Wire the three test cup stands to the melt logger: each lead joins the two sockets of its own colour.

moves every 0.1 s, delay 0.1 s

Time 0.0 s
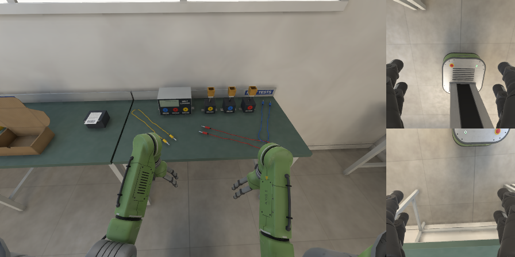C546 R563666320500600500400500498126t518426647i518574647m482574647r482426647e551630249 L464666332500600500600500501126t518574647i518426647m482426647r482574647e454620258

R500499499 L500499499
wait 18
R500502499 L500502499
R500509499e500510500 L500509499e500509500
R500517499e500517500 L499517499e500517500
R500523499e500522500 L499523499e500522500
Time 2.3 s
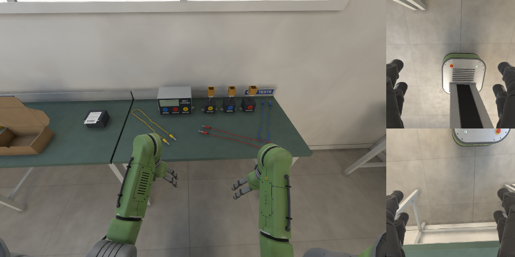C546 R563667320500600500400500498126t518426647i518574647m482574647r482426647e551630249 L464667332500600500600500501126t518574647i518426647m482426647r482574647e454621258

R500524499e500524500 L500525499e500524500
R500523499e500524500 L500523499e500523500
R499521499e500522500 L500520499e500521500
R499520499e500521500 L500520499e500521500
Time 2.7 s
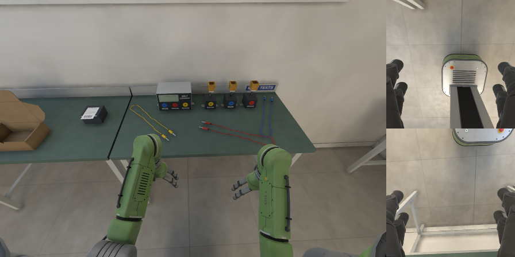C546 R563668320500600500400500498126t518426647i518574647m482574647r482426647e551631248 L464668332500600500600500501126t518574647i518426647m482426647r482574647e454621257

R500517499e500518501 L500517499e500520500
R500509499e500512501 L500509499e500514501
R500502499 Le500506500
hold
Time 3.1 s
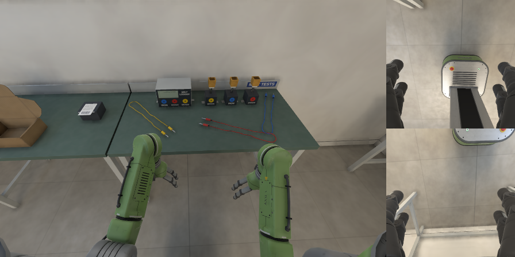C546 R563667320500600500400500498126t518426647i518574647m482574647r482426647e551630249 L464667332500600500600500501126t518574647i518426647m482426647r482574647e454621258

hold
hold
L500500499
R497495502500498500500t500505500i500495500m500495500r500505500 L497495500500497500500t500494500i500506500m500506500r500494500
R493486507501495500500t500511500i500489500m500489500r500511500 L493487502500491500500t500489500i500511500m500511500r500489500
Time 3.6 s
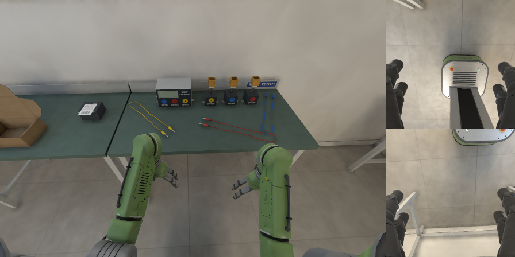C546 R563666321500600500400500497126t518427647i518573647m482573647r482427647e551630249 L463666332500600500600500503126t518573647i518427647m482427647r482573647e454621258

R484482516501489500500t500511500i500489500m500489500r500511500 L485485505500480500500t500489500i500512500m500512500r500488500
R472485528500481500500t500510499i500489499m500489499r500511499 L475490506500468500500t500491500i500511500m500511500r500489500
R461488534500476500500t500507500i500489500m500489500r500511500 L468495505500460500500t500493500i500511500m500511500r500489500
R452489532500473500500t500505500i500489500m500489500r500511500 L464496502500456500500t500494500i500511500m500511500r500489500
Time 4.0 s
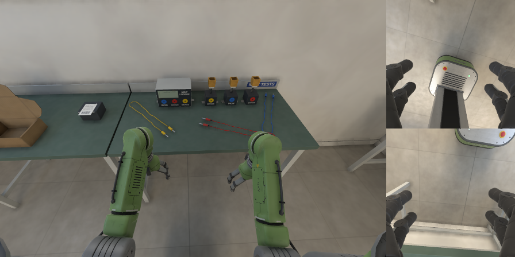C546 R551660332500600500404500472100t518441647i518558647m482558647r482442647e551624260 L454661335500600500589500546101t518559647i518442647m482442647r482558647e452620261

R447489527501472500500t500505500i500488500m500488500r500512500 L463496499500455500500t500495500i500511500m500511500r500489500
R444489522501471501500t500506500i500489499m500489499r500511499 L463496497500455500500t500494499i500511498m500511498r500489498
R443489520501471501500t500508500i500489494m500489494r500511494 L463496497500455501500t500493500i500511494m500511494r500489494
R443489521501471501500t500508500i500488488m500488488r500512488 L463496498500455501500t500492500i500512489m500512489r500488489
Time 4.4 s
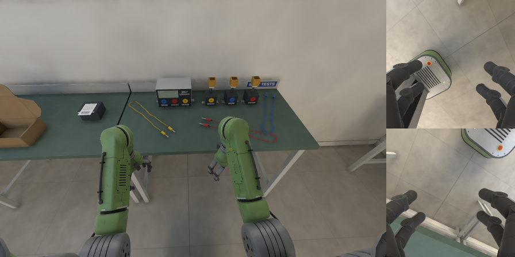C546 R527655342501600500425500434079t518448647i518543645m482543645r482457645e544619272 L437660334501600500539500592079t518552646i518457645m482457645r482543645e449622262

R446489521500473501500t500509498i500488485m500488485r500513485 L464496498500455500500t500491499i500513486m500513486r500487486
R450490519500475501500t500509494i500489489m500489489r500511489 L464496498499454500500t500491494i500511489m500511489r500489489
R458492515501479501500t500509492i500489495m500489495r500510495 L464496498499455501500t500491491i500510494m500510494r500490494
R469494511501484501500t500510489i500490499m500490499r500509499 L464496497500455501500t500491488i500510498m500510498r500490498
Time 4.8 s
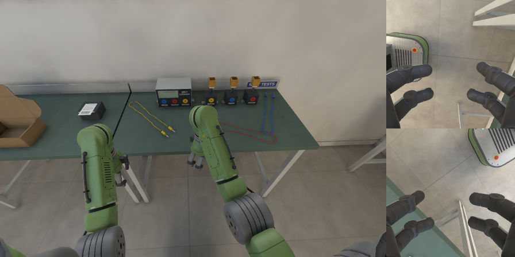C546 R506651351501600499455500411053t518460641i518529631m482529631r482471631e534612284 L421658333501600500470500595053t518540642i518471631m482471631r482529631e445623265

R483496506501490501500t500511489i500495500m500495500r500505500 L464495497500455501500t500489489i500505500m500505500r500495500
R494498501t500510493i500496500m500496500r500504500 L464494497500455501500t500490493i500504500m500504500r500496500
Rt500508496 L466495497500456500500t500492497i500502500m500502500r500498500
Rt500507499 L469496498500459500500t500492499
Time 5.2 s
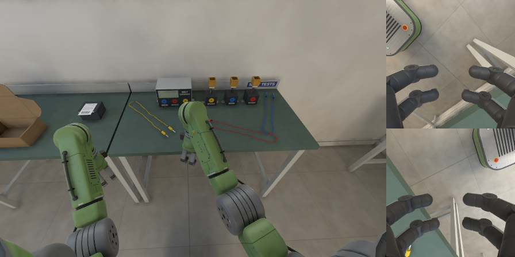C546 R501650353500600500463500407033t518473631i518522631m482522631r482477631e532611286 L405657333501600500416501554034t518527631i518477631m482477631r482523631e438622269

Rt500500498i500496498m500496498r500504498 L474496499500466501500t500499499i500505499m500505499r500495499
Rt500504497i500489495m500489495r500512495 L481497499500475501500t500495496i500513494m500513494r500487494
Rt500501500i500499500m500499500r500501500 L489498498500485501500t500499500i500501500m500501500r500499500
Rt500507499i500495498m500495498r500506498e502484497 Lt500497501i500496501m500496501r500504501e501480497
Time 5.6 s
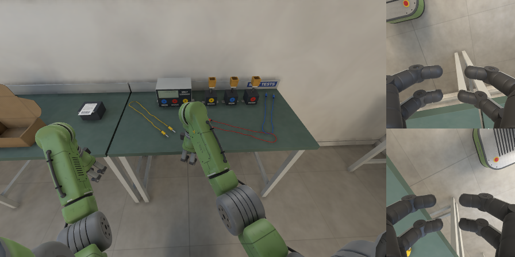C546 R501650353500600500463500407022t518477629i518515628m482515628r482485628e532612286 L396656332500600500402500517020t518522629i518486628m482486628r482514628e434621271

Rt500501502i500506503m500506503r500494503 L500498499500499500500
L501498499500500500500
hold
hold
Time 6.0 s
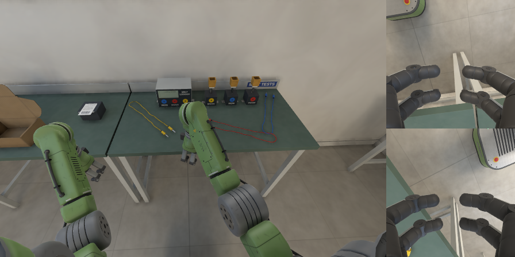C546 R501650353500600500463500407026t518478631i518521631m482521631r482479631e532608285 L395656333500600500401500516027t518521631i518479630m482479630r482521630e434621272

Ri500501500m500501500r500499500
L502499498
R502499499
hold
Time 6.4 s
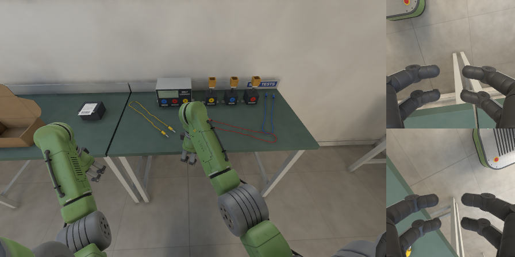C546 R501650353500600500463500407027t518478631i518521631m482521631r482479631e532608285 L396656332500600500401500516027t518521631i518479630m482479630r482521630e434621271

hold
hold
B502499500
B507497500
B514494501
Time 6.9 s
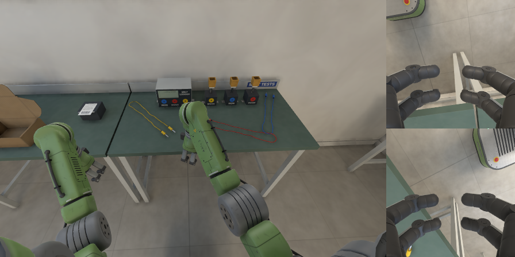C546 R501650353500600500463500407027t518478631i518521631m482521631r482479631e533608286 L396656333500600500401500516027t518521631i518479630m482479630r482521630e435621273

B521490502
B528487502
L503499502 B535484502
B541482503
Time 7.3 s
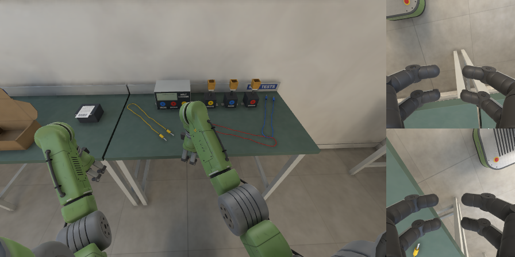C546 R502650353500600500463500407027t518478631i518521631m482521631r482479631e534608288 L396655333500600500401500516027t518521631i518479630m482479630r482521630e436621275

B545480504
B549479504
B552477504
B554476504
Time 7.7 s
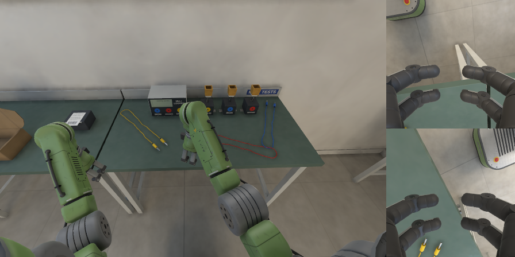C546 R501650353500600500463500407027t518478631i518521631m482521631r482479631e533608285 L396655333500600500401500516027t518521631i518479630m482479630r482521630e434621272

B555475503
B555476503
B554476504
B552477504
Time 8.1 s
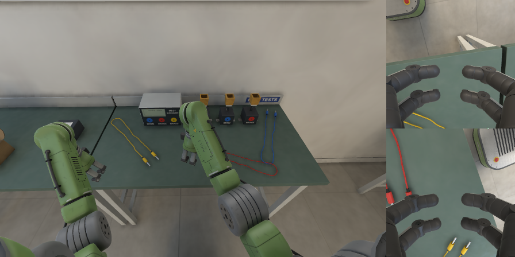C546 R501650353500600500463500407027t518478631i518521631m482521631r482479631e533608288 L396655332500600500401500516027t518521631i518479630m482479630r482521630e435621274

B548478504
B544480503
B539482503
B535485502
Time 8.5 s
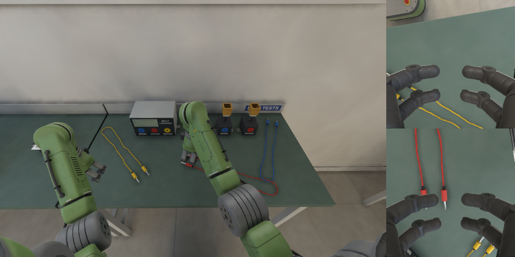C546 R501650352500600500463500407027t518478631i518521631m482521631r482479631e533608286 L396655332500600500401500516027t518521631i518479630m482479630r482521630e435620272

B528488502
B521491502
B514494501
B507497500
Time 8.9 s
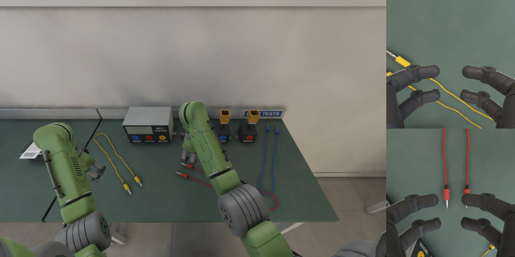C546 R501650352500600500463500407027t518478631i518521631m482521631r482479631e532608284 L396655331500600500401500516027t518521631i518479630m482479630r482521630e434620270

hold
hold
hold
hold
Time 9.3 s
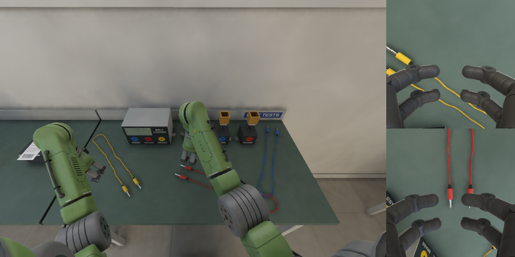C546 R501650353500600500463500407027t518478631i518521631m482521631r482479631e533608285 L396655332500600500401500516027t518521631i518479630m482479630r482521630e434621272

hold
R501512499
R501524497
R501534498500501500500
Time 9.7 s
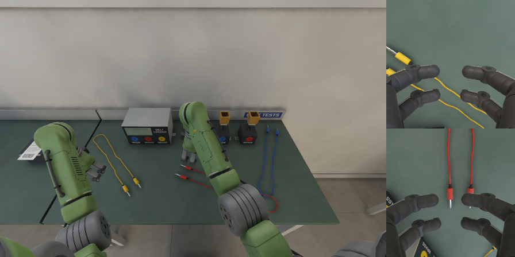C546 R501654352500600500463500407027t518478631i518521631m482521631r482479631e533611284 L396655332500600500401500516027t518521631i518479630m482479630r482521630e434621271

R501539500
R502533503
R502523505
R502512503
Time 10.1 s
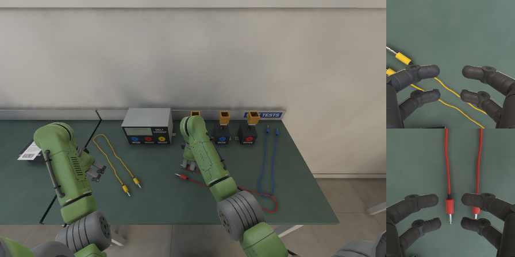C546 R501669354500600500462500407027t518478631i518521631m482521631r482479631e533618285 L396655332500600500401500516027t518521631i518479630m482479630r482521630e434621271

hold
R501499498
hold
hold
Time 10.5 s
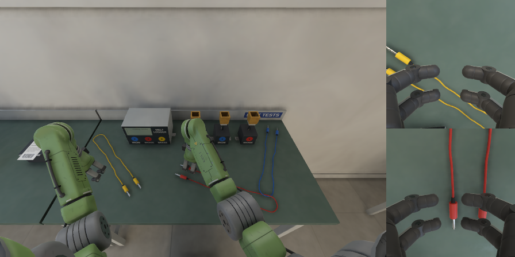C546 R501671354500600500462500407027t518478631i518521631m482521631r482479631e533619284 L396655332500600500401500516027t518521631i518479630m482479630r482521630e434621271

hold
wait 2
R501499498
hold
hold
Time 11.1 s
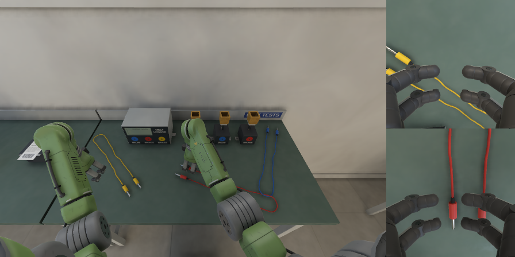C546 R501671354500600500462500407027t518478631i518521631m482521631r482479631e533619284 L396655332500600500401500516027t518521631i518479630m482479630r482521630e434621271

hold
R500508498t500502499i500498499m500498499r500502499
R499516498t500506498i500492497m500492497r500508497
R500519498t500503499i500497499m500497499r500503499
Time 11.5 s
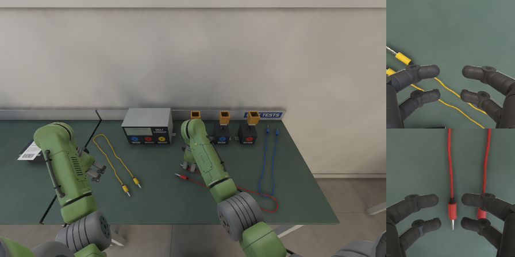C546 R501674354500600500462500407025t518479630i518520630m482520630r482480630e533621284 L396655332500600500401500516027t518521631i518479630m482479630r482521630e434621271

R500518498t500505498i500492497m500492497r500508497
R500515498t500498501i500503502m500503502r500497502
R501510499
R501505499i500505502m500505502r500495502
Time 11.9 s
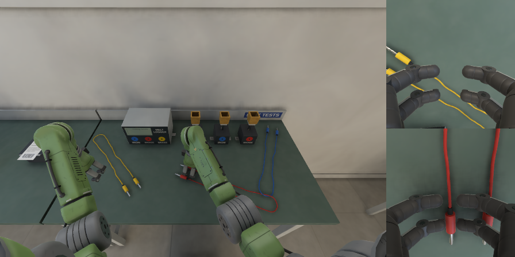C546 R501681353500600500462500407018t518482630i518516629m482516629r482484629e533623283 L396655332500600500401500516027t518521631i518479630m482479630r482521630e434621271

hold
R501500499
hold
hold
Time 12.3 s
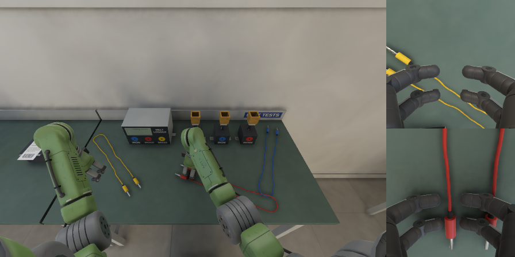C546 R501682353500600500462500407023t518480631i518520631m482519631r482481631e533624283 L396655332500600500401500516027t518521631i518479630m482479630r482521630e434621271

hold
Rt500506500i500495500m500495500r500505500
hold
Ri500495500m500495500r500505500
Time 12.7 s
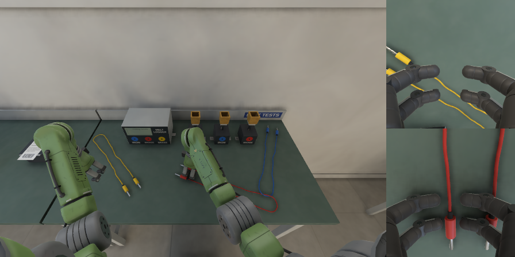C546 R501682353500600500462500407016t518484631i518517631m482516631r482484631e533624283 L396655332500600500401500516027t518521631i518479630m482479630r482521630e434621271

Rt500503500i500495500m500495500r500505500
Rt500502500i500495500m500495500r500505500
Rt500503500i500495500m500500499r500500499
Rt500503500i500495500m500501499r500499499
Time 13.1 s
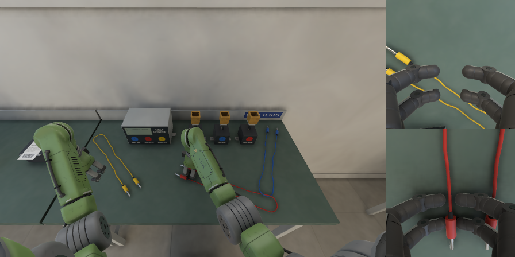C546 R501682353500600500462500407009t518487631i518512631m482514631r482486631e533624283 L396655332500600500401500516027t518521631i518479630m482479630r482521630e434621271

Rt500504500i500495500
Rt500504500i500495500
Rt500504500i500495500
Rt500504499i500494499
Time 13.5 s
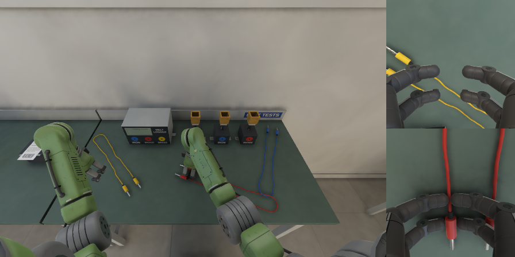C546 R501682353500600500462500407000t518491631i518507631m482515630r482485630e533624283 L396655332500600500401500516027t518521631i518479630m482479630r482521630e434621271

Rt500505499i500494499
Rt500504496i500492495m500494497r500507497
Rt500514489i500479483m500480487r500520487 L501499499
Rt500522481i500469470m500470476r500530476
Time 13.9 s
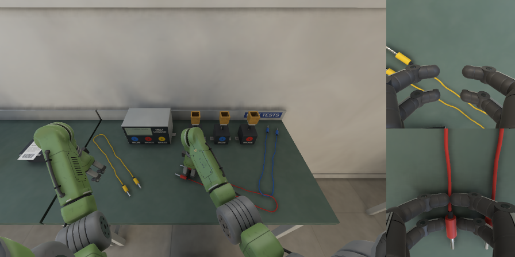C546 R501682353500600500462500407000t518492631i518506632m482514629r482487630e533624283 L396655332500600500401500516027t518521631i518479630m482479630r482521630e434621271

Rt500523479i500467466m500468473r500532473
Rt500520483i500469470m500469475r500531475
hold
hold
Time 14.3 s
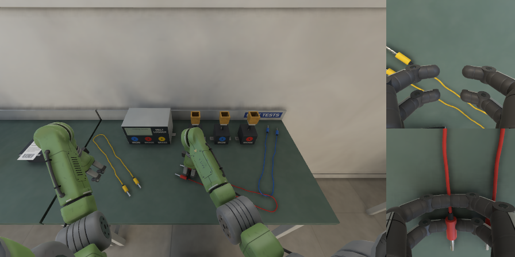C546 R501682353500600500462500407000t518495628i518504629m482512628r482488628e533624283 L396655332500600500401500516027t518521631i518479630m482479630r482521630e434621271

R501486499
R503472499
R509460500500503501500
R519456501500508500500
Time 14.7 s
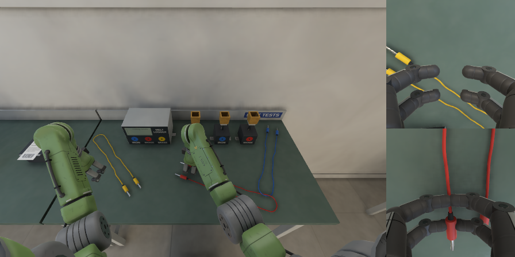C546 R503669353499600500459500409000t518495628i518504629m482512628r482488628e534620283 L396655332500600500401500516027t518521631i518479630m482479630r482521630e434621271

R538470503500516500500
R556488505499524500500
R563498506499527500500
R564500507500527500500
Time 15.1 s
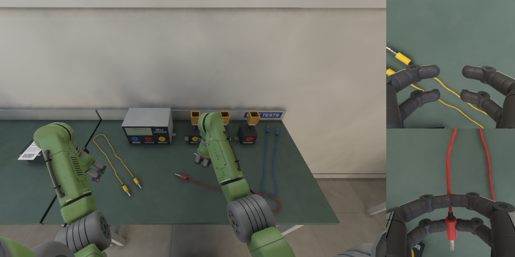C546 R523663356499600500434500425000t518495628i518504629m482512628r482488628e542618283 L396655332500600500401500516027t518521631i518479630m482479630r482521630e434621271

R564501506500527499500e522500501
R563500506499527499500e521498504
R563501505499527499500e521499507
R563501506500526499500e522500508
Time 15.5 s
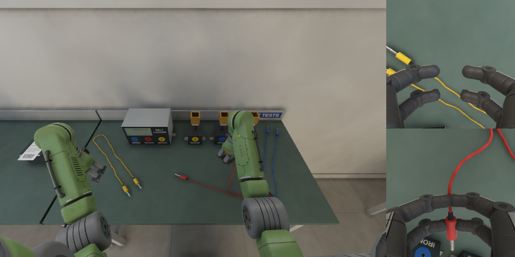C546 R555664359499600500407499463000t518495628i518504629m482512628r482488628e551619284 L396655332500600500401500516027t518521631i518479630m482479630r482521630e434621271

R563500507500526499500
R560502508500526500500
R547509514501520500500
R531515520501513499500
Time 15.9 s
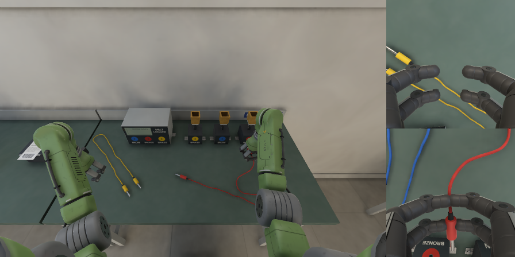C546 R576666364498600500400498494000t518495628i518504629m482512628r482488628e561618290 L396655332500600500401500516027t518521631i518479630m482479630r482521630e434620271

R515516521500506499500
R504514518500502499500
R499508510
hold
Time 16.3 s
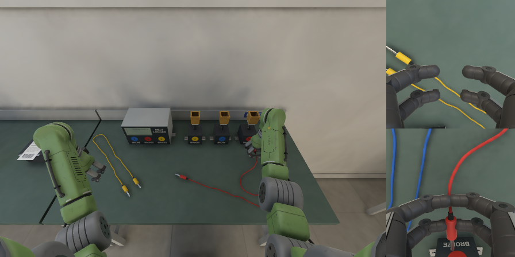C546 R580672371499600499400499501000t518495628i518504629m482512628r482488628e563618296 L396655332500600500401500516027t518521631i518479630m482479630r482521630e434620271

hold
hold
R500500499501500500500
hold
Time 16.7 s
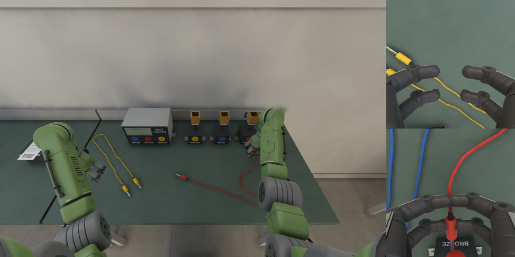C546 R580672371500600500400500500000t518495628i518504629m482512628r482488628e563618296 L396655332500600500401500516027t518521631i518479630m482479630r482521630e434620271

hold
R498498505
R496498510
R496498512
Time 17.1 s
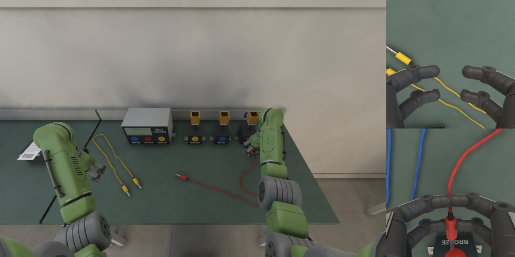C546 R579672374500600500400500500000t518495628i518504629m482512628r482488628e563617299 L396655332500600500401500516027t518521631i518479630m482479630r482521630e434620271

R497499511500501499500t500520483
R499499509
R499499507
R500499504
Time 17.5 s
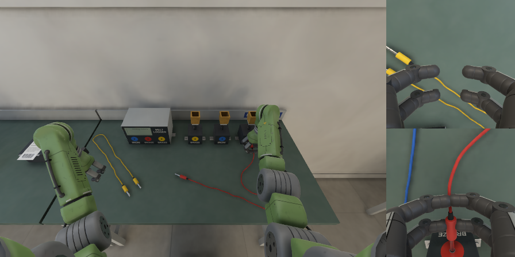C546 R578672378500600500400500501000t518495628i518504629m482512628r482488628e563614303 L396655332500600500401500516027t518521631i518479630m482479630r482521630e434620271

hold
hold
hold
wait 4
R499499503
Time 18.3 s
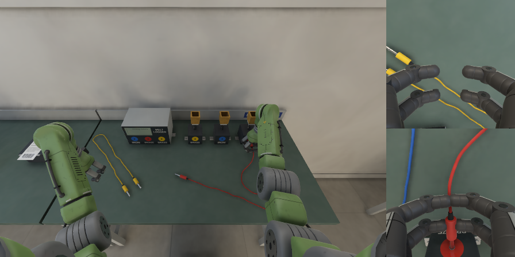C546 R578672379500600500400500501000t518495628i518504629m482512628r482488628e563614303 L396655332500600500401500516027t518521631i518479630m482479630r482521630e434620271

R499499507
R500498509
R500497511
R500499512
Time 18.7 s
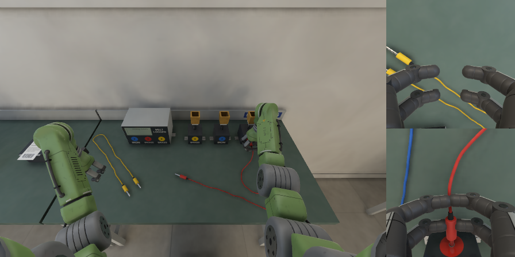C546 R578672382500600500400500502000t518495628i518504629m482512628r482488628e563612307 L396655332500600500401500516027t518521631i518479630m482479630r482521630e434620272

R500498513
R500497516r500531476
R500498515
R500498510
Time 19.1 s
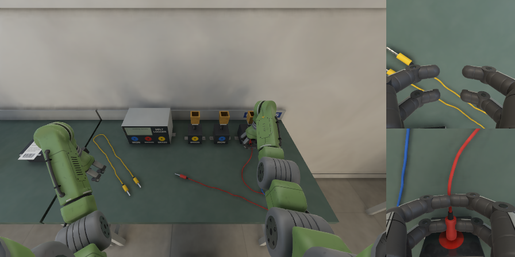C546 R578672387500600500400500502000t518495628i518504629m482512628r482488628e564609312 L396655333500600500401500516027t518521631i518479630m482479630r482521630e434621273

hold
R501497510500499500500
hold
hold
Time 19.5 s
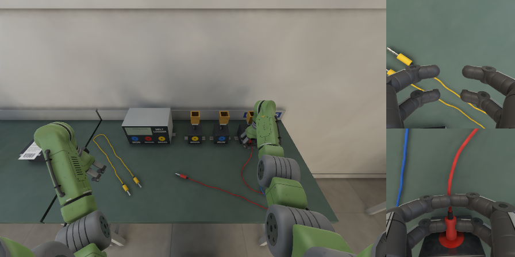C546 R578672387500600500400500501000t518495628i518504629m482512628r482488628e564609312 L396655333500600500401500516027t518521631i518479630m482479630r482521630e434621274

R500498505
R500498501
R500498498
R499498496
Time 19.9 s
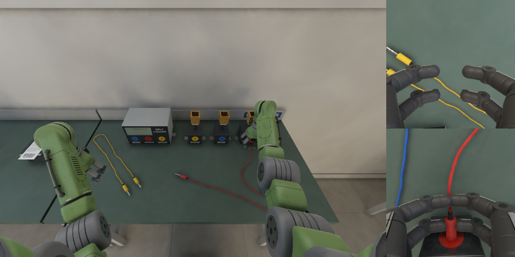C546 R578672385500600501400500501000t518495628i518504629m482512628r482488628e564611309 L396655333500600500401500516027t518521631i518479630m482479630r482521630e434620272

R499498496
hold
hold
R499499498t501517486i500472474m500472479r500528479 L512500499500495500500
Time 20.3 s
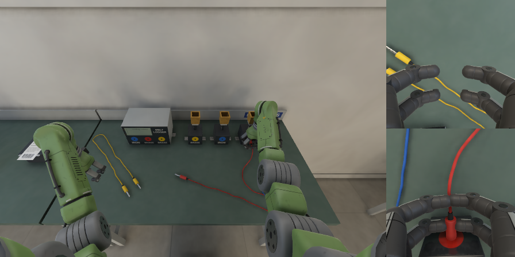C546 R578672384500600500400500501000t518495628i518504629m482512628r482488628e564611307 L396655332500600500401500516027t518521631i518479630m482479630r482521630e434620271

R499499499t500505494i500487489m500485491r500515491 L527501500500490500500
R500498498t500490501i500509499m500503500r500498500 L542502502500484500500
R500497498t500484503i500518501m500510502r500491502 L552504503500480500500
R500496498t500483503i500520502m500511502r500490502 L559504504500478500500
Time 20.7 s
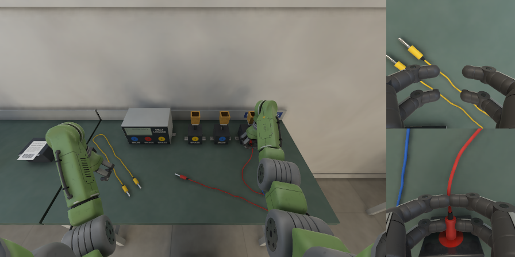C546 R578671384500600500400500501001t518490628i518507629m482513629r482486629e564610308 L409656333500600500400500498027t518521631i518479630m482479630r482521630e441622267

R500494497t500490501i500515501m500510502r500490502 L562504504500476499500
R500491491t500497500i500505501m500504501r500496501 L562505504500476499500
R501488483t500501500m500500501 L562506504500476499500
R503485469i500498500r500501500 L562505504501476499500
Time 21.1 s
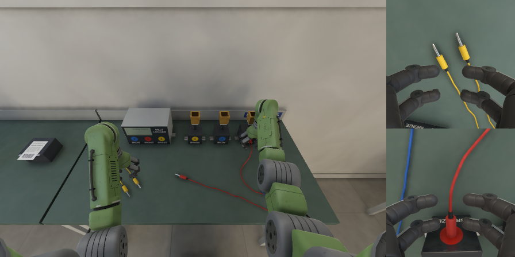C546 R578668381500600500400500501030t518477631i518523631m482523631r482477631e563612305 L440659336499600500409499458027t518521631i518479630m482479630r482521630e449624264

R505484456499500500500m500499500 L562504504501476499500
R506486447r500501500 L562504504500476499500
R507488443e497507455 L562504504500476499500
R507489442 L563505504500476499500
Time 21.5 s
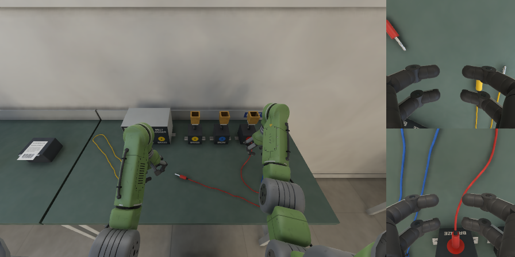C546 R581662359500600501400500501028t518478631i518522630m482522631r482478630e562618286 L467661338499600500430499428027t518521631i518479630m482479630r482521630e456626267

R507489443 L561506505501477499500
R506491447 L554513504501479499500
R506492453 L545521504501482498500
R504493464 L529523503501488498500
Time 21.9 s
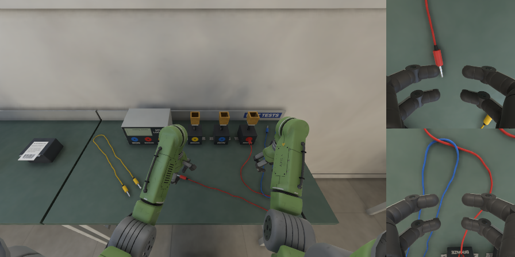C546 R584659339500600501400500501028t518478631i518522630m482522631r482478630e559619267 L489667340499600500454499411027t518521631i518479630m482479630r482521630e464633273

R502495475 L514520501500493499500
R501498486 L505512500500497499500
R500499495
hold
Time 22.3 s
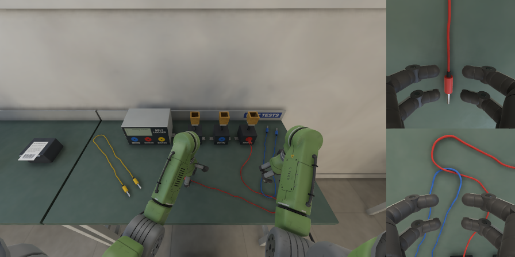C546 R585657330500600500400500501028t518478631i518522630m482522631r482478630e558618262 L495674341500600500462500407027t518521631i518479630m482479630r482521630e466637274

hold
hold
hold
L498500499
R498499499 L497500499
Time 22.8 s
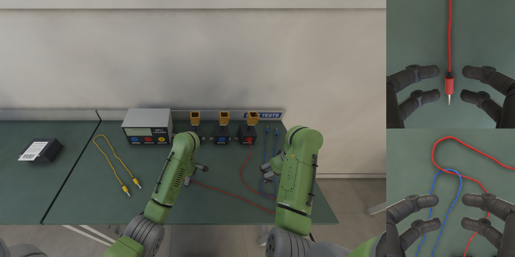C546 R585657330500600499400500501028t518478631i518522630m482522631r482478630e558618262 L495674341500600500462500408027t518521631i518479630m482479630r482521630e465637274

L498499499
Le497483494
Le497483494
Le497483494
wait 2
L500509500t500498500i500501500m500501500r500499500
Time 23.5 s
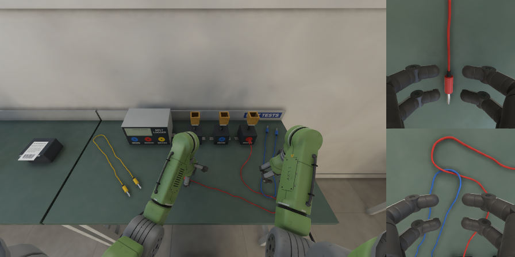C546 R585657330500600499400500501028t518478631i518522630m482522631r482478630e558618262 L495674340500600500462500408027t518521631i518479630m482479630r482521630e465637274

L501519501500499500500t500494498i500507498m500507498r500493498
L501519500t500498500i500501500m500501500r500499500
L500515500t500495498i500507497m500507497r500493497
L499508499t500502501i500498501m500498501r500502501
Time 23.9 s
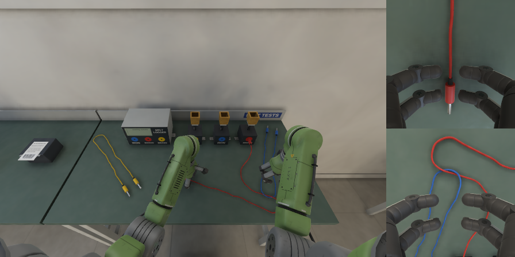C546 R585657330500600499400500501028t518478631i518522630m482522631r482478630e558618262 L495681341500600500463499407020t518517630i518482629m482482629r482518629e465640273

hold
hold
hold
hold
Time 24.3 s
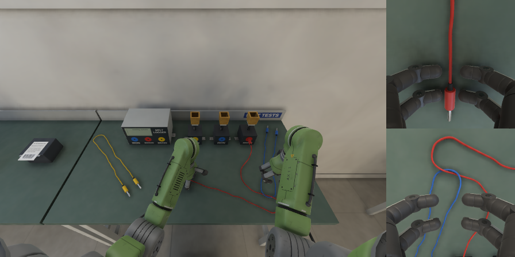C546 R585657330500600499400500501028t518478631i518522630m482522631r482478630e558618262 L495682341500600500463500407022t518519631i518481630m482481630r482519630e465640273

L499502499
L499504499
L500504499
L499499499
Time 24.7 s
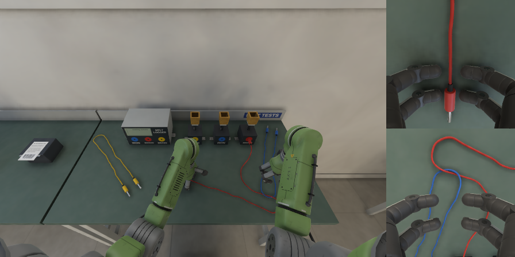C546 R585657330500600499400500501028t518478631i518522630m482522631r482478630e558618263 L495683341500600500463500407022t518519630i518481630m482481630r482520630e465641273

Li500500501m500500501r500500501
hold
hold
hold
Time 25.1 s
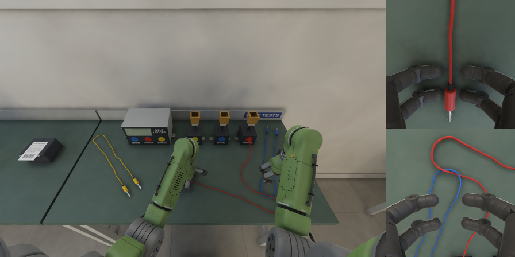C546 R585657330500600499400500501028t518478631i518522630m482522631r482478630e558618262 L495683341500600500463500407023t518519631i518481631m482481631r482520631e465641273

hold
Lt500495500i500505500m500505500r500495500
L500500499
Li500505500m500505500r500495500
Lt500497500i500505500m500505500r500495500
Lt500497500i500505500m500505500r500495500
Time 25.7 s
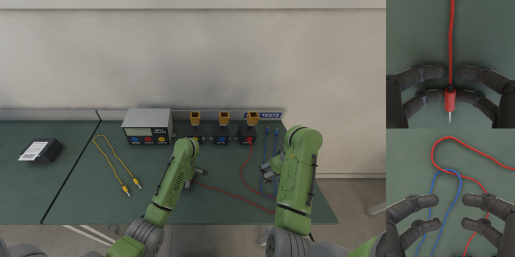C546 R585657330500600499400500501028t518478631i518522630m482522631r482478630e558618262 L495683341500600500463500407012t518514631i518486631m482486631r482515631e465641273

Li500505500m500500499r500499500
Lt500497500i500505500m500499500r500500499
Lt500496500i500505500
Lt500496500i500505500
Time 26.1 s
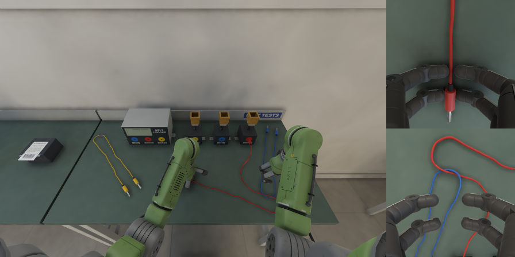C546 R585657330500600499400500501028t518478631i518522630m482522631r482478630e558618262 L495683341500600500463500407004t518511631i518491631m482485631r482514631e465641273

Lt500496500i500505500
Lt500496500i500505500
Lt500495499i500506499
Lt500497497i500507496m500506497r500495498
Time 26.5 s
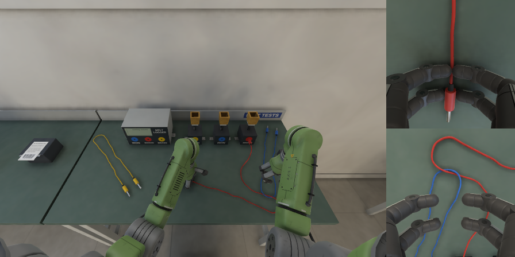C546 R585657330500600499400500501028t518478631i518522630m482522631r482478630e558618262 L495682341500600500463500407000t518509632i518493632m482485631r482515630e465641273

Lt500487490i500520485m500521487r500480488
Lt500479481i500530471m500531475r500470476
Lt500477480i500533467m500533472r500467472
Li500531469r500468473
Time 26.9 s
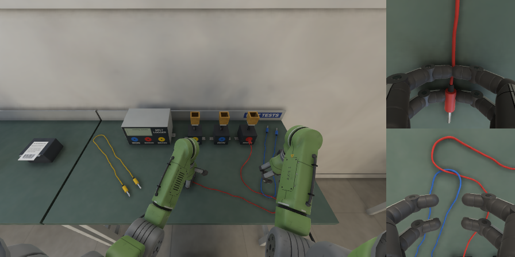C546 R585657330500600499400500501028t518478631i518522630m482522631r482478630e558618262 L495683341500600500463500407000t518506629i518496629m482489628r482512629e465641273

Li500531471m500531475r500468474
Lt500479483
hold
Lt500479482
L499494499
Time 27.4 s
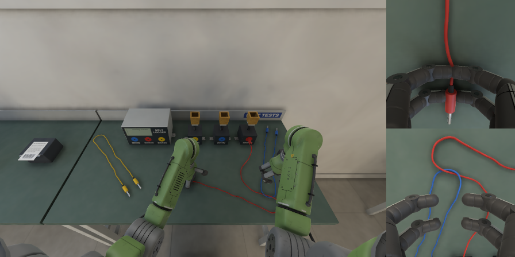C546 R585657330500600499400500501028t518478631i518522630m482522631r482478630e558618262 L495683341500600500463500407000t518506629i518496629m482489628r482512629e465641273

L499482499
L497469500501502500500
L492457502501505500500
L479459507500512500500
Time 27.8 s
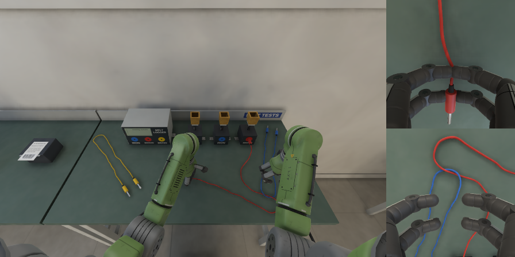C546 R585657330500600499400500501028t518478631i518522630m482522631r482478630e558618262 L493670341500600501459501409000t518506629i518496629m482489628r482512629e465636274

L460475515499523500500
L447491520499531500500
L442498523500534500500
L442500523501534501500
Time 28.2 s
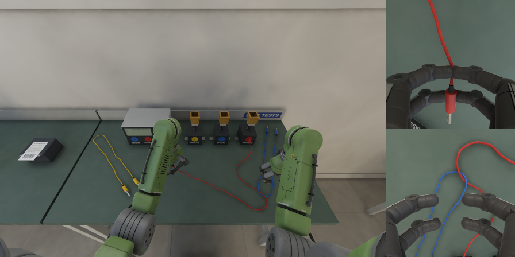C546 R585657330500600499400500501028t518478631i518522630m482522631r482478630e558618262 L473664350501600500426500433000t518506629i518496629m482489628r482512629e459628279

L443500523501534501500i500531470
L443501522501534501500
L444501522501534501500
L452504524501530501500
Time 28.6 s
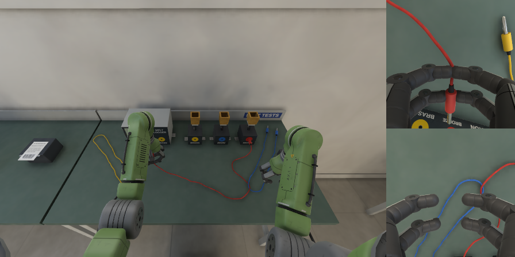C546 R585657330500600499400500501028t518478631i518522630m482522631r482478630e558618262 L448665360501600500402501479000t518506629i518496629m482489628r482512629e450623286

L467512527501521501500
L481516526501512501500
L493516522
L500511514501501500500
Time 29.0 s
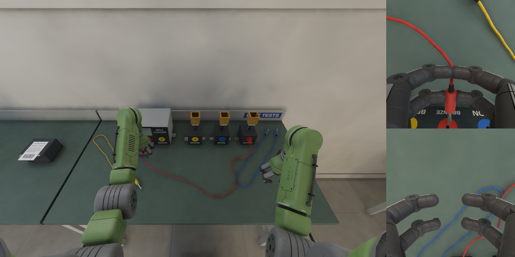C546 R585657330500600499400500501028t518478631i518522630m482522631r482478630e558618262 L438671371500600500400500500000t518506629i518496629m482489628r482512629e446621295

L502505506
hold
hold
hold
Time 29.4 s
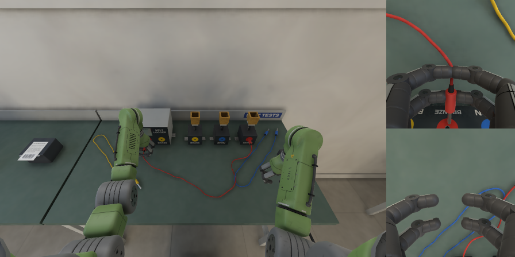C546 R585657330500600499400500501028t518478631i518522630m482522631r482478630e558618262 L438672373500600500400500500000t518506629i518496629m482489628r482512629e446621296

hold
hold
L501499500
hold
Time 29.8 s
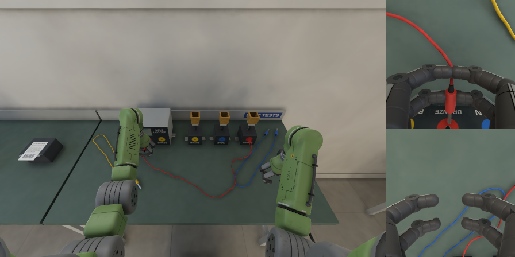C546 R585657330500600499400500501028t518478631i518522630m482522631r482478630e558618262 L438672373500600501400500500000t518506629i518496629m482489628r482512629e446621296

hold
hold
L501501504500499501500
L502502510499498501500
L502501511
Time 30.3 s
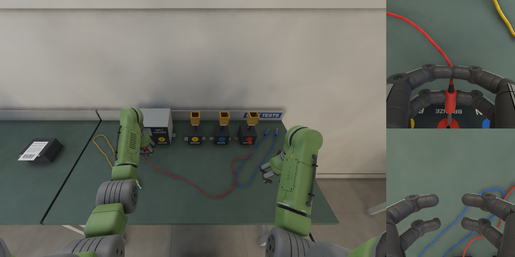C546 R585657330500600499400500501028t518478631i518522630m482522631r482478630e558618262 L439673375500600500400500499000t518506629i518496629m482489628r482512629e447620299

L501499509500499500500
L500498508
L500498508
L500498509
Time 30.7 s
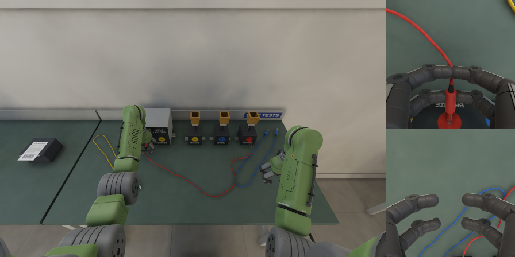C546 R585657330500600499400500501028t518478631i518522630m482522631r482478630e558618262 L439673379500600499400500498000t518506629i518496629m482489628r482512629e446617303

L500497510
L500498511
L500498512
L500497514
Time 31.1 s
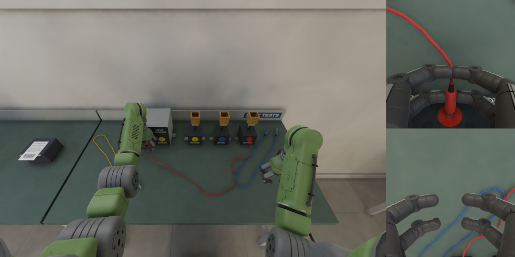C546 R585657330500600499400500501028t518478631i518522630m482522631r482478630e558618263 L439673384500600499400500498000t518506629i518496629m482489628r482512629e446614308

L500498513
hold
L499497509
hold
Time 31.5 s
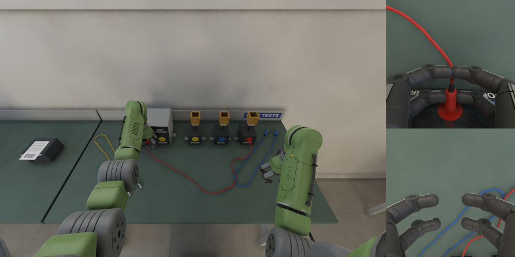C546 R585657331500600500400500501028t518478631i518522630m482522631r482478630e558618264 L439673387500600500400500498000t518506629i518496629m482489628r482513629e446612311

hold
L499498504
L499498500
L500498498
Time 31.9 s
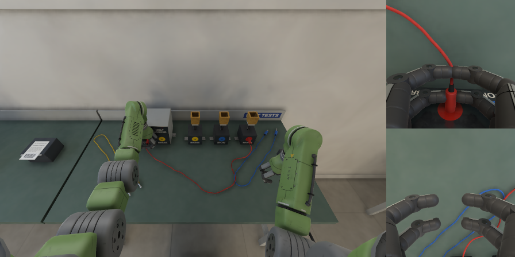C546 R585657331500600499400500501028t518478631i518522630m482522631r482478630e558618264 L439673386500600500400500498000t518506629i518496629m482489628r482513629e446613309

L500498496
L500498496
hold
hold
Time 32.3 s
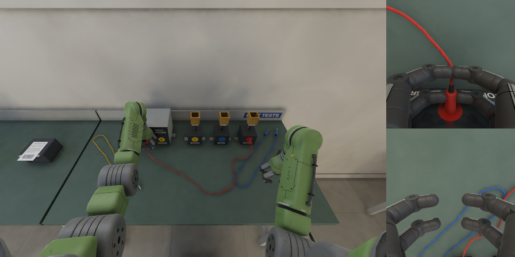C546 R585657330500600499400500501028t518478631i518522630m482522631r482478630e558618261 L439673383500600500400500498000t518506629i518496629m482489628r482513629e446614306

L500498498t500482485i500528475m500528479r500470478
Lt500494494i500512489m500515491r500483490
L500497498t500510500i500491499m500497500r500502499
L500497498t500515502i500482501m500490502r500509501
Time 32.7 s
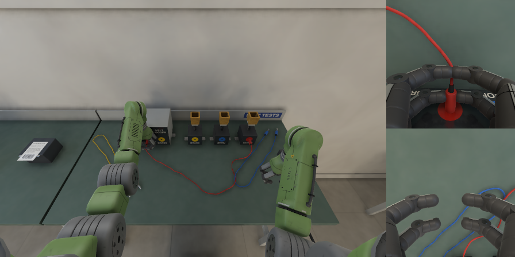C546 R585657330500600499400500501028t518478631i518522630m482522631r482478630e558618261 L439672384500600500400500498000t518507629i518496629m482488629r482513629e446613307

L500496498t500517503i500479503m500489502r500510501
L500494496m500490502r500509502
L499489490500501500500t500503500i500495501m500496501r500503501
L498484481500504499500
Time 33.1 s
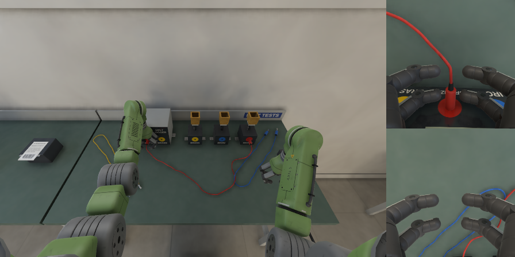C546 R585657330500600499400500501028t518478631i518522630m482522631r482478630e558618262 L439669382500600500400500499031t518524631i518476631m482477631r482523631e446614305

L495483464500511500500t500498500i500502500m500501500
L491485450500520500500r500499500
L489490453500533500500t500499500
L488496463499544500500
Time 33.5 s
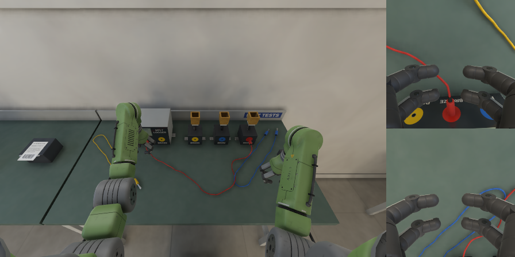C546 R585657330500600499400500501028t518478631i518522630m482522631r482478630e558618262 L436664367500600501402500521028t518522631i518478631m482478631r482522631e446619289

L487499471498548500500
L488500476498548500500
L488501477499548500500
L488500476500548500500
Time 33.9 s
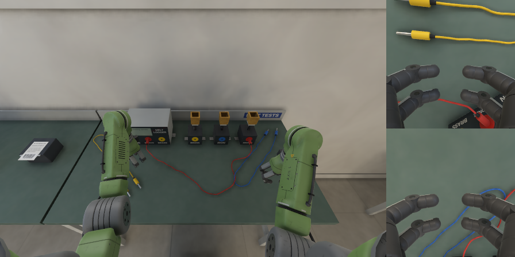C546 R585657330500600499400500501028t518478631i518522630m482522631r482478630e558618262 L431663355500600500441500580027t518522631i518478631m482478631r482522631e445618280

L488499475500548500500
L488499475500548501500
L488500476500548501500
L489501477499548500500
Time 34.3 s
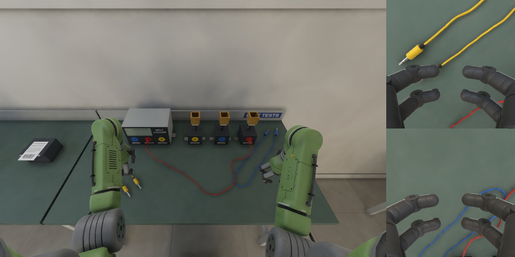C546 R585657330500600499400500501028t518478631i518522630m482522631r482478630e558618262 L426663345500600501510499599027t518522631i518478631m482478631r482522631e445616270

Re500499501 L489509477499545500500e501505483
L490517478500540500500e502510482
Re500499500 L493521482500528500500e502510485
L495521488500515500500
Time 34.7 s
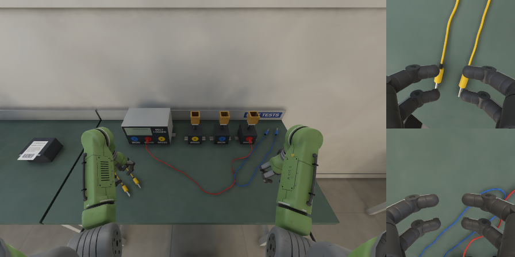C546 R585656330500600499400500501028t518478631i518522630m482522631r482478630e558617262 L421668335500600500567500574027t518522631i518478631m482478631r482522631e445618262

L498514494500506500500
L500504498500502501500
hold
hold
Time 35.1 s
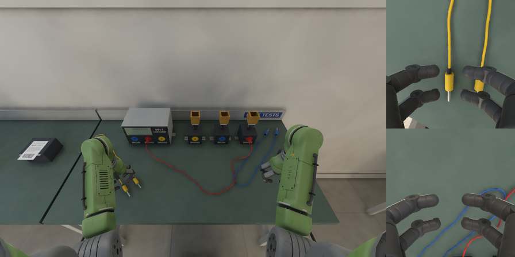C546 R585656330500600499400500501028t518478631i518522630m482522631r482478630e558616262 L421673333500600500574500567027t518522631i518478631m482478631r482522631e446619261

hold
hold
L497510501t500499499i500502499m500503499r500497499
L494521502500499499500t500494497i500511495m500511495r500489495
L496522502t500499499i500503499m500503499r500497499
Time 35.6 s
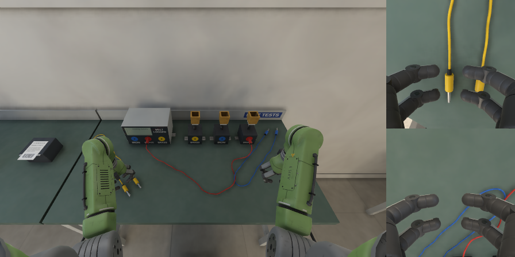C546 R585656330500600499400500501028t518478631i518522630m482522631r482478630e558616262 L420676334500600500574500567026t518521630i518479630m482479630r482520630e445621262

L498517500t500493498i500510496m500510496r500490496
L500509499t500501502i500496503m500496503r500504503
hold
Li500494503m500493503r500507503
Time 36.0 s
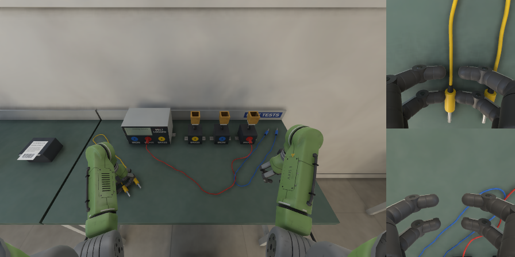C546 R585656330500600499400500501028t518478631i518522630m482522631r482478630e558616262 L419682334501600500573500568018t518518630i518483630m482483630r482517630e445623262

Lm500497501r500503501
Lt500501500
hold
hold
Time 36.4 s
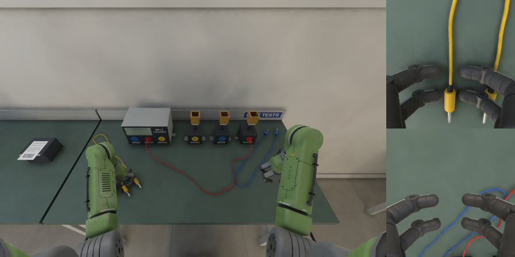C546 R585656330500600499400500501028t518478631i518522630m482522631r482478630e558616262 L419682334500600500573500568022t518519631i518481631m482480631r482520631e445623262

Lt500494500i500504500m500505500r500495500
Li500505500
Li500505500m500505500r500495500
Lt500497500i500505500m500505500r500495500
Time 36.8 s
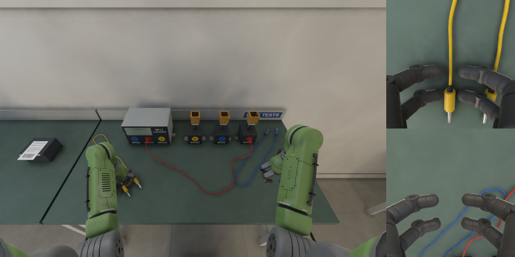C546 R585656330500600499400500501028t518478631i518522630m482522631r482478630e558616262 L419682334500600500573500568014t518514631i518484631m482484631r482516631e445623262

Lt500498500i500505500m500505500r500495500
Lt500497500i500505500m500501500r500500499
Lt500497500i500505500m500500499r500500499
Lt500496500i500505500
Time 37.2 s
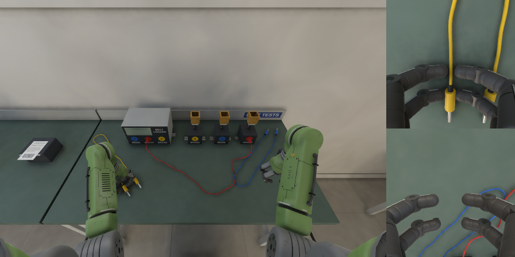C546 R585656330500600499400500501028t518478631i518522630m482522631r482478630e558616262 L419682334500600500573500568005t518511631i518490631m482486631r482514631e445623262

Lt500496500i500505500
Lt500496500i500505500
Lt500496500i500506500
Lt500495499i500506499
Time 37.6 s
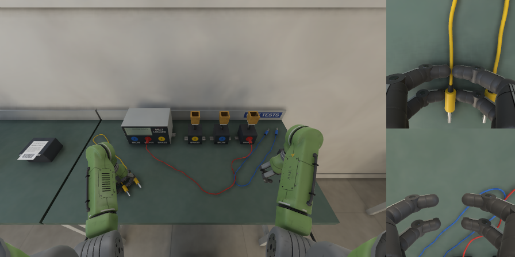C546 R585656330500600499400500501028t518478631i518522630m482522631r482478630e558616262 L419682334500600500573500568000t518508632i518493632m482485631r482515631e445623262

Lt500493494i500513492m500512494r500488494
Lt500483486i500525479m500525483r500475483
Lt500476477i500533465m500533471r500467471
Lt500477479i500533467
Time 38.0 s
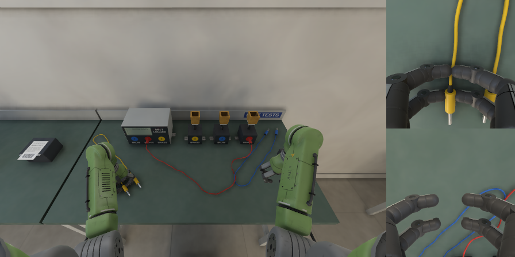C546 R585656330500600499400500501028t518478631i518522630m482522631r482478630e558616262 L419682334500600500573500568000t518507630i518495630m482488629r482512629e445623262

Lt500479481i500531469m500531474r500468473
Lt501480483i500531471m500531476r500468474
Lm500531477
hold
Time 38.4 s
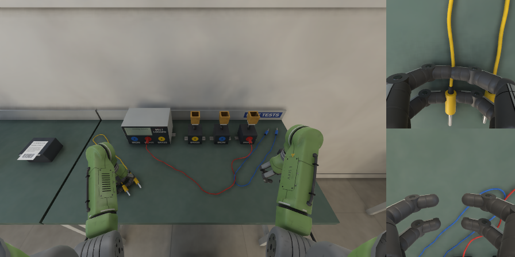C546 R585656330500600499400500501028t518478631i518522630m482522631r482478630e558616262 L419682334500600500573500568000t518505629i518496629m482489627r482512629e445623262

hold
L499487499
L500472499500499500500m500531476
L504459502500494500500
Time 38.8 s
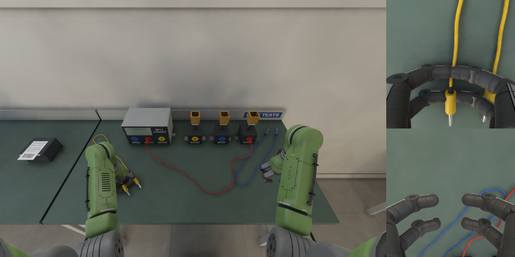C546 R585656330500600499400500501028t518478631i518522630m482522631r482478630e558616262 L419678334500600500573500568000t519505629i518495629m482489628r482512629e445621262

L509455505500486500500
L516468511500472500500
L523488516499460500500
L525498518499455500500
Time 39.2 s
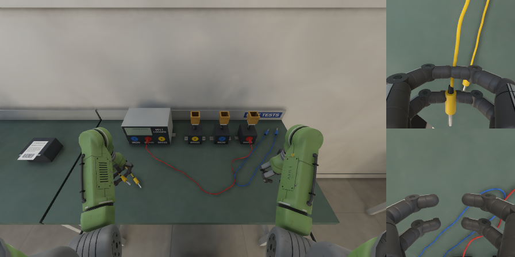C546 R585656330500600499400500501028t518478631i518522630m482522631r482478630e558616263 L426663339500600500540500592000t519505629i518495629m482489628r482512629e445617267

L525500519500454500500
L526500518501454500500
L526500517501455499500
L526500517500454499500
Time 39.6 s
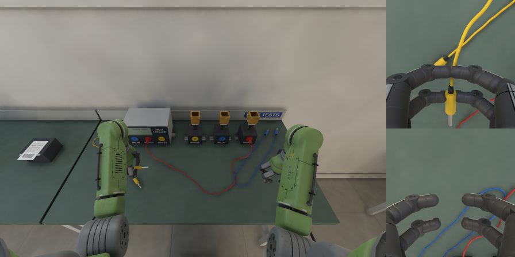C546 R585656330500600499400500501028t518478631i518522630m482522631r482478630e558616262 L436663346499600500481500598000t519505629i518495630m482489628r482512629e448621273

L526499518500454500500i500532470
L525499519500454500500
L525500518501454499500
L526500518501454499500
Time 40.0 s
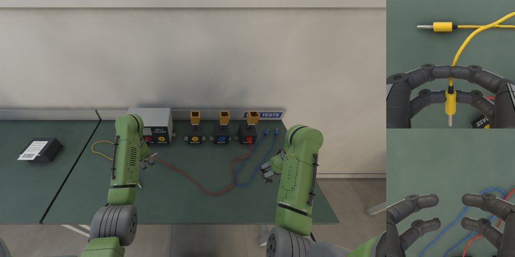C546 R585656330500600499400500501028t518478631i518522630m482522631r482478630e558616262 L447663355500600500422500562000t519505629i518495630m482489627r482512629e451624282

L524501518500456500500
L519508523500465500500
L514515527501475500500
L507517524501486499500
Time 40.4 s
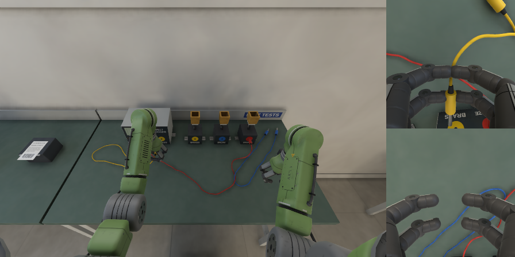C546 R585656330500600499400500501028t518478631i518522630m482522631r482478630e558616262 L457666365500600499400500508000t519505629i518495630m482489627r482512629e454626292

L502514518
L499508509
hold
L499499498501500500500
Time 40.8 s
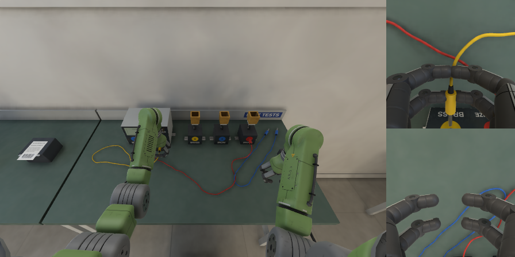C546 R585656330500600499400500501028t518478631i518522630m482522631r482478630e558616261 L458672371500600500400500500000t519505629i518495630m482489628r482512629e454626296

hold
hold
hold
hold
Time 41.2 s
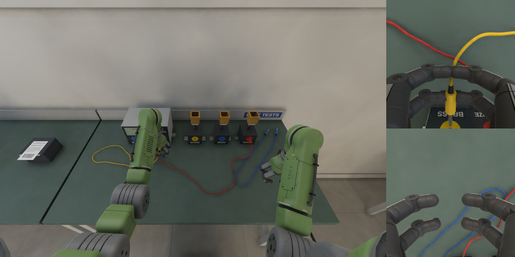C546 R585656330500600499400500501028t518478631i518522630m482522631r482478630e558616262 L458671371500600500400500500000t519505629i518495630m482489628r482512629e454626296

L499500499
hold
L499499499
hold
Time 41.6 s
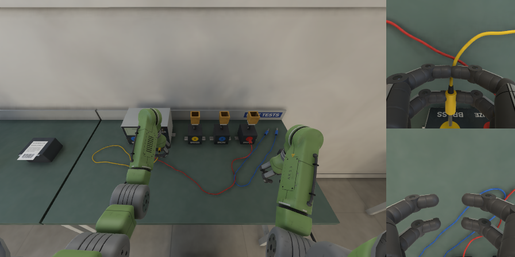C546 R585656330500600499400500501028t518478631i518522630m482522631r482478630e558616262 L458672372500600500400500500000t519505629i518495630m482489627r482512629e454626296

hold
L499501505
L499502511500501501500
L500501512
L500500510500500500500
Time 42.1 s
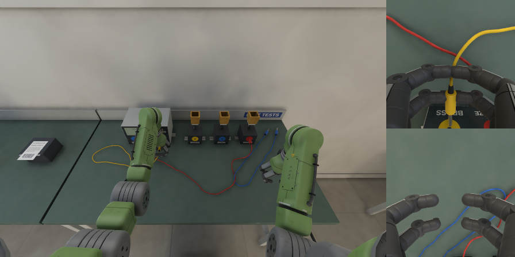C546 R585656330500600499400500501028t518478631i518522630m482522631r482478630e558616262 L458672375499600500400499501000t519505629i518495630m482489628r482512629e454624300

L500498510
L500497509
L500496509
L499496510
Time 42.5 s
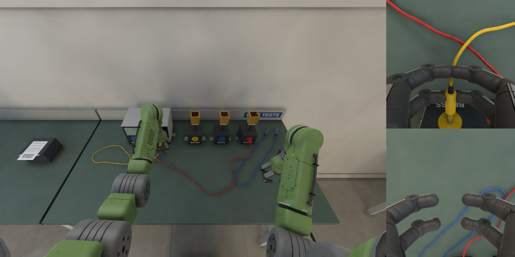C546 R585656330500600499400500501028t518478631i518522630m482522631r482478630e558616262 L458672379500600499400500501000t519505629i518495630m482489628r482512629e454620304

L499496512
L500498513
L499497515
L499497515
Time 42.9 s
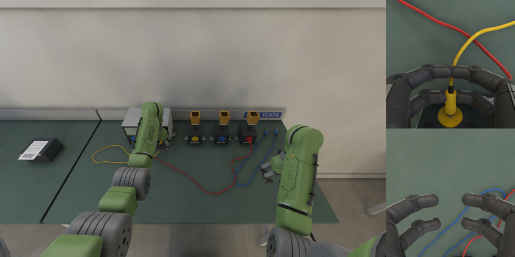C546 R585656330500600499400500501028t518478631i518522630m482522631r482478630e558617263 L458672384500600499400500501000t519505629i518495630m482489628r482512629e455617309

L499497511
hold
hold
hold
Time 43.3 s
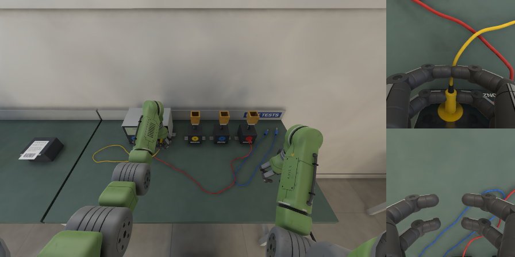C546 R585656331500600500400500501028t518478631i518522630m482522631r482478630e558617264 L458672386500600500400500501000t519505629i518495630m482489628r482512629e454616311

L499497505
L499497500
L499497498
L499497496
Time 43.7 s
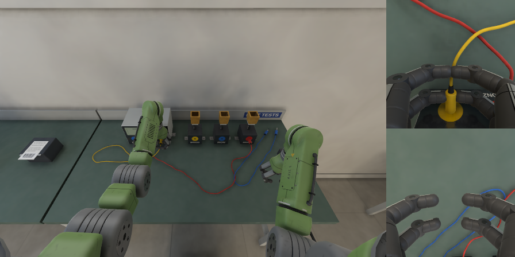C546 R585656330500600499400500501028t518478631i518522630m482522631r482478630e558616262 L458672384500600500400500501000t519505629i518495630m482489628r482512629e454618307

L500497496
hold
hold
hold
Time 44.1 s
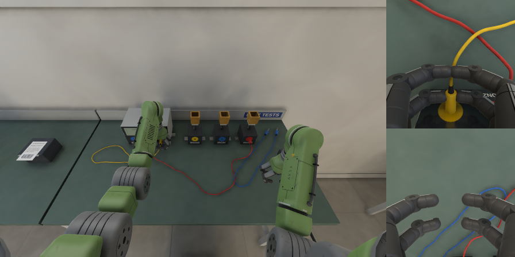C546 R585656330500600499400500501028t518478631i518522630m482522631r482478630e558616261 L458672383500600500400500501000t519505629i518495630m482489628r482512629e455618306

L500498498i500531470m500530476
Lt499487489i500523480m500523484r500475482
L499497498t500503498i500502495m500505497r500493495
L499496498t500515503i500485500m500491502r500507501
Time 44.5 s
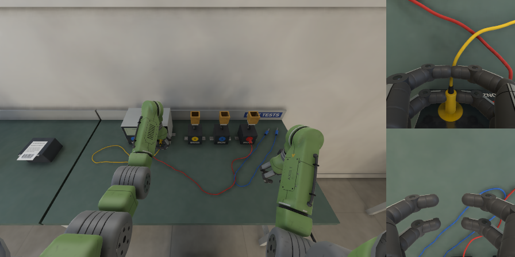C546 R585656330500600499400500501028t518478631i518522630m482522631r482478630e558616261 L458671383500600499400500501000t518506629i518496629m482488628r482513630e454617306

L499495498t500516502i500481501m500489502r500509501
L500494496t500516503i500480502m500489502r500510501
L499489489500501500500t500506500i500491501m500494501r500506501
L497485481500504499500t500501500i500498501m500499501r500502501
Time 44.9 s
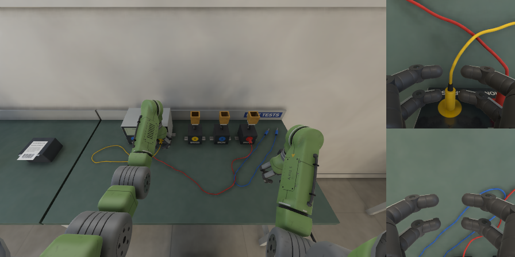C546 R585656330500600499400500501028t518478631i518522630m482522631r482478630e558616262 L458669383500600500400500501030t519523631i518477630m482478630r482521630e454618305

L492484466500512499500t500498499i500502500m500501500r500499500
L487486453500521500500t500498500
L483490457500532500500
L482495469499542500500i500501500
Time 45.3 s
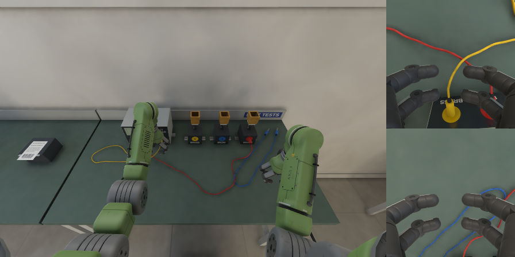C546 R585656330500600499400500501028t518478631i518522630m482522631r482478630e558616262 L454663367500600501403500525028t519522631i518478630m482478631r482522631e452624291

L482499478499547501500
Re500501501 L482501482499548501500e494491483
L483500483499548501500
L482499483500548500500
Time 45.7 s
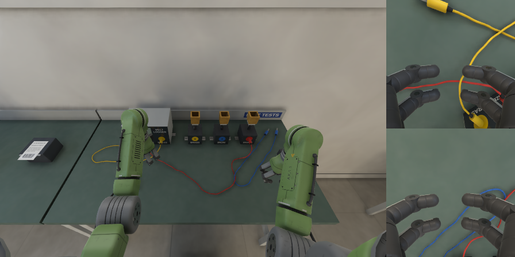C546 R585658330500600499400500501028t518478631i518522630m482522631r482478630e558618262 L445664357500600500450500587027t519521631i518479630m482478631r482521631e449623283

L482500482500547500500
L483499482500548500500
L483500482500548501500
L483501483500547501500
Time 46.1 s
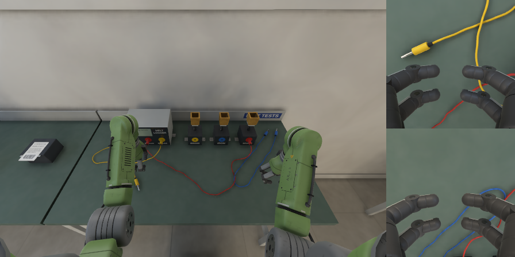C546 R585658330500600499400500501028t518478631i518522630m482522631r482478630e558618262 L438664351501600500512499599027t519521631i518479630m482478631r482521631e447620275

L484509483500544500500
L485517484500539500500
L489522486500527501500
L493521490500515500500
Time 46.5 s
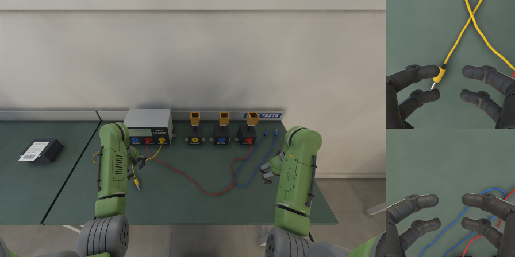C546 R585658330500600499400500501028t518478631i518522630m482522631r482478630e558618262 L431671343500600500570500571027t519521631i518479630m482478631r482521631e446622269

L497513495500506500500
hold
hold
L500499499500500500500
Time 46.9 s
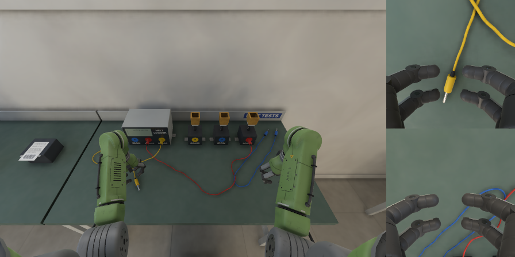C546 R585658330500600499400500501028t518478631i518522630m482522631r482478630e558618262 L430674342500600500574500567027t519521631i518479630m482478631r482521631e446623267

hold
L500500499500501500500t500498500i500502500m500502500r500498500e500505501
L500504500500507500500t500496498i500506498m500506498r500494498
L501509501500513500500t500498500i500502500m500502500r500498500
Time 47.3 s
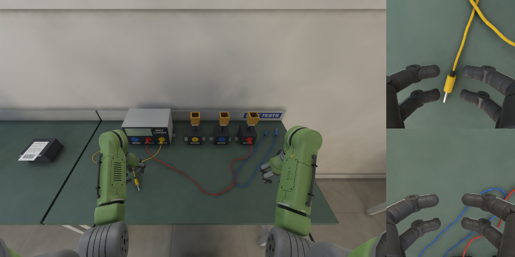C546 R585657330500600499400500501028t518478631i518522630m482522631r482478630e558618262 L430674342500600500577500564023t519520630i518480630m482480630r482520630e446623268

L501513501500515500500t500496498i500507497m500507497r500493497
L501516501500514500500t500501501i500498501m500499501r500502501
L501515500500509500500i500498501r500502501
L501512499
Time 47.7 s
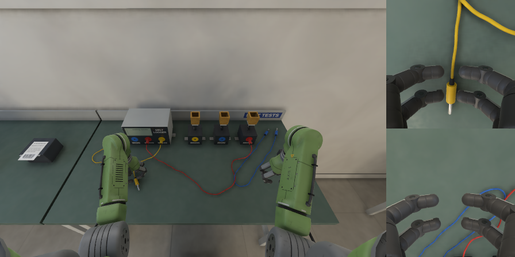C546 R585657330500600499400500501028t518478631i518522630m482522631r482478630e558618262 L431681343500600499588500548020t519519630i518482630m482482630r482518630e446625268

L500507499
Lm500499500
L500500499
hold
Lt500497500i500502500m500503500r500497500
Lt500495500i500505500m500505500r500495500
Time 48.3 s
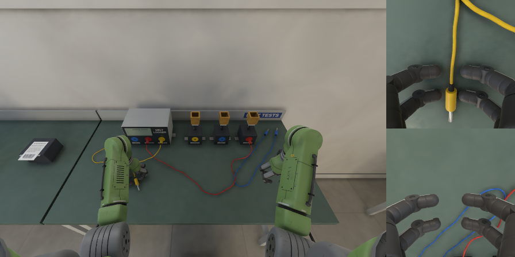C546 R585657330500600499400500501028t518478631i518522630m482522631r482478630e558618262 L431683343500600500588500548022t519519631i518481630m482481630r482519631e447626268

hold
Lt500496500i500505500m500505500r500495500
Lt500497500i500505500m500505500r500495500
Li500505500m500501500r500499500
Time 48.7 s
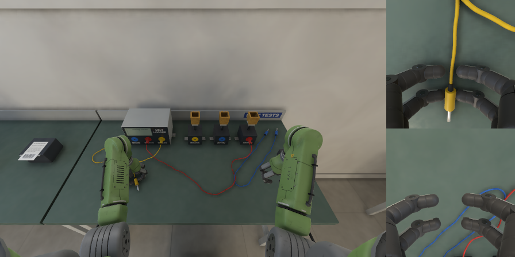C546 R585657330500600499400500501028t518478631i518522630m482522631r482478630e558618262 L431683343500600500588500548010t519513630i518487630m482486631r482514631e447626268

Lt500497500i500505500
Lt500497500i500505500m500499499r500501499
Lt500496500i500505500
Lt500496500i500505500
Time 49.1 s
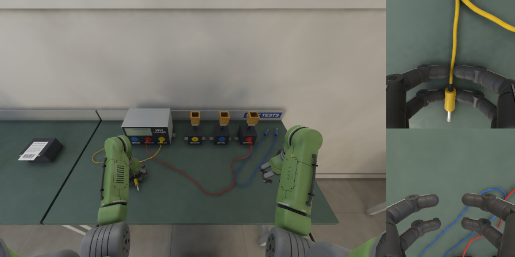C546 R585657330500600499400500501028t518478631i518522630m482522631r482478630e558618262 L431683343500600500588500548002t519510631i518492631m482485630r482515631e447626268

Lt500496500i500505500
Lt500496500i500505500
Lt500500499i500501499
Lt500491493i500515490m500514493r500486493
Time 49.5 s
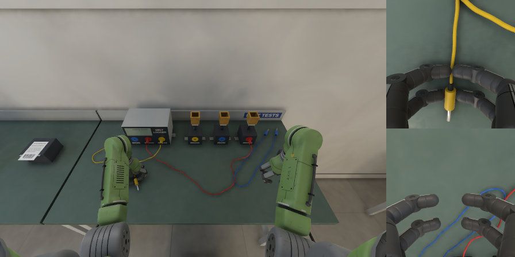C546 R585657330500600499400500501028t518478631i518522630m482522631r482478630e558618262 L431682343500600500588500548000t519509632i518493632m482485630r482515630e446626268

L500501499500500500500t500482485i500527477m500526481r500474481
Lt500477479i500533467m500532472r500467472
Lt500478481i500531469m500531474r500468473
Li500530471m500530476r500469475
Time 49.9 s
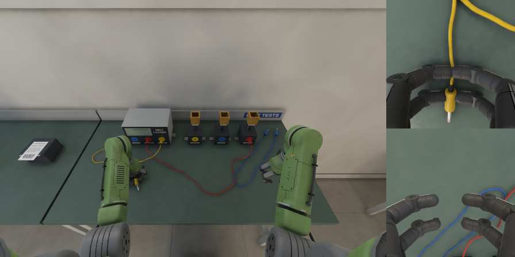C546 R585657330500600499400500501028t518478631i518522630m482522631r482478630e558618262 L431683343500600500588500548000t519506628i518497628m482488628r482512628e447626268

Lt499479483i500529472
hold
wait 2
L500487499i500530471m500531476
L500473499500499500500
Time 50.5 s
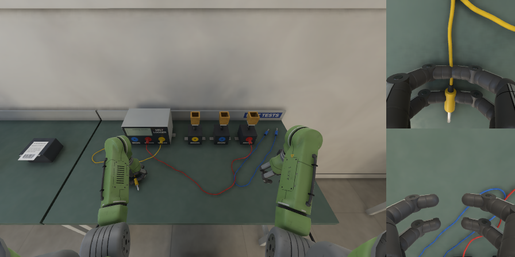C546 R585657330500600499400500501028t518478631i518522630m482522631r482478630e558618262 L431681343500600500588500547000t519506629i518496629m482488628r482512628e447625268

L504460500500495500500
L511455502500489500500
L525468506500475500500
L538486509500461500500
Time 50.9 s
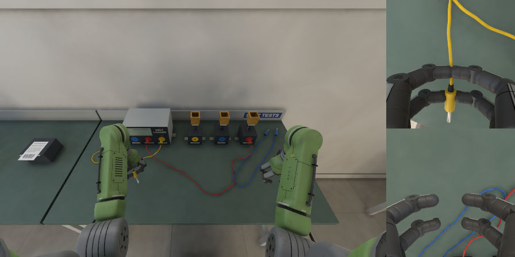C546 R585657330500600499400500501028t518478631i518522630m482522631r482478630e558618262 L437665345500600501576500565000t519506629i518496629m482488628r482512628e448619270

L543496511500456500500
L543499512500455500500
L542500511500455499500
L542500510500455499500
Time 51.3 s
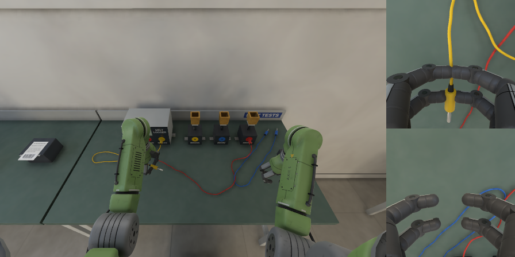C546 R585657330500600499400500501028t518478631i518522630m482522631r482478630e558618262 L456664350499600500519500598000t519506629i518496629m482488628r482512628e453623275

L542500510500455499500
L543500511501455500500e516502516
L543500511501455500500
L543500510500455499500
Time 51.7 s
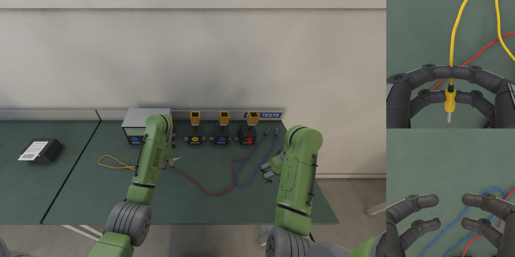C546 R585657330500600499400500501028t518478631i518522630m482522631r482478630e558617262 L475664355499600500452499588000t519506629i518496629m482488628r482512628e460624283

L542499510500455499500
L542499511501454499500
L542500511501454499500
L540501511501457499500
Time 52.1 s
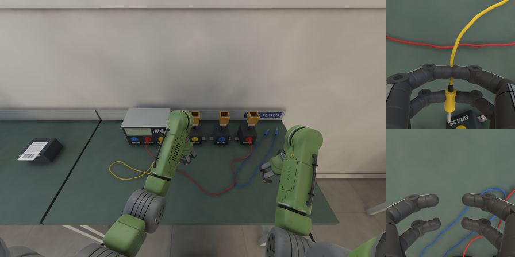C546 R585657330500600499400500501028t518478631i518522630m482522631r482478630e558618262 L494664360499600500407499537000t519506629i518496629m482488628r482512628e469624291

L531508517501466499500
L520515523501477499500
L510517522501488499500
L502514517
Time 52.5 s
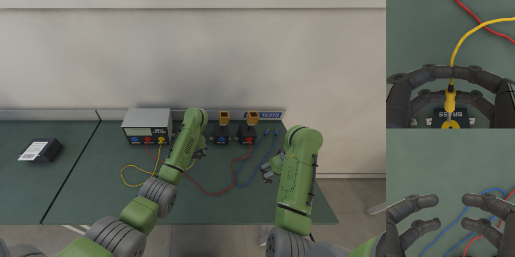C546 R585657330500600499400500501028t518478631i518522630m482522631r482478630e557618262 L504670369499600500400499501000t519506629i518496629m482488628r482512628e475622299

L498508509
L497502502501500499500
L498499499
hold
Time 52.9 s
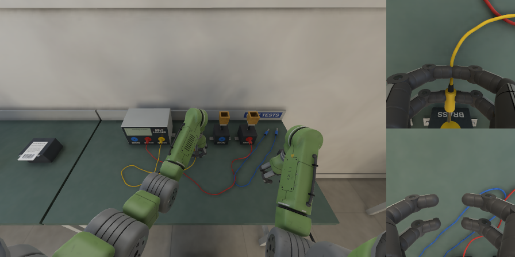C546 R585657330500600499400500501028t518478631i518522630m482522631r482478630e558617262 L504672372500600500400500500000t519506629i518496629m482488628r482512628e475621301

hold
hold
L498499506500499500500
L497498512500498500500
L498497513
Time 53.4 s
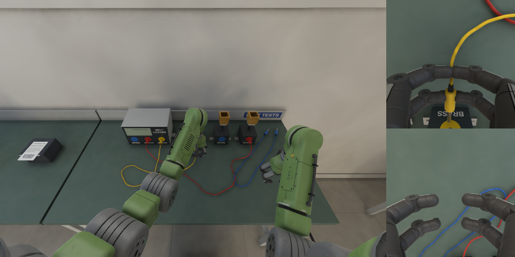C546 R585657330500600499400500501028t518478631i518522630m482522631r482478630e558617262 L504672375500600500400500498000t519506629i518496629m482488628r482512628e476618303

L498498511
L499499510
L499499509
L499499510
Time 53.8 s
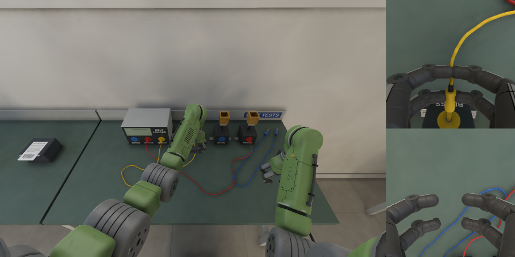C546 R585657330500600499400500501028t518478631i518522630m482522631r482478630e558617262 L504672379500600500400500498000t519506629i518496629m482489628r482512628e476614307

L499499512
L499499513
L498499514
L498497517501500500500
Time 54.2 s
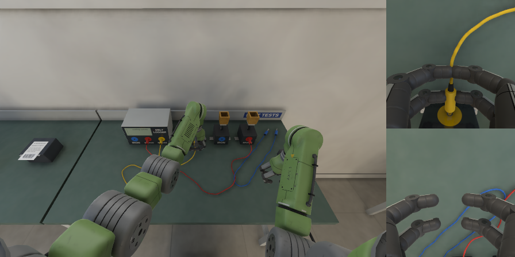C546 R585656331500600500400500501028t518478631i518522630m482522631r482478630e558618263 L504672384500600500400500498000t519506629i518496629m482489628r482512628e477608313

L499499515r500469475
L498498512
Lm500530477
Li500531471
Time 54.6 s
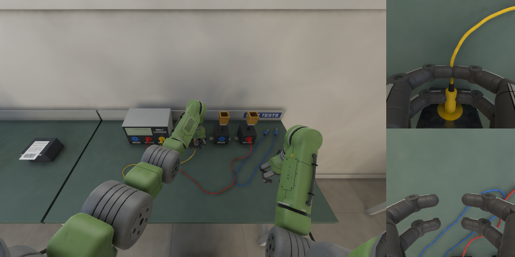C546 R585656331500600500400500501028t518478631i518522630m482522631r482478630e558618265 L504673388500600500400500497000t519506629i518496629m482489628r482512628e478603317

hold
L498498510
L498498507i500531470
L498497502
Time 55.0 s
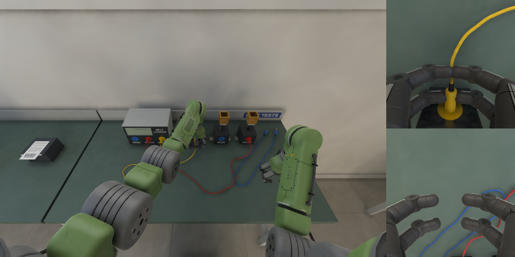C546 R585656331500600500400500501028t518478631i518522630m482522631r482478630e558618265 L504673387500600500400500497000t519506629i518496629m482489627r482512628e478605316

L498498499
L498498497m500531475
L499498496
L499498497
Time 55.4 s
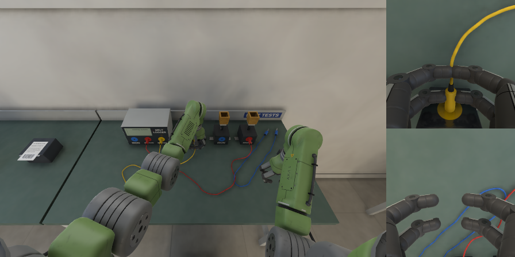C546 R585657330500600499400500501028t518478631i518522630m482522631r482478630e558617262 L504672384500600501400500498000t519506629i518496629m482489628r482512628e477609311

hold
hold
L499499498i500530471m500530476r500469476
L499499499t500487489i500522481m500523484r500476484
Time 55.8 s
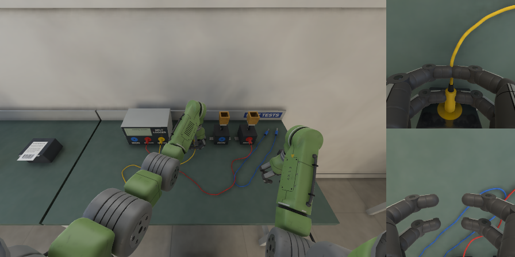C546 R585657330500600499400500501028t518478631i518522630m482522631r482478630e558617261 L504672384500600500400500498000t519506629i518496629m482489628r482512628e477608311

L499498499t500503499i500501496m500506497r500494497
L499497499t500514501i500484501m500492502r500508502
L499496499t500516502i500480502m500489502r500510502
L498494497t500516502i500480502m500489502r500510502
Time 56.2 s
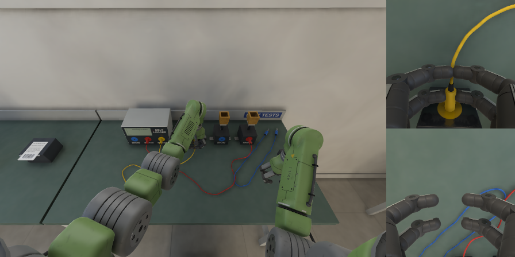C546 R585657330500600499400500501028t518478631i518522630m482522631r482478630e558617262 L504671384500600500400500498008t519514629i518490629m482486629r482515629e477607312

L496490490t500506501i500491501m500494501r500506501
L493486482t499500500i500498500m500499500r500501500
L485484468t500498500i500502500
L476485456499500500500t500498500
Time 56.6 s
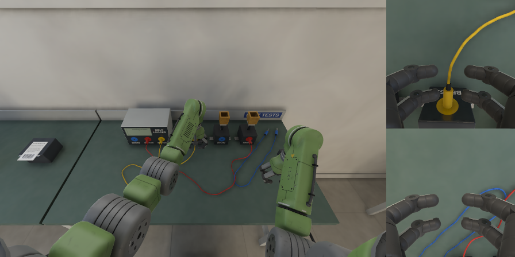C546 R585657330500600499400500501028t518478631i518522630m482522631r482478630e557617261 L502667379500600501400500498030t518523631i518477631m482478631r482522631e474616304

L464488455
L453492461
L446495466
L443496470
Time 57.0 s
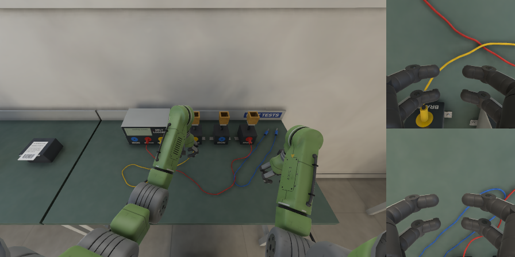C546 R585657330500600499400500501028t518478631i518522630m482522631r482478630e558617262 L485662361501600501400501498027t519521631i518478631m482478630r482522631e463626289

L442496472
L441496472
L442496472
L442496472
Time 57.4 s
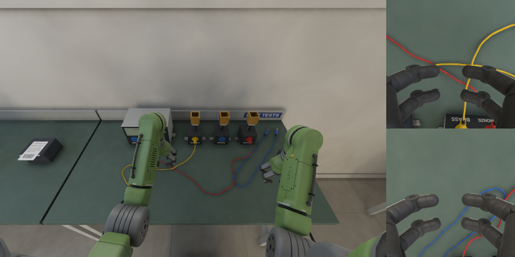C546 R585657330500600499400500501028t518478631i518522630m482522631r482478630e558617262 L460660349501600500400501498027t519521631i518479631m482478630r482522631e453626276

L441496472
L442496472
L442496472
L441496471
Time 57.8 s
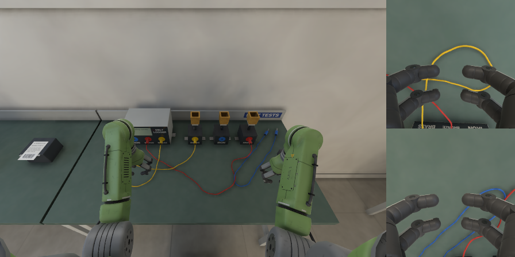C546 R585657330500600499400500501028t518478631i518522630m482522631r482478630e558617262 L435658337501600500400501498027t519521631i518479631m482478630r482522631e447623265

L442497471
L443497472
L446496474
L451496476
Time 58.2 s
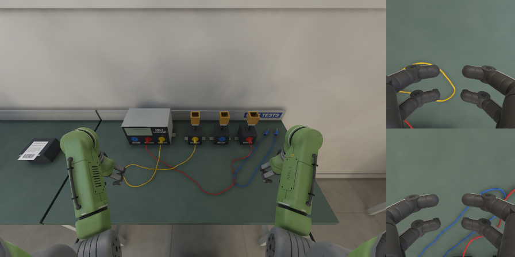C546 R585657330500600499400500501028t518478631i518522630m482522631r482478630e558618262 L411657326501600500400501498027t519521631i518479631m482478630r482522631e442620261

L462498480
L473498486
L487499492
L496499497
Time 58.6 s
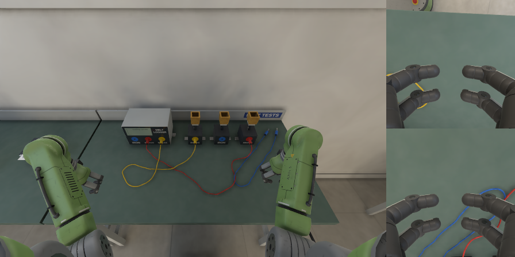C546 R585657330500600499400500501028t518478631i518522630m482522631r482478630e558618262 L396656318501600500400501498027t519521631i518479631m482478630r482522631e439619260

Le504487496
hold
hold
hold
B502497500
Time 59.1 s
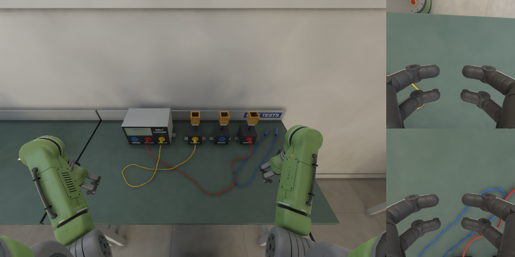C546 R585657330500600499400500501028t518478631i518522630m482522631r482478630e558618262 L396656318500600499400500498027t519521631i518479631m482478630r482522631e439619260

B508489500
B517477500
B525466500
B531458499
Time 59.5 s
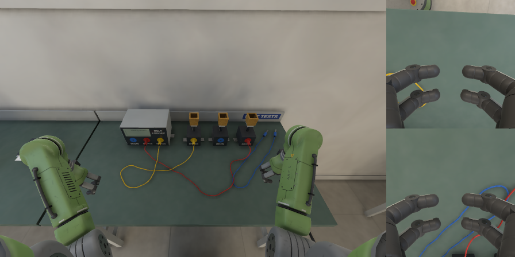C546 R586656331501600500400501501028t518478631i518522630m482522631r482478630e563618266 L397656319501600500400501498027t519521631i518479631m482478630r482522631e444619264

B534454499
B534454500
B532457500
B527464500
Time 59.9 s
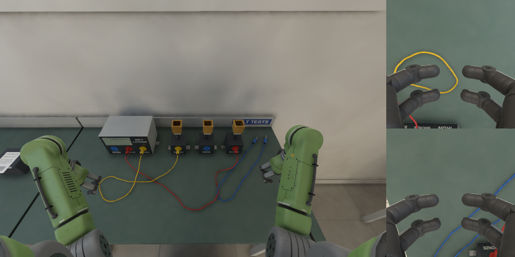C546 R584657330500600499400500501028t518478631i518522630m482522631r482478630e559617263 L395656318500600499400500498027t519521631i518479631m482478630r482522631e440619261

B519474500
B510486500
hold
hold
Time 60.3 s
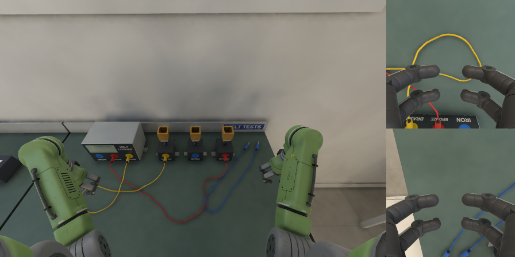C546 R584657329500600499400500501028t518478631i518522630m482522631r482478630e556617261 L394655317500600499400500498027t519521631i518479631m482478630r482522631e437619259

hold
hold
hold
hold
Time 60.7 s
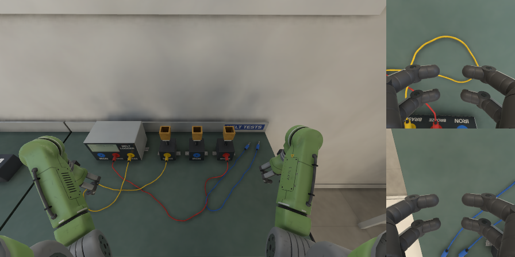C546 R585656331500600499400500501028t518478631i518522630m482522631r482478630e559618263 L396656319500600500400500498027t519521631i518479631m482478630r482522631e440619261

hold
hold
hold
hold
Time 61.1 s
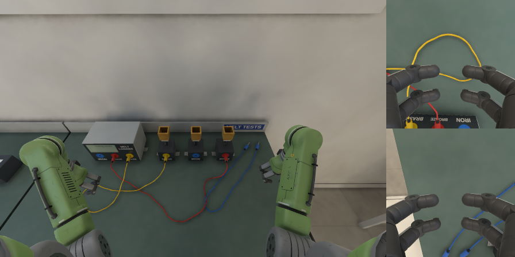C546 R585657330500600499400500501028t518478631i518522630m482522631r482478630e558617262 L395656318500600499400500498027t519521631i518479631m482478630r482522631e439619260

R503504506500509500500
R508510515500520500500
R511515527501528500500e510507524
R512516538501531500500
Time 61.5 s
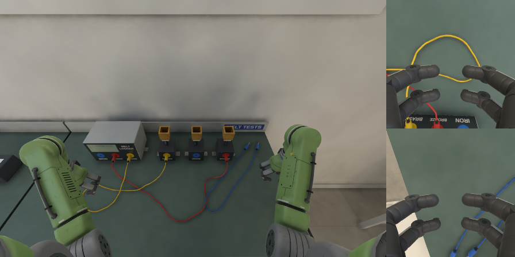C546 R587659335500600499402500521028t518478631i518522630m482522631r482478630e561620269 L396656318500600499400500498027t519521631i518479631m482478630r482522631e439619261

R508511550501521500500
R503505559501509500500
R500503563
R500503563502500499500
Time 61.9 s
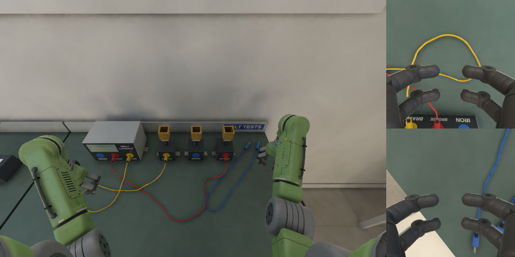C546 R590664358499600498411500546028t518478631i518522630m482522631r482478630e566617291 L396655318500600499400500498027t519521631i518479631m482478630r482522631e439619260

R500505558
R499509549
R499515530
R499519512
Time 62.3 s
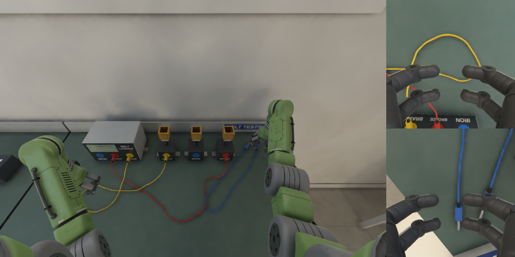C546 R590668381500600498411501546027t518478631i518522630m482522631r482478630e569609308 L396655318500600499400500498027t519521631i518479631m482478630r482522631e439619260

R500513502
R500503499
hold
hold
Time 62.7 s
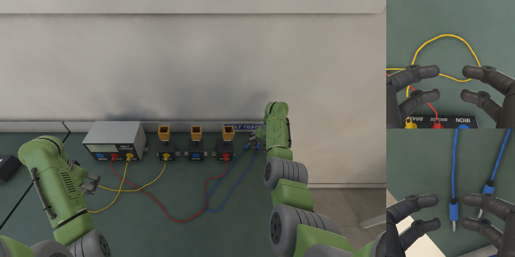C546 R590673383500600500411500545027t518478631i518522630m482522631r482478630e569610309 L395655318500600499400500498027t519521631i518479631m482478630r482522631e439619260

hold
hold
R500500499
R501499499
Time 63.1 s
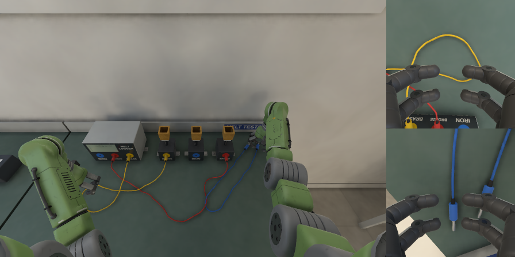C546 R590673383500600500411500545027t518478631i518522630m482522631r482478630e569611308 L396655318500600499400500498027t519521631i518479631m482478630r482522631e439619260

hold
R500499499
hold
hold
R497510499t500501499i500498499m500497499r500502499
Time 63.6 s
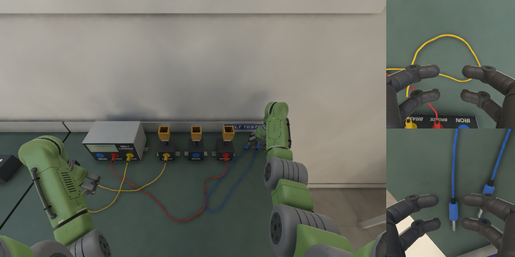C546 R590673383500600500411500545027t518478631i518522630m482522631r482478630e569610309 L396655318500600499400500498027t519521631i518479631m482478630r482522631e439619260

R495520499500499500500t500507496i500489495m500489495r500511495
R496521498t500501499i500497499m500497499r500503499
R499516499t500507498i500489496m500489496r500511496
R500509499t500498502i500504503m500504503r500496503
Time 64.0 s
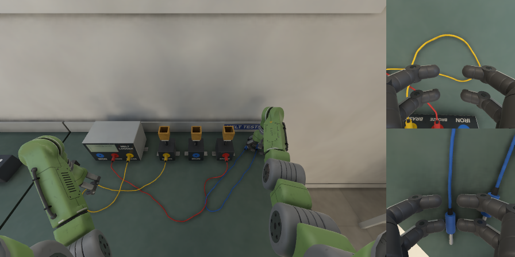C546 R588681383500600500410500544017t518482629i518515628m482515628r482485628e569612309 L396655318500600499400500498027t519521631i518479631m482478630r482522631e439619260

hold
Rm500507503r500493503
hold
Rm500501500r500499500
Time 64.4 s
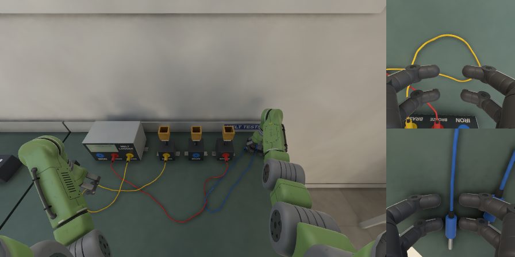C546 R588682384500600500410500545022t518481630i518519630m482519631r482480630e569613309 L396655318500600499400500498027t519521631i518479631m482478630r482522631e439619260

hold
Rt500502500
Rt500506500i500495500m500495500r500505500
hold
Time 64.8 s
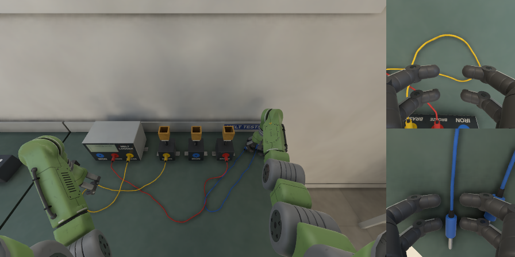C546 R588682383500600500410500545020t518483630i518519631m482519631r482481630e569613309 L396655318500600499400500498027t519521631i518479631m482478630r482522631e439619260

Ri500495500m500495500r500505500
Rt500502500i500495500m500495500r500505500
Rt500502500i500495500m500495500r500505500
Rt500502500i500495500m500499500r500499500
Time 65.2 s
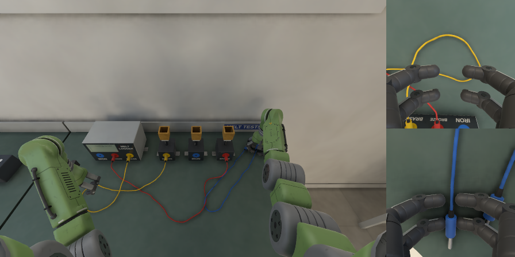C546 R588682384500600500410500545009t518487630i518512631m482514631r482486631e569613309 L396655318500600499400500498027t519521631i518479631m482478630r482522631e439619260

Rt500503500i500495500m500500499r500499499
Rt500504500i500495500r500499499
Ri500495500
Rt500504500i500495500
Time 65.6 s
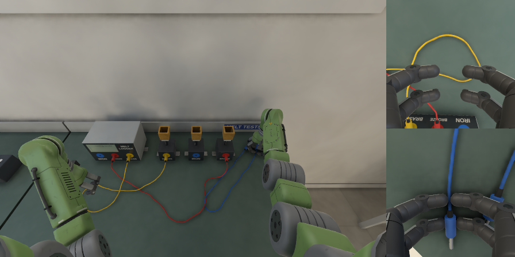C546 R588682383500600500410500545001t518490631i518507631m482514631r482485631e569613309 L396655318500600499400500498027t519521631i518479631m482478630r482522631e439619260

Rt500504500i500494500
Ri500494499
Rt500505496i500491494m500492496r500508496
Rt500515488i500477481m500478486r500522486
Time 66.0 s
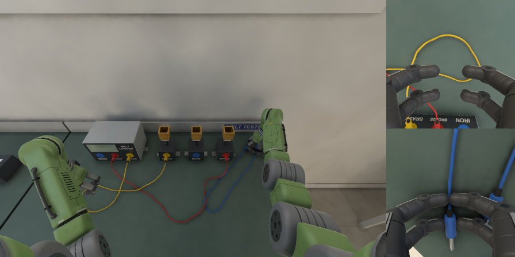C546 R588682384500600500410500545000t518491632i518506632m482513630r482485630e569613309 L396655318500600499400500498027t519521631i518479631m482478630r482522631e439619260

Rt500522480i500468468m500469475r500531475
Rt500523479i500466466m500468473r500532473
Rr500532474
Rt501522481i500467468r500531475
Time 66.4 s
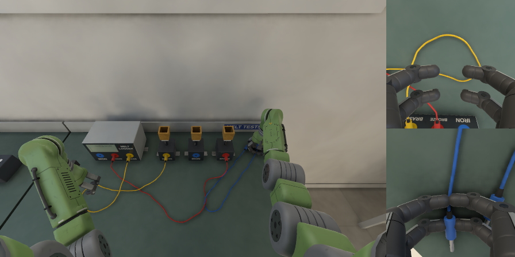C546 R588682383500600500410500545000t517493629i518505630m482511628r482487628e569613309 L396655318500600499400500498027t519521631i518479631m482478630r482522631e439619260

Rt501522483i500468469m500469475r500531476
hold
Rt501522481
R500498498t501522481i500467467
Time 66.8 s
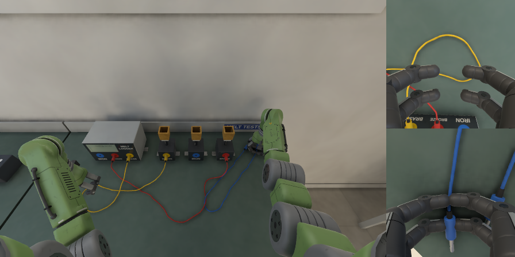C546 R588682383500600500410500545000t518493630i518505631m482511628r482487628e569613309 L396655318500600499400500498027t519521631i518479631m482478630r482522631e439619260

R500488497
R500475494t499520483i500470470
R498465483500499501500
R495461469500498501500
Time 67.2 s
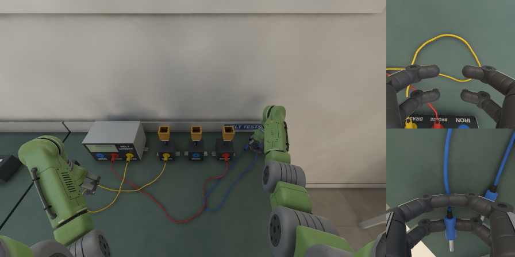C546 R588673380500600501410500544000t517494629i518504630m482511628r482487628e568614305 L396655318500600499400500498027t519521631i518479631m482478630r482522631e439619259

R492470453499496500500t501521482i500469468
R489484440499494500500
R487493435499494501500
R485495436499494501500
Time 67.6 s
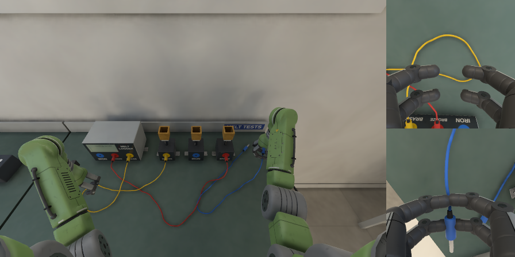C546 R584664357500600502407499537000t517494630i518504631m482511628r482487628e563622285 L396655318500600499400500498027t519521631i518479631m482478630r482522631e439619260

R472497446498493500500t501522481i500468467r500532475e481503451 Le500501501
R455498460498492500500m500469474
R443500477498491500500
R437502490498491501500m500468474
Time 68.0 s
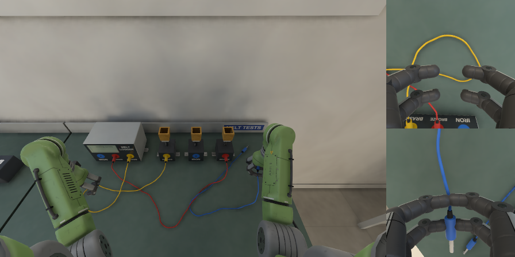C546 R563664339500600501403500525000t518494630i518504631m482511628r482488628e555625267 L396657318500600499400500498027t519521631i518479631m482478630r482522631e439620261

R434501497499492501500
R433502497499492501500
R434501497499492501500
R433500497499492501500
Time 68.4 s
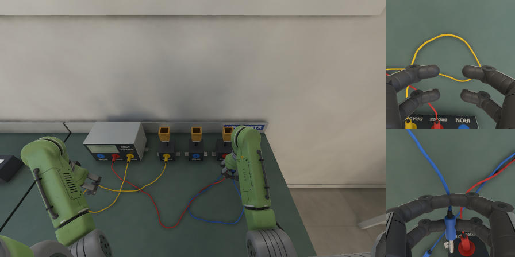C546 R538664338500600500401500514000t518494630i518504631m482511628r482488628e548626266 L396657318500600499400500498027t519521631i518479631m482478630r482522631e439620260

R433501497500492501500
R435501498500492501500
R445507505500493501500
R458514514500495501500
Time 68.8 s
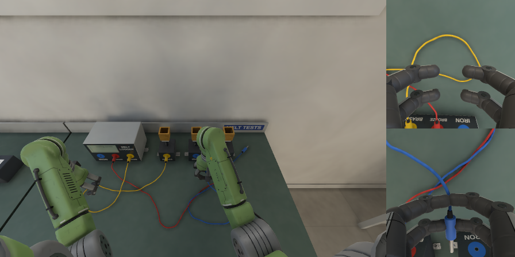C546 R511666339501600500400501503000t518494630i518504631m482511628r482488628e539627272 L396657318500600499400500498027t519521631i518479631m482478630r482522631e439620261

R476517518
R491516518
R499511511
R501504503501499501500
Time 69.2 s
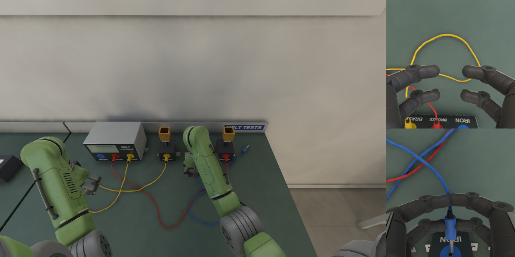C546 R504673346501600499400501501000t518494630i518504631m482511628r482488628e535629278 L396657318500600499400500498027t519521631i518479631m482478630r482522631e439620260

Ri500467466
hold
hold
hold
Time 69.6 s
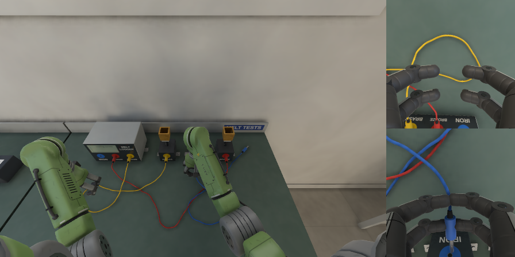C546 R504673346500600500400500500000t518494630i518504631m482511628r482488628e535630278 L396657318500600499400500498027t519521631i518479631m482478630r482522631e439620260

R502501506500501500500e499505508
R503503511e498504512
R503502511e498499510
R501499509
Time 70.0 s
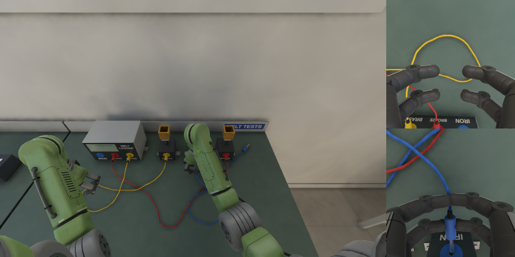C546 R505672350500600500400500501000t518494630i518504631m482511628r482488628e535629281 L396655318500600499400500498027t519521631i518479631m482478630r482522631e439619260

R501499509
R501498509
R501497509
R501497510
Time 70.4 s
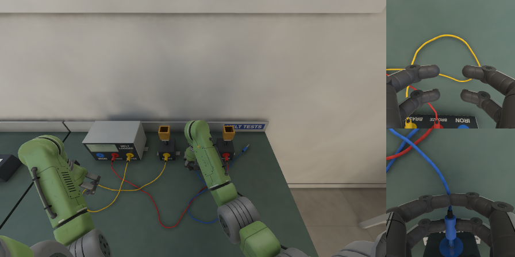C546 R505672354500600499400500501000t518494630i518504631m482511629r482488628e534627285 L396655318500600499400500498027t519521631i518479631m482478630r482522631e439619260

R501497512
R501498512
R501498513
R501498513
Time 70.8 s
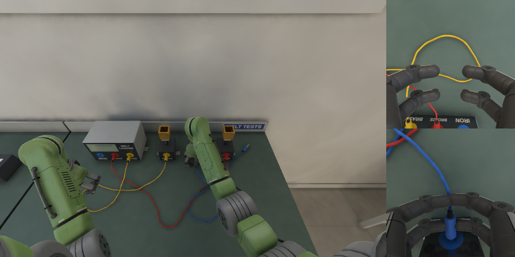C546 R505672359500600499400500501000t518494630i518504631m482511629r482487628e533626290 L396655318500600500400500498027t519521631i518479631m482478630r482522631e439619261

R501498510
hold
R501498509501500500500
hold
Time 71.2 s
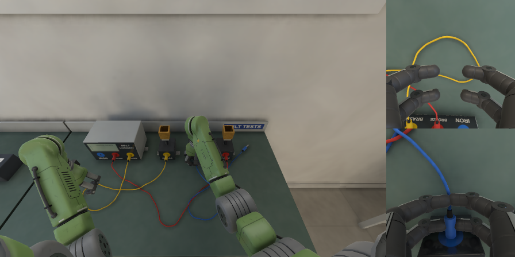C546 R505672360500600500400500501000t518494630i518504631m482511629r482487628e533626291 L396655319500600500400500498027t519521631i518479631m482478630r482522631e439619262

hold
R501498507
R501498503
R501498500
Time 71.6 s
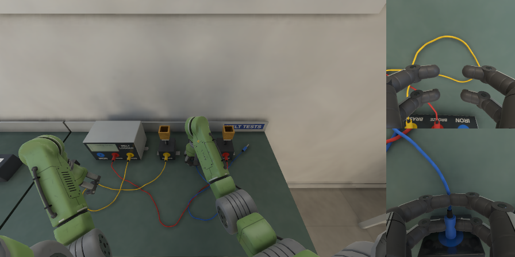C546 R505672359500600500400500501000t518494630i518504631m482511629r482488628e533626290 L396655319500600500400500498027t519521631i518479631m482478630r482522631e439619262

R501498498
R501498497
hold
Rm500468473
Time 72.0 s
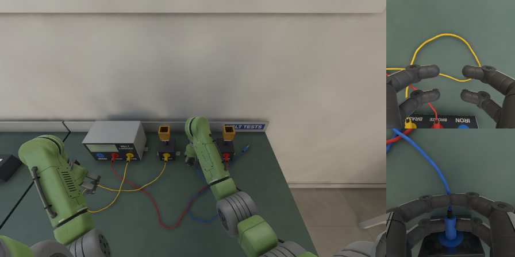C546 R505672357500600500400500501000t518494630i518504631m482511629r482488628e533626287 L396655318500600499400500498027t519521631i518479631m482478630r482522631e439619260

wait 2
Rt501518484i500471471m500471477r500529478
R501499499t501505494i500488487m500486490r500515491
R501498499t500490500i500510497m500504499r500497500
R501497499t500485503i500517499m500510501r500491502
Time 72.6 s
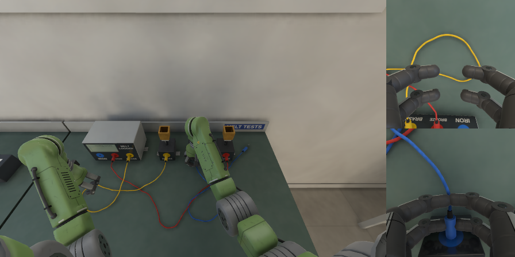C546 R505671358500600500400500501000t518492628i518505629m482513629r482487629e533626288 L396655318500600499400500498027t519521631i518479631m482478630r482522631e439619260

R500496499t500484503i500520501m500511501r500489502
R500496499i500513502r500491502
R501493493t500498500i500505501m500503501r500497501
R501487484t500501500
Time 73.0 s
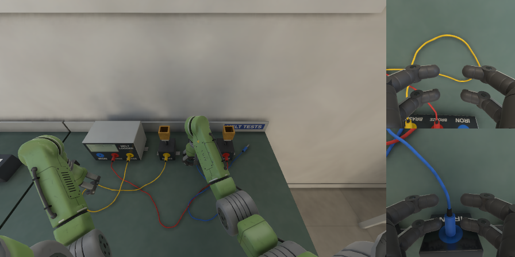C546 R505670357500600500400500501030t518477631i518522630m482522630r482477631e533626287 L396655318500600499400500498027t519521631i518479631m482478630r482522631e439619260

R501484471i500499500
R501485458
R501488457
R501492465
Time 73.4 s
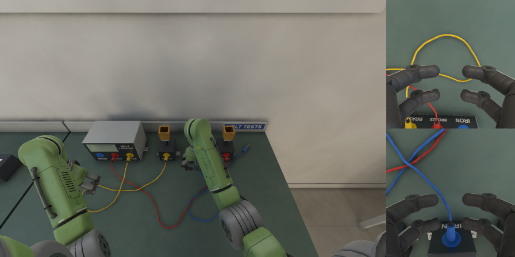C546 R505664344500600501400500501028t518478631i518522631m482522631r482478631e536626275 L396655318500600499400500498027t519521631i518479631m482478630r482522631e439619260

R501497479
R500499492
hold
hold
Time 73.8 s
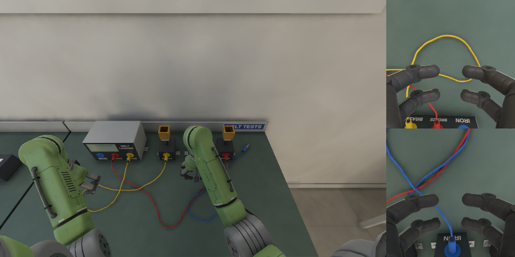C546 R505662337500600501400500501028t518478631i518522631m482522631r482478631e537626272 L396655318500600499400500498027t519521631i518479631m482478630r482522631e439619261

hold
hold
R502500498
R502500498
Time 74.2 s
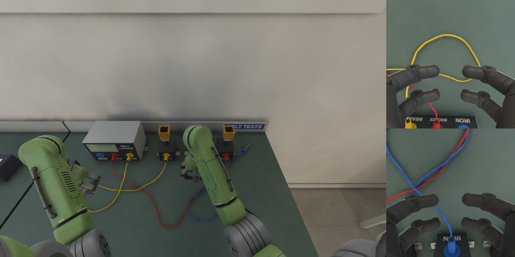C546 R505662336500600500400500501028t518478631i518522631m482522631r482478631e537626271 L396655318500600499400500498027t519521631i518479631m482478630r482522631e439619260

hold
hold
B500501500
B500509500
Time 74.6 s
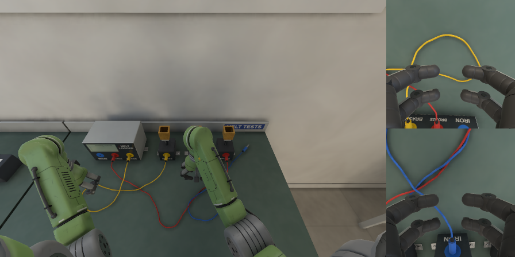C546 R505662336500600500400500501028t518478631i518522631m482522631r482478631e537626271 L396655318500600499400500498027t519521631i518479631m482478630r482522631e439619260

B500522500
B500535500
B501544500
B501548500
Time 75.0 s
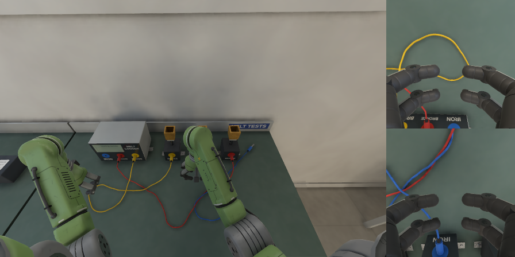C546 R504662336499600500400499501028t518478631i518522631m482522631r482478631e535626272 L394655318500600499400500498027t519521631i518479631m482478630r482522631e437619261

R498500499 B500547500
B500540500
B500528500
B500514500
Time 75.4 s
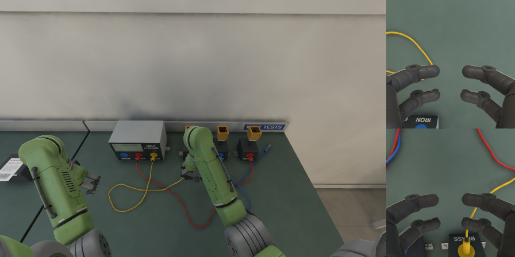C546 R507662336501600500400501501028t518478631i518522631m482522631r482478631e541626271 L397656318501600499400501498027t519521631i518479631m482478630r482522631e442619260

hold
hold
hold
hold
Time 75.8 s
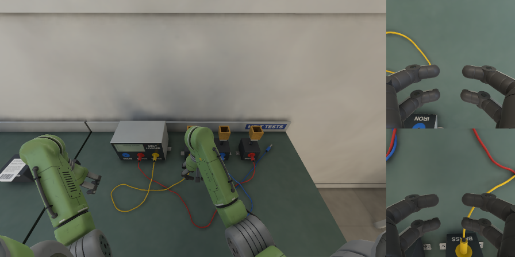C546 R505662336499600500400499501028t518478631i518522631m482522631r482478631e536626271 L396655318500600499400500498027t519521631i518479631m482478630r482522631e438619260

hold
hold
hold
hold
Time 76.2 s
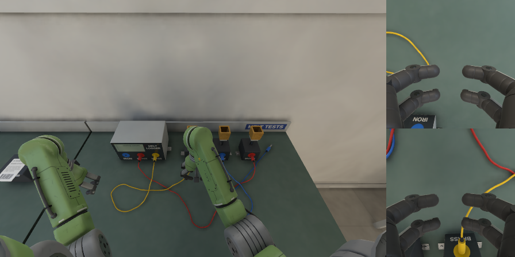C546 R505662336500600500400500501028t518478631i518522631m482522631r482478631e538626271 L396655318500600499400500498027t519521631i518479631m482478630r482522631e440619260

hold
R504500499
R513499499500497500500
R526499500500494500500
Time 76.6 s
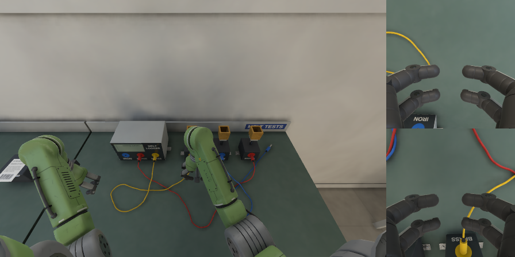C546 R507662336500600500400500499028t518478631i518522631m482522631r482478631e538626270 L396655318500600499400500498027t519521631i518479631m482478630r482522631e439619260

R541500501500491500500
R553500501500488500500
R561499501500487500500
R563500501500487499500
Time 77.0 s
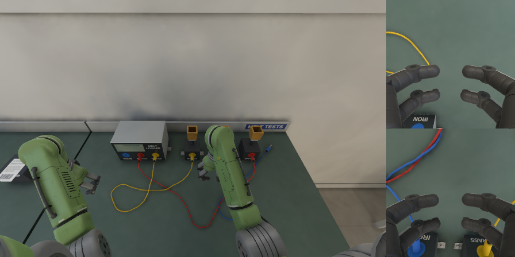C546 R529662337499600500402499483028t518478631i518522631m482522631r482478631e546625266 L396655318500600499400500498027t519521631i518479631m482478630r482522631e439619260

R564500501500486499500
R564500501500486499500
R564500502501486499500
R564500502501486499500
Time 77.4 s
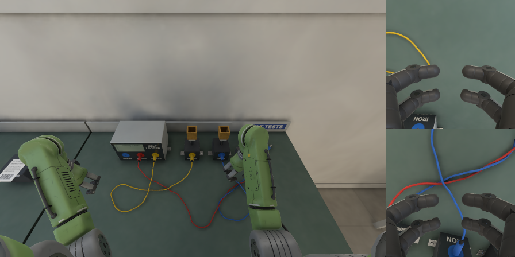C546 R560663338499600500408499460028t518478631i518522631m482522631r482478631e552623265 L396655318500600499400500498027t519521631i518479631m482478630r482522631e439619261

R564499501500486499500
R564499501500486499500
R564500502500486498500
R563500502500486498500
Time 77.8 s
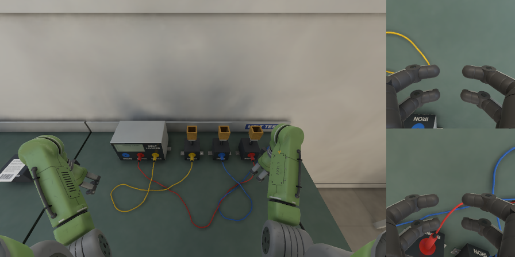C546 R584663339499600500418499443028t518478631i518522631m482522631r482478631e560619269 L396655318500600499400500498027t519521631i518479631m482478630r482522631e439619261

R563499505501486499500
R558499512501487499500
R540501531500491499500
R521502551500496499500
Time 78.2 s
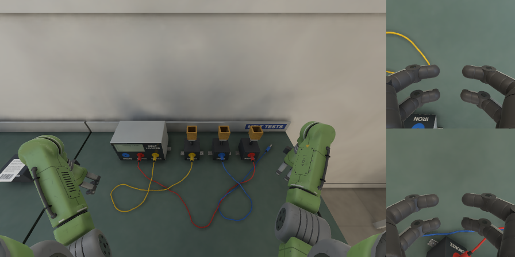C546 R608663346498600499429498429028t518478631i518522630m482522631r482478631e571615281 L395655318500600499400500498027t519521631i518479631m482478630r482522631e439619261

R508502561
R501503563e512468550 Le500501500
R499506558
R498509550
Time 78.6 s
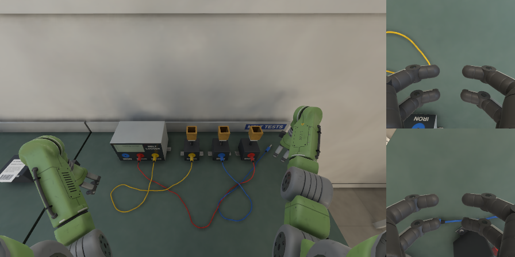C546 R610668374499600498430498429028t518478631i518522630m482522631r482478631e578604302 L396656318500600499400500498027t519521631i518479631m482478630r482522631e439620260

R498515531
R498517513
R499512503502500499500
hold
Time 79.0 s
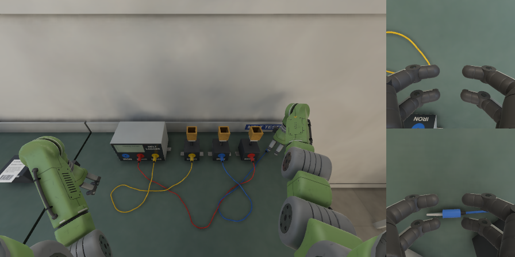C546 R610674380499600499430499429028t518478631i518522630m482522631r482478631e580601310 L395656318500600499400500498027t519521631i518479631m482478630r482522631e439620260

R498499499
hold
hold
hold
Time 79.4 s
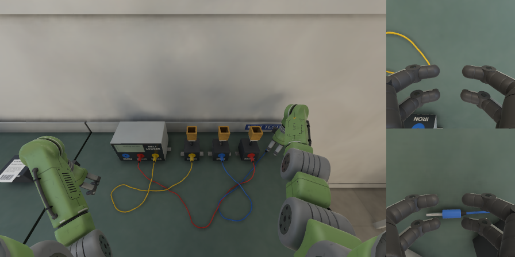C546 R610674380500600500430500429028t518478631i518522630m482522631r482478631e580601310 L396656318500600499400500498027t519521631i518479631m482478630r482522631e439620260

R500499499
R496501503t500501499i500498499m500497499r500503499
R488506510t500507496i500489495m500489495r500512494
R485511512501499500500t500501499i500497499m500497499r500504498
R490514507t500507497i500489495m500489495r500511495
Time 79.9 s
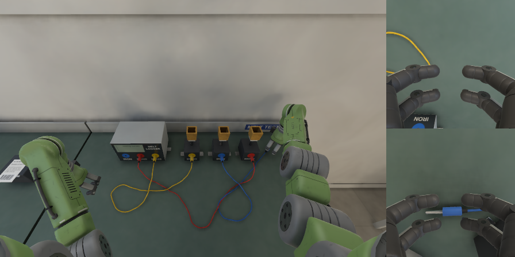C546 R606677384500600500430500428017t518482628i518516628m482515628r482485628e578600313 L395656318500600499400500498027t519521631i518479631m482478630r482522631e439620260

R497514501t500498502i500504503m500504503r500495503
R502511497r500495503
R506507492
R509502489
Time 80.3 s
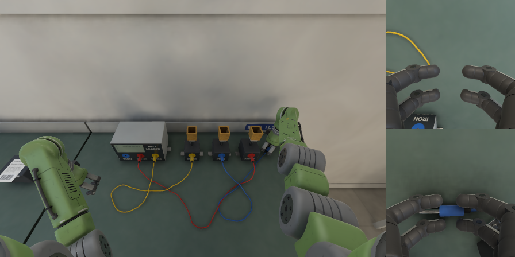C546 R606682384500600500431500428020t518481630i518518630m482517630r482482630e579602313 L396656318500600499400500498027t519521631i518479631m482478630r482522631e439620260

R511499488
R511498488
R507491490500501499500
R502480495500504499500
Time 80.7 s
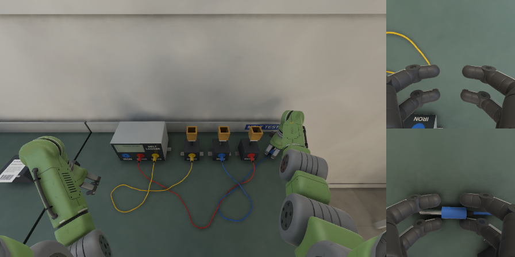C546 R610681379500600501430501428023t518480630i518519631m482519631r482481631e580605309 L395656318500600499400500498027t519521631i518479631m482478630r482522631e439620260

R497478498500514500500
R495487497499528501500
R495495495499540501500
R496497495500546500500
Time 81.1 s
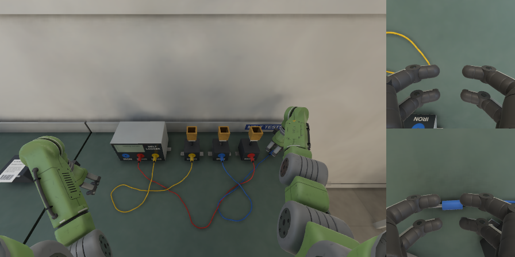C546 R610675379500600500412500453023t518480630i518519631m482519631r482481631e579606307 L396656318500600499400500498027t519521631i518479631m482478630r482522631e439620260

R496498495500547500500
R495497495500548500500
R495497494500547500500
R495497495500544500500
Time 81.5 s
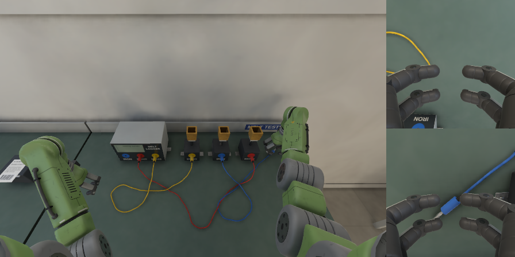C546 R607674377501600501405500532023t518480630i518519631m482519631r482481631e577611305 L395656318500600499400500498027t519521631i518479631m482478630r482522631e439620260

R496498496500537501500
R497498497500527501500
R498499497500516500500
R499500498500507500500
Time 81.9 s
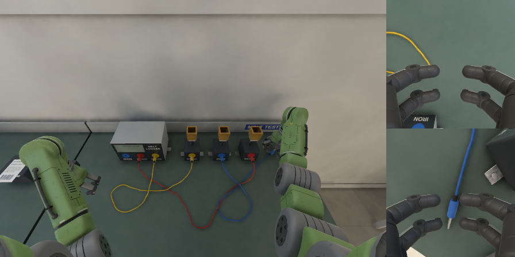C546 R606673376500600500427500568023t518480630i518519631m482519631r482481631e576613304 L396656318500600499400500498027t519521631i518479631m482478630r482522631e439620260

hold
hold
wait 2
R499498499
R498498499
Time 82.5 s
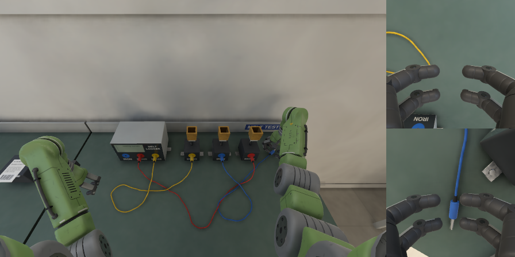C546 R606674376500600500428500569023t518480630i518519631m482519631r482481631e576613304 L396656318500600499400500498027t519521631i518479631m482478630r482522631e439620260

R498499499
hold
hold
R496509499500507500500
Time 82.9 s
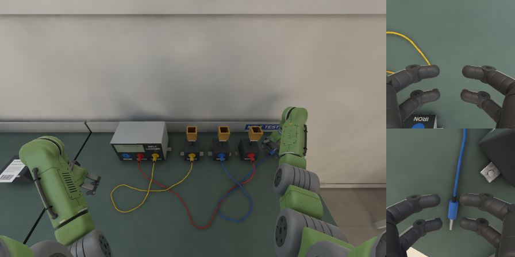C546 R606673376500600500428500569023t518480630i518519631m482519631r482481631e576613304 L396656318500600499400500498027t519521631i518479631m482478630r482522631e439620260

R492519499500513500500
R494521500500509500500
R498516500500503500500
R499508499
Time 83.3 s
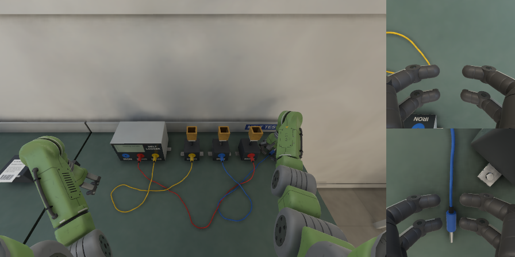C546 R604681376500600500437500578023t518480630i518519631m482519631r482481631e575615304 L396656318500600499400500498027t519521631i518479631m482478630r482522631e439620260

R500502498
hold
hold
Rt500504500i500497500m500497500r500503500
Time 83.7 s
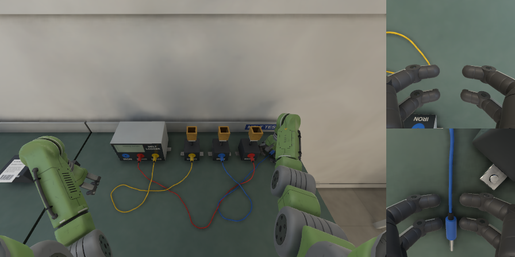C546 R603683376500600500437500578023t518480630i518519631m482519631r482481631e575616304 L395656318500600499400500498027t519521631i518479631m482478630r482522631e439620260

Rt500507500i500495500m500495500r500505500
Rt500506500i500495500m500495500
Ri500495500m500495500r500505500
Rt500502500i500495500m500495500r500505500
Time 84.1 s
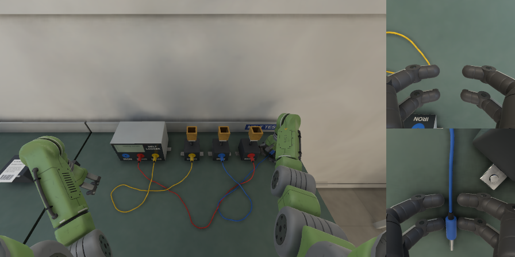C546 R604683376500600500437500578012t518487630i518515631m482515631r482485631e575616304 L396656318500600499400500498027t519521631i518479631m482478630r482522631e439620260

Rt500502500i500495500m500499500r500501500
Rt500503500i500495500m500500499r500500499
Rt500504500i500495500
Rt500504500i500495500
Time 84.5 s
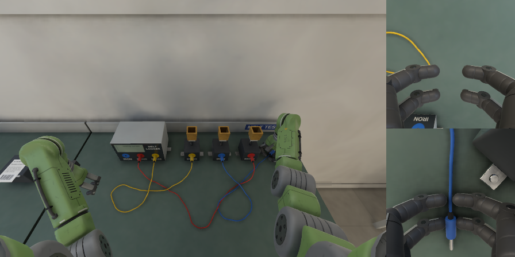C546 R604682376500600500437500578004t518489631i518509631m482514631r482485631e575616304 L396656318500600499400500498027t519521631i518479631m482478630r482522631e439620260

Rt500504500i500495500
Rt500504500i500494500
Rt500505499i500494499
Rt500504496i500492495m500493497r500507497
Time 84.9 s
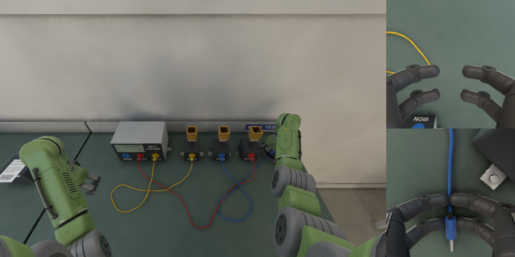C546 R604682376500600500437500578000t518491632i518507632m482514631r482485630e575616304 L396656318500600499400500498027t519521631i518479631m482478630r482522631e439620260

Rt500514488i500478482m500479486r500521487
Rt500522480i500468469m500469475r500531475
Rt500524479i500467466m500468472r500533472
Ri500468468m500469474r500532473
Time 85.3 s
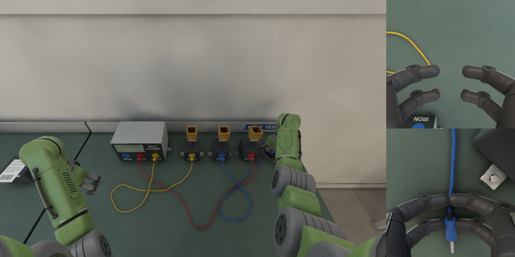C546 R603683376500600500437500578000t518495629i518503629m482511628r482488629e575616304 L395656318500600499400500498027t519521631i518479631m482478630r482522631e439620260

Rt501520483i500470471m500469475r500532474
hold
hold
R500486497t500522481i500469469
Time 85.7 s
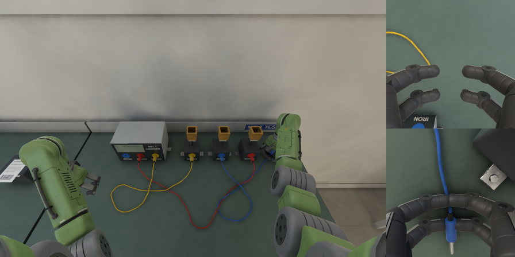C546 R604683376500600500437500578000t519494630i518504630m482511628r482488629e575616304 L396656318500600499400500498027t519521631i518479631m482478630r482522631e439620260

R500473493
R499463482
R499461468
R499472452
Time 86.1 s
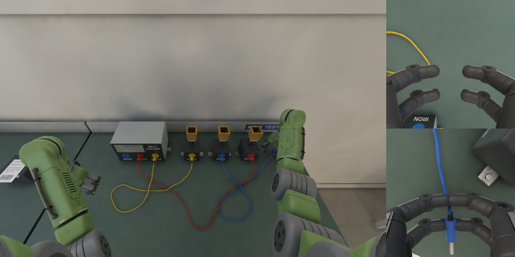C546 R604670370500600501437500578000t519494630i518504630m482511628r482488629e574618297 L395656318500600499400500498027t519521631i518479631m482478630r482522631e439620260

R499486441
R499493440
R499495446499500500500
R499497458
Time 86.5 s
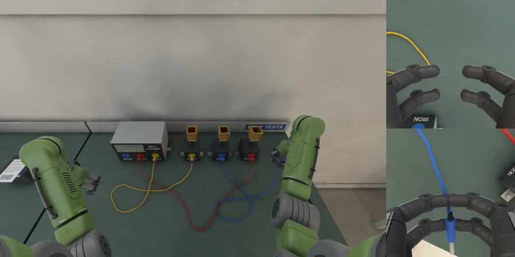C546 R603664347501600502437499578000t519494630i518504630m482511628r482488629e569624278 L396656318500600499400500498027t519521631i518479631m482478630r482522631e439620261

R499499471
R500500485
hold
hold
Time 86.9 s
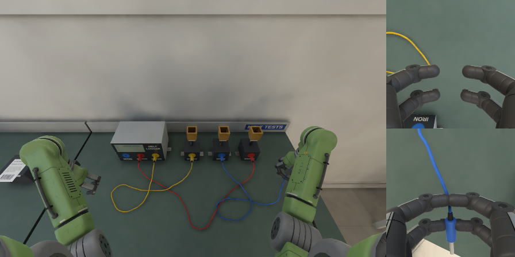C546 R603663337501600501437500578000t519494630i518504630m482511628r482488629e567625272 L396656318500600499400500498027t519521631i518479631m482478630r482522631e439620261

Ri500468469
hold
hold
Rm500468475 B500504500
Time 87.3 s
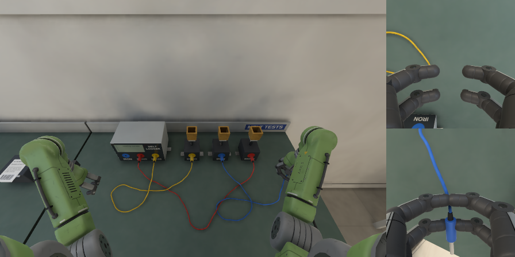C546 R603663336500600500437500578000t519494630i518504630m482511628r482488629e567625272 L396656318500600499400500498027t519521631i518479631m482478630r482522631e439620260

B500513500
B500526500
B500539501
B500549501
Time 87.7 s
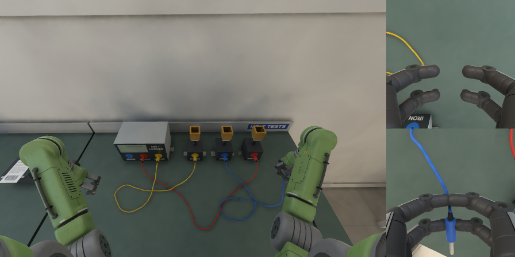C546 R602664337500600500437500578000t519494630i518504630m482511628r482488629e564624272 L394655318499600499400499498027t519521631i518479631m482478630r482522631e435620261

B500554501
B500555500
B500551500
B500543500
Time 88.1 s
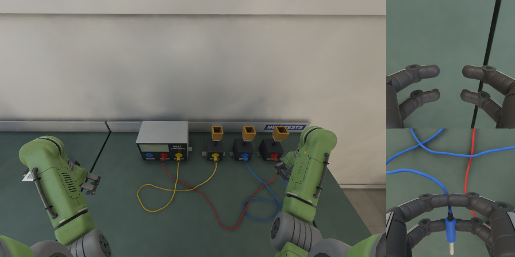C546 R604663336501600500437500578000t519494630i518504630m482511628r482488629e569625272 L396656318500600499400500498027t519521631i518479631m482478630r482522631e441620260

B500532500
B500519500
hold
hold
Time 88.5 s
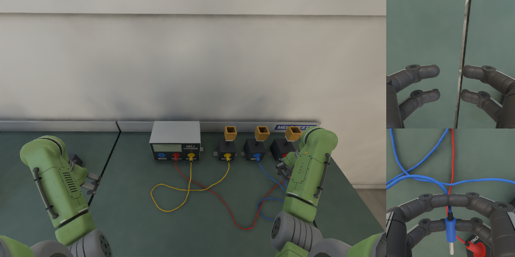C546 R605663336501600500437500578000t519494630i518504630m482511628r482488629e570625273 L397656318501600499400501498027t519521631i518479631m482478630r482522631e441620260

hold
hold
hold
hold
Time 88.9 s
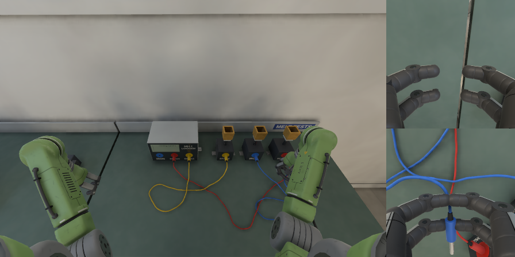C546 R603664337500600500437500578000t519494630i518504630m482511628r482488629e566625272 L395656318500600499400500498027t519521631i518479631m482478630r482522631e438620261

hold
hold
hold
hold
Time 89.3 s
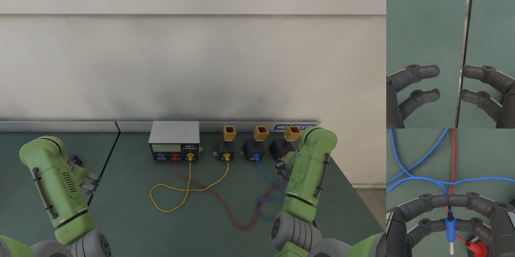C546 R603663336500600500437500578000t519494630i518504630m482511628r482488629e567625272 L396656318500600499400500498027t519521631i518479631m482478630r482522631e439620260

R487500499500498500500
R470499499500495500500
R454499499500492500500
R444499499500490500500
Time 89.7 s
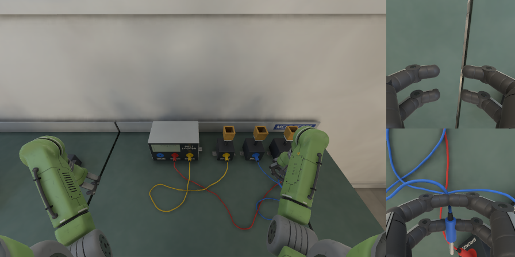C546 R591663336501600500432500573000t519494630i518504630m482511628r482488629e562626269 L395656318500600499400500498027t519521631i518479631m482478630r482522631e439620260

R438500499500489500500
R435500500500488501500
R434500500500488501500
R435500500500489501500
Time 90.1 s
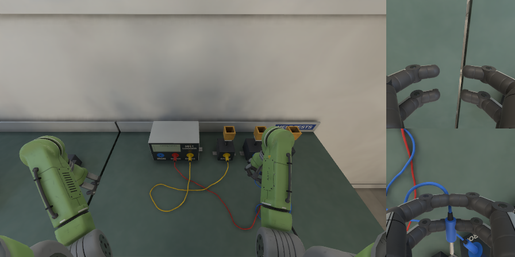C546 R560664337501600500419501558000t519494630i518504630m482511628r482488629e554627265 L396656318500600499400500498027t519521631i518479631m482478630r482522631e439620261

R434501499500489501500
R435500499500488501500
R435500500500488502500
R434500500500488502500
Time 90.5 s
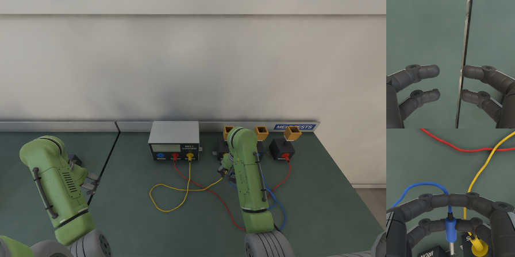C546 R535664336501600500411501545000t519494630i518504630m482511628r482488629e547628265 L396656318500600499400500498027t519521631i518479631m482478630r482522631e439620261

R434500500500489501500i500468468
R435500500500489501500
R435499500500488501500
R434499500500488501500
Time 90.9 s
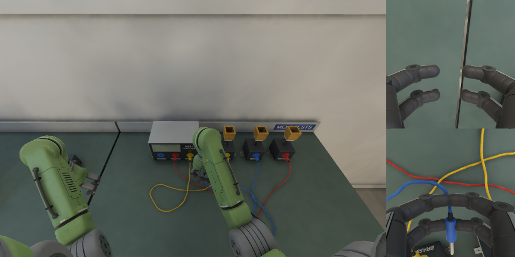C546 R506664336501600500404501528000t519494630i518504630m482511628r482488629e537628271 L396656318500600499400500498027t519521631i518479631m482478630r482522631e439620260

R434499500500488502500
R434499500500488502500
R435499500500489501500
R438500501501489501500
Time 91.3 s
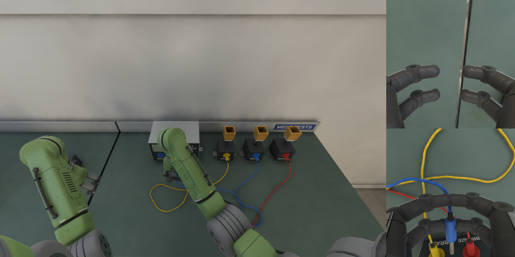C546 R477665336501600499401501511000t519494630i518504630m482511628r482488629e522626280 L396656318500600499400500498027t519521631i518479631m482478630r482522631e439620260

R448506509501491502500
R463513517500494502500
R481516520500496502500
R495514519
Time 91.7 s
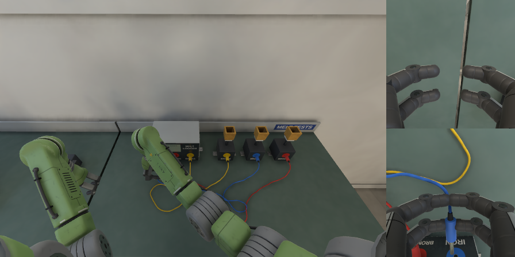C546 R460671343501600499400501500000t519494630i518504630m482511628r482488629e512622287 L396656318500600499400500498027t519521631i518479631m482478630r482522631e440620260

R501508512
hold
hold
hold
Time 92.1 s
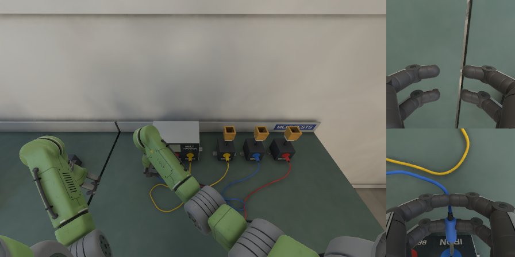C546 R459672345500600499400500500000t519494630i518504630m482511628r482488629e511621289 L396656318500600499400500498027t519521631i518479631m482478630r482522631e439620260

R501499499501500500500
hold
R501499501
R501501506500501500500
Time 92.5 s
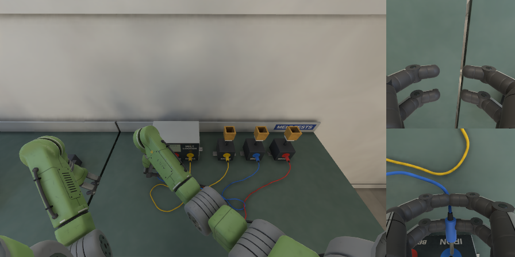C546 R460672345500600500400500500000t519494630i518504630m482511628r482488629e511621289 L396656318500600499400500498027t519521631i518479631m482478630r482522631e439620260

R502503510
R502502511500501500500
R502500510
R501497509
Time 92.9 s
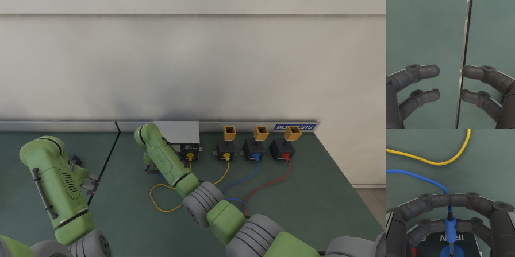C546 R460674350500600500400500501000t519494630i518504630m482511628r482488629e510619292 L396656318500600499400500498027t519521631i518479631m482478630r482522631e439620260

R501497508501500500500
R501495510
R501495510
R501495512
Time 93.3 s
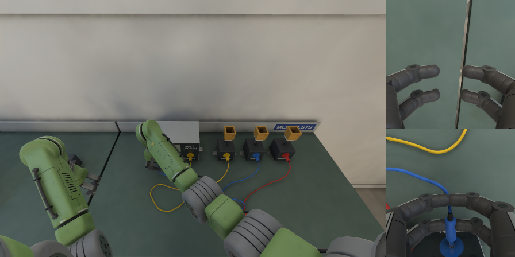C546 R460673355500600500400500501000t519494630i518504630m482511628r482488629e509616295 L396656318500600499400500498027t519521631i518479631m482478630r482522631e439620261

R501497513
R502497515
R502497515
hold
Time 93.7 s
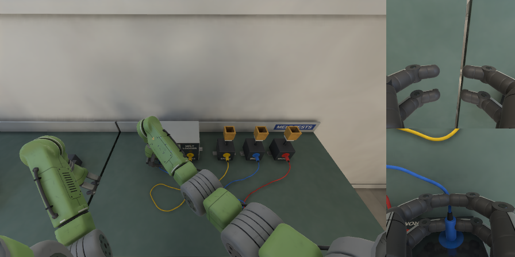C546 R460673358500600499400500501000t519494630i518504630m482511628r482487629e508612299 L396656319500600500400500498027t519521631i518479631m482478630r482522631e439620261

hold
R501497510
hold
Rr500533473
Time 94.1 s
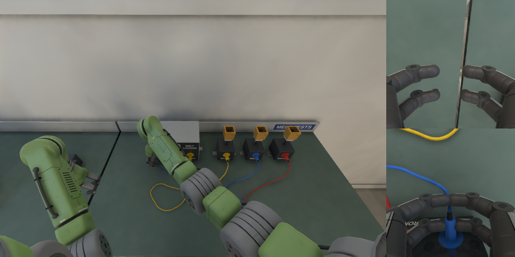C546 R460673359500600500400500501000t519494630i518504630m482511628r482487629e508612300 L396656319500600500400500498027t519521631i518479631m482478630r482522631e439620262

R502497506
R502497502
R501497499
R501497497
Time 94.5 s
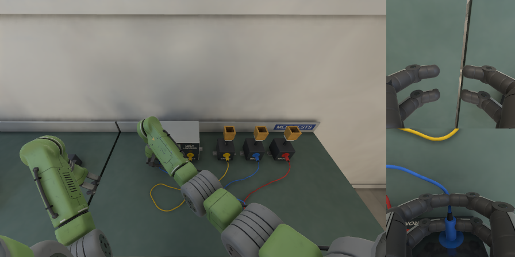C546 R460673357500600501400500501000t519494630i518504630m482511628r482488629e509614297 L396656318500600499400500498027t519521631i518479631m482478630r482522631e439620261

hold
hold
Rm500468474
hold
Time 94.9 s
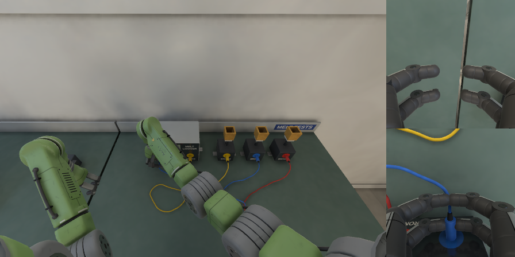C546 R460672357500600500400500501000t519494630i518504630m482511629r482488629e509614296 L396656318500600499400500498027t519521631i518479631m482478630r482522631e440620260

Ri500468468m500469474r500532473
Rt500513491i500478483m500478487r500523486
R501498499t500490503i500507502m500503504r500498503
R501497499t500473508i500531508m500524510r500477509
R502497499t500469507i500537508m500529509r500473508
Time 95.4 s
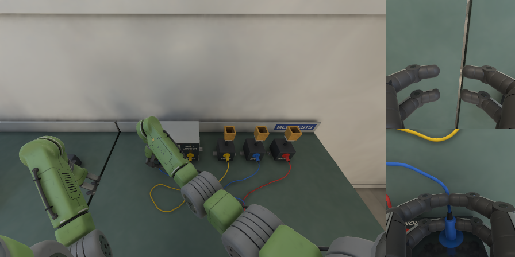C546 R460672357500600500400500501001t519489632i518506631m482513631r482486632e509614297 L396656318500600499400500498027t519521631i518479631m482478630r482522631e440620260

R501497499t500475504m500527505r500474505
R501495498t500491500i500513501m500511501r500489501
R501491493i500503500r500498500
R501485485t500502500i500499500m500499500
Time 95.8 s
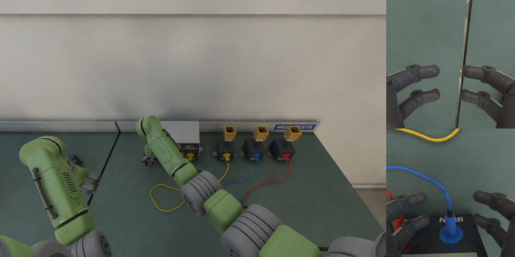C546 R460670357500600501400500501062t519461638i518539639m482540639r482460639e509614296 L396656318500600499400500498027t519521631i518479631m482478630r482522631e440620260

R501477474r500502500
R501472463499500500500t500500501m500499500
R501469455t500499501
R500469452499500500500
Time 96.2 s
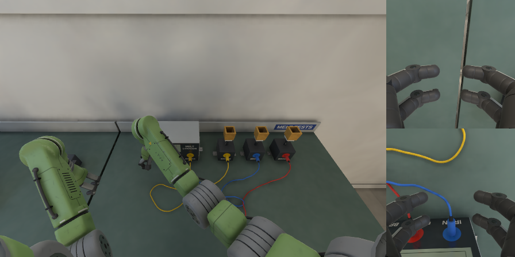C546 R460660344500600501400500501059t519463638i518538639m482539639r482462639e511618287 L396656318500600499400500498027t519521631i518479631m482478630r482522631e439620260

R500472454
R500476459
R500482468
R501487478
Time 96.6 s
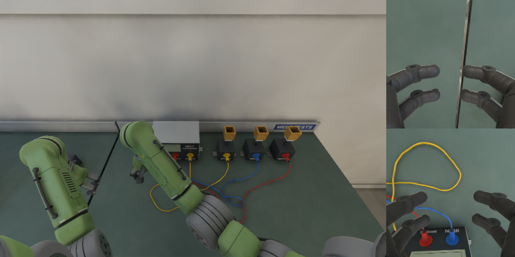C546 R460648326499600501400499501060t519462639i518538639m482538639r482462639e514614277 L396656318500600499400500498027t519521631i518479631m482478630r482522631e439620261

R501493488
hold
hold
hold
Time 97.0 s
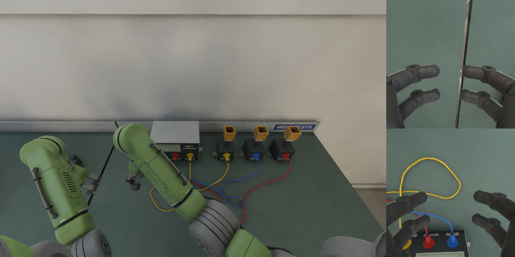C546 R460646322500600500400500501060t519462639i518538639m482538639r482462639e515612275 L396656318500600499400500498027t519521631i518479631m482478630r482522631e439620261

hold
hold
R502499499
R503499499
hold
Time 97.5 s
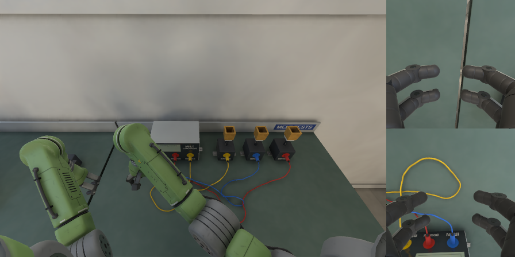C546 R460646322500600500400500501060t519462639i518538639m482538639r482462639e515611275 L396656318500600499400500498027t519521631i518479631m482478630r482522631e439620261

hold
hold
Re500496500
hold
hold
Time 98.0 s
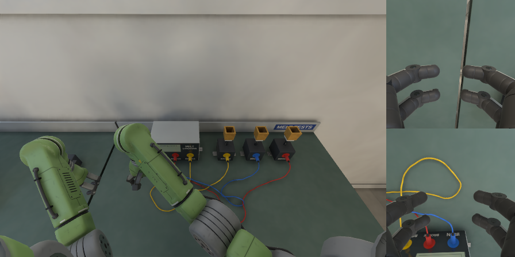C546 R460647322500600500400500501060t519462639i518538639m482538639r482462639e515611275 L396657318500600499400500498027t519521631i518479631m482478630r482522631e439620260

hold
hold
hold
hold
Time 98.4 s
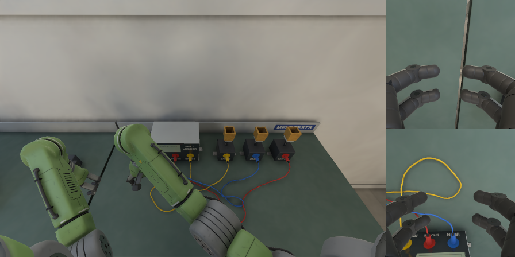C546 R460647322500600500400500501060t519462639i518538639m482538639r482462639e515611275 L396657318500600499400500498027t519521631i518479631m482478630r482522631e439620260

hold
hold
hold
hold
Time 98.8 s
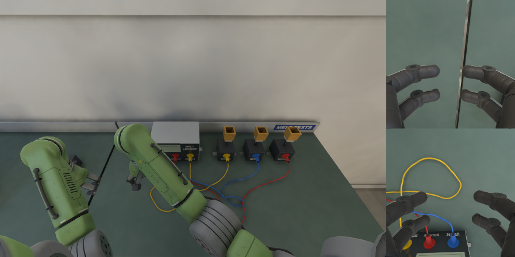C546 R460647322500600500400500501060t519462639i518538639m482538639r482462639e515611275 L396657318500600499400500498027t519521631i518479631m482478630r482522631e439620260

done
